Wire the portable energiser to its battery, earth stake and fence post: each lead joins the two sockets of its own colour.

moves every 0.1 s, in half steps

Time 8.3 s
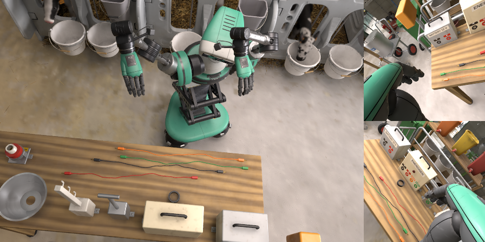C561 R470736425500600501531500405096t515488623i521606624m504606625r487607622l472604602e477758487 L577753440500600500468500595096t515512623i521394624m504394625r487393622l472396602e624756504

hold
Lm500502500
Li498500500m500519499r500511501l500502501
Li496500500m500544485r500542494l502524507
Li495500500m502555462r502563467l506554496
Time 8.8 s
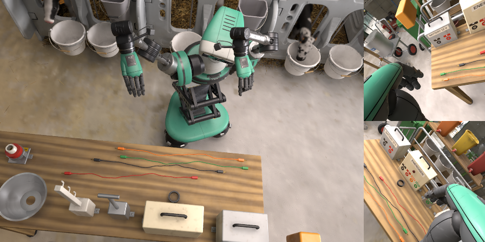C561 R470736425500600501531500405096t515488623i521606624m504606625r487607622l472604602e477758487 L577753440500600500468500595086t515512623i518395624m504428617r487423620l473411608e624756504

Lm502541456r503551448l507561468
Li498500500m502518469l505539455
Ll501511465
Lm500501494l500499484
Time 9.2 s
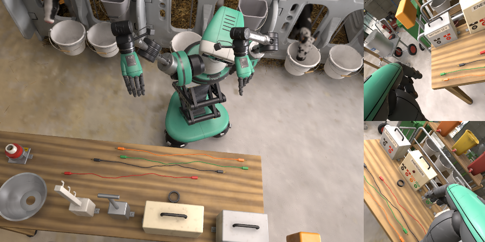C561 R470736425500600501531500405096t515488623i521606624m504606625r487607622l472604602e477758487 L577753440500600500468500595071t515512623i516395624m506457579r490461571l478462564e624756504

Lm500500495r500499495l500499494
Rm500498500 Ll501500497
Ri498500500m500481499r500489501l500498501
Ri496500500m500456485r500458494l502476507
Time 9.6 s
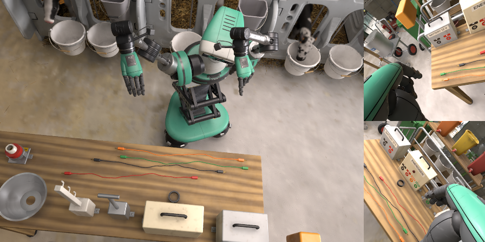C561 R470736425500600501531500405096t515488623i520606624m504594625r487599622l472602603e477758487 L577753440500600500468500595072t515512623i515394624m506456574r490460567l479461560e624756504

Ri495500500m502445462r502437467l506446496
Rm502459456r503449447l507439468
Ri498500500m502482469r502477457l505461455
Rl501488464
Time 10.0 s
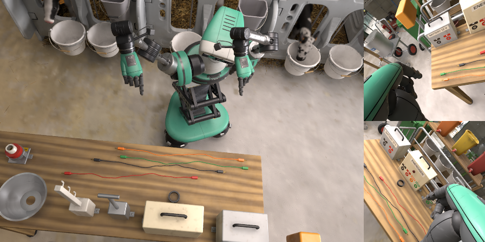C561 R470736425500600501531500405071t515488623i516605624m506544580r490540572l479537570e477758487 L577753440500600500468500595072t515512623i515394624m506456574r490460566l479461560e624756504

Rm500499494r500500496l500500486
Rm500500495r500500498l501500497
R500496502r500500498l501500498 L500496502
R498488504r500500498e496492502 L498488504e499496494
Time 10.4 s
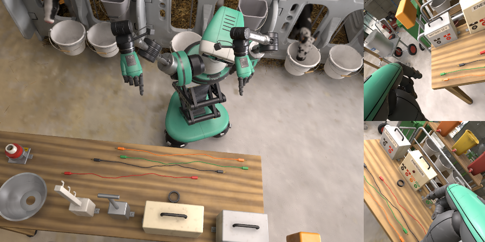C561 R470736425500600501531500405072t515488623i516605624m506544574r490540569l479538562e478757487 L577753440500600500468500595072t515512623i515394624m506456574r490460566l479461560e624756504

R499478506r500500498e491482507 L498478504e499490490
R499468506498500500500r500500498l500501499e485472513 L499468506498500500500e499480492
R498464504r500500498e487464513 L499464506e497472494
R498456504l500501499e495454509 L498456504e494466497
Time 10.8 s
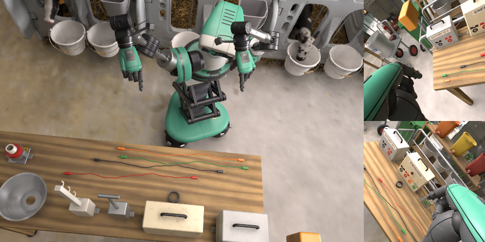C561 R470729427500600500531500405072t515488623i516605624m506544574r490540567l479539560e476752488 L577746442500600500468500595072t515512623i515394624m506456574r490460566l479461560e623753503

R500446502r500501499e508446501 L500448502e488460499
R500440500e527440489 L500442500e482458502
R500444500e518442496 L500446500e484456503
R500452500e499450508 L500454500e492458503
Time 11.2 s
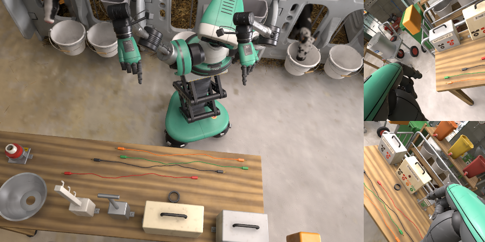C561 R470718427500600500531500405072t515488623i516605624m506544574r490540566l479539560e480740488 L577735442500600500468500595072t515512623i515394624m506456574r490460566l479461560e620744503

R500456500500500500500e485454513 L500456500e496460504
R500452500e501450506 L500452500e492458505
R500456498e497452508 L500456500e494458505
R500456498e501452506 L502456498e494460505
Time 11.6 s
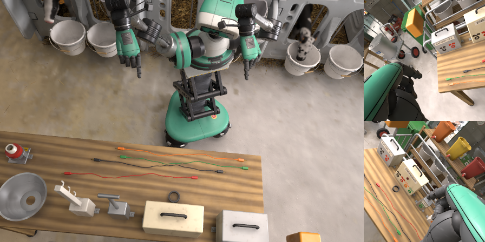C561 R469709427500600500532500405072t515488623i516605624m506544574r490540566l479539560e479731490 L577726442500600500468500595072t515512623i515394624m506456574r490460566l479461560e618736504

R500454498e506452501 L502456498e492460505
R502454500e502452504 L500456500e492458505
R502456500e497456506 L500458500e494460505
R500456498e508454499 L500456500e492460505
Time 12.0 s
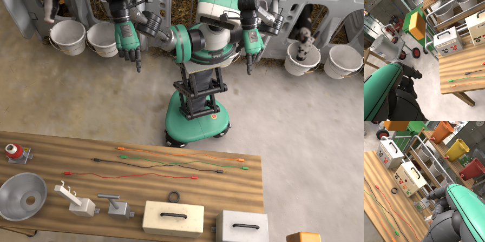C561 R470700427500600500531500405072t515488623i516605624m506544574r490540566l479539560e479721491 L577717442500600500468500595072t515512623i515394624m506456574r490460566l479461560e617727505

R500456498e508452499 L500456498e492460505
R500454498e521452492 L500454498e490460505
R500456498e510454499 L502458498e494460503
R502454498e510452499 L500456500e492458505
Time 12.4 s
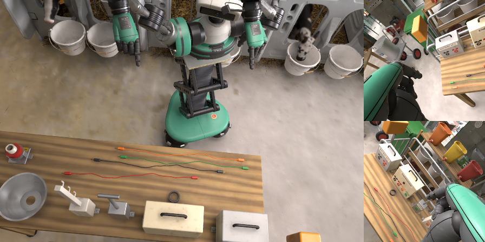C561 R470691426500600500531500405072t515488623i515605624m506544574r490540566l479539560e482711490 L577708441500600500468500595072t515512623i515394624m506456574r490460566l479461560e615719506

R500454500e502454504 L502456498e492458503
R500452498e502452504 L500452500e490456505
R500454498e498454504 L502454498e494458503
R500452498e498452504 L500454498e492456503
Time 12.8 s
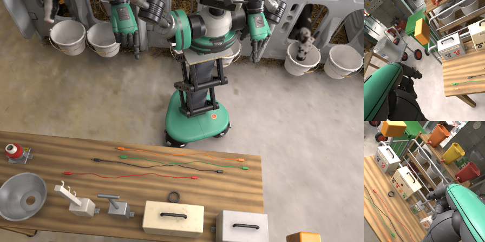C561 R470681426500600500531499405072t515488623i515605624m506544574r490540566l479539560e482702490 L577698441500600500468500595072t515512623i515394624m506456574r490460566l479461560e613710507

R502452498e500452504 L500454498e492456503
R500450496e500452504 L500452498e492454503
R500450496502500500500e500452504 L502452500e492454503
R500450498e498452504 L502452498e494454503
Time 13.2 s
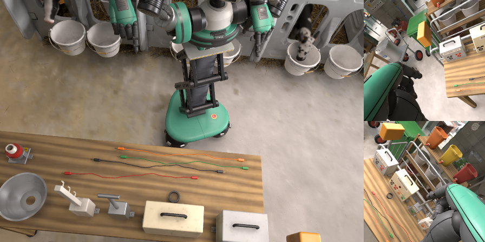C561 R470672426501600499531499405072t515488623i515605624m506544574r490540566l479539560e482692491 L577689441500600500468500595072t515512623i515394624m506456574r490460566l479461560e612701507

R502450498e500452502 L502454498e496454502
R502454496e500452500 L502456498500500500500e500456500
R500460496e477458508 L500464500e510460495
R500470498e467468513 L502474500e510468495
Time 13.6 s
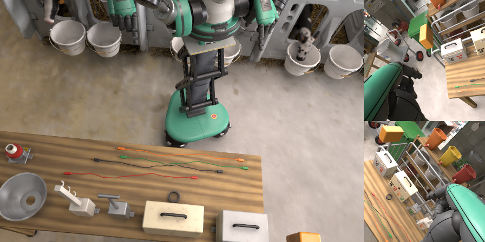C561 R470663425500600500531500405072t515488623i515605624m506544574r490540566l479539560e481682491 L577680441500600500468500595072t515512623i515394624m506456574r490460566l479461560e612692507

R498480500e479480510 L500482500e506480497
R500492500e496492500 L500490500e498492500
Re502498498 L500496500e496496500
hold
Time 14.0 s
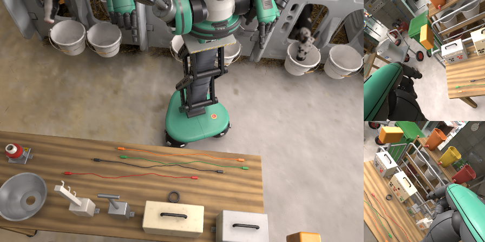C561 R470662425501600500531500405072t515488623i515605624m506544574r490540566l479539560e478680492 L577679440500600500468500595072t515512623i515394624m506456574r490460566l479461560e613689506

hold
hold
R500498502
hold
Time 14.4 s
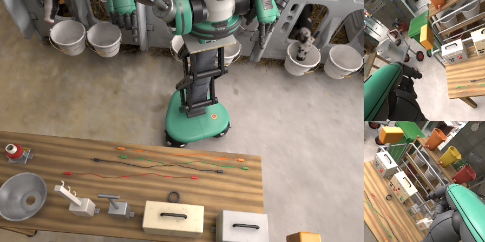C561 R470662425501600500531500405072t515488623i515605624m506544574r490540566l479539560e478680492 L577679440500600500468500595072t515512623i515394624m506456574r490460566l479461560e613690507

hold
hold
Re505494506
hold
R500504500500500502500t500505501i500496501 L504504500t500495501i500504501
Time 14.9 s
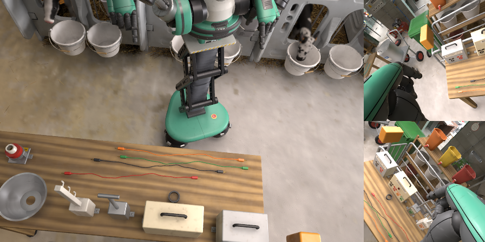C561 R470662425500600501531500405072t515488623i515605624m506544574r490540566l479539560e479679493 L577679440500600500468500595072t515512623i515394624m506456574r490460566l479461560e613689507

R502522496498500504500t500510501i500490501 L508520499502500498500t500490502i500510502e522506496
R501536494t500512501i500489501e424518549 L512534497502500496500t500488501i500512501e536508495
R503554494497500506500t500513500i500487500e420528549 L516546495501500492500t500487500i500513500e548510498
R507574491495500509500t500512500i500487500 L523564492503500490500t500490500i500511500e558512499
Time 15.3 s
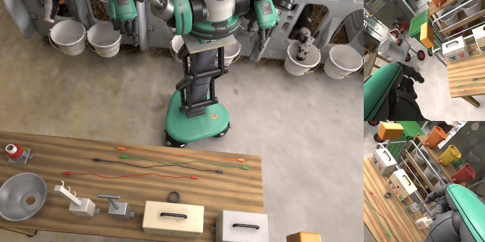C561 R470669424497600500531501405052t515501624i516593625m506544574r490540566l479539560e466682501 L580685440503600501468500595052t515499625i516408625m506456574r490460566l479461560e620691506

R513594491495500511500t500513500i500487500 L531584489503500488500t500489500i500512500e565512504
R517604488495500512500t500514500i500487500 L535592489503500488500t500487500i500513500e565508512
R517610488493500515500t500512500i500488500 L537598489505500486500t500489500i500512500e556502519
R517608488493500515500t500510500i500490500 L537596489505498486500t500490500i500510500e547506514
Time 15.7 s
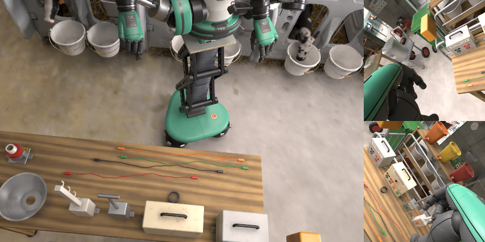C561 R473689422488599496531499405028t515517624i516576625m506544574r490540566l479539560e450695507 L587704437512599503468501595030t515485625i516424625m506456574r490460566l479461560e632693508

R515608491493500513500t500507500i500496500 L535596489505498486500t500492500i500505500e540518502
R513610489495500512500t500502500i500497500 L533596489503500488500t500500499i500503500e538530495
R513612487495500514500t500499500i499499500 L535598487503500488500t501488497i501516496m500500498r500500498l500499498e535534493
R515610485495500514500t500507498i500490498m500500499r500500498l500500499 L537598487503500486500t500498500i499502500m500500501r500500499l500500499e529534491
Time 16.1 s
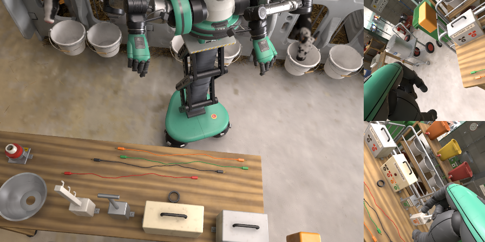C561 R475709420480598492531498405020t515522624i516571625m506543574r490540566l479539560e441710507 L593721436521598505467502594021t515479624i516429625m506457574r490460566l479461560e640698507

R514608483493500515500t500501500i499500500m500500501r500500499 L537596487505500486500t500491499i500507498m500500499l500500499e525532490
R514610479495500514500t501509499i501492499m500500499r500500499 L535598489505500486500t499503501i499493501m500500501r500500501l500500501e521532490
R514608477495500514500t500498501i500504501m500500501r500500501e506646433 L533596489503500486500
R514608473495500512500l501500501e520654436 L533596489503500486500
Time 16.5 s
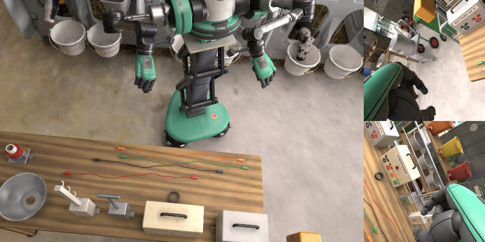C561 R478733415469594487532497405011t516528624i516565625m506543573r490540565l478539559e439733498 L602744433532594508467503594015t515475624i515433624m506457574r490460566l479461559e645705506

R511610471495502512500e524630460 L535596487503500486500
R509608467495502514500e517584490 L535594487503498486500i500499501
R511606467493500515500 L535594489503498486500
R509602465493500515500 L533590491503500488500
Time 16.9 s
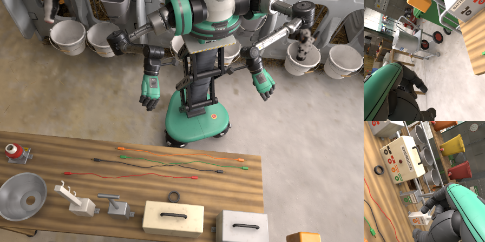C561 R480755408461591484531496405017t515524624i516570625m506543574r490540566l479539560e443754493 L609763430541591511467504594018t515476624i515430626m506457574r490460566l479461560e647711503

R511604463495500514500e512546503 L533596491503500488500
R510602457495500512500e512536499 L533594489503500488500
R512602453493500513500e514532495 L533592487503500486500
R510602451493500513500e517532492 L531590489503500486500
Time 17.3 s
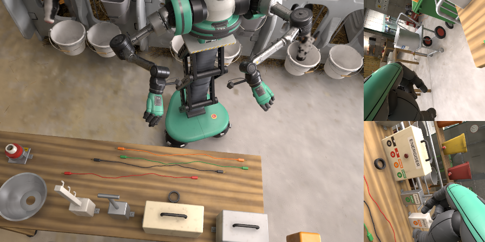C561 R482776400453586481531496405018t515524624i516570625m506543574r490540566l479539560e445762493 L616782428549586513467504594018t515476624i515430626m506457574r490460566l479461560e647720500

R510600451493500513500 L531590489503500488500
R507598449493500513500 L531588491503500488500
R507600449493500513500 L533590491503500488500
R509600449493500513500 L533590489503500488500
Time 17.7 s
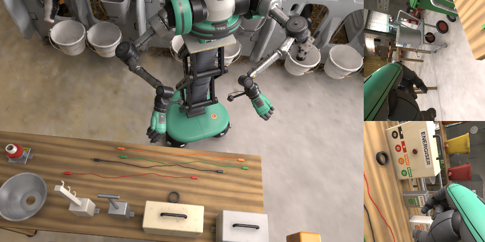C561 R483796390445581477532495405018t515524624i516570625m506543574r490540566l479539560e451771490 L623800426557581515467505594018t515476624i515430626m506457574r490460566l479461560e645728497

R509600447493500513500 L531590489503500488500
R507600447495500512500 L531588489503500488500e489574491
R505596449495500511500 L531586489501500488500e492584497
R506590453495500511500 L529582491501500488500e490580501
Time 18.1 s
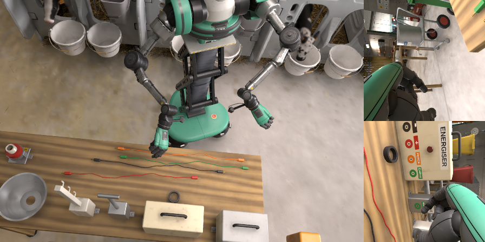C561 R485817379439575475532495405018t515524624i516570625m506543574r490540566l479539560e462781486 L630818424564575517468506594018t515476624i515430626m506457574r490460566l479461560e643743495

R506574457493500509500 L526568494501500490500e482554498
R503560470495500507500 L520554496501500492500e484540499
R500538480496500504500 L512534497e490530501
R499516490 L506514497500500498500e496518502
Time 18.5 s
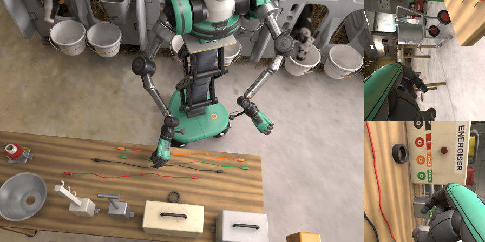C561 R486829372435571473532494406018t515524624i516570625m506543574r490540566l479539560e470785483 L635829423568571518468507594018t515476624i515430626m506457574r490460566l479461560e640752495

hold
hold
hold
hold
hold
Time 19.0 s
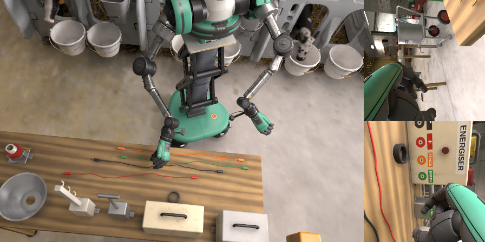C561 R486830372435571472532493406018t515524624i516570625m506543574r490540566l479539560e471785483 L635830423568571518468507594018t515476624i515430626m506457574r490460566l479461560e639753495

B501500498
B505498490
B512494476
B521490461
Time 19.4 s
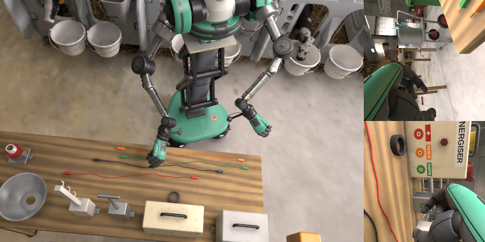C561 R479829373433570475528493404018t515524624i516570625m506543574r490540566l479539560e469785483 L629829417569571515472507596018t515476624i515430626m506457574r490460566l479461560e638753491

B528487448
B533485439
B535483432
B536482430
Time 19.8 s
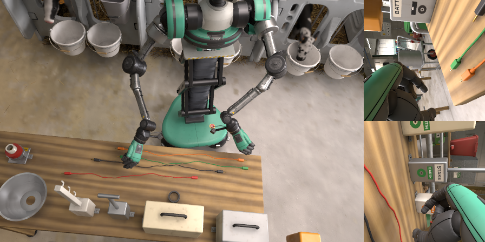C561 R447830373430571487511493401018t515524624i516570625m506543574r490540566l479539560e458785485 L603830391570571503489506599018t515476624i515430626m506457574r490460566l479461560e626753465

R498498504 B534482432
B531484439
B526487448
B521491460
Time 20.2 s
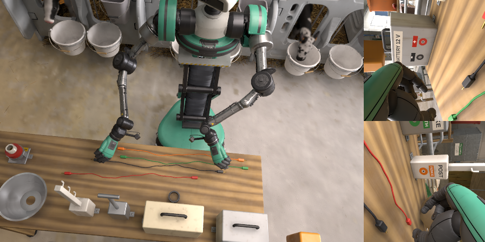C561 R417830381429571499495493400018t515524624i516570625m506543574r490540566l479539560e446785489 L574830372570571492505506600018t515476624i515430626m506457574r490460566l479461560e608753440

B513495475
hold
hold
hold
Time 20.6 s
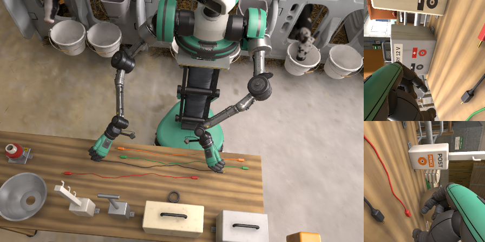C561 R413830383429571501492493401018t515524624i516570625m506543574r490540566l479539560e443785491 L569830369570571490508506599018t515476624i515430626m506457574r490460566l479461560e603753435

hold
hold
hold
hold
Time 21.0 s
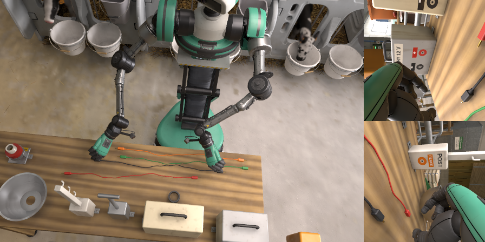C561 R413830383429571501492493401018t515524624i516570625m506543574r490540566l479539560e443785491 L569830370570571489508506599018t515476624i515430626m506457574r490460566l479461560e603753435

hold
hold
hold
R500526500 L502524500
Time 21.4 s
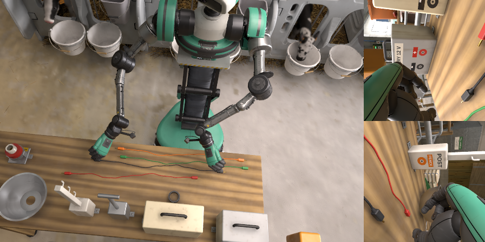C561 R413830383429571501492493401018t515524624i516570625m506543574r490540566l479539560e443785491 L570830370570571489508507599018t515476624i515430626m506457574r490460566l479461560e603753435

R502554500 L504550500
R504574502 L506570499
R502574502 L506570499e486554517
R502568502 L506566501
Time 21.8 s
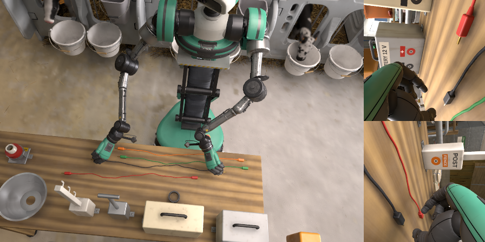C561 R413844383429571501492493401018t515524624i516570625m506543574r490540566l479539560e447789489 L571843370570571490508506599018t515476624i515430626m506457574r490460566l479461560e600761437

R502558502 L502558502
R500544502 L500546500
R500534500 L500534502
R500518500 L500518500
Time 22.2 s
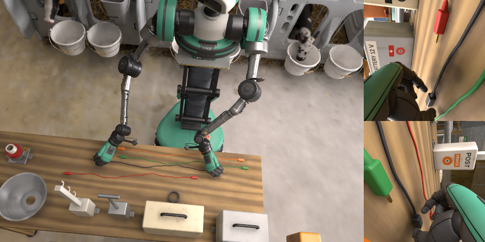C561 R413852384429571501492493401018t515524624i516570625m506543574r490540566l479539560e451791487 L571852370570571490508507599018t515476624i515430626m506457574r490460566l479461560e596768440

hold
R500500500 L500500500
hold
hold
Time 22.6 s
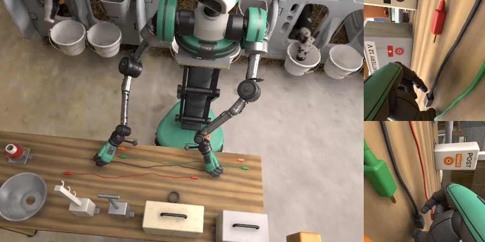C561 R413853384429571501492493401018t515524624i516570625m506543574r490540566l479539560e452791487 L571853370570571489509507599018t514476624i515430626m506457574r490460566l479461560e596769440

R498498500 L504498500
R496500500500502500500 Lt501500501
R496500500 L504498500
L502498500
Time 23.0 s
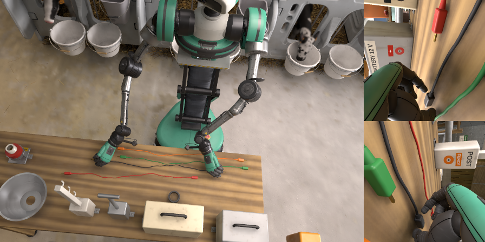C561 R413853384429571502491493401018t515524624i516570625m506543574r490540566l479539560e452791487 L571852370570571489509507599018t515476625i515430626m506457574r490460566l479461560e596769440

hold
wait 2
Rt500506500i499495500 Lt500493500i500506500
hold
Rt500506500i500495500 Lt500493499i500506499
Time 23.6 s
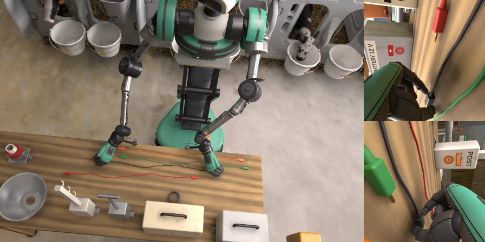C561 R413853383429571502491493401011t515529624i515566626m506543574r490540566l479539560e452791487 L572852370570571489509507599010t515471625i515435626m506457574r490460566l479461560e596769440

Rt500505500i501494500 Lt500493499i500506499
Rt500504500i501495500 Li500506500
Rt500504500i500494500 Li500504500
Rt500505500i500495500 Lt500501500i500501500
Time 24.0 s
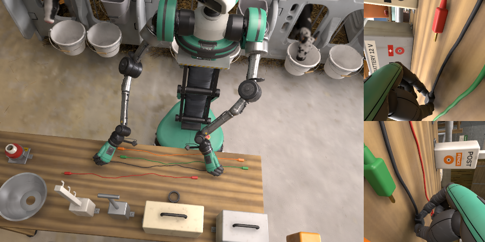C561 R413854384429571501491493401004t515533625i516560626m506543574r490540566l479539560e452791487 L572852370570571489509507599003t515466624i515439626m506457574r490460566l479461560e596769440

Rt500505500i500494500 Lt501490496i502510496m500500499r500500499l500500499
Rt501510496i502489496m500500499r500500499l500500499 Lt502478491i504521491m500500497r500500497l500500497
Rt502521491i504478490m500500497r500500497l500500497 Lt503470487i505527487l501500497
Rt504530485i506471484 Lm500500497r500500497
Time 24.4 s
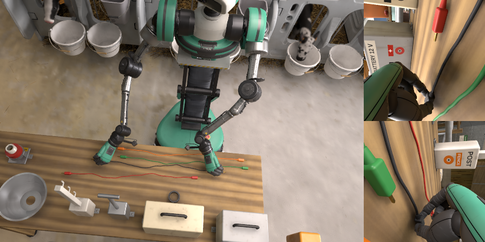C561 R413854384429571502491493401001t515534624i516557625m506543573r490540564l479539558e452791487 L572852370570571489509507599000t515464623i517441625m506457571r490460563l479461557e596769440

Ri506473486m500500497r500500497l501500497 Li504527487m500500497r500500497l501499498
Rt504531486i506472486m500500497r500500497l501501497 Lt504473488m500500497l500500498
Rt504530487m500500497 Lm500500497r500500497l500500498
Rm500500497r500500497l500500498 Lm500500497r500500497l500500498
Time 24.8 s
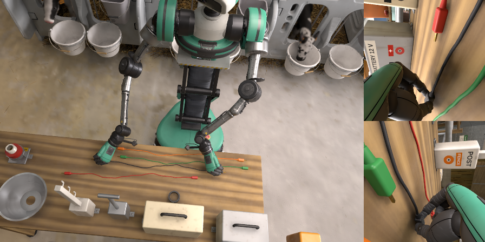C561 R413854384429571502491493401000t515535624i516558625m506544569r490540561l479540555e452791487 L572852370570571489508507599000t515464623i517441625m506456568r490460560l479460555e596769440

Rm500500497r500500497l500500498
Lm500500497r500499497l500499498
R500496500m500500497r500501497l500501498 L500496500
R502478502 L498480500
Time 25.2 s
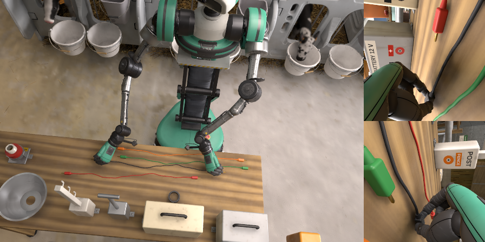C561 R413853383429571501491493401000t515535624i516558625m506544566r490541558l479541552e452791487 L571852370570571489509507599000t515464624i517441625m506456564r491459557l479459552e596769440

R504458502500498500500m500500497l500501498 L494458503500502500500t505473488m500499498r499499499l500499499
R507440505500494500500 L493442507500506500500
R509434513500490500500m500501498r499501499l500501499 L493434513500512500500
R508434525500480502500 L498434522500520498500i504527487r500499499e555446483
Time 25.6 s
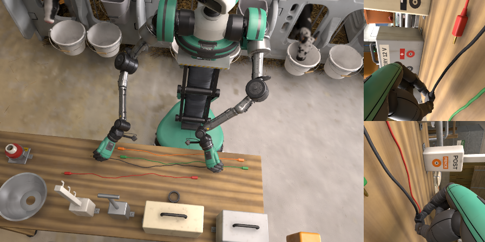C561 R414841385429570498496493400001t515535624i516558625m506545563r490541556l478542551e447789492 L570840371569571485515507599000t516464624i517441625m506455563r490458557l478458552e603762437

R507440533502472502500 L499438534500528498500e563442486
R503442538502466502500r500502499 L502444540500534498500e566444492
R504446540502464500500 L502450540502536498500
R503450538502466500500 L503454536502534498500
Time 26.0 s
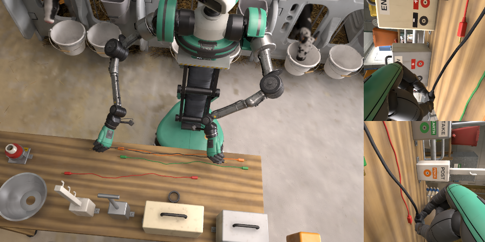C561 R415830392431570482520494402001t515535624i516558625m506545563r490543556l478542551e434780505 L570829378565570469537506593001t516464624i516441625m506455563r490458556l478458551e616751435

R503456532502470500500 L503460532502528498500
R502466524500476500500 L502470524502522500500
R501478516500484500500 L502480518502514500500
R501490508502492500500 L501490510500508500500
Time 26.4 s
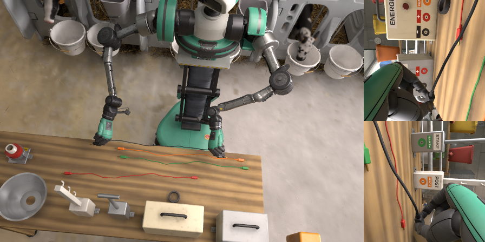C561 R416824396434569472534494406001t515535624i516558625m506545563r490543556l478542551e427768512 L570824383560570461550505586001t516464624i516441625m506455563r490458556l478458551e624745437

R500496502
hold
hold
hold
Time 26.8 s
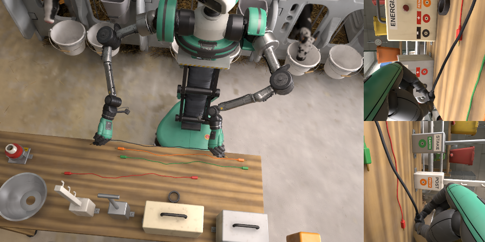C561 R416824396434570472535495406001t515535624i516558625m506545563r490543556l478542551e426767512 L570824383560570461551505586001t516464624i516441625m506455563r490458556l478458551e625745437

hold
B502500500
B506501500
B513502500
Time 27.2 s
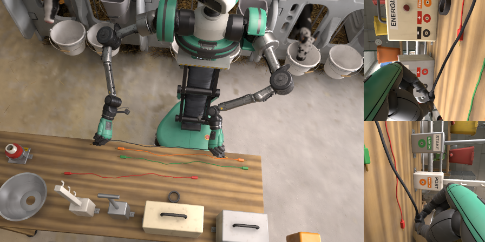C561 R416823395434570472535495406001t515535624i516558625m506545563r490543556l478542551e426767511 L570823382560570460551506586001t516464624i516441625m506455563r490458556l478458551e625745436

B521504500
B528505501
L501504492 B533506501
B537507501
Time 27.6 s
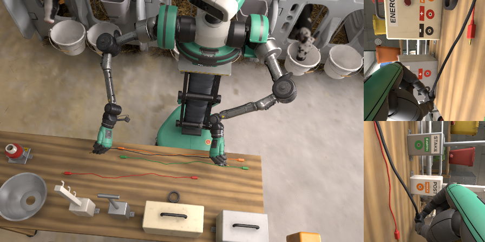C561 R417824383434570472535495406001t515535624i516558625m506545563r490543556l478542551e427767501 L571824370560570461550506586001t516464624i516441625m506455563r490458556l478458551e626745426

B540507500
B541507501
B541507501
B540508501
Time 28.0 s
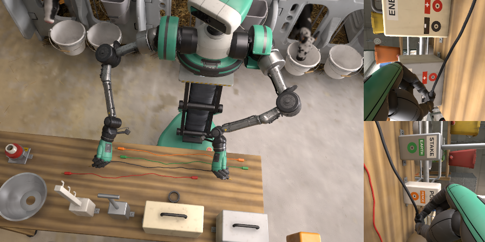C561 R419824366434570472535495406001t515535624i516558625m506545563r490543556l478542551e428767484 L573824353560570461550505586001t516464624i516441625m506455563r490458556l478458551e628745409

B538507500
B533506501
B528505501
B522504501
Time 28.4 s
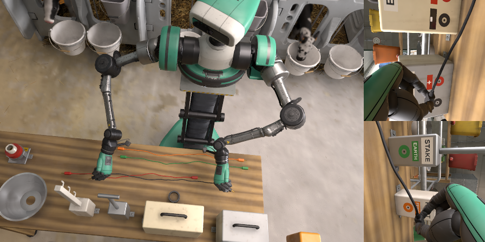C561 R421824352434570472535495407001t515535624i516558625m506545563r490543556l478542551e430767470 L575824339560570461550505586001t516464624i516441625m506455563r490458556l478458551e629745395

B515503500
B507501500
hold
hold
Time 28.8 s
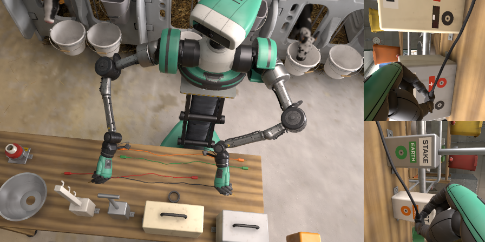C561 R421824349434570472535495407001t515535624i516558625m506545563r490543556l478542551e430767465 L575824337560570461550505586001t516464624i516441625m506455563r490458556l478458551e630745391

hold
hold
hold
hold
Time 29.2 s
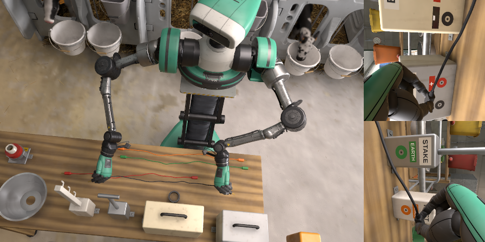C561 R421824349434570472535495407001t515535624i516558625m506545563r490543556l478542551e430767466 L575824337560570461550505586001t516464624i516441625m506455563r490458556l478458551e630745391

hold
hold
hold
hold
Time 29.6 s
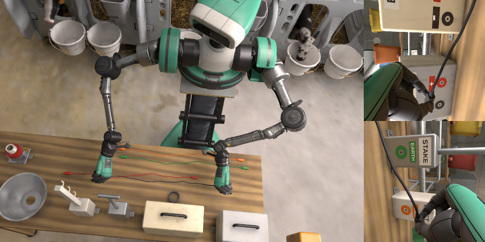C561 R421824349434570472535495407001t515535624i516558625m506545563r490543556l478542551e430767466 L575824337560570461550506586001t516464624i516441625m506455563r490458556l478458551e630745391

hold
R526500500500492500500 L514500499500508500500
R554500499500482500500 L530498499500518500500
R582498501502472502500 L550496501500528498500
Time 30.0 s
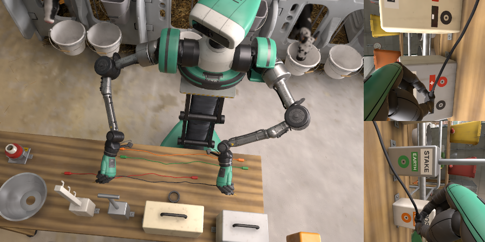C561 R428824349437570467542495410001t515535624i516558625m506545563r490543556l478542551e430767466 L578824337557570456557505582001t516464624i516441625m506455563r490458556l478458551e633744393

R597498501502466502500 L558496503502534498500
R607498502502464502500 L562496502502536498500e597492553
R606500500500462500500 L562496500500538500500e598504565
R606500498502462500500 L562498500500538500500e591510572
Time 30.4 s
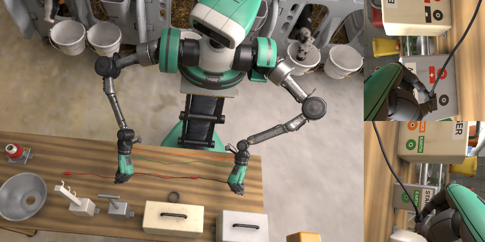C561 R449824349446569452564497423001t515535624i516558625m506545563r490543556l478542551e430766465 L590823337545570444576504565001t516464624i516441625m506455563r490458556l478458551e651742402

R604502499502464500500 L560498499500536498500e581504573
R604502497502464500500 L558498499502536498500e567504570
R606504496502464500500 L554500497502536498500
R604502493500466500500 L548500496500534498500
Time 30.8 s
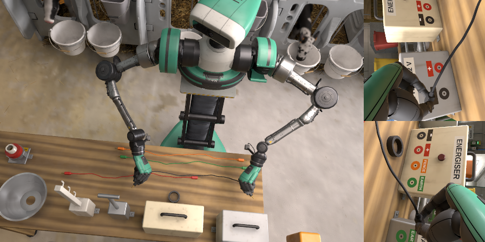C561 R468824347457570442579498439001t515535624i516558625m506545563r490543556l478542551e431769461 L600823336532570436588502547001t516464624i516441625m506455563r490458556l478458551e666742416

R606506492502468500500 L540506494500532498500
R603510489502468500500 L532508493502532500500
R603510487502470500500 L525510492502530500500
R603514485500472500500 L517512490502528500500
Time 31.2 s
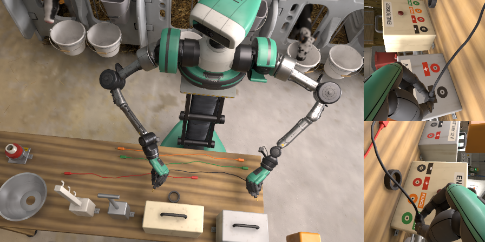C561 R493826345472570434592499460001t515535624i516558625m506545563r490543556l478542551e436774453 L607825335516570430597501524001t516464624i516441625m506455563r490458556l478458551e670742422

R603516483500474500500 L509514489502526500500
R600518479502476500500 L499516486502524500500
R600520477502476500500 L493520487500522498500
R600522475500478500500 L487522485500522498500
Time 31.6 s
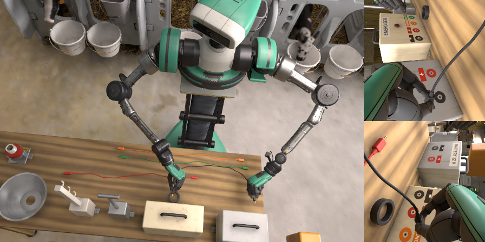C561 R514830340484570431597499476001t515535624i516558625m506545563r490543556l478542551e444780442 L606828332505570429600500507001t516464624i516441625m506455563r490458556l478458551e669744421

R598522475500480500500 L482522484500520500500
R592520476500482500500 L482520484500518500500
R580516479502484500500 L485518487500516500500
R561512484500486500500 L489514491500512500500
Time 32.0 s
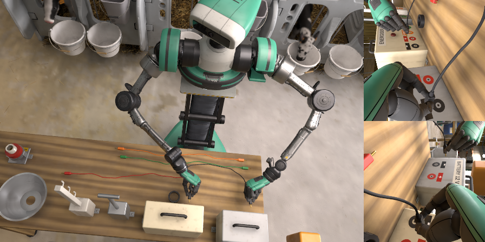C561 R531834336491571430599500487001t515535624i516558625m506545563r490543556l478542551e455784432 L603832329497570429600500496001t516464624i516441625m506455563r490458556l478458551e666749418

R541508490500490500500 L491510495500508500500
R520504496 L496504498500504500500
hold
R500500500
hold
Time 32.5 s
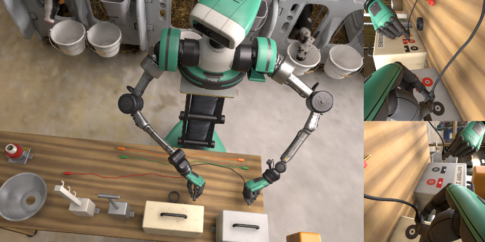C561 R536835334494571430600500491001t515535624i516558625m506545563r490543556l478542551e458784428 L601834328494570429600500492001t516464624i516441625m506455563r490458556l478458551e665750417

hold
R497514494 L499518490502502500500
R495530486500498500500 L496536482504506500500
R494538478 L496544474504506500500
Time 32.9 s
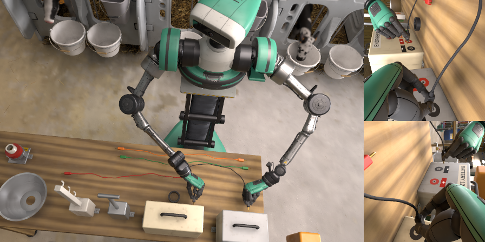C561 R536839333495571429600500492001t515535624i516558625m506545563r490543556l478542551e459784427 L601838326492572431599500489001t516464624i516441625m506455563r490458556l478458551e662753415

R494532474 L495536472502504500500t502473488r500499500
R496520478 L496520476502502500500
R496506480 L496506482
R497498484 L499498484
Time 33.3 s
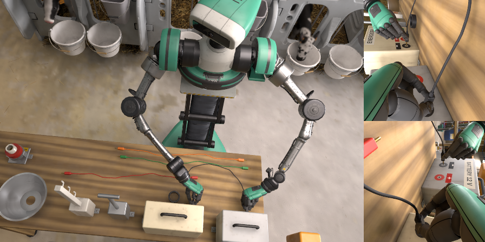C561 R535842328495571429600500492001t515535624i516558625m506545563r490543556l478542551e462783424 L600842321492572432599500488000t515464624i516441625m506455563r490457556l478458551e658757411

R499498486 L499498486
R499498486 L501500486
R499500486 L499500486
R497500490 L499500490
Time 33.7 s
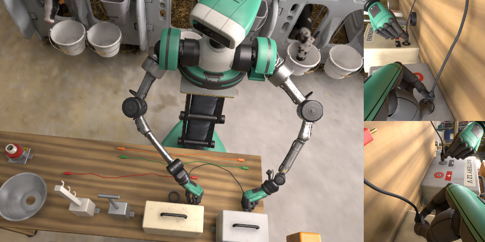C561 R535842326495571429600500493001t515535624i516558625m506545563r490543556l478542551e463782422 L600842319491572432599500488000t516464624i516441625m506455563r490457556l478458551e656757409

hold
hold
L499500494
hold
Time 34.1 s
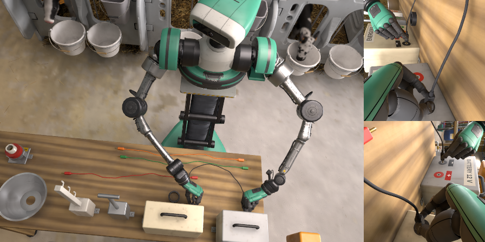C561 R535842325495571429600500492001t515535624i516558625m506545563r490543556l478542551e463781422 L600842319492572432599500488000t516464624i516441625m506455563r490457556l478458551e655757409

R497500494502498500500t504532485i507469483 L499500492500502500500t504470486i506529485
R497500488502494500500t504533484i507468482 L501500486500506500500t504470485i506530484
R495500484502490500500 L500500482498510500500
R494500482500488500500 L502500480498510500500t502470485
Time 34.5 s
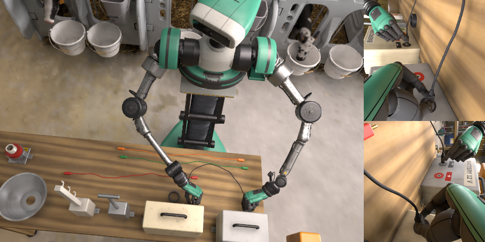C561 R534842324498572430600500497001t516536624i516558625m506545563r490543556l478542551e463779420 L600842318488572432599500483000t518463623i516441625m506455563r490457556l478458551e654758408

R494498482500488500500 L500500482500510498500
R494498480500490500500 L500498480500510498500
R494500476502490500500 L502500476500510500500
R493500472502490500500 L501502472500510500500
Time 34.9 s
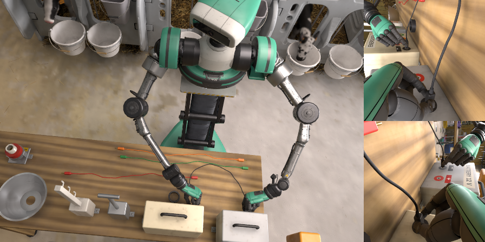C561 R534842323504572431600500505001t519536624i516558625m506545563r490543556l478542551e465778418 L600842317483573433597500476000t520462623i516441625m506455563r490457556l478458551e651759406

R493500472500490500500 L501502470500510500500t499472486
R493500472500490500500t499532484 L503500468498510500500t500471486
R491500471500492500500 L503502468498508500500
Rt500532484 L501502468
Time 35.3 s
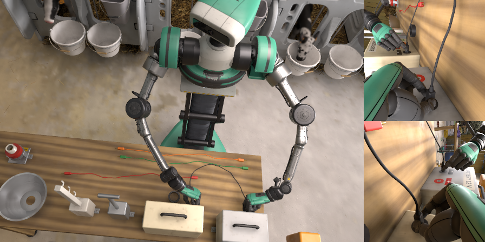C561 R534842322509573432599500512000t520537623i516559625m506545563r490543556l478542551e468779417 L600841315478572435595501468000t522461623i516440625m506455563r490457556l478458551e647761404

hold
hold
hold
R497502484t498524490i505474488 L501502488t497478490i504524489
R497502494t499508497i502491497 L502502498t499492497i501509497
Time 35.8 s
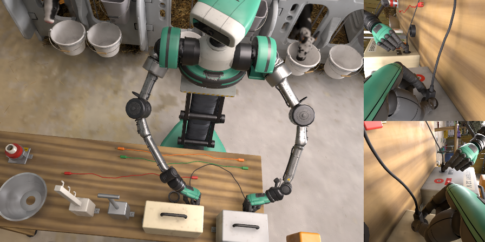C561 R534842322509573432599500512000t522537623i516559625m506545563r490543556l478542551e468779417 L600841315478572435595501468000t522461623i516440625m506455563r490457556l478458551e647761403

R498500498t500499500i500501500 L502500502t500501500i500499500
R496496502t500499500 L500496504i500499500
R499482512t499498500i499501499 L501482514t500501500i500499500
R500468526t500497500i500500499 L500466526t500502500i500499500
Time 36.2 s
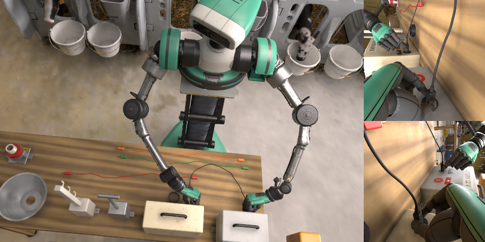C561 R534841322508573432599500512003t522536623i515562626m506545563r490543556l478542551e464779418 L600841316478572434595500469002t523464623i516438625m506455563r490457556l478458551e651759405

R499460534t499493500i500504499m500500502r500499501l500499501 L499458534500492500500t499507500i500495500m500500502r500501501l500501501
R495464535500504498500t497490501i500508500m500501504r500499502 L493462535500484500500t496511501i499493500r500500503l500502504
R490476525500506500500t495491501m500500505r500498506l501498505 L487474529500478500500t494510501m500501507r500502506l500501503
R485484515500506500500t495494501m500499507r500499504l501499504 L482484520498472500500m500502508r500501503l501502503
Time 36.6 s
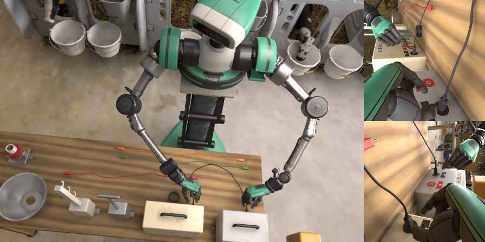C561 R533834329507572431600500509015t519527624i516568625m506545567r490542558l478541553e457775421 L600833323485572432598500478014t519473624i515431625m506456566r490458559l478460554e659752411

R483492508500506500500r500499507l501499506 L477492512498468500500t497503500m500501507r500503504l501501504
R478496506500510498500t498499500m500499504r500499505 L477494510498466502500t498501500m500500505r500502503
R467498507500516500500m500500503r500499504l500499504e475488514 L479496512500470502500m500500502r500501503
R453496510498520500500 L483496510500474502500m500499502r500500502l500500502
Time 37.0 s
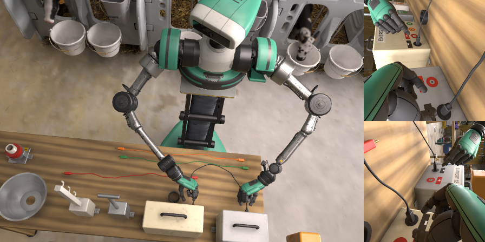C561 R528833330502572431600499502018t515524624i516570625m506544573r490540565l479539559e452773424 L596832325500572430600501501017t516476624i515430625m506457573r490461564l479461558e661749412

R431496510498528500500m500500502r500500501 L487496507498480500500
R417500514498536498500 L490498505498486500500r500500502
R409498512498540498500 L492498503500488500500r500499501
R409498512498540498500 L490500503500486500500
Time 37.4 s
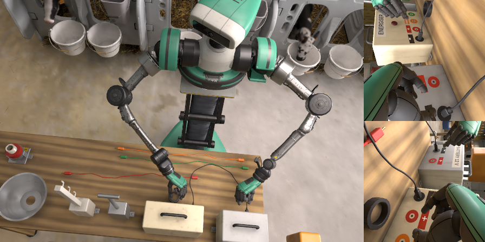C561 R512832333487571431598499480018t515524624i516570625m506544574r490540566l478539560e445775434 L594832326508571430599501513017t515476624i515430625m506456574r490460566l479461559e660747411

R411498512498538500500 L484498503498478500500
R415498512498536500500 L478500506498468502500
R415498512498536500500 L475498508498462502500
R415498510498536498500 L473500509500460500500
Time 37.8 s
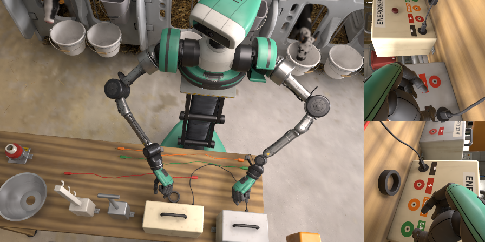C561 R494832335470571436589498455018t515524624i516570625m506544574r490540566l478539560e441778444 L591832327521571432595502532017t515476624i515430625m506456574r490460566l479461560e657747408

R417498510498536498500 L473498509500460500500
R417498510498536500500 L474498506498462500500
R417498512498538500500 L476498506498462500500
R417498512498538500500 L477498508498460502500
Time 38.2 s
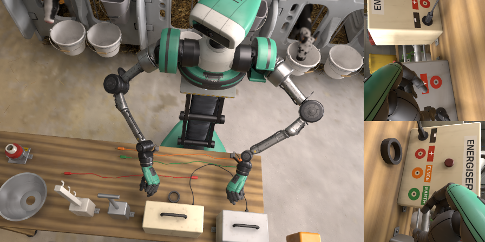C561 R476832338455571445575496434018t515524624i516570625m506544574r490540566l478539560e440780452 L587832329539570440582503556017t515476624i515430625m506456574r490460566l479461560e651749403

R417498510498536500500 L475496508498460502500
R417498510498536500500 L474498506498460500500e447516471
R415498510498536500500 L474498504498460500500e441516471
R415498510498536500500 L476500504498460500500e442518475
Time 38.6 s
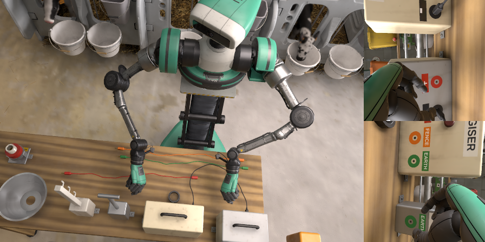C561 R458831340443570457556495417018t515524624i516570625m506544574r490540566l478539560e439781457 L582831330553570452564504577017t515476624i515430625m506456574r490460566l479461560e641753397

R414498508498536500500 L476500506498460500500
R417498510498536498500 L476498506498462500500
R417498510498536498500 L476498506500462500500
R414496508498536500500 L478498506500460500500
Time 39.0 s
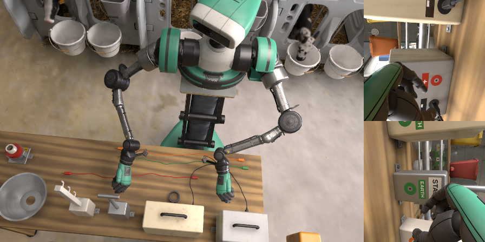C561 R440831343435571472534493406018t515524624i516570625m506544574r490540566l478539560e439781459 L578831332564570468540506591017t515476624i515430625m506456574r490460566l479461560e629758394

R414498508500536500500 L476498506498460500500
R417498510500536500500 L476498504498462502500
R421496509498534500500 L478498504498464500500
R428496507498530500500 L482500504500468500500e444510497
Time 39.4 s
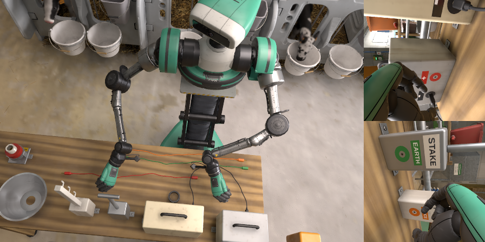C561 R423831345430571488509493401018t515524624i516570625m506544574r490540566l478539560e440782457 L573831334570570485514507599017t515476624i515430625m506456574r490460566l479461560e617763393

R446496505498522500500 L486498503498476500500
R464498503500516500500 L492498503498484500500
R482500504 L496500502500490500500
R494498501
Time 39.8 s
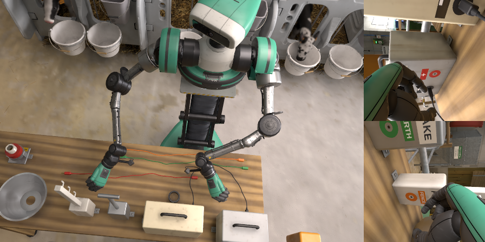C561 R414831346430571497497492400018t515524624i516570625m506544574r490540566l478539560e441783455 L571831335571570494501507600017t515476624i515430625m506456574r490460566l479461560e610764392

R500498500
hold
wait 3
L502498500
hold
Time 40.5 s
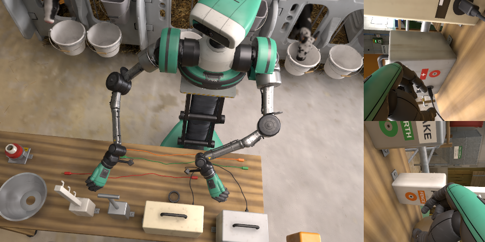C561 R414831346429571496497492400018t515524624i516570625m506544574r490540566l478539560e441783455 L571830335571570494501507600017t515476624i515430625m506456574r490460566l479461560e610764392

hold
hold
B499499500
B495494500
B490488500
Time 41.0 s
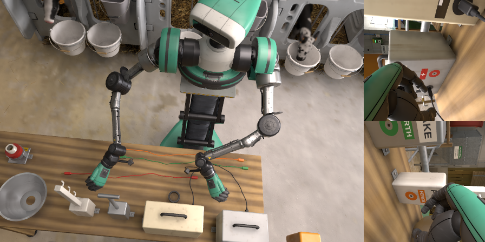C561 R414831347429571497498493400018t515524624i516570625m506544574r490540566l478539560e441783456 L571831335571570495501507600017t515476624i515430625m506456574r490460566l479461560e609764393

B484481500
B480475500
B476470500
B473467500
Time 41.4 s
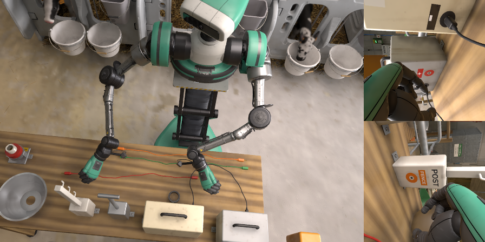C561 R404831357429571496497492400018t515524624i516570625m506544574r490540566l478539560e432783464 L561830345571570494501507600017t515476624i515430625m506456574r490460566l479461560e600764401

B471465500
B470464500
B471465500
B472467499
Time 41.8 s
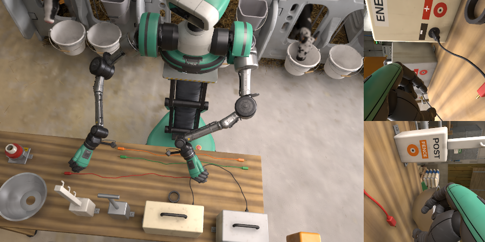C561 R390831370429571496497492400018t515524624i516570625m506544574r490540566l478539560e419783477 L547830358571570494501507600017t515476624i515430625m506456574r490460566l479461560e587764414

B475469499
B478473500
B483479500
B488486500
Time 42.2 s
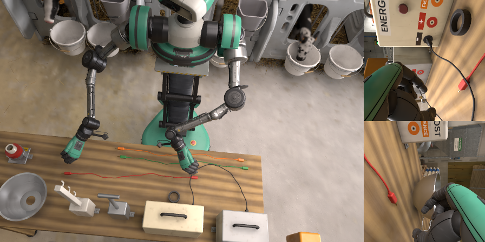C561 R380831380430571496497492400018t515524624i516570625m506544574r490540566l478539560e408783488 L537830368571570494501507600017t515476624i515430625m506456574r490460566l479461560e577764424

B494493500
hold
hold
hold
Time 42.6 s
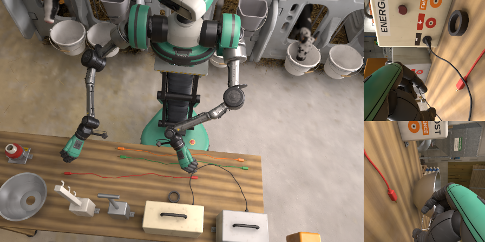C561 R380831380429571496497492400018t515524624i516570625m506544574r490540566l478539560e407783489 L537830368571570494501507600017t515476624i515430625m506456574r490460566l479461560e575764426

hold
hold
hold
hold
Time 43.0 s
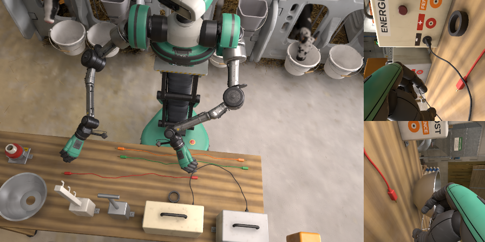C561 R379831380429571496497492400018t515524624i516570625m506544574r490540566l478539560e407783489 L537830369571570494501507600017t515476624i515430625m506456574r490460566l479461560e575764426

hold
R502500496 L502502498
R498508480 L499510490
R496518460 L498518482
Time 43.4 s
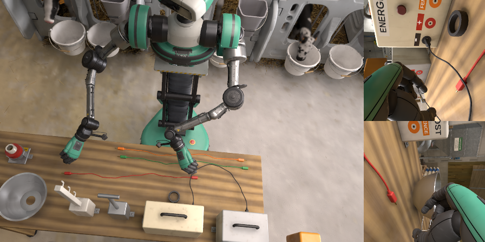C561 R380832378429571497497493400018t515524624i516570625m506544574r490540566l478539560e408783488 L537832367571570495501507600017t515476624i515430625m506456574r490460566l479461560e575764426

R497526442 L498526474500502500500
R500528436 L497530470500502502500
R501522446 L500526474500502502500
R501514462500498502500 L501518484
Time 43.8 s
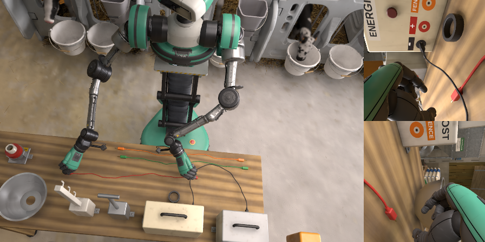C561 R379837366429571497497493400018t515524624i516570625m506544574r490540566l478539560e415786476 L536837362571570494502507600017t515476624i515430625m506456574r490460566l479461560e570767427

R498506482
R499500494 L500500500
hold
hold
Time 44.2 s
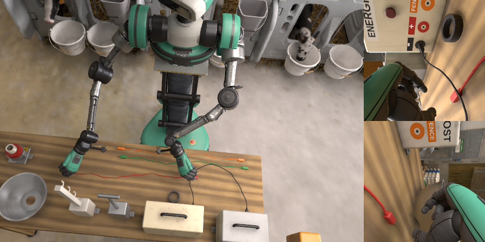C561 R379837365429570496498493400018t515524624i516570625m506544574r490540566l478539560e417786473 L536837362571571494502507600017t515476624i515430625m506456574r490460566l479461560e570767427

hold
R500520500 L500516498
R498538502 L502534498
R498552502502500498500 L502546500
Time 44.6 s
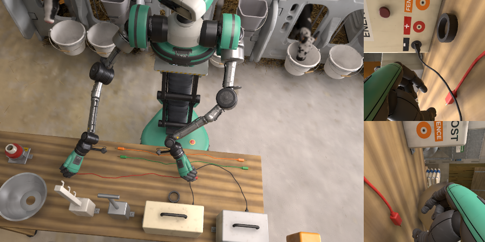C561 R379842365429570496498493400018t515524624i516570625m506544574r490540566l478539560e418787472 L537842361571571494502507600017t515476624i515430625m506456574r490460566l479461560e568769428

R498550500 L502546500
R500546500 L500542500
R500540500 L500538500
R500532502 L500530500500502500500
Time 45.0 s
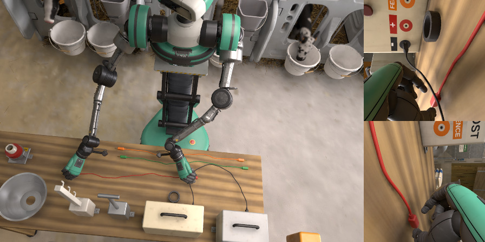C561 R379851365430571497498494400018t515524624i516570625m506544574r490540566l478539560e422788469 L537850361571571494502507600017t515476624i515430625m506456574r490460566l479461560e564773431

R502524502 L502524500
R500512500 L500514500
L500506502
Lt500501501
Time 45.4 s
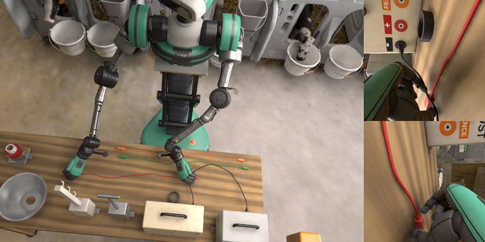C561 R379854365429571497498494400018t514524624i516570625m506544574r490540566l478539560e424788468 L537852361571570493503507600017t515475624i515430625m506456574r490460566l479461560e562775432

hold
hold
R498500500 L502500500t501502500
R494498501 L504500500
Lt501503500
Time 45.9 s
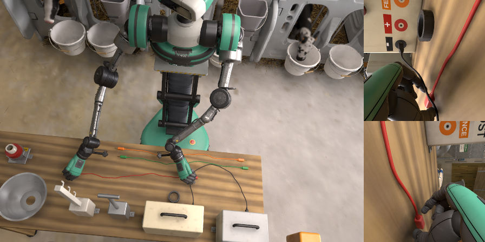C561 R378854365430571497498494400018t515524624i516570625m506544574r490540566l478539560e424788468 L537852361571571493503507600017t515476624i515430625m506456574r490460566l479461560e563775432

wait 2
Rt500502500i499499500 Lt500499500i500502500
Rt500505500i499497500 Lt500496500i500505500
hold
Rt500504500i500496500 Lt500496500i500505500
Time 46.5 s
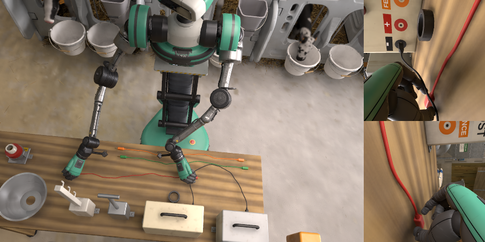C561 R378853365430571497498494400013t515528624i515567625m507544574r490540566l478539560e424788468 L537852361571570493503507600013t515473624i515434625m506456574r490460566l479461560e563775432

Rt500504500i500496500 Lt500496500i500505500
Rt500504500i500496500 Lt500496500i500505500
Ri500496500 Lt501496500i501505500
Rt500504500i501496500 Lt501496500i501505500
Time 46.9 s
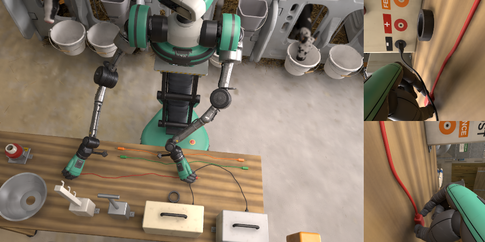C561 R378854365430571497498494400006t515532624i515563625m507544574r490540566l478539560e424788468 L537853361571570493503507600006t515469624i516440626m506456574r490460566l479461560e563775432

Rt500504500i501496500 Lt500496500i500505500
Rt500504500i501496500 Lt500496500i500505500
Rt500499500i500499500 Lt500494499i501507498
Rt501510496i501490496m500500498r500500499l501500499 Lt502482494i504519493m500500497r500500498l500499498
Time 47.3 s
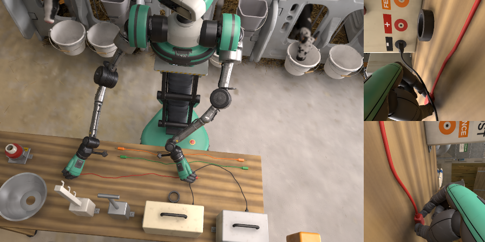C561 R378853365430571497498494400004t515534625i516561626m507544574r490540566l478539560e424788468 L537852361571570493503507600003t515467625i516442626m506456574r490460566l479461559e563775432

Rt502522491i503479491m500500497r500500497l501500497 Lt503470488i506530486r500500497l501500497
Rt503530486i505472486m500500497 Lt504468486i506532484m500500497l501499497
Rt503529487i505473487m500500497r500500497l501500497 Lm500500497r500500497l501499497
Rm500500497r500500497l501501497 Lt505468486m500500497r500500497
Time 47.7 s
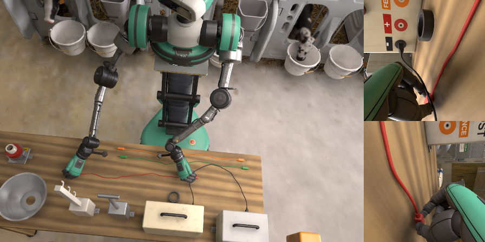C561 R378854365430571497498494400000t515536623i517559625m507544571r490540563l479539556e424788468 L537853361571570493503507600001t514466624i516444626m506456570r490460562l479460556e563775432

Rt504527488m500500497 Lm500500497l500500498
Rm500500497r500500497l500500498 Lm500500497r500500497l500500498
Rm500500497r500500497l500500498
Li506532483m500500497r499499497l500499498
Rm500500497r500501498l500501498
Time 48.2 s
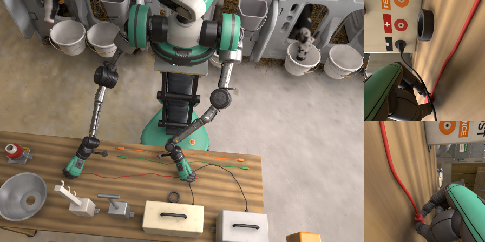C561 R378854365430571497498494400000t515536623i517559625m507544566r490540559l479540553e424788468 L537852361571570493503507600001t514466624i516444626m507456566r490459558l479460553e563775432

Lm500500497l500499498
L500500502
Rt505527488m500501498r499501499l500501499 Lm500499498r500499499
hold
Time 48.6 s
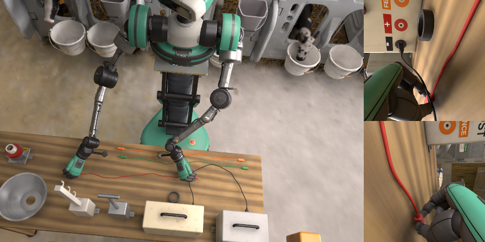C561 R378854365430571497498494400000t515536623i517559625m507544564r490541557l479541552e424788468 L537852361571570493503507600001t514466624i517444626m507456564r490459557l478459551e563775432

hold
R504478502r500501499 L496480502
R508456501 L492458503e516474482
R517440507500496500500 L482440506500504500500
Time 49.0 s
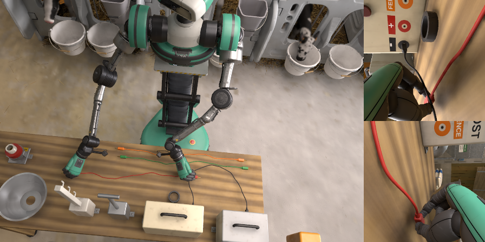C561 R379849365430571497498493400001t515536623i517559625m507545563r490542556l478541551e422788470 L536849361571571493503507600001t513466624i517444626m507455563r490458556l478459551e565773431

R532440517500492500500 L471438515500510500500
R557448533500482502500 L447446531500522500500
R578460545500472502500e451488575 L428458545500530498500
R591468554502466502500 L417470556502536498500
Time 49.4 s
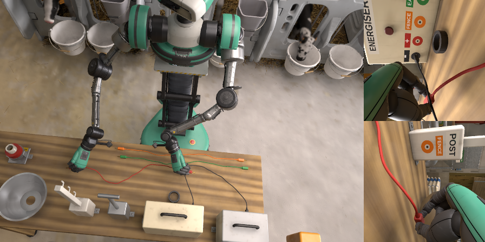C561 R389839370430570488510493401001t515536623i517559625m507545563r490542556l478541551e413787482 L527839366569570484516507598001t512466624i517444626m507455563r490458556l478459551e568768428

R591470556502466502500 L417470556502536498500
R587476552502468500500 L422474551502534500500e491484495
R577478547502470500500 L428478549502532500500e488484495
R558482537502478500500 L438480544502526500500t509471487i506536482r500499499
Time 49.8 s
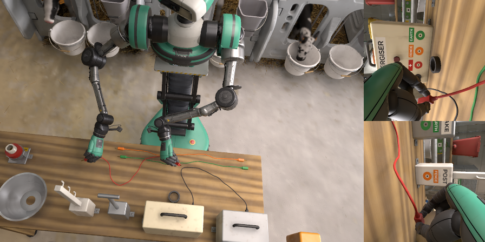C561 R407833379433570473532494405001t515536623i517559625m507545563r490542556l478541551e405782494 L511834375564570468539506592000t509462623i517442627m507455563r490458556l478459551e566765427

R539488527502484500500 L462486526500516500500
R521494512 L483494512500508500500
hold
R504500498500500500500 L502502498
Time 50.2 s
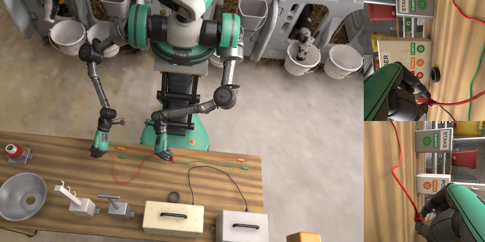C561 R412832383436570469539495408001t515536623i517559625m507545563r490542556l478541551e403780497 L506832379562570463546505588000t504462623i517445626m507455563r490457556l478459551e565764427

hold
Lt518471487i505529484
Lt518471488i505528484
B502501500
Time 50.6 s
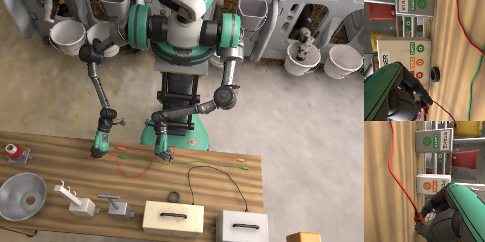C561 R412832383435570469539495408001t515536623i517559625m507545563r490542556l478541551e404780497 L506832379562570464546505589000t501446616i520469615m507455563r490457556l478459551e565764427

Lt516488496i501505497 B507504500
Lt509492497i500499501 B516508500
B500500500
Li500501500
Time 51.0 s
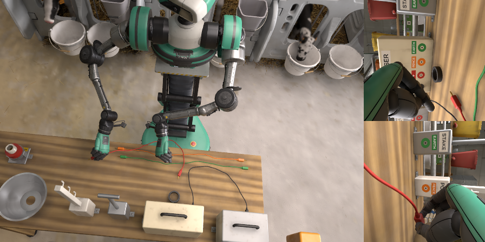C561 R414832379435570469539495408001t515536623i517559625m507545563r490542556l478541551e405780493 L508832375562570464546505589000t510443616i521472613m506454563r490457556l478459551e567764423

Rt505527487r500501499
hold
hold
Lt506494497i501501499
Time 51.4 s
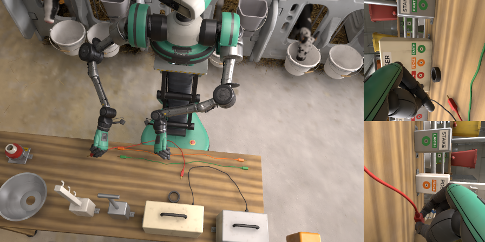C561 R412831384436570469538494408000t516537623i517559625m507545563r490543556l478541551e404780496 L505831380562569463546506588000t511443616i521472614m506453563r490457556l478459551e566764426

Lt505494496
Lt505495496i501500499
Li502499500
Lt504497498
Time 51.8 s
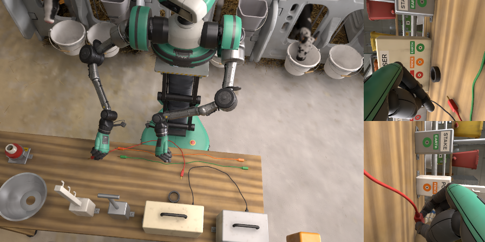C561 R413832381435570469539495408000t516537623i517559625m507545563r490543556l478541551e404780496 L507832377562570464546505589000t511441614i521472613m506454563r490457556l478459551e566764425

Li502498501
Lt503498498i502497502
hold
Lt503499498i503497502
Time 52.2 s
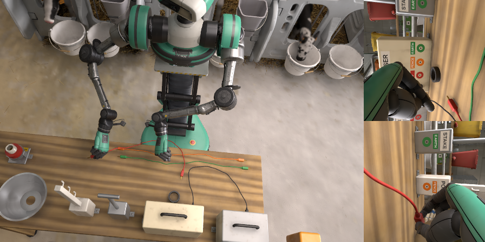C561 R413832382435570469539495408000t516537623i517559625m507545563r490543556l478541551e404780496 L507832378562570464546505589000t511441613i521472613m506454563r490457556l478459551e566764426

hold
Lt502500499
Lt502504502i500493505m500500498r500499499l500499499
Lt500529510i498469515m500501500r500500499l500500499
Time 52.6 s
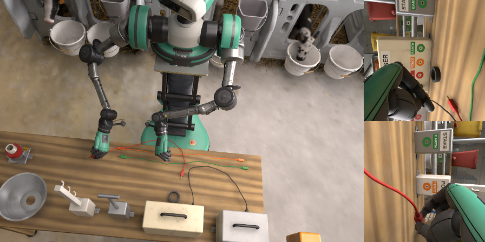C561 R413832382435570469539495408000t516537623i517559625m507545563r490543556l478541551e404780496 L506832378562570464546505589000t511442612i521472613m506454563r490457556l478458551e566764426

Lt500531510i499472515m500502512r500503510l501503509
Lt501528508r500503511
Lt503520503m500501509
Lt501513501i500499500
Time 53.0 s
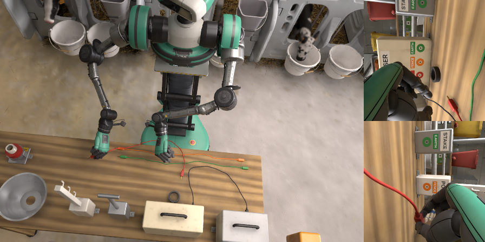C561 R413832382435570469539495408000t516537623i517559625m507545563r490543556l478541551e404780496 L507832378562570464546505589008t511473622i520444627m506456574r490460565l479461559e566764426

Lt502510501i499501500
Lt502508501i499503499
Lt502492499i501516494m500500498r500500498l500499498
Rt505526488 Lt503476495i504527487m500500497r500500497l500500497
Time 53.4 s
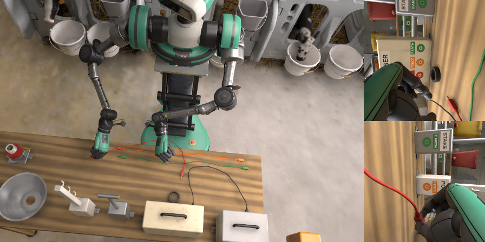C561 R413832382435570469539495408000t516537623i517559625m507545563r490543556l478541551e404780496 L507832378562570464546505589014t513482623i521450625m506457574r490460566l479461559e566764426

Lt503470492i503528484m500500497r500500497l501500497
Lt503478494i504517490m500500497r500500497l501500497
Lt503486496i503509495m500500497r500500497
Lt502494499i500501499m500500497r500500497l500500498
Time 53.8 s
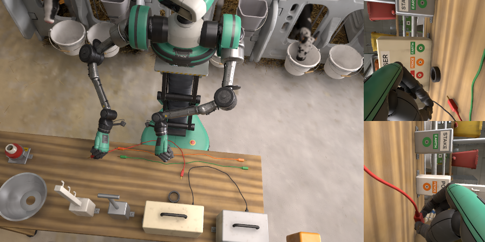C561 R413832382435570469539495408001t517536623i517559625m507545563r490543556l478541551e404780496 L507832378562570464546505589000t512470621i519463620m506456570r490460562l479461555e566764426

Lt501502502i498483506m500500505r500500502l500500502
L504500500500506500500t501503502i498472506r500500503
L508502497500514500500t501508502i498471505l500501503
L514502495500526500500t501507501i498480501r500500502l500500502
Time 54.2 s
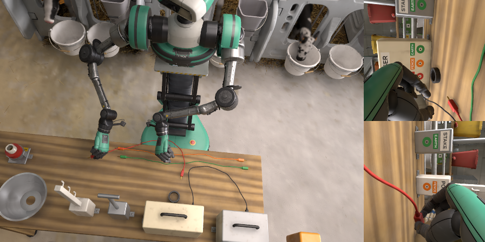C561 R413832382435570469539495408001t517536623i517559625m507545563r490543556l478541551e404780496 L507832378561570462548505587007t513472623i518443626m506457574r490460563l479461557e568764425

L517502492500534500500i498491500r500500502l500500502
L521504492500538502500
L521506492500540502500t501500500r500500501
L522504494500540502500e560472497
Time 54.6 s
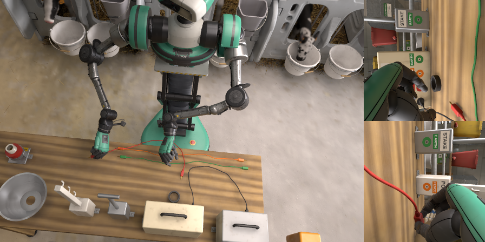C561 R413832382435570469539495408001t517536623i517559625m507545563r490543556l478541551e404780496 L510833375548570447570505571020t514478624i516429626m506456574r490460565l479461559e580760424

L521504492500538500500
L521504492500538500500i499501499
L521504492500540502500t500499500
L521504492500540502500t500499501
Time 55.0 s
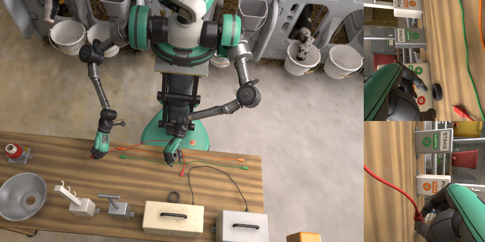C561 R413832382435570469539495408001t517536623i517559625m507545563r490543556l478541551e404780496 L514834373532570436587505550019t515477624i515430625m506456574r490460566l479461559e591755425

L521504490500540502500e551478511
L523506490500538500500e545480512
L523504490500538500500e543484514
L521504490500540502500e544490516
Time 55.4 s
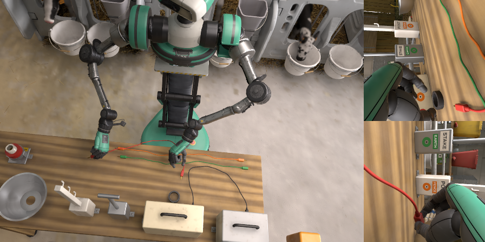C561 R413832382435570469539495408001t517536623i517559625m507545563r490543556l478541551e404780496 L518835371513570430597506524018t515476625i515430625m506456574r490460566l479461559e601751427

L521504490500540502500
L523506490500540500500
L521504488500538500500
Rt502526488 L521506490500538502500
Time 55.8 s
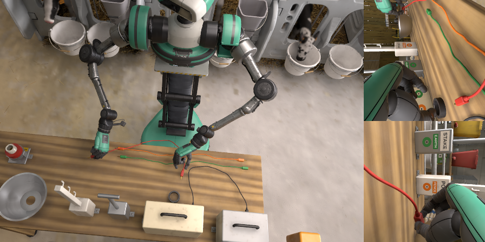C561 R413832382435570469539495408001t517536623i517559625m507545563r490543556l478541551e404780496 L521836369493570429600506497018t515476625i515430625m506456575r490460566l479461559e609752431

L519506490500534502500
L519504492500528500500
L511500493500520500500
L508500495500512500500
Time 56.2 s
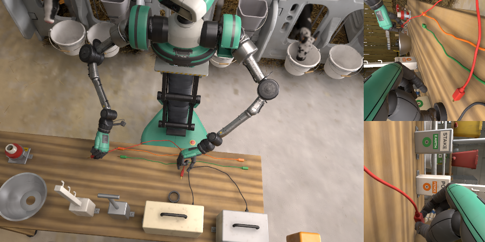C561 R413832382435570469539495408000t517537623i517559625m507545563r490543556l478541551e404780496 L524837368479571432597507477018t515476625i515430625m506456575r490460566l479461559e613759436

hold
hold
hold
hold
L498502502
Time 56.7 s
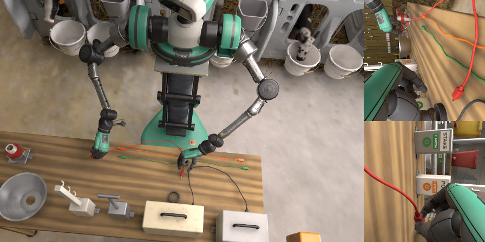C561 R413832382435570469539495408000t517537623i517559625m507545563r490543556l478541551e404780496 L524837367478571433597507475018t515476625i515430625m506456575r490460566l479461559e614760436

L496518504
L493534507
L493546507500498502500
L493550507
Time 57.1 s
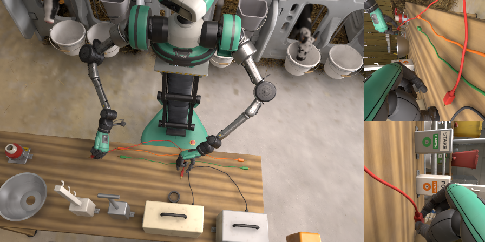C561 R413832382435570469539495408000t517537623i517559625m507545563r490543556l478541551e404780496 L523844368478571433597507476018t515476625i515430625m506456575r490460566l479461559e612765437

L497548506
L498538504
L500530500
L500522500
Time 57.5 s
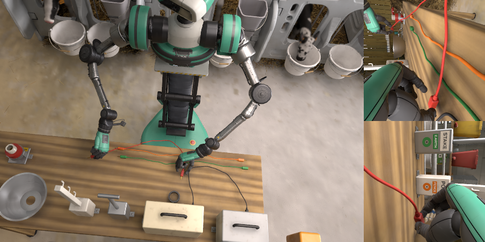C561 R413832382435570469539495408000t517537623i517559625m507545563r490543556l478541551e404780496 L522852369477570433597508475018t515476625i515430625m506456575r490460566l479461559e609773440

L500514500
L502504500500498500500
hold
hold
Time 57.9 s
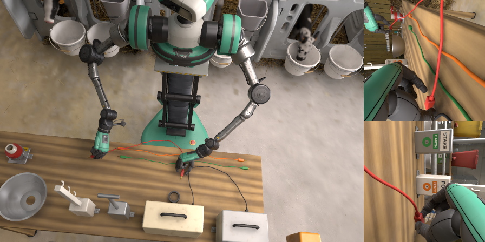C561 R413832382435570469539495408000t517537623i517559625m507545563r490543556l478541551e404780496 L523853369478570433597508476018t515476625i515430625m506456575r490460566l479461559e609774441

Rt503526489i505472486
hold
hold
L500500498
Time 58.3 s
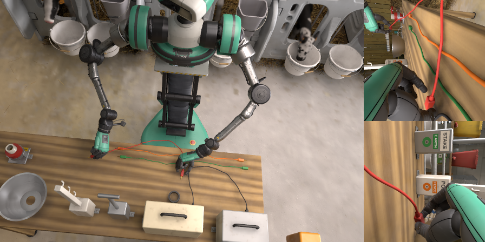C561 R413832382435570469539495408001t516536624i516559625m507545563r490543556l478541551e404780496 L523853369478571433597508476018t515476625i515430625m506456575r490460566l479461559e609774441

hold
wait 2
L500498498
L498496496
hold
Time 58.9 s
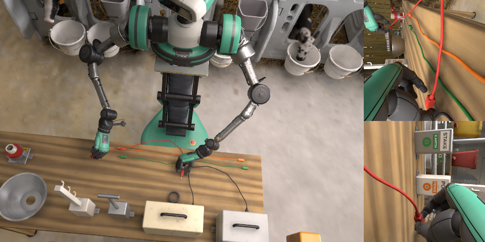C561 R413832382435570469539495408001t516536624i516559625m507545563r490543556l478541551e404780496 L523853368478570433597508476018t515476625i515430625m506456575r490460566l479461559e608774440

hold
hold
Lt500494499i500504500
hold
Rt502527488 Lt500495500i500504500
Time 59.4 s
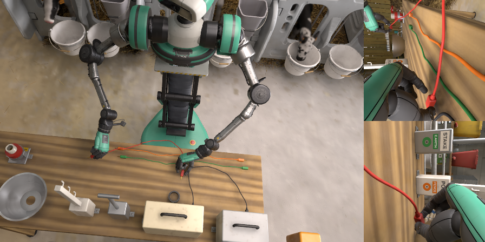C561 R413832382435570469539495408001t516536624i516559625m507545563r490543556l478541551e404780496 L522853368478570433597508476013t515472624i515433625m506456574r490460566l479461559e608774440

Lt500497500i500504500
Lt500497500i500504500
Lt500496500i500505500
Lt500496500i500505500
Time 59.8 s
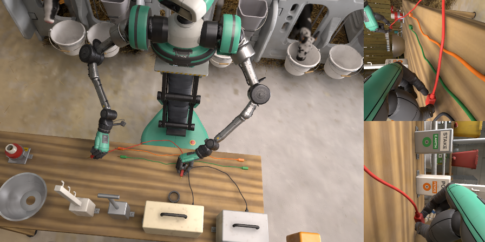C561 R413832382435570469539495408001t516536624i516559625m507545563r490543556l478541551e404780496 L522853368478571433597508476007t515469624i515437625m506456574r490460566l479461559e608774440

Lt500496500i500505500
Lt500496500i500505500
Lt501495498i501506498
Lt502484494i503516493m500500497r500499498l500499498
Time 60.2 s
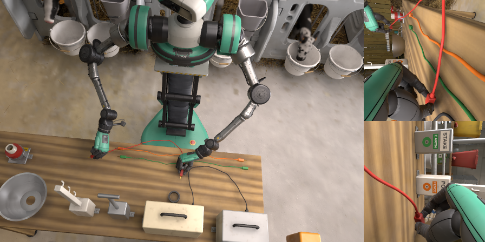C561 R413832382435570469539495408001t516536624i516559625m507545563r490543556l478541551e404780496 L522853368478570433597508476003t515466625i516441626m506456574r490460566l479461559e608774440

Lt503473488i505526487r500500497l501500497
Lt504470487i506527486m500500497l501500497
Lm500500497r500500497l501500498
Li505527487m500500497r500500497l500500498
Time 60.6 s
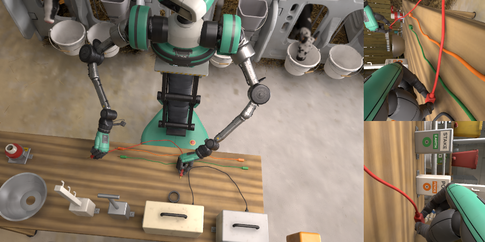C561 R413832382435570469539495408001t516536624i516559625m507545563r490543556l478541551e404780496 L522853368478571433597508476001t515465624i516442625m507456571r490460562l479461556e608774440

Lm500500497l500500498
Lm500500497r500500497l500500498
hold
R500496500 L500496500t504472487i505528486m500500497r500499497l500499498
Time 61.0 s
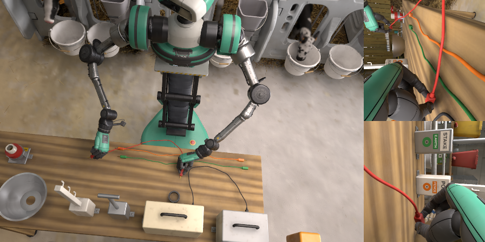C561 R413832382435570469539495408001t516536624i516559625m507545563r490543556l478541551e404780496 L522853368478571433597508476000t515464624i516442625m507456567r491460559l479461554e608774440

R502480500 L498480500
R506462499 L494458503m500500497l500499498
R516454501500496500500 L484442505r499499499l500499499
R528460503500492500500t501527488 L473438511
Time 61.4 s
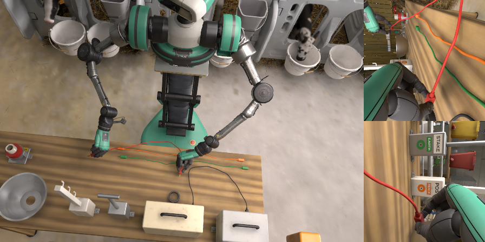C561 R415825382436570468540495409001t516536624i516559625m507545563r490543556l478541551e402778496 L520844369478570432597508476000t515464624i516442625m507456564r490459557l479459552e610768438

R549488510502482500500 L447444519500498498500m500499498r499499499l500499499
R570518514502472502500 L428450529
R576536515502468502500 L421460531500496498500
R571536512500470500500 L428466529502496498500r500498499
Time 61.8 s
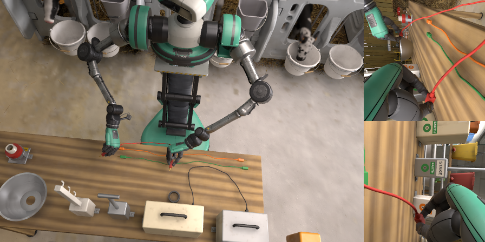C561 R429828384442570458556496417001t514536623i516559625m507545563r490543556l478541551e402778496 L507835374480570432597506479001t515464624i516442625m507455562r490458556l478458551e604754429

R555530509500476500500 L446476523502496498500
R539520507500482500500 L465482515500498498500e462460479
R520510504 L483492510e479480490
L494494503
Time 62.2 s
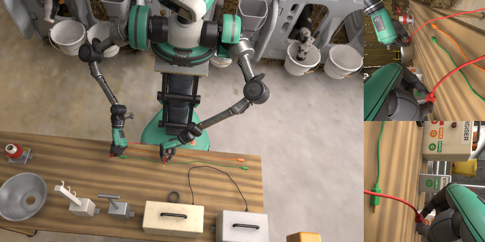C561 R436832385447570452564496424001t514536623i516559625m507545563r490543556l478541551e403779497 L500832377482571432598505480001t515464624i516442625m507455562r490457555l478458551e596747424

hold
Rt505526488
hold
B503501500
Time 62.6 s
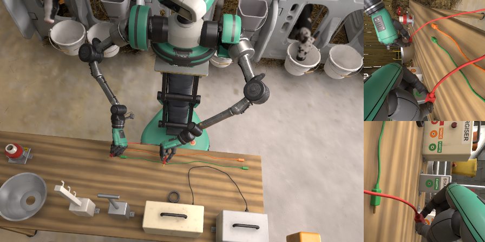C561 R436832385447570452564496424001t514536623i516559625m507545563r490543556l478541551e403779497 L500832377482571432598505480001t515464624i516442625m507455562r490457555l478458551e596747424

B509504500
B517509500
B525513500
B532516500
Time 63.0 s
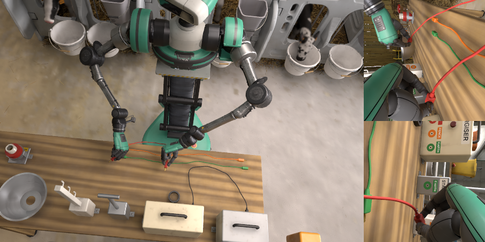C561 R438832378447570452564496424001t514536623i516559625m507545563r490543556l478541551e406779491 L503831369482570431598505480001t515464624i516442625m507455562r490457555l478458551e598747418

B537517500
B539518499
B537518499
B533516499
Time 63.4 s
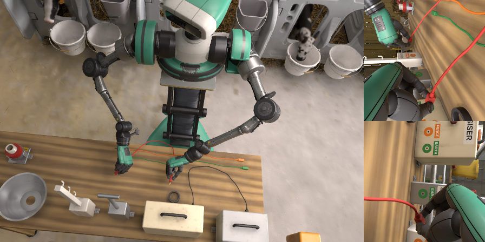C561 R444832361447570452564496423001t514536623i516559625m507545563r490543556l478541551e412779475 L509832352482571432598505480001t515464624i516442625m507455562r490457555l478458551e604747402

B527513500
B520510500
B511506500
hold
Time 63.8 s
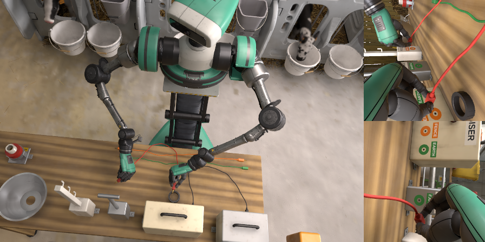C561 R448832353447570452564497423001t514536623i516559625m507545563r490543556l478541551e415779466 L512832345482571432598506480001t515464624i516442625m507455562r490457555l478458551e608747393

hold
hold
hold
hold
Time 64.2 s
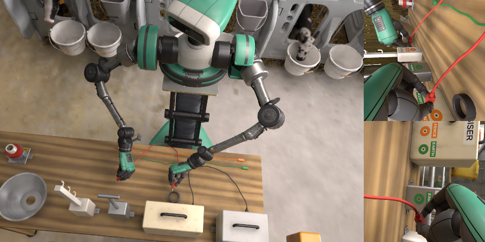C561 R447832354447570452564496423001t514536623i516559625m507545563r490543556l478541551e415779466 L512832346482571432598505480001t515464624i516442625m507455562r490457555l478458551e607747393

R506500495500498500500 L506500495
R528496495500490500500 L526496498500498500500
R554490497500480500500 L552490497
R584484496502472502500 L580484497500496498500
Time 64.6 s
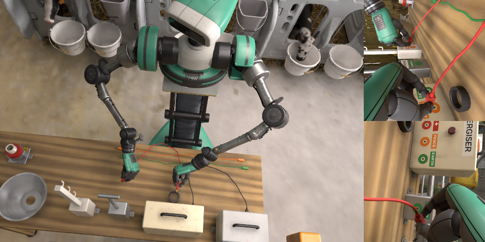C561 R454831353451570447571496429001t514536623i516559625m507545563r490543556l478541551e416780465 L519831345483571431598505481001t515464624i516442625m507455562r490457555l478458551e612746395

R604480493502464502500 L598480493500494496500
R613480488502460502500t505527488 L606482492500494496500
R611484486502460500500 L605484488500494498500
R609488484502462500500 L603490487500494498500
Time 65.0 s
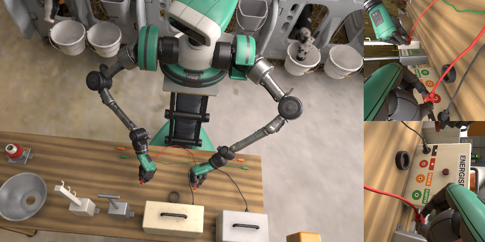C561 R477827350466570437587498451001t515536624i516559625m507545563r490543556l478541551e418781457 L540827344487571431599503485001t515464624i516442625m507455562r490457555l478458551e627742403

R609494482502464500500 L603494483500494498500
R608500476502464500500 L600502479500494496500
R608508472502466500500 L598508473
R605518464500470500500 L593520465500496498500
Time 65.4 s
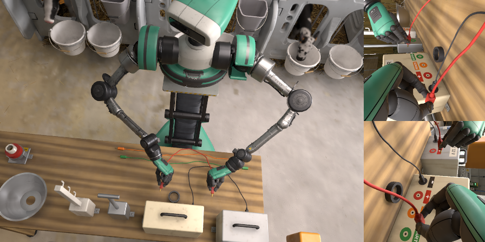C561 R500828345481570432596499473001t515536624i516559625m507545563r490543556l478541551e425783444 L560828339490571430599502488001t515464624i516442625m507455562r490457555l478458551e639744413

R601526461500474500500 L591528460500496498500
R593530459502478500500 L585532460500496498500
R581530462502480500500 L573530463500496498500
R562524470500484500500 L556524471
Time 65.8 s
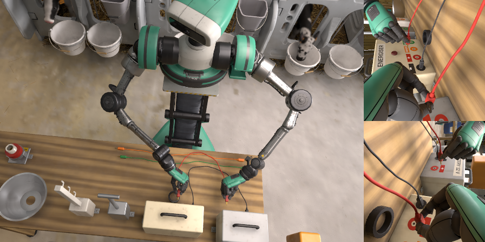C561 R519834337492571430599500488001t515536624i516559625m507545563r490543556l478541551e438785431 L576834332493571430600501491001t515464624i516442625m507455562r490457555l478458551e642752419

R541516482500490500500 L536516481
R519508492 L517508490500498500500
R506502497500498500500
L498498500
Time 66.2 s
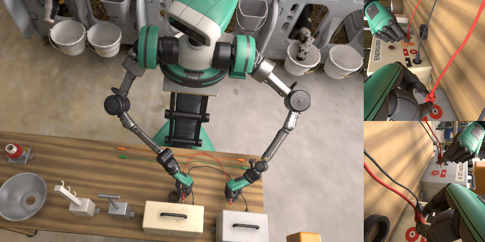C561 R523835335494571430600500492001t515536624i516559625m507545563r490543556l478541551e442785427 L580836330494571430600501492001t515464624i516442625m507455562r490457555l478458551e642754419

Lt505472487
hold
hold
hold
L498500502
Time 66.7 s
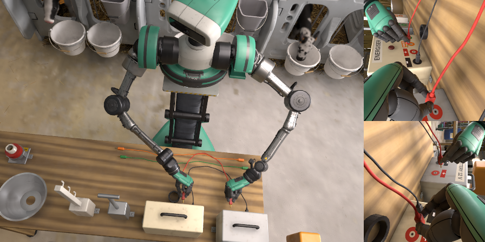C561 R523836335494571430600500492001t515536624i516559625m507545563r490543556l478541551e442785427 L580836330494571430600500492001t516464624i516442625m507455562r490457555l478458551e642754419

L498500504
hold
hold
hold
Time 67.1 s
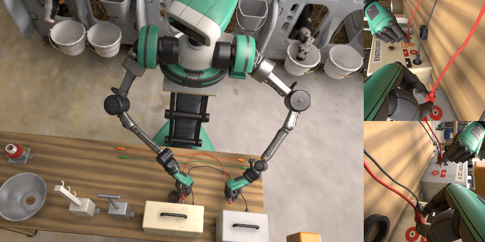C561 R523836335494571430600500492001t515536624i516559625m507545563r490543556l478541551e442785427 L580836330494571430600500492001t516464624i516442625m507455562r490457555l478458551e642754420

R493516493502500500500 L503514492500504500500
R486532483504500500500 L506528481500508500500
R486536475504500500500t506527488 L506530473500508500500
R489526473504500500500 L503522472500506500500
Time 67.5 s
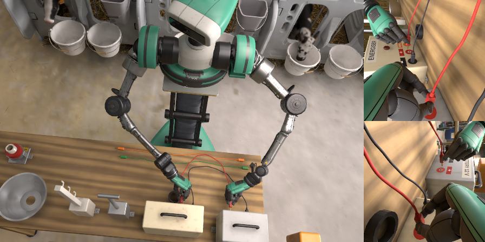C561 R520841332494572431600500492001t516536624i516559625m507545563r490543556l478541551e443784425 L580840326491571430599500487001t516464624i516442625m507455562r490457555l478458551e640758418

R494514478 L502512476
R496504482 L501506484
R499498486 L499498486
R499498486 L499498486
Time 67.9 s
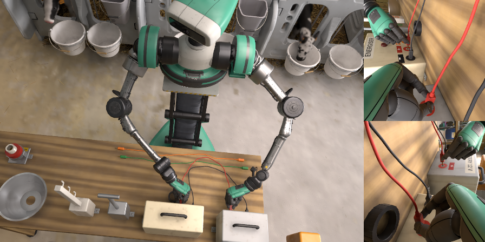C561 R520842328494573432600500492001t518536624i516558624m507545563r490543556l478541551e445782422 L581842323490571430599500486001t516464624i516442625m507455562r490457555l478458551e636761415

R499500486 L499498484
R497500486t501527488i505473487 L499500486
L499500490
hold
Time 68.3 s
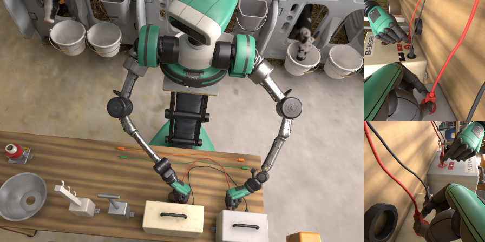C561 R520842327494573432600500492001t519536624i517558625m507545563r490543556l478541551e446781421 L580841321490571430599500486001t516464624i516442625m507455562r490457555l478458551e635761414

R495502488
hold
hold
hold
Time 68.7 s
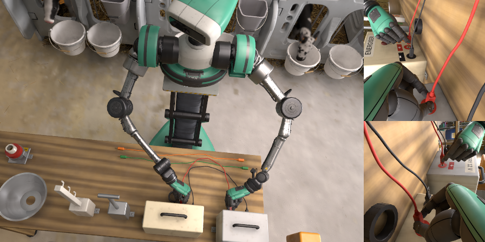C561 R520842327494573432600500492001t519536624i517558625m507545563r490543556l478541551e447781420 L580841321490571430599500486001t516464624i516442625m507455562r490457555l478458551e635761414

Rt498527488
R495500492
R496500498 Lt503473488
R496502502
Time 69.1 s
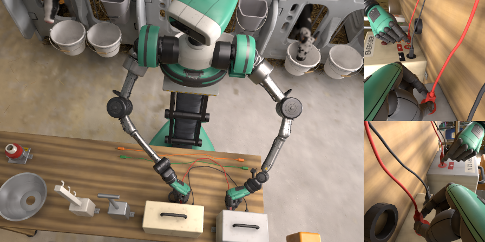C561 R520842328494573432600500492001t518536624i517559625m507545563r490543556l478541551e446781421 L580842321490571430599500486001t517464624i516442625m507455562r490457555l478458551e635761414

R497502506
R499500508
R499500512
R501500510
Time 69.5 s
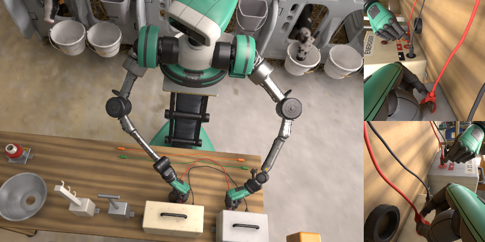C561 R519842329494573432600500492000t514537623i517559625m507545563r490543556l478541551e445782422 L580842320490571430599500486001t517464624i516442625m507455562r490457555l478458551e635761413

hold
hold
R500498500
Rt506526489i505472486
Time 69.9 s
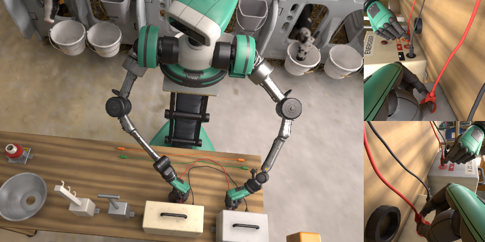C561 R520842330494573432600500492000t513537623i517559625m507545563r490543556l478541551e445782423 L580842320490571430599500486001t517464624i516442625m507455562r490457555l478458551e635761414

R500500500500502500500
R500500500500504500500
R502500498500506500500 Lt502473488
R502500498498506500500
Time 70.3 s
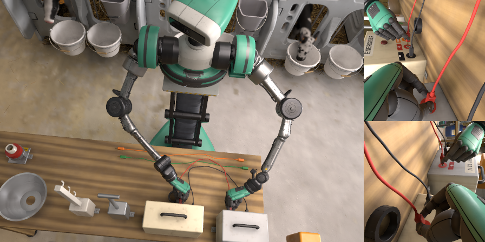C561 R520842329492573432599500489001t514536624i516558625m507545563r490543556l478541551e445783423 L580842320490571430599500486001t516464624i516442625m507455562r490457555l478458551e635761414

R502500500498506500500
R502498498500506500500
R502500498500506500500
R502500496498506500500
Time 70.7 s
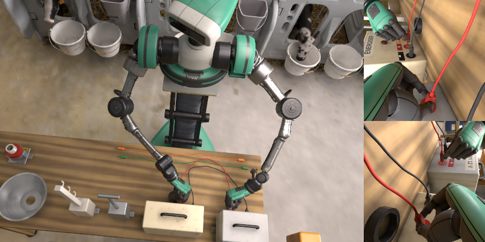C561 R520842329489572432599500485001t514536624i516558625m507545563r490543556l478541551e447785424 L580842320490571430599500486001t516464624i516442625m507455562r490457555l478458551e635761414

R502500496498506500500
R501500492
R499500488
R499498484
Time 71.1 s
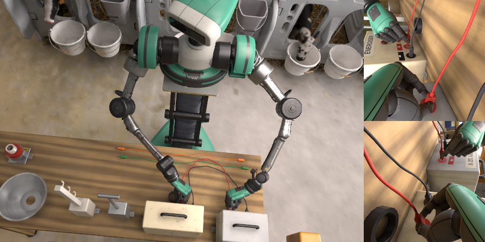C561 R520842327488572432598500483001t514536624i516558625m507545563r490543556l478541551e448786424 L580842320490571430599500486001t516464624i516442625m507455562r490457555l478458551e635761414

R497500486
R497500490
Rt505527488i505473487
hold
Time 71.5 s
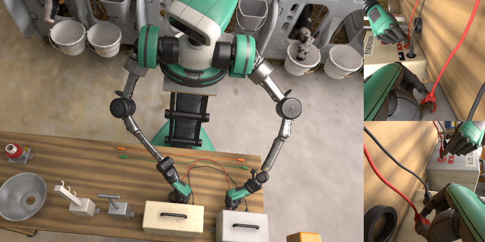C561 R520842326488572432598500483001t515536624i516558625m507545563r490543556l478541551e449786423 L580842320490571430599500486001t516464624i516442625m507455562r490457555l478458551e634761414

hold
R495500492500498500500t505530486i505471485 L500500496500504500500t502470486i506531483
R495500488502494500500t505531485i505470484 L501500492500508500500i506532483
R492500483502492500500 L501500488500510500500
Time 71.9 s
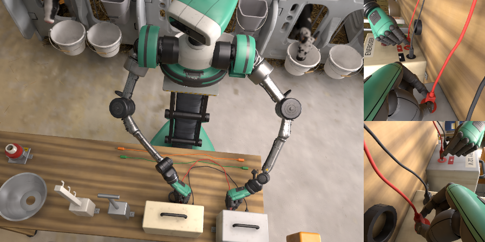C561 R520842326490572432599500485001t515536624i516558625m507545563r490543556l478541551e449784422 L580842320488571431599500483001t516464624i516442625m507455562r490457555l478458551e634762413

R492500479500490500500 L501500484500510500500t502469485
R492500481500488500500 L500500480500510500500
R492498479502488500500 L500500478500510500500
R492500475502490500500 L502500474500510500500
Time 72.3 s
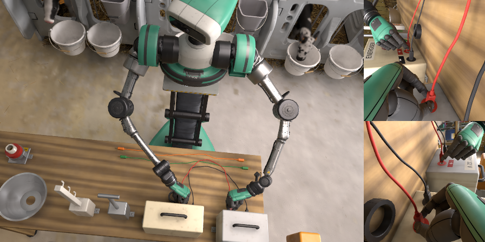C561 R520842324495573432600500493001t518536624i516558625m507545563r490543556l478541551e448779418 L580841319482571432597501476000t517463623i516441625m507455562r490457555l478458551e631763411

R491502473502490500500 L501500470500510500500
R491502471500490500500 L501500468500510500500t500471486
R489502467500490500500 L501500466500510498500
R491502471500492500500 L501502468500508498500
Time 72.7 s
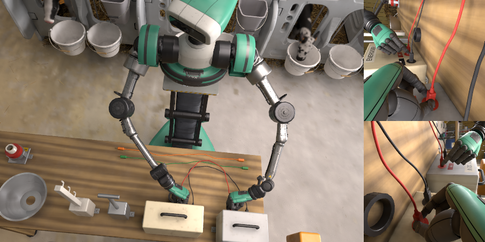C561 R519842323501574433600500501000t521536624i516558624m507545563r490543556l478541551e449777416 L580841317477572434595500468000t520462623i516441625m507455562r490457555l478458551e627764408

Lt500471486
hold
hold
R495502488t499517494i502484494 L503502488t499485494i503518493
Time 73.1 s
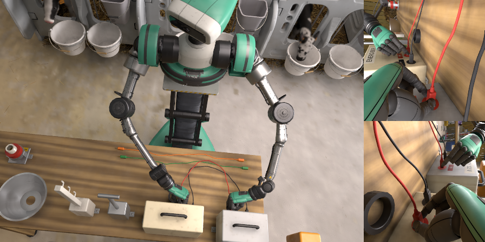C561 R519842323502574433600500502000t521536624i516558624m507545563r490543556l478541551e450777416 L580841317477572435594500467000t521462623i516441625m507455562r490457555l478458551e625764407

R496502500t499500500i500499500 L504502498t499500500i500501500
R496500502500502500500t500499500i500501500 L502500502t499501500i499500500
R496496504t501498500i501501500 L503496506t499502500i499500500
R499482516i500501500 L501480516t500502500i500499499
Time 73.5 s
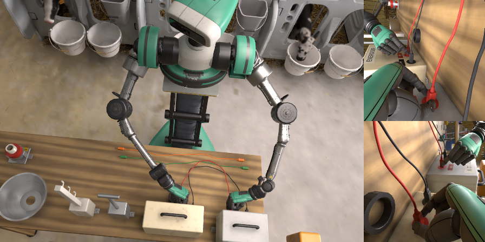C561 R519842323501574433600500501004t521534624i516562625m507545563r490543556l478541551e447777417 L581841317477572434595500467003t521464623i516437626m507455562r490457555l478458551e629763409

R499466530t500497500 L503466528t500503500i500499499
R496458541500504500500t498490500i500508499m500499504r500499504l500500502 L506458542498494500500t497509501i499493499m500501504r500502504l500501503
R492462543500508500500t496491501i499508500l500499503 L508462547498486502500t496510501m500502507
R486476539500514500500t495493500i499506500m500499508r500498507l501498506 L510474547500476502500t496508501m500501509r500502507l501502506
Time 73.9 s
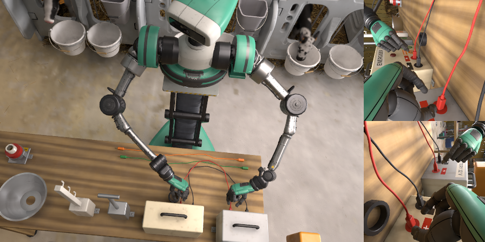C561 R518834331498574432600500498016t518526624i516569625m507544566r490542559l478541553e439775420 L582833326481571432597500474014t518473624i515431625m507457567r490459559l478459553e638757416

R477488534500518500500m500499507 L510488543500470502500t497505500r500500504l500501503
R465498535498526500500i500501500m499500506r500501503l500500503 L509498537500468502500t498502500m499500505r500500504
R453502540498532500500t499499500m499500502r500500502l500500502 L511502535500466502500r500500502l500500502
R446504545498538500500m500500502r500500502l500500502 L511502533498466502500r500500502
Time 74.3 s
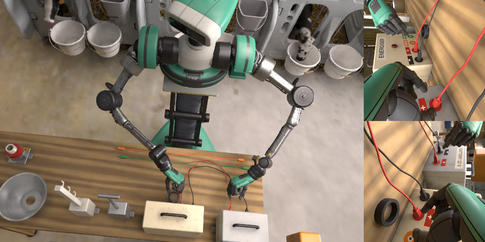C561 R510834339486573434598500479018t515524624i515570625m506543573r490541564l478540558e434781430 L585833333497571430600501497017t516476624i515430625m506457573r490459564l478460557e646753424

R444502545496540500500r500499503 L509502533498468500500r500500502
R444504545496540500500r500499501 L509502533498466500500l501500502
R446504545496538500500r500499501 L511502533498464502500r500501501
R448504543498538500500 L513506535500462502500r500501501
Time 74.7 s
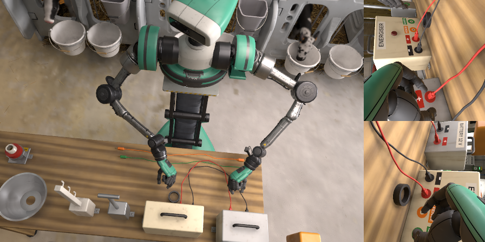C561 R498834349469572438589499454018t515523624i515570625m507543574r490540566l478539559e430788444 L588834340513570430598503521017t516476624i515430625m506457574r490459566l479461559e649749428

R450504543498538500500 L513506535500462502500
R449504541498536500500 L513504537498460500500
R449504541496536500500 L513506537498460500500
R448504541496536500500 L511504537498460500500
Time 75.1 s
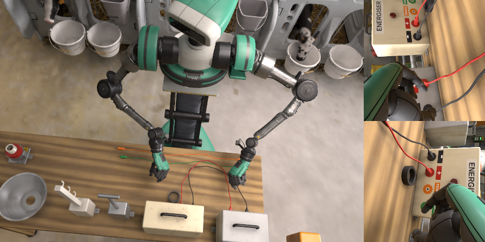C561 R487835357454571447574497433018t515523624i515570625m507543574r490540566l478539559e429792455 L591835348532570436588503547017t516476624i515430625m506457574r490460566l479461559e650749430

R448506543498536500500 L513504535500460502500
R448504541498536500500 L513504535498460502500
R449504541498538500500 L513504533498460500500
R449504541498538502500 L513504535498460500500
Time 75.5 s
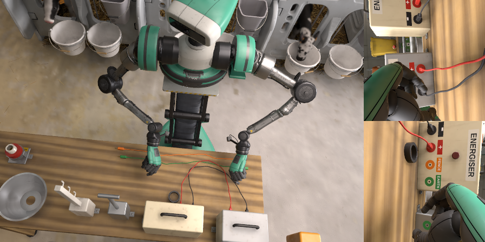C561 R476836366443571459554496416018t515523624i515570625m507543574r490540566l478539559e429794463 L595835355548570446572505570017t516476624i515430625m506457574r490460566l479461559e650751431

R449504541498536502500 L515504535500460502500
R448504541498536500500 L515504535500460502500
R448504541498536500500 L515504535500460500500e486512479
R447504539498536500500 L513504535498462500500
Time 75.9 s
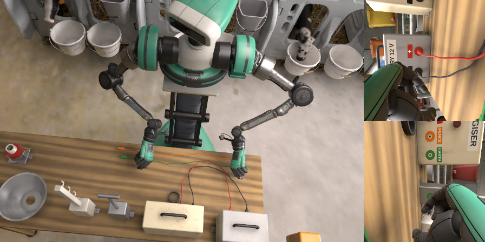C561 R465836375434571474531494405018t515523624i515570625m507543574r490540566l478539559e429794470 L598836364560570461550506587017t516476624i515430625m506457574r490460566l479461559e648754428

R447504539500536500500 L515504533498460500500
R447504539500538500500 L515506533500460500500
R447504539498538500500 L515504533500460500500
R451504537498534500500 L515504531500464502500
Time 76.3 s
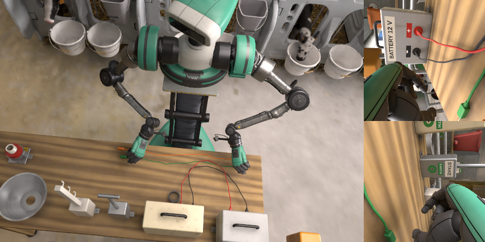C561 R454837384430571491506493400018t515523624i515570625m507543574r490540566l478539559e429795475 L602837371568570478524507597017t516476624i515430625m506457574r490460566l479461559e645758425

R455502534498530500500 L513504527498466502500
R464502527500524502500 L510504521500474500500
R476502518500516502500 L507502515500482500500
R489500509500508500500 L505500508500490500500
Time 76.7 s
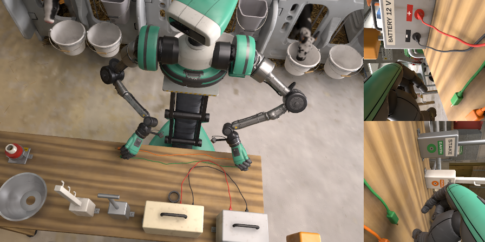C561 R447838389429570501492493401018t515523624i515570625m507543574r490540566l478539559e429794478 L604838375570571489508507599017t516476624i515430625m506457574r490460566l479461559e643761424

R496498502
hold
hold
R498526496500500502500 L500522500
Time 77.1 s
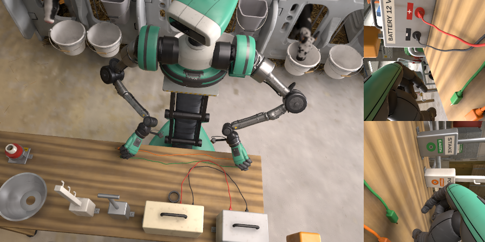C561 R447838389429571501491493401018t515523624i515570625m507543574r490540566l478539559e429794478 L604838375570571490507508599017t516476624i515430625m506457574r490460566l479461559e643761423

R495550494 L500546502502502498500e485516487
R495562494 L502558502e481520486
R498556496500502500500 L500554500
R498546498 L500546502
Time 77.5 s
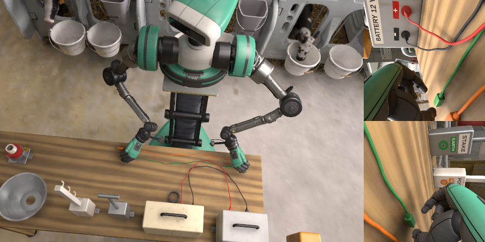C561 R446850388429570502490493401018t515523624i515570625m507543574r490540566l478539559e432797478 L604849376571570490508507599017t516476624i515430625m506457574r490460566l479461559e639765421

R500536500e505504493 L500536502
R500520500 L500520502
hold
hold
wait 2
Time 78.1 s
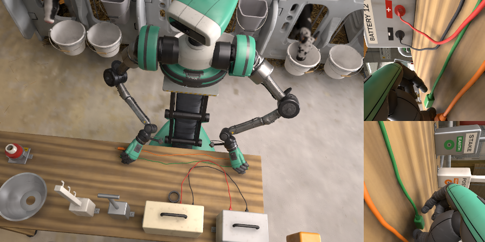C561 R446853388429570502490493401018t514524624i515570625m507543574r490540566l478539559e433797477 L604853376570570489508507599017t515476624i515430625m506457574r490460566l479461559e638767421

hold
R498500500t501500501
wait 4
R498498500t502500500
hold
R498498500
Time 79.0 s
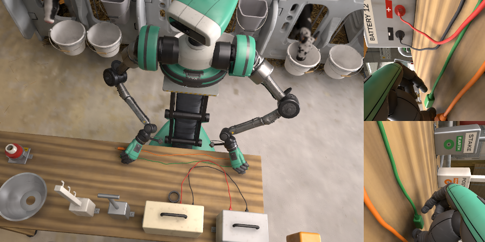C561 R446853388429570502490493401018t515524625i515570625m507543574r490540566l478539559e433797477 L604853376570570489508507599017t515476624i515430625m506457574r490460566l479461559e638767421

R500498500
hold
Rt500500499
hold
Rt499506500i500496501 Lt500496500i500504500
Rt499504500i500496500
Rt499504500i499495500 Li500504500
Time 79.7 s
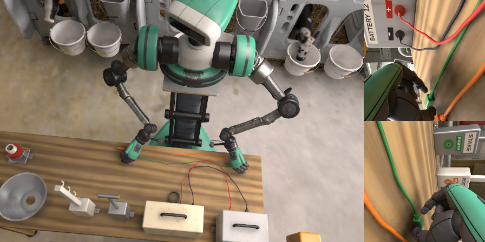C561 R446853388429570502490493401013t515528624i515568626m507543574r490540566l478539559e433797477 L604853376570570489508507599013t516473624i516432625m506457574r490460566l479461559e638767421

Rt500504500i500494500 Lt500497500i500504500
Rt500504500i500495500 Li500504500
Ri501494500 Lt500497500i500504500
Rt500504500i501494500 Lt500497500i500505500
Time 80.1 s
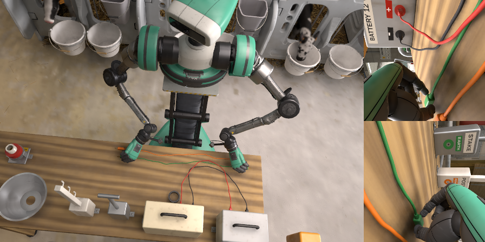C561 R446853388429570502490493401006t515531624i515562626m507543574r490540566l478539559e433797477 L604853376570570489508507599008t516470624i516437625m506457574r490460566l479461559e638767421

Rt500504500i501495500 Lt499497500i500505500
Rt500504500i501494500 Lt499497500i500505500
Rt501510497i502489496m500500499r500500499 Lt499497500i500505500
Rt502521492i504478490m500500497r500500497l500500498 Lt500497499i500505498
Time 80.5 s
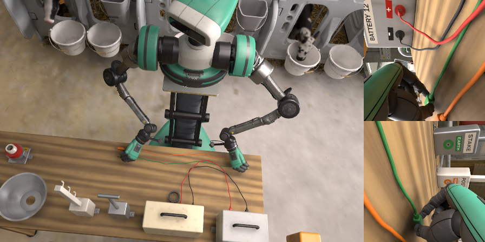C561 R446853388429570502490493401002t515533625i516558626m507543574r490540566l478539559e433797477 L604853376570570489508507599004t515468624i516441626m506457574r490460566l479461559e638767421

Rt503530486i505470484l501500497 Lt502485495i503516494m500500498r500500498l500500498
Ri506472485m500500497r500500497 Lt503474489i505525487m501500497r500500497
Rt504531486i506471485m500500497r500500497l501501498 Lt504470487i506527486l501500497
Rt504530487m500500497r500500497l501500498 Li505528486m500500497r500500497
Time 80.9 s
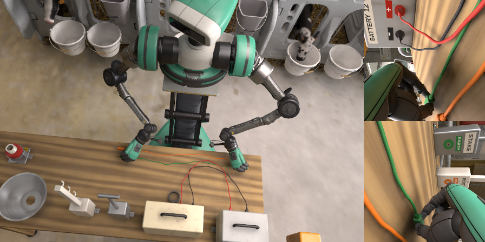C561 R446853388429570502490493401001t515534624i516557625m507543570r490540562l479540556e433797477 L604853376570570489508507599001t515466624i516444625m507457571r490460564l479460557e638767421

Rm500500497r500500497l500500498 Li505527486m500500497r500500497l501499498
Lm500500497r500500497l500500498
Rt504530486m500500497r500501497l500500498 Lm500500497r500500497l500500498
hold
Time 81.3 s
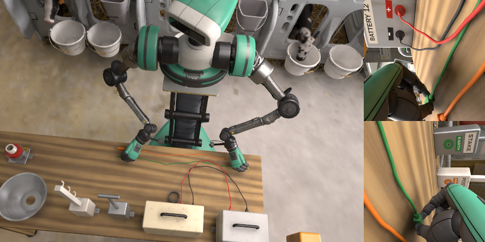C561 R446853388429570502490493401001t515534624i516557625m507543567r491540559l479540554e433797477 L604853376570570489508507599001t515466624i517443625m507457568r490460560l479460555e638767421

Rm500500497l500501498 Lm500500497r500499497l500499498
Re520512518
Rm500501498r499501499e541524536 Lm500500497l500499498
R502500502e558530545
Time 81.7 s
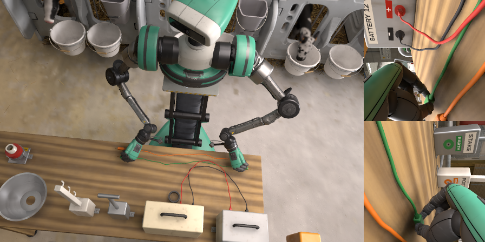C561 R446853388429570502490493401001t515535624i516557625m507544564r490541557l478541552e436799480 L604853376571570489508507599001t515466623i517443625m507457565r490459558l479459552e638767421

Rm500501499l500501499e564528544 Lt505472488m500499498r500499499
Rm500501499r500501499e568526542
Re574522539
R500500500e578520535 Lm500499500r499499499l500499499
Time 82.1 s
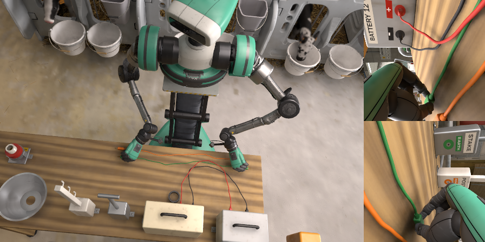C561 R446853388429570502490493401002t515535624i516557625m507545563r490542556l478542551e450805488 L604853376570570489508507599001t515466624i517443625m507456563r490458557l478459552e638767421

Re581516531
R502492502e568510524 L500490500
R504470502e539504514 L498470500
R508450497500496500500 L492452499500502500500
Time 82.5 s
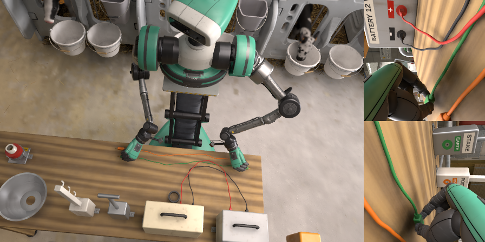C561 R446850388429570502490493401002t515535624i516557625m507545563r490542556l478542551e463807493 L604850376570570489508507599002t515466624i517443625m507455563r490458556l478458551e639766421

R510442495500488500500 L482446500500504500500
R511444491500480502500 L476450500500508500500
R511452489502472502500 L470462499500512500500
R511466489502472500500 L461474495500518498500
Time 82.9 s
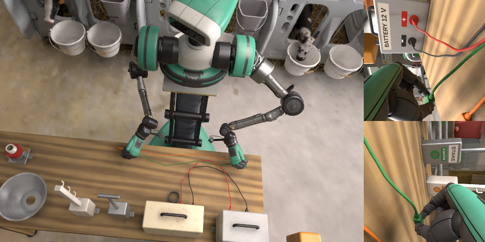C561 R448839386429570494502493400002t515535624i516557625m507545563r490542556l478542551e459805495 L599841376570570486513507599002t515466624i517443625m507455563r490458556l478458551e641763421

R507480493502480500500 L447476495500524498500e488494481
R505486493500484500500 L431474492502532498500
R505484488500478500500 L421472489502536500500
R504480482502470500500 L414474486502538500500t506471487r500499500
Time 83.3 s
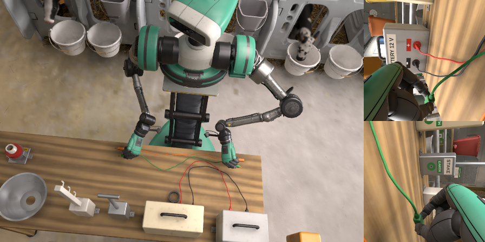C561 R450836384430570484517494402002t515535624i516557625m507545563r490542556l478542551e453803496 L587836373566570473533506594002t515466624i517443625m507455563r490458556l478458551e638762417

R504478476502464502500 L410476482500538500500
R503478470500462502500 L407478476500538498500e469496465
R501480464500462500500 L407480470502538498500e466492463
R498482460502460500500 L407480466502540498500e464488463
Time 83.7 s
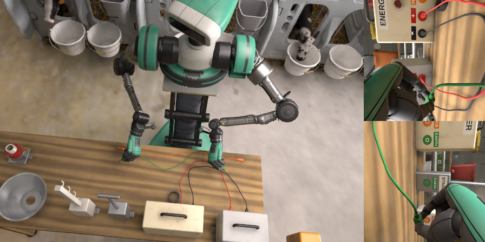C561 R451831377436569467542495409002t515535624i516557625m507545563r490542556l478542551e440798493 L568831368557569456557504582002t516466624i517443625m507455563r490457556l478458551e631762411

R498484456502460500500 L404482465502540500500e463492467
R498484454502460500500 L404484463500538500500e461492467
R496486454502462500500 L402486461500538500500e459488466
R496486454502462502500 L402486459502538500500
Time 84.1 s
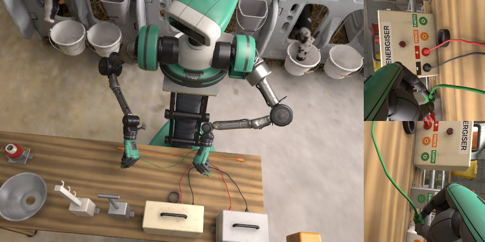C561 R451828368447569451565497424002t515535624i516557625m507545563r490542556l478542551e425789485 L548828360545569443577503564002t516466624i517443625m507455563r490457556l478458551e623760404

R496490452502462502500 L402488459502540500500
R495490450502460500500 L402490459502540500500
R496494452502460500500 L402494459500540500500e449486472
R496498454502460500500 L402498459500538500500e447484473
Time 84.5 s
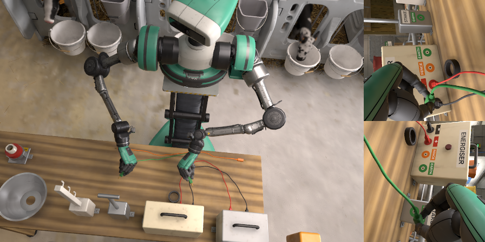C561 R451827357461570440583499444002t515535624i516557625m507545563r490542556l478542551e413776473 L527826351528569434591501541002t516466624i517443625m507455563r490457556l478458551e613758398

R498504456502460500500 L404502461502538500500e442486475
R496512458502462500500 L408510464502538500500e442492479
R497518462502466500500 L415516470502536500500e442496483
R499524466502468500500 L421524475502534500500e441502487
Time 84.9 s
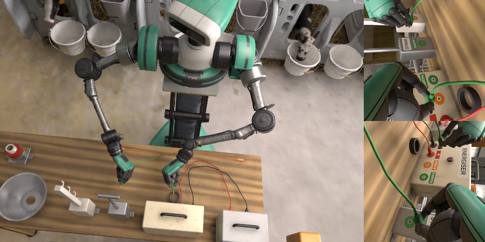C561 R450829349477570433595500467002t515535624i516557625m507545563r490542556l478542551e408765460 L507828343511570429599500516002t516466624i517443625m507455563r490457556l478458551e601755393

R507526469502468500500 L426528477502532502500e439504492
R510528473502468500500 L430532478502530502500
R510526479502474500500 L444528483500524500500
R507518485500482498500 L461522490500518500500
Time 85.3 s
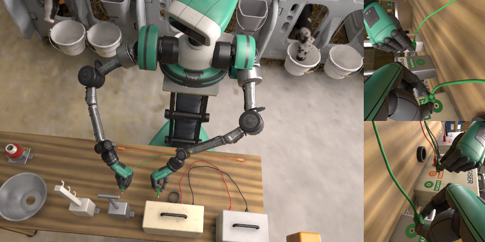C561 R452834343491571430599500487002t515535624i516557625m507545563r490542556l478542551e413771454 L492833339497571429600500496002t516466624i517443625m507455563r490457556l478458551e588756392

R505508493500490500500 L482512496
R504502500500496500500
hold
hold
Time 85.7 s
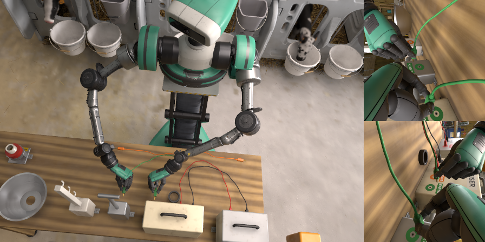C561 R453836342494571430600500492002t515535624i516557625m507545563r490542556l478542551e414773452 L490835338494571429600500492002t516466624i517443625m507455563r490457556l478458551e585757392

hold
R495516488 L503518488
R490530477 L506534477498500500500
R491534471502502500500 L506538473
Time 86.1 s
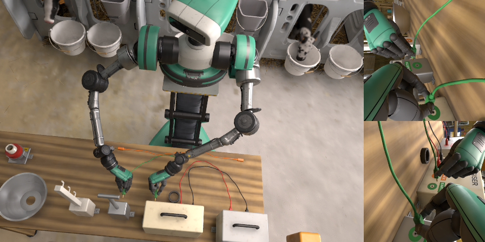C561 R452838340494571430600500492002t515535624i516557625m507545563r490542556l478542551e416776451 L490838336494570429600500492002t516466624i517443625m507455563r490457556l478458551e585760393

R493524470 L504526474
R496512476 L502514478
R496504482 L500504482
R497500484 L499500486
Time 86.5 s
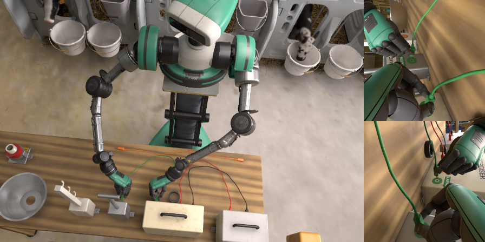C561 R451842335494572430600500491002t515535624i516557625m507545563r490542556l478542551e420778446 L491842331494570429600500492002t516466624i517443625m507455563r490457556l478458551e582762394

R499498486 L499498486
R497498484 L501500484
R499500486 L501500486
L501500490
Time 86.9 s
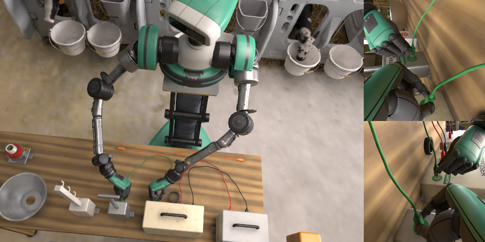C561 R450842332494572431600500491001t515535624i516557625m507545563r490542556l478542551e422779443 L491842329494570429600500491002t517466624i517443625m507455563r490457556l478458551e580762394

hold
hold
hold
R497500492500498500500t505532485i507468483r500501500 L501500490500502500500t505469485i505530484
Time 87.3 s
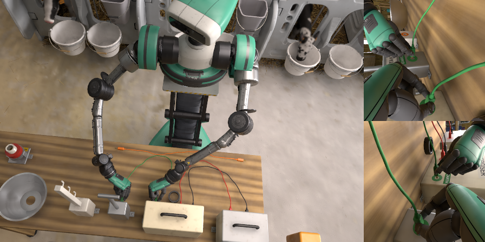C561 R450842332494572431600500491002t515535624i516557625m507545563r490542556l478542551e422779443 L490842328493570429600501491002t517466624i517443625m507455563r490457556l478458551e579762394

R497498488500494500500t505533484i507467482 L503500486500506500500t505468485
R496498482500492500500 L504500482500510498500
R496500482500490500500 L506500479500510498500
R494498482500490500500 L504500480500510500500
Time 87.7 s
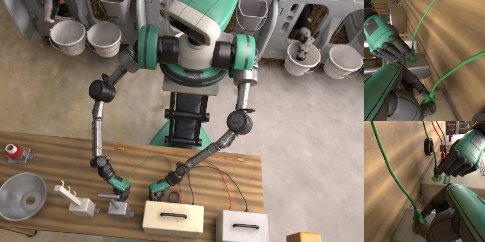C561 R450842330498572431600500497001t517535624i516557625m507545563r490543556l478542551e424780440 L490842327489570430599500485001t519465624i516443625m507455563r490457556l478458551e578760393

R494498480500490500500 L504500478500510500500
R494500476502490500500 L506502475500510500500t501469485
R491500473502490500500 L505502471500510500500
R491500471500490500500t499532485 L507502467500508500500
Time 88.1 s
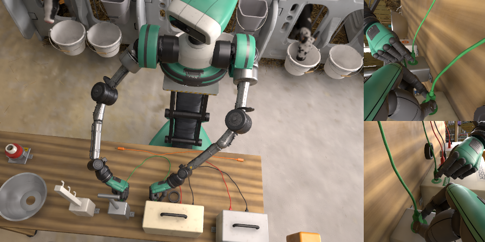C561 R450842329504573432600499505001t520535624i516557625m507545563r490543556l478542551e428779436 L490841326483571431597501477001t521465623i516443625m507455563r490457556l478458551e576760393

R493500470500490500500 L507502465500508498500t498469485i506531483
R493500472t500532484 L507502465500506498500
R493500472498498502500
hold
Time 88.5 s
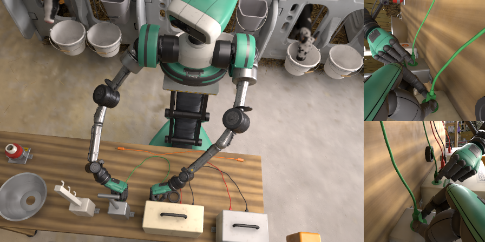C561 R449842328507573432599500510000t522536623i516558626m507545563r490543556l478542551e430779432 L490841325480571433596501472001t522465623i516443625m507455563r490457556l478458551e574759394

L504504474
hold
R496500478t497524490i505473487 Lt498477490i504525488
R497500488t499508498i502490497 L505504486t499492498i501509497
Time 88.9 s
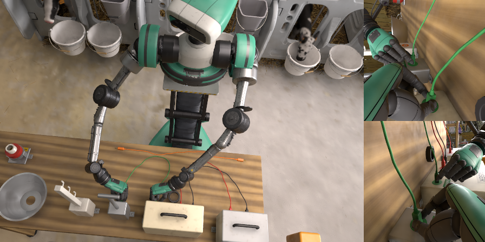C561 R449842328507573432599500511000t523537623i516558626m507545563r490543556l478542551e430779432 L490841325480571433596501472001t522465623i517443625m507455563r490457556l478458551e574759394

R498502498t500499500i500501500 L506504497t500501500i500499500
R498500502t500499500 L506502501
R501496506t499498500i499501500 L505496506t500502500i500499500
R502482518t499498500i499501500 L503482516t500503500i500499500
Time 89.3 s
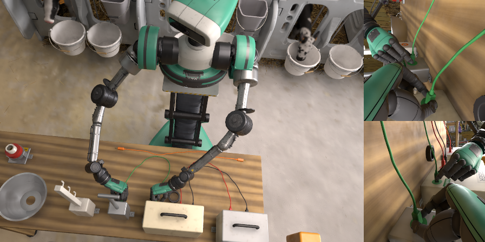C561 R449841328507573432600500510004t523534624i516561626m507545563r490543556l478542551e427779435 L491841325481571432596501473004t522466623i516439626m507455563r490457556l478458551e577758393

R503466530t498494500i499505499m500500502r500499501l500499501 L505466528t498506500i499495499m500500502r500501501l500501501
R502458544500506498500t495489500i499510499m500501504r500498504l500500503 L510456539500498500500t496509501i499490499m500499504r500500503
R501462552500512498500t495491501m500499505r500499503l500499503 L518460543500494500500t495507501i499492500m500501505r500501504l501502505
R501476552500522500500t495495501i500505500m499498507r500499507l501498506 L528472538500486500500t495505501m500502507r500503504l501501503
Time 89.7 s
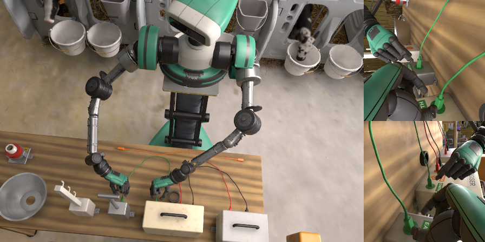C561 R449834336504573431600500505017t519525624i515569625m507546567r490541559l478541554e419776445 L493834332482571432597500475016t519474624i515431625m507455567r490458559l478459553e585752391

R500488548498530500500 L539486533500480500500r500502506l501501506
R500500544498532498500t498500500m500499505l500500503e461466556 L555498533498472502500t498501500m500501505
R498502542498530498500m500500502r500500502l500500502 L570502538498466502500l500501504
R497504538498530500500t499500500m500500502r500500502 L578504539498462502500t499500500r500500502
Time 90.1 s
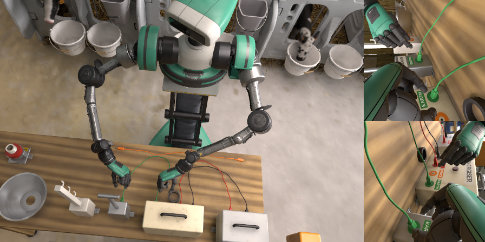C561 R448833345489572431599499484018t516524624i515570625m506543573r490541565l478540558e411770457 L504833339494570429600501493017t516476624i515430625m507457573r490460565l479461558e600756393

R497502538500530500500 L578502539498462502500
R497504536500528498500 L572504538500464500500e553524525
R499502534498526498500e491492531 L563502532500468500500e542516522
R503506536498528498500 L561504531498468500500e536516521
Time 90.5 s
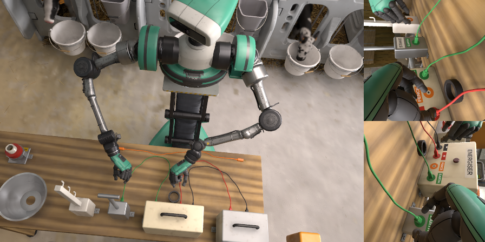C561 R448834353476571434594499465018t515524625i515570625m506543573r490541566l478539559e407764462 L519833347511570429598502517018t515476625i515430625m507457573r490460566l478461559e612761399

R503504538498532498500 L565506534498466500500m500500501e536518525
R498502540498536498500 L572506540500462502500e537518527
R494502545498538500500 L576504539500462502500e535518527
R492506547498540500500 L578506539498460500500e533518527
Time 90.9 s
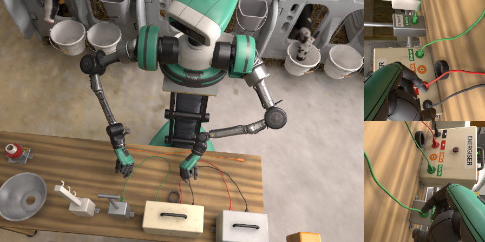C561 R447835361463571440583497445018t515524625i515570625m506543573r490541566l478539559e412774475 L534834355527570434591504541018t515476625i515430625m507457574r490460566l478461559e620765404

R492506547498542500500e557568571 L578504539498460500500e529516528
R492504545498542500500e564564566 L578504539500460500500e529514528
R494506545498540500500 L578506537500460500500e526512526
R496506545498540500500 L578506537500460500500e524512526
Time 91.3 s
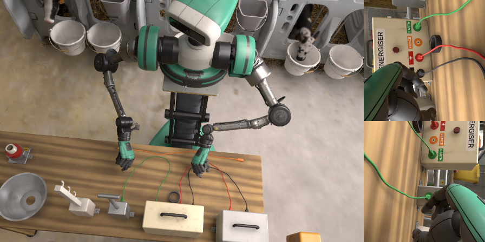C561 R445836371448571452564496424018t515524625i515570625m506543573r490541566l478539559e424787489 L550835363544570443576505565018t515476625i515430625m507457574r490460566l478461559e626768410

R498504546498538500500 L578504539498460500500e524510526
R498504546498538500500 L578506539498460500500e524510526
R496506545498538500500 L578506537500460500500e524508526
R496506545498540500500 L578506537500462500500e524504526
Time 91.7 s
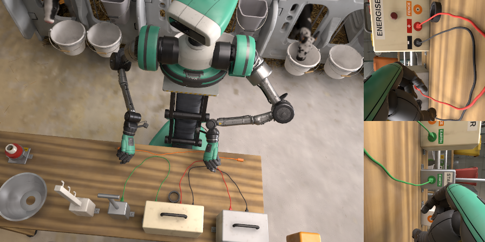C561 R443836381438571467542494409018t515524625i515570625m506543573r490541566l478539559e440796499 L567836371557570457556506583018t515476625i515430625m507457574r490460566l478461559e631770415

R496504545500540500500 L580504537500460500500e524500526
R496504545500540500500 L580506537500460500500
R494504545498538500500 L580506537500460500500
R494504543498538500500 L578504535498462500500
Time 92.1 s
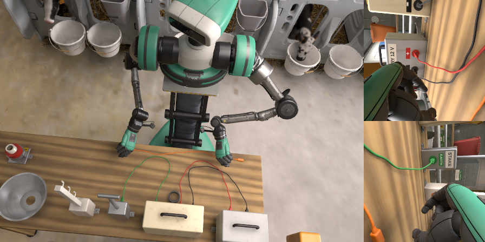C561 R442837391431571484515493401018t515524625i515570625m506543573r490541566l478539559e456800505 L583837380566570473531506595018t515476625i515430625m507457574r490460566l478461559e637769421

R495504539498534500500e555508511 L573502533498464500500
R497504532500530500500e531504505 L563504528500470500500
R496504524500522500500e508502501 L546504520500478500500
R495502516500516500500e498500498 L527502514500486500500
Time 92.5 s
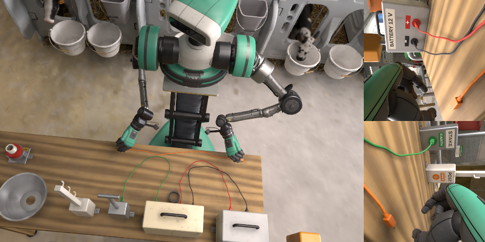C561 R441838398430571499494492400018t515524625i515570625m506543573r490541566l478539559e463801507 L596838386570570487510508599018t515476625i515430625m507457574r490460566l478461559e641768426

L513500507500492500500
hold
hold
hold
hold
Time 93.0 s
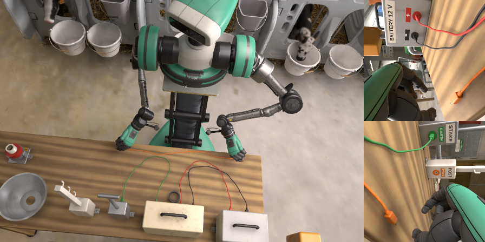C561 R441838400429571501491492401018t515524625i515570625m506543573r490541566l478539559e462801507 L598838387570570490507508599018t515476625i515430625m507457574r490460566l478461559e642768427

R502524500 L502524502502504500500
R504548500 L504548502502508500500
R504560502 L504560502502510500500
R504554500 L504554500e490514497
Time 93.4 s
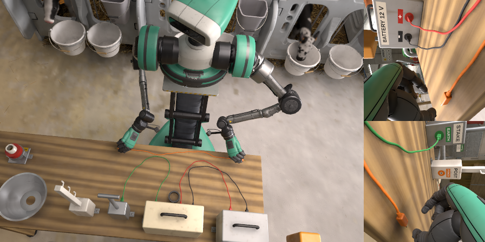C561 R441846400429571501491493401018t515524625i515570625m506543573r490541566l478539559e464801506 L599845387570570488511507599018t515476625i515430625m507457574r490460566l478461559e641770428

R502546500 L502544502e491512495
R500534500 L500534500e489512495
R500520502 L498520500
L500506500
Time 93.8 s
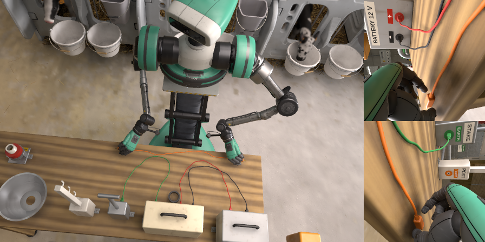C561 R442853400429571501491492401018t515524625i515570625m506543573r490541566l478539559e464802505 L599853387570570487512506599018t515476625i515430625m507457574r490460566l478461559e639772427

R500502502502500502500
hold
R500500500500500500500
R498498498
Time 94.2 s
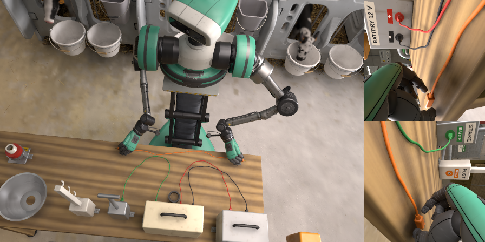C561 R442853400429570501491493401017t514524624i515570625m506543573r490541566l478539559e465802505 L599853387570570487512507599018t515476625i515430625m507457574r490460566l478461559e639772427

Rt501499500
R496498500
hold
hold
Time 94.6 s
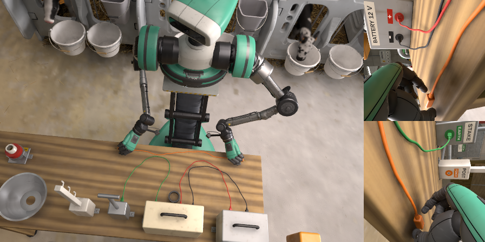C561 R441853400429571501491493401018t515523624i515570625m506543573r490541566l478539559e464802505 L599853387570570487512507599018t515476625i515430625m507457574r490460566l478461559e639772427

R500498500
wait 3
Rt500505500i500495500 Lt500495500i500505500
hold
Rt500505500i500495500 Lt500495500i500505500
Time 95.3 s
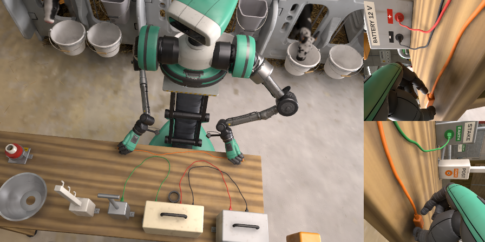C561 R441853400429571501491493401012t515527624i515566625m506543573r490541566l478539559e464802505 L599853387570570487512507599011t515472625i515434626m507457574r490460566l478461559e639772427

Rt500505500i500495500 Lt500495500i500505500
Rt500504500i500495500 Lt500496500i500505500
Rt499504500i500494500 Lt500496500i500506500
Rt500504500i501494500m500500501 Lt500495500i501506500
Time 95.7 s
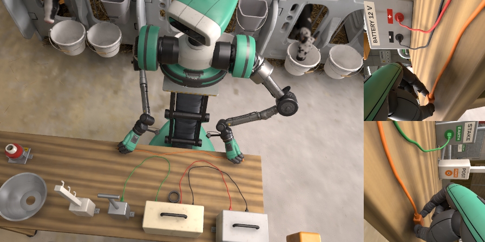C561 R441853400429571501491493401005t515532624i515560626m506543574r490541566l478539559e464802505 L599853387570570487512507599004t515468625i515440626m507457574r490460566l478461559e639772427

Rt500505500i501494500 Lt500495500i501506500
Rt500501500i500498500 Lt500495498i501506498
Rt501512496i502488495m500500499r500500499l501500499 Lt502484494i503517493m500500498r500500498l501499498
Rt502523491i504477490m500500497r500500497l501500497 Lt503473488i505527486m500500497r500500497
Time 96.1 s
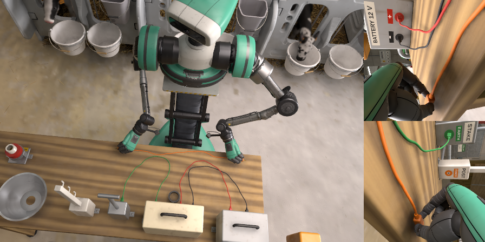C561 R441853400429571501491493401002t515534625i516558625m506543574r490541566l479539559e464802505 L599853387570570487512507599001t515466624i516443625m507457573r490460565l479461558e639772427

Rt504531486i506471485 Lt504469486i506529485m500500497l501499497
Rm500500497r500500497 Lm500500497r500500497
Ri505471485m500500497r500500497l500500498 Lm500500497r500500497l500500498
Rm500500497l501501498 Lm500500497l500500498
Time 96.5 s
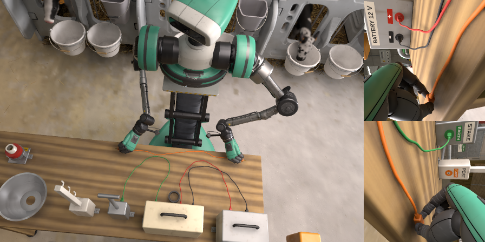C561 R441853400429571501491493401000t515535624i516557625m506543570r490540562l479539555e464802505 L599853387570570487512507599001t515465624i516443625m507457569r490460561l479460556e639772427

Rm500500497r500500497l501501498 Lm500500497r500500497l500500498
Rm500500497r500500497l500501498
R500496500 L500496500m500500497r500499497l500499498
R502480500m500500497r500501497l500500498 L498478500
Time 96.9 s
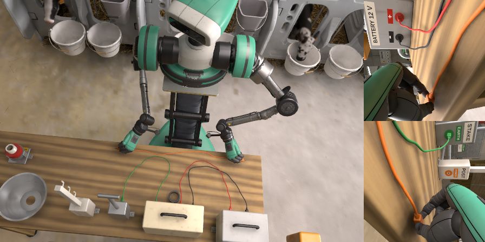C561 R441852400429571501491493401000t515535624i516558625m506543567r491540559l479540553e464802505 L599852387570570487512506599001t515465624i516443625m507456566r490459558l478459553e639772427

R506460499 L494458499500502500500m500500497r500499498l500499498
R511444491500494500500 L487442493500508500500
R518440482502486500500m500501498r499501499l500501499 L483440486500514500500
R521446470502476502500 L475448472500522498500m500499498r500499499l500499499
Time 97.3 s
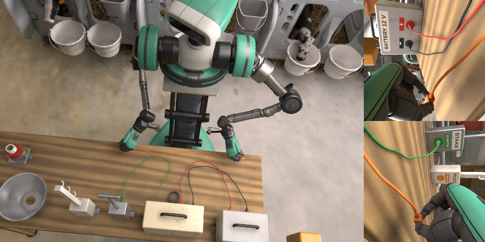C561 R444841397429570497497493400001t515535624i516558625m506544564r490542557l479541551e463801506 L596841385569570482519507598001t515465624i516443625m507456564r490459557l478459552e642768427

R524460460500468502500 L468460463500530498500
R526470453500464502500 L466468455500536498500
R526472451502462500500 L466472455502538498500r499499499
R524474454502464500500 L468474457500534498500e509474493
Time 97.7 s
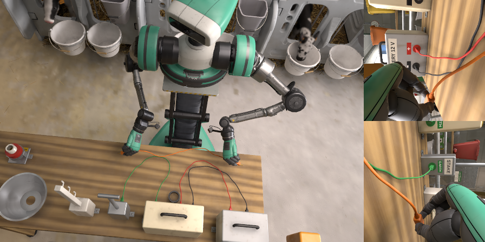C561 R449835387431570480522495403001t515535624i516558625m507545563r490542556l478541551e455801502 L589835376564570467542505591001t515465624i516443625m507455563r490458556l478458551e644764427

R520476460500468500500 L472476462500530500500e510474495
R515482470500476500500 L479482472500524500500
R510486479500484500500 L486486481500518500500
R505494489500492500500 L493492491
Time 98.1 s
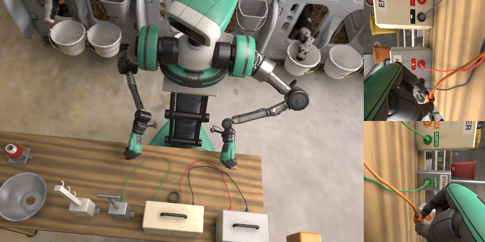C561 R452832381435570470537495407001t515535624i516558625m507545563r490542556l478541551e447800497 L585832370558569457555505583001t515465624i516443625m507455563r490457556l478458551e645760426

R502498498500496500500
hold
hold
hold
B500497500
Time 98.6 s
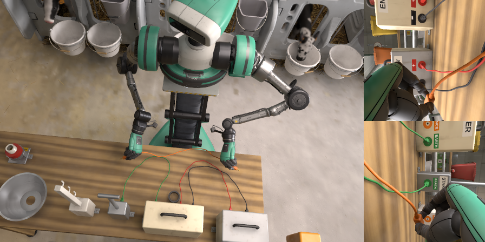C561 R452832381435570469538495408001t515535624i516558625m507545563r490542556l478541551e446800497 L585831370558570457555505583001t515465624i516443625m507455563r490457556l478458551e645760426

B499491500
B499480500
B499470500
B500460501
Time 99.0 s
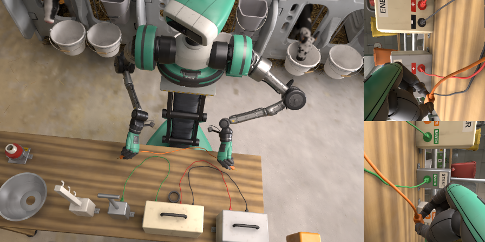C561 R447831382435569470538495408001t515535624i516558625m507545563r490542556l478541551e439800498 L579832371557570457555506583001t515465624i516443625m507455563r490457556l478458551e639759427

B500454501
B499448501
B499446500
R502498500 B499446501
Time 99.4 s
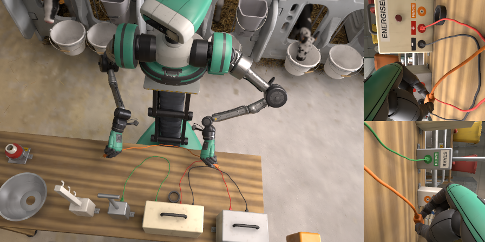C561 R428832383435570469538495408001t515535624i516558625m507545563r490542556l478541551e419800500 L561832372558570457555505583001t515465624i516443625m507455563r490457556l478458551e618760430

Rt505529487r500501499 B500449501
B499454501
B499460500
B499468500
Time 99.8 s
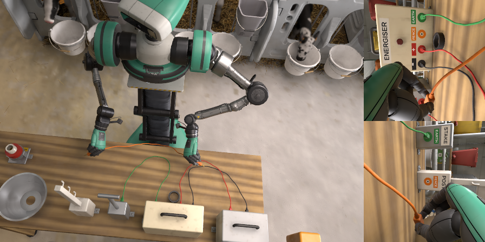C561 R406832385435570469538495408001t515535624i516557625m507545563r490543556l478541551e400800501 L539831375558569457555505583001t515465624i516443625m507455563r490457556l478458551e600760432

B500478500
B500489500
hold
hold
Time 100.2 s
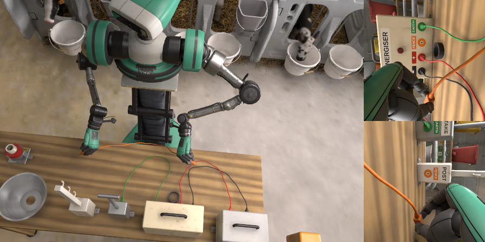C561 R400832386435570469538495408001t515535624i516557625m507545563r490543556l478541551e394800502 L533831376558569457555505583001t515465624i516443625m507455563r490457556l478458551e593760432

hold
L500500500
hold
hold
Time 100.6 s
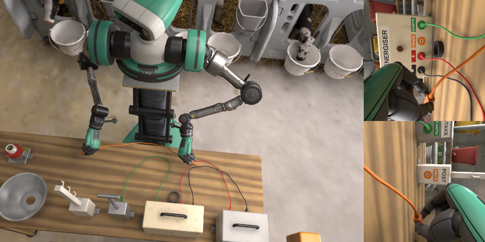C561 R401832386435570469538495408001t515535624i516557625m507545563r490543556l478541551e394800502 L534832375558570457555505583001t515465624i516443625m507455563r490457556l478458551e594760432

hold
hold
R504496496500490500500 L497496494500510500500
R501492490500480500500 L493492489500520500500
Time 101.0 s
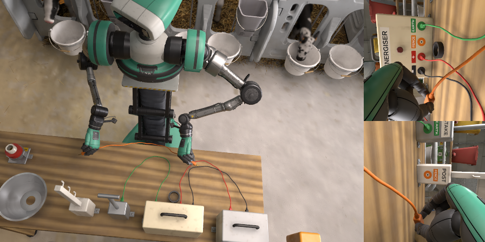C561 R401832386436570468540495409001t515535624i516557625m507545563r490543556l478541551e393800502 L533831375557570456557505582001t515465624i516443625m507455563r490457556l478458551e594759432

R501490484502470502500 L486490483500530498500
R500488480502466502500 L484488479500534498500
R500488478502462502500 L484486475502538498500
R502488478502460500500 L488486475502538498500
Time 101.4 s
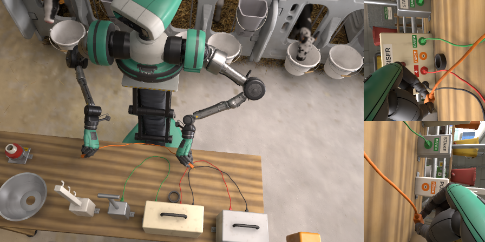C561 R402829381444569455560496420001t515535624i516557625m507545563r490543556l478541551e380793498 L530829371547569445574504567001t515465624i516443625m507455563r490457556l478458551e597755436

R502488478502460500500 L488486475500540500500
R502488478500460500500 L486488475500540500500
R502490474500460502500 L484490473502540500500
R503492472502460502500 L483492471502538498500
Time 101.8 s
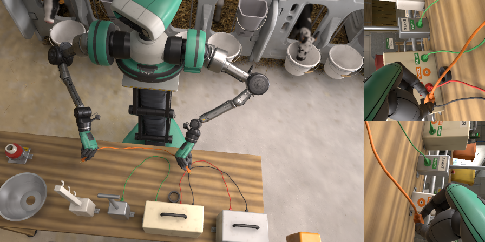C561 R403827376458569441580497440001t516535624i516557625m507545563r490543556l478541551e364779491 L526827365531569435589503545001t515465624i516443625m507455563r490457556l478458551e600751439

R503494468502460500500 L481494468502538498500
R503498466502460500500 L479498464502538500500
R501502462502464500500 L476502460502536500500
R501504462502468502500e484456437 L476504462500534500500
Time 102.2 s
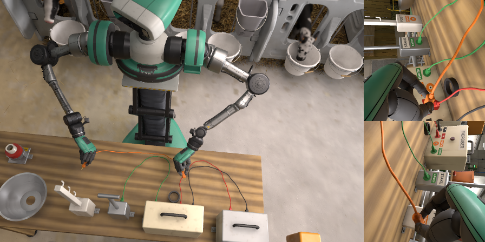C561 R404827369475570433593499463001t516535624i516557625m507545563r490543556l478541551e355763477 L521827358514570430598501520001t515465624i516443625m507455563r490457556l478458551e599749436

R500508460502472500500e495478444 L476508460500530500500
R504514455502472500500 L476512456500528500500
R505516449502474500500 L474518452502526498500
R511520443502472500500 L469522447502526498500
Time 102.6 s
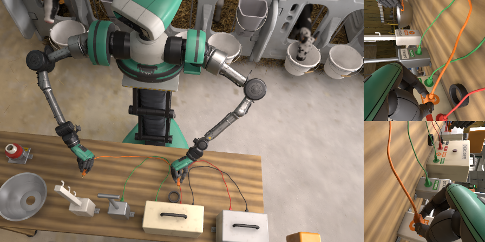C561 R405829360487570430598500481001t516535624i516557625m507545563r490543556l478541551e355763467 L516829349499570429600501500001t515465624i516443625m507455563r490457556l478458551e593748427

R514526432502468500500 L462528437502528500500t505470486i506528486r500499500
R514526432500470500500 L462530439502528500500
R511520447500476500500 L471522450500522500500
R507512469500486500500e525520466 L483512469500514500500
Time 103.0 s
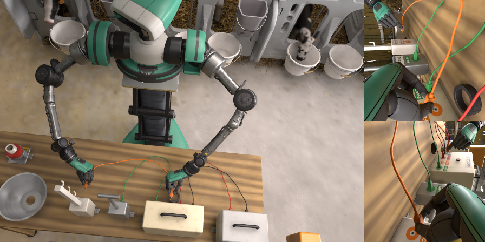C561 R408835347501571429600500501001t516535624i516557625m507545563r490543556l478541551e364775456 L508834337487571430598500482001t516465624i516443625m507455563r490457556l478458551e582748414

R503504488 L493506491
hold
hold
hold
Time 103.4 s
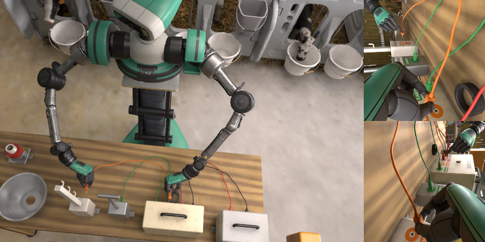C561 R408835345503571429600500503001t516535624i516557625m507545563r490543556l478541551e365775453 L508835335485571431598500479001t516465624i516443625m507455563r490457556l478458551e580749413

hold
R501518490502506500500 L495516492502494500500
R500532480502512500500 L493530487504486500500
R502536474502514500500t506529486 L490534483504486500500
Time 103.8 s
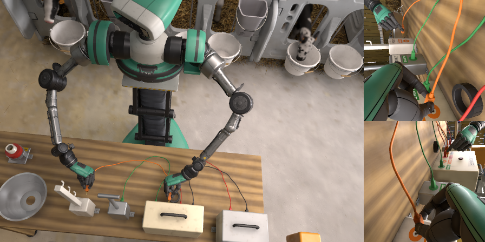C561 R408839343500572430600500499001t516535624i516557625m507545563r490543556l478541551e367777452 L507838334488572431599501483001t516465624i516443625m507455563r490457556l478458551e578751412

R499526472502512502500 L492526481502488500500
R500514476 L494514480
R498504482 L499506484
R499498486t502529487 L499498484
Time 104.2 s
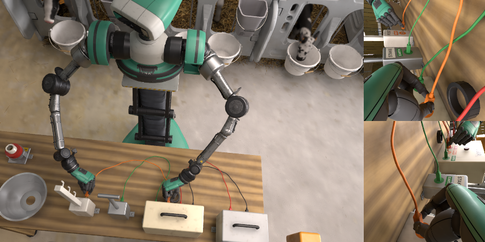C561 R408842338496572431600500494001t519535624i516558625m507545563r490543556l478541551e370779448 L506842330492572431599501489001t516465624i516443625m507455563r490457556l478458551e575754410

R499498486 L499498486
R497500486 L499500486
R499500486 L501500486
R499498488t500528487 L501500490
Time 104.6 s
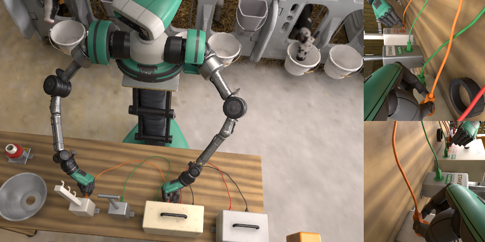C561 R408843337496572431600500495001t520536624i516558625m507545563r490543556l478541551e372780446 L505842328491572431599501488001t516465624i516443625m507455563r490457556l478458551e573755409

hold
Rt498528487i506470485
L501502494
R495500490
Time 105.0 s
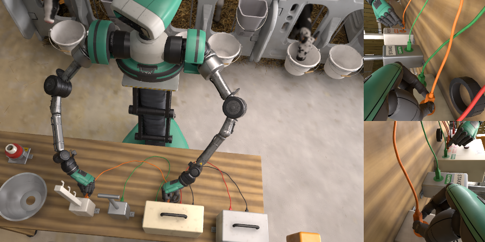C561 R408842336496572431600500495000t521536624i516558625m507545563r490543556l478541551e372780446 L506842328491572431599501488001t517465624i516443625m507455563r490457556l478458551e573755408

Rt496527488
R495500492 Lt503471487i506529485
R498500498
R498500502
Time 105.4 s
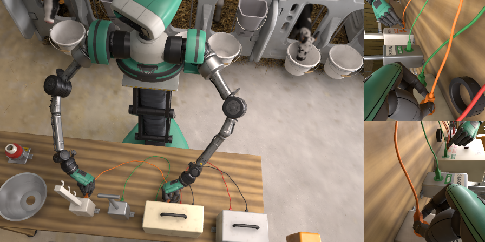C561 R408842337496572431600500494000t519536624i516558626m507545563r490543556l478541551e372780446 L506842328491572431599501488001t516465624i516443625m507455563r490457556l478458551e573755408

R499500506
R499500510i506469484
R501500512
R501500510
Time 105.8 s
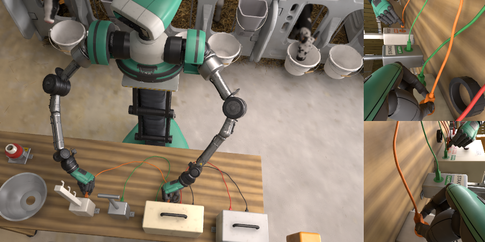C561 R408842338496572431600500494001t514536624i516558626m507545563r490543556l478541551e370779448 L506842327491572431599501488001t516465624i516443625m507455563r490457556l478458551e573755408

hold
hold
hold
hold
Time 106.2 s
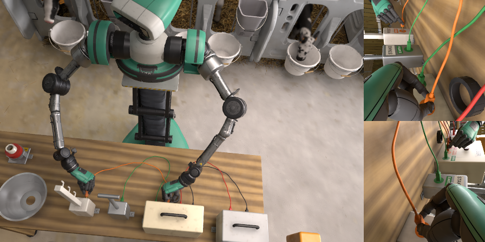C561 R408842339496572431600500494000t511536623i517558626m507545563r490543556l478541551e370779449 L506842327491572431599501488001t516465624i516443625m507455563r490457556l478458551e573755408

Rt507527488
R502500498
hold
hold
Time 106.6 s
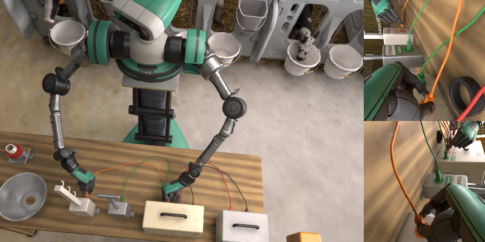C561 R408842339496572431600500494000t512536623i517558626m507545563r490543556l478541551e370779448 L506842327491572431599501488001t516465624i516443625m507455563r490457556l478458551e573755408

hold
R500500498500502500500t508528488
R502500498500506498500
R502500500500508500500
R502500500500508500500
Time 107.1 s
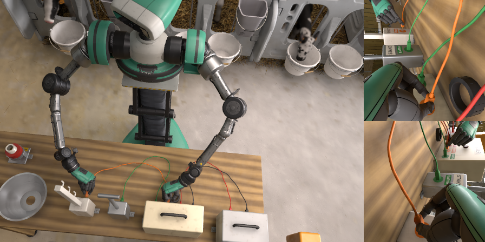C561 R408842339494572431600500491001t513536624i517558626m507545563r490543556l478541551e370779449 L506842327491572431599501488001t516465624i516443625m507455563r490457556l478458551e573755408

R502500500498506500500 Lt502471487
R502500498498506500500
R502502500500506500500e494492499
R500500498500506500500
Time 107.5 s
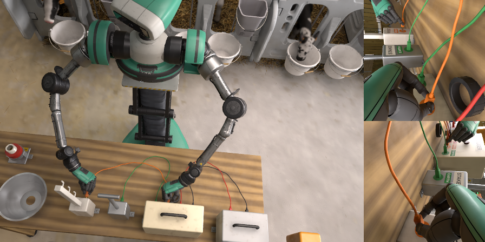C561 R408842339491572431599500487001t514535624i517558626m507545563r490543556l478541551e369778449 L506842327491572431599501488001t516465624i516443625m507455563r490457556l478458551e573755408

R500500498500506500500
R502500496500506500500
R501500490t507529487
R501500486
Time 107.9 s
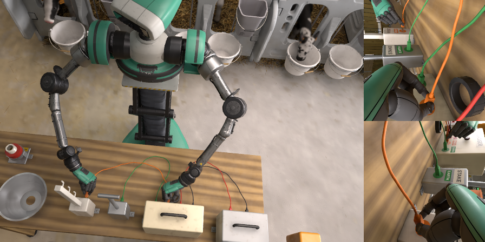C561 R408842338488572431599500483001t514535624i517557626m507545563r490543556l478541551e369778449 L506842327491572431599501488001t516465624i516443625m507455563r490457556l478458551e573755408

R499500484
R499502486
R497500488
hold
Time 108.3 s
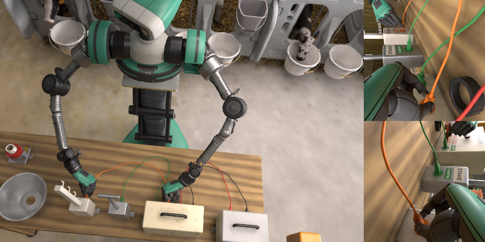C561 R408842336488572431599500483001t516535624i517557626m507545563r490543556l478541551e370778447 L506842327491572431599501488001t516465624i516443625m507455563r490457556l478458551e573755408

hold
hold
R495502494500498500500t506532485i506467482 L501500492t503468485i507532483
R495502490500494500500 L501500488500506500500i507533482
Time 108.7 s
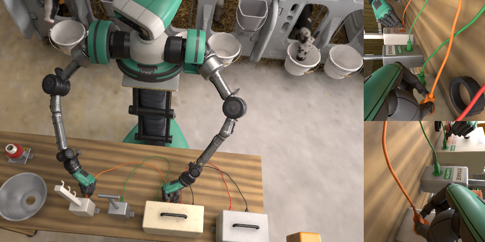C561 R408842336489572431599500484001t516535624i517557626m507545563r490543556l478541551e371779447 L506842327491572431599501488001t516465624i516443625m507455563r490457556l478458551e573755408

R495502484502492500500 L503500484500510498500
R494500482502490500500t506532484m500501499 L502500480502510498500t503468484
R494500482502490500500 L502500480502510500500
R492500481502490502500 L502500478500510500500
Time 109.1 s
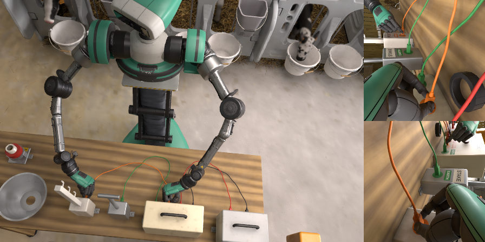C561 R408842334494572431600500492001t518535624i516557625m507545562r490543556l478541551e373780444 L506842326486573433598501480000t517464624i516443625m507455563r490457556l478458551e570754406

R492500477502490502500 L504500476498510500500
R492502475502490500500 L503502472500510500500
R491502473500490500500 L503502468500510500500t499469485
R493502472502490500500 L503500466500510498500
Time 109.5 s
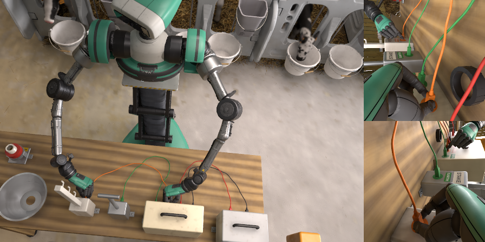C561 R408842333500573432600500500001t520536624i516557625m507546562r490543556l478541551e376780441 L506842324480573435596501472000t520464623i516442626m507455563r490457556l478458551e566754405

R494500474500494500500t500533484 L503502472498508498500
R494502474500498500500 Lt500469485
hold
hold
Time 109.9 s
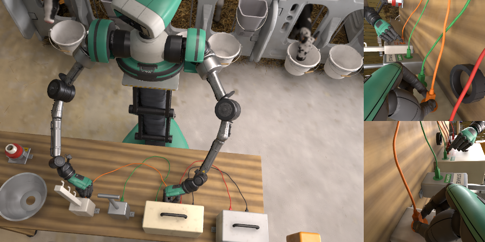C561 R407842332502574433600500502001t520536624i516557625m507546562r490543556l478541551e377780439 L506841324478573435595501469000t521463623i516442626m507455563r490457556l478458551e565755404

hold
R497502488t499517494i503482493 L505502486500498500500t499484494i503518493
R498502498t499500500i500499500 L506500497t499500500i500501500
R498502502t500499500i499501500 L504500500t500501500i500499500
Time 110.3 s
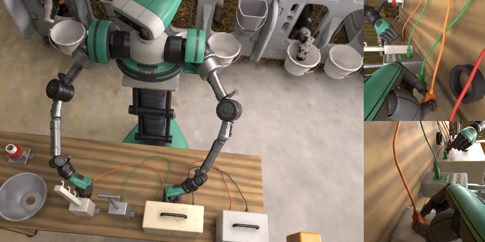C561 R407842332501574433600500502003t520535624i517559626m507546562r490543556l478541551e376780440 L506841324479573435595501470001t521464623i515439626m507455563r490457556l478458551e566754405

R499498506t500499500i499501500 L504496504t500502500
R499484514t500498499i500501499 L503482514t500503500i500500499
R502470526t500498499i500501499 L504468526t500503500i500499499
R503458538500502500500t498492500i499508499m500499504r500500503l500500502 L503458538500498500500t498509501i500493499m500501504r500502504l501502502
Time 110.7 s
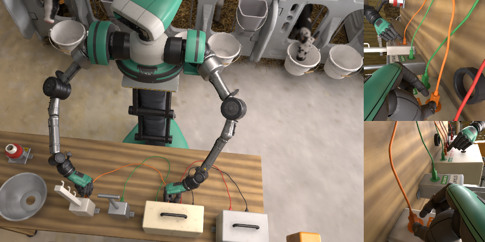C561 R407838335501574432600500501006t520532623i516561625m507545562r490543556l478541551e372778443 L507838327479573435595500470005t521467624i516438625m507455563r490457556l478458551e570751406

R504456544500506500500t497491501i499510500m500500505r500499504l500499503 L504454542500492500500t496509501i499491500l500501502
R506458546500516500500t496493501m500499505r500498507l501498506 L502456548500484500500m499501508r500502507l500501504
R507462550500526500500i500503500m500498505l501498505 L499458550500474500500t497504500r500500504l500501503
R509464549500532500500m500498505r500501503l500500503 L499464550500468500500t498502500m500500506r500500504l501502505
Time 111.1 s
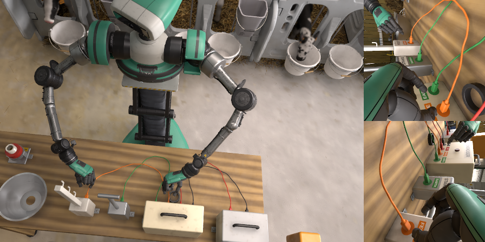C561 R408831344493574433600501491018t516524624i515570625m507544568r490541562l479539557e363772453 L507830335486573433598500480017t517475624i515430626m506457570r490459562l478459555e580743412

R509466549500534498500t499499500m500500505r500500502l500500502 L500466548500466500500m500499503
R511470549500536498500m500500502r500500502l500500502 L500470548500466500500m500500502r500500502l501501503
R510472547500536498500m500500502e481478536 L500470546500466500500t499500500i500501500m500500502r500500502
R510470541500532498500 L500472542500468500500l500500501
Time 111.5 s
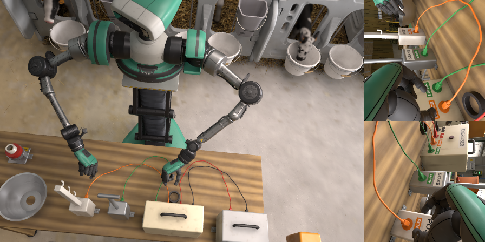C561 R409824355476574437594500465018t516524624i515570625m507543573r490541565l478539559e357765461 L508823346505573432600500507018t515476624i515429626m506457574r490459565l479461559e587740418

R507474535500528498500r500499501 L499474536500472500500r500501501
R504482526500522500500 L501482528500478500500
R501488516500516500500 L500488518500484500500
R499492506500510500500 L501494508
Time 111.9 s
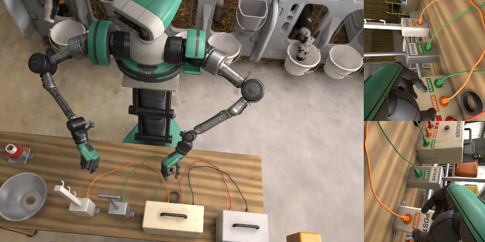C561 R410820360468574441588500452018t516524624i515570625m507543574r490540566l478539559e356765466 L508819352514573433598500522018t515476624i515430626m507457574r490460566l478461559e590740421

hold
R500500500
hold
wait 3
R500498502
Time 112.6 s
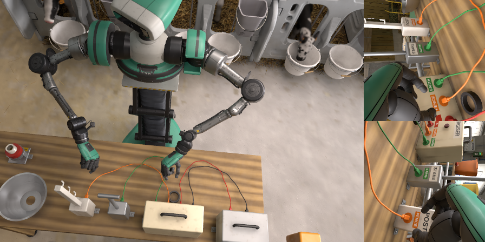C561 R410820360467574441587500451018t516524624i515570625m507543574r490540566l478539559e356765466 L508819352515573433598500522018t515476624i515430626m507457574r490460566l478461559e590740421

hold
hold
hold
hold
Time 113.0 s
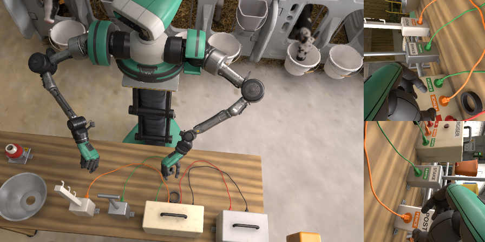C561 R410820361467574441587500451018t516524624i515570625m507543574r490540566l478539559e356765466 L508819352515573433598500522018t515476624i515430626m507457574r490460566l478461559e590740421

hold
hold
hold
hold
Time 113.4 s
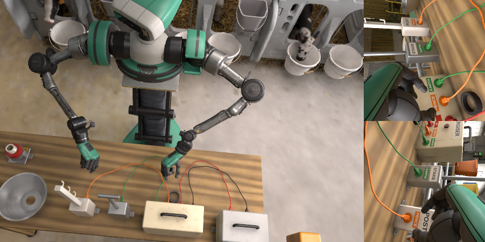C561 R410820361467574441587500451018t516524624i515570625m507543574r490540566l478539559e356765466 L508819352515573433598500522018t515476624i515430626m507457574r490460566l478461559e590740421

hold
hold
hold
hold
hold
R500500500
done
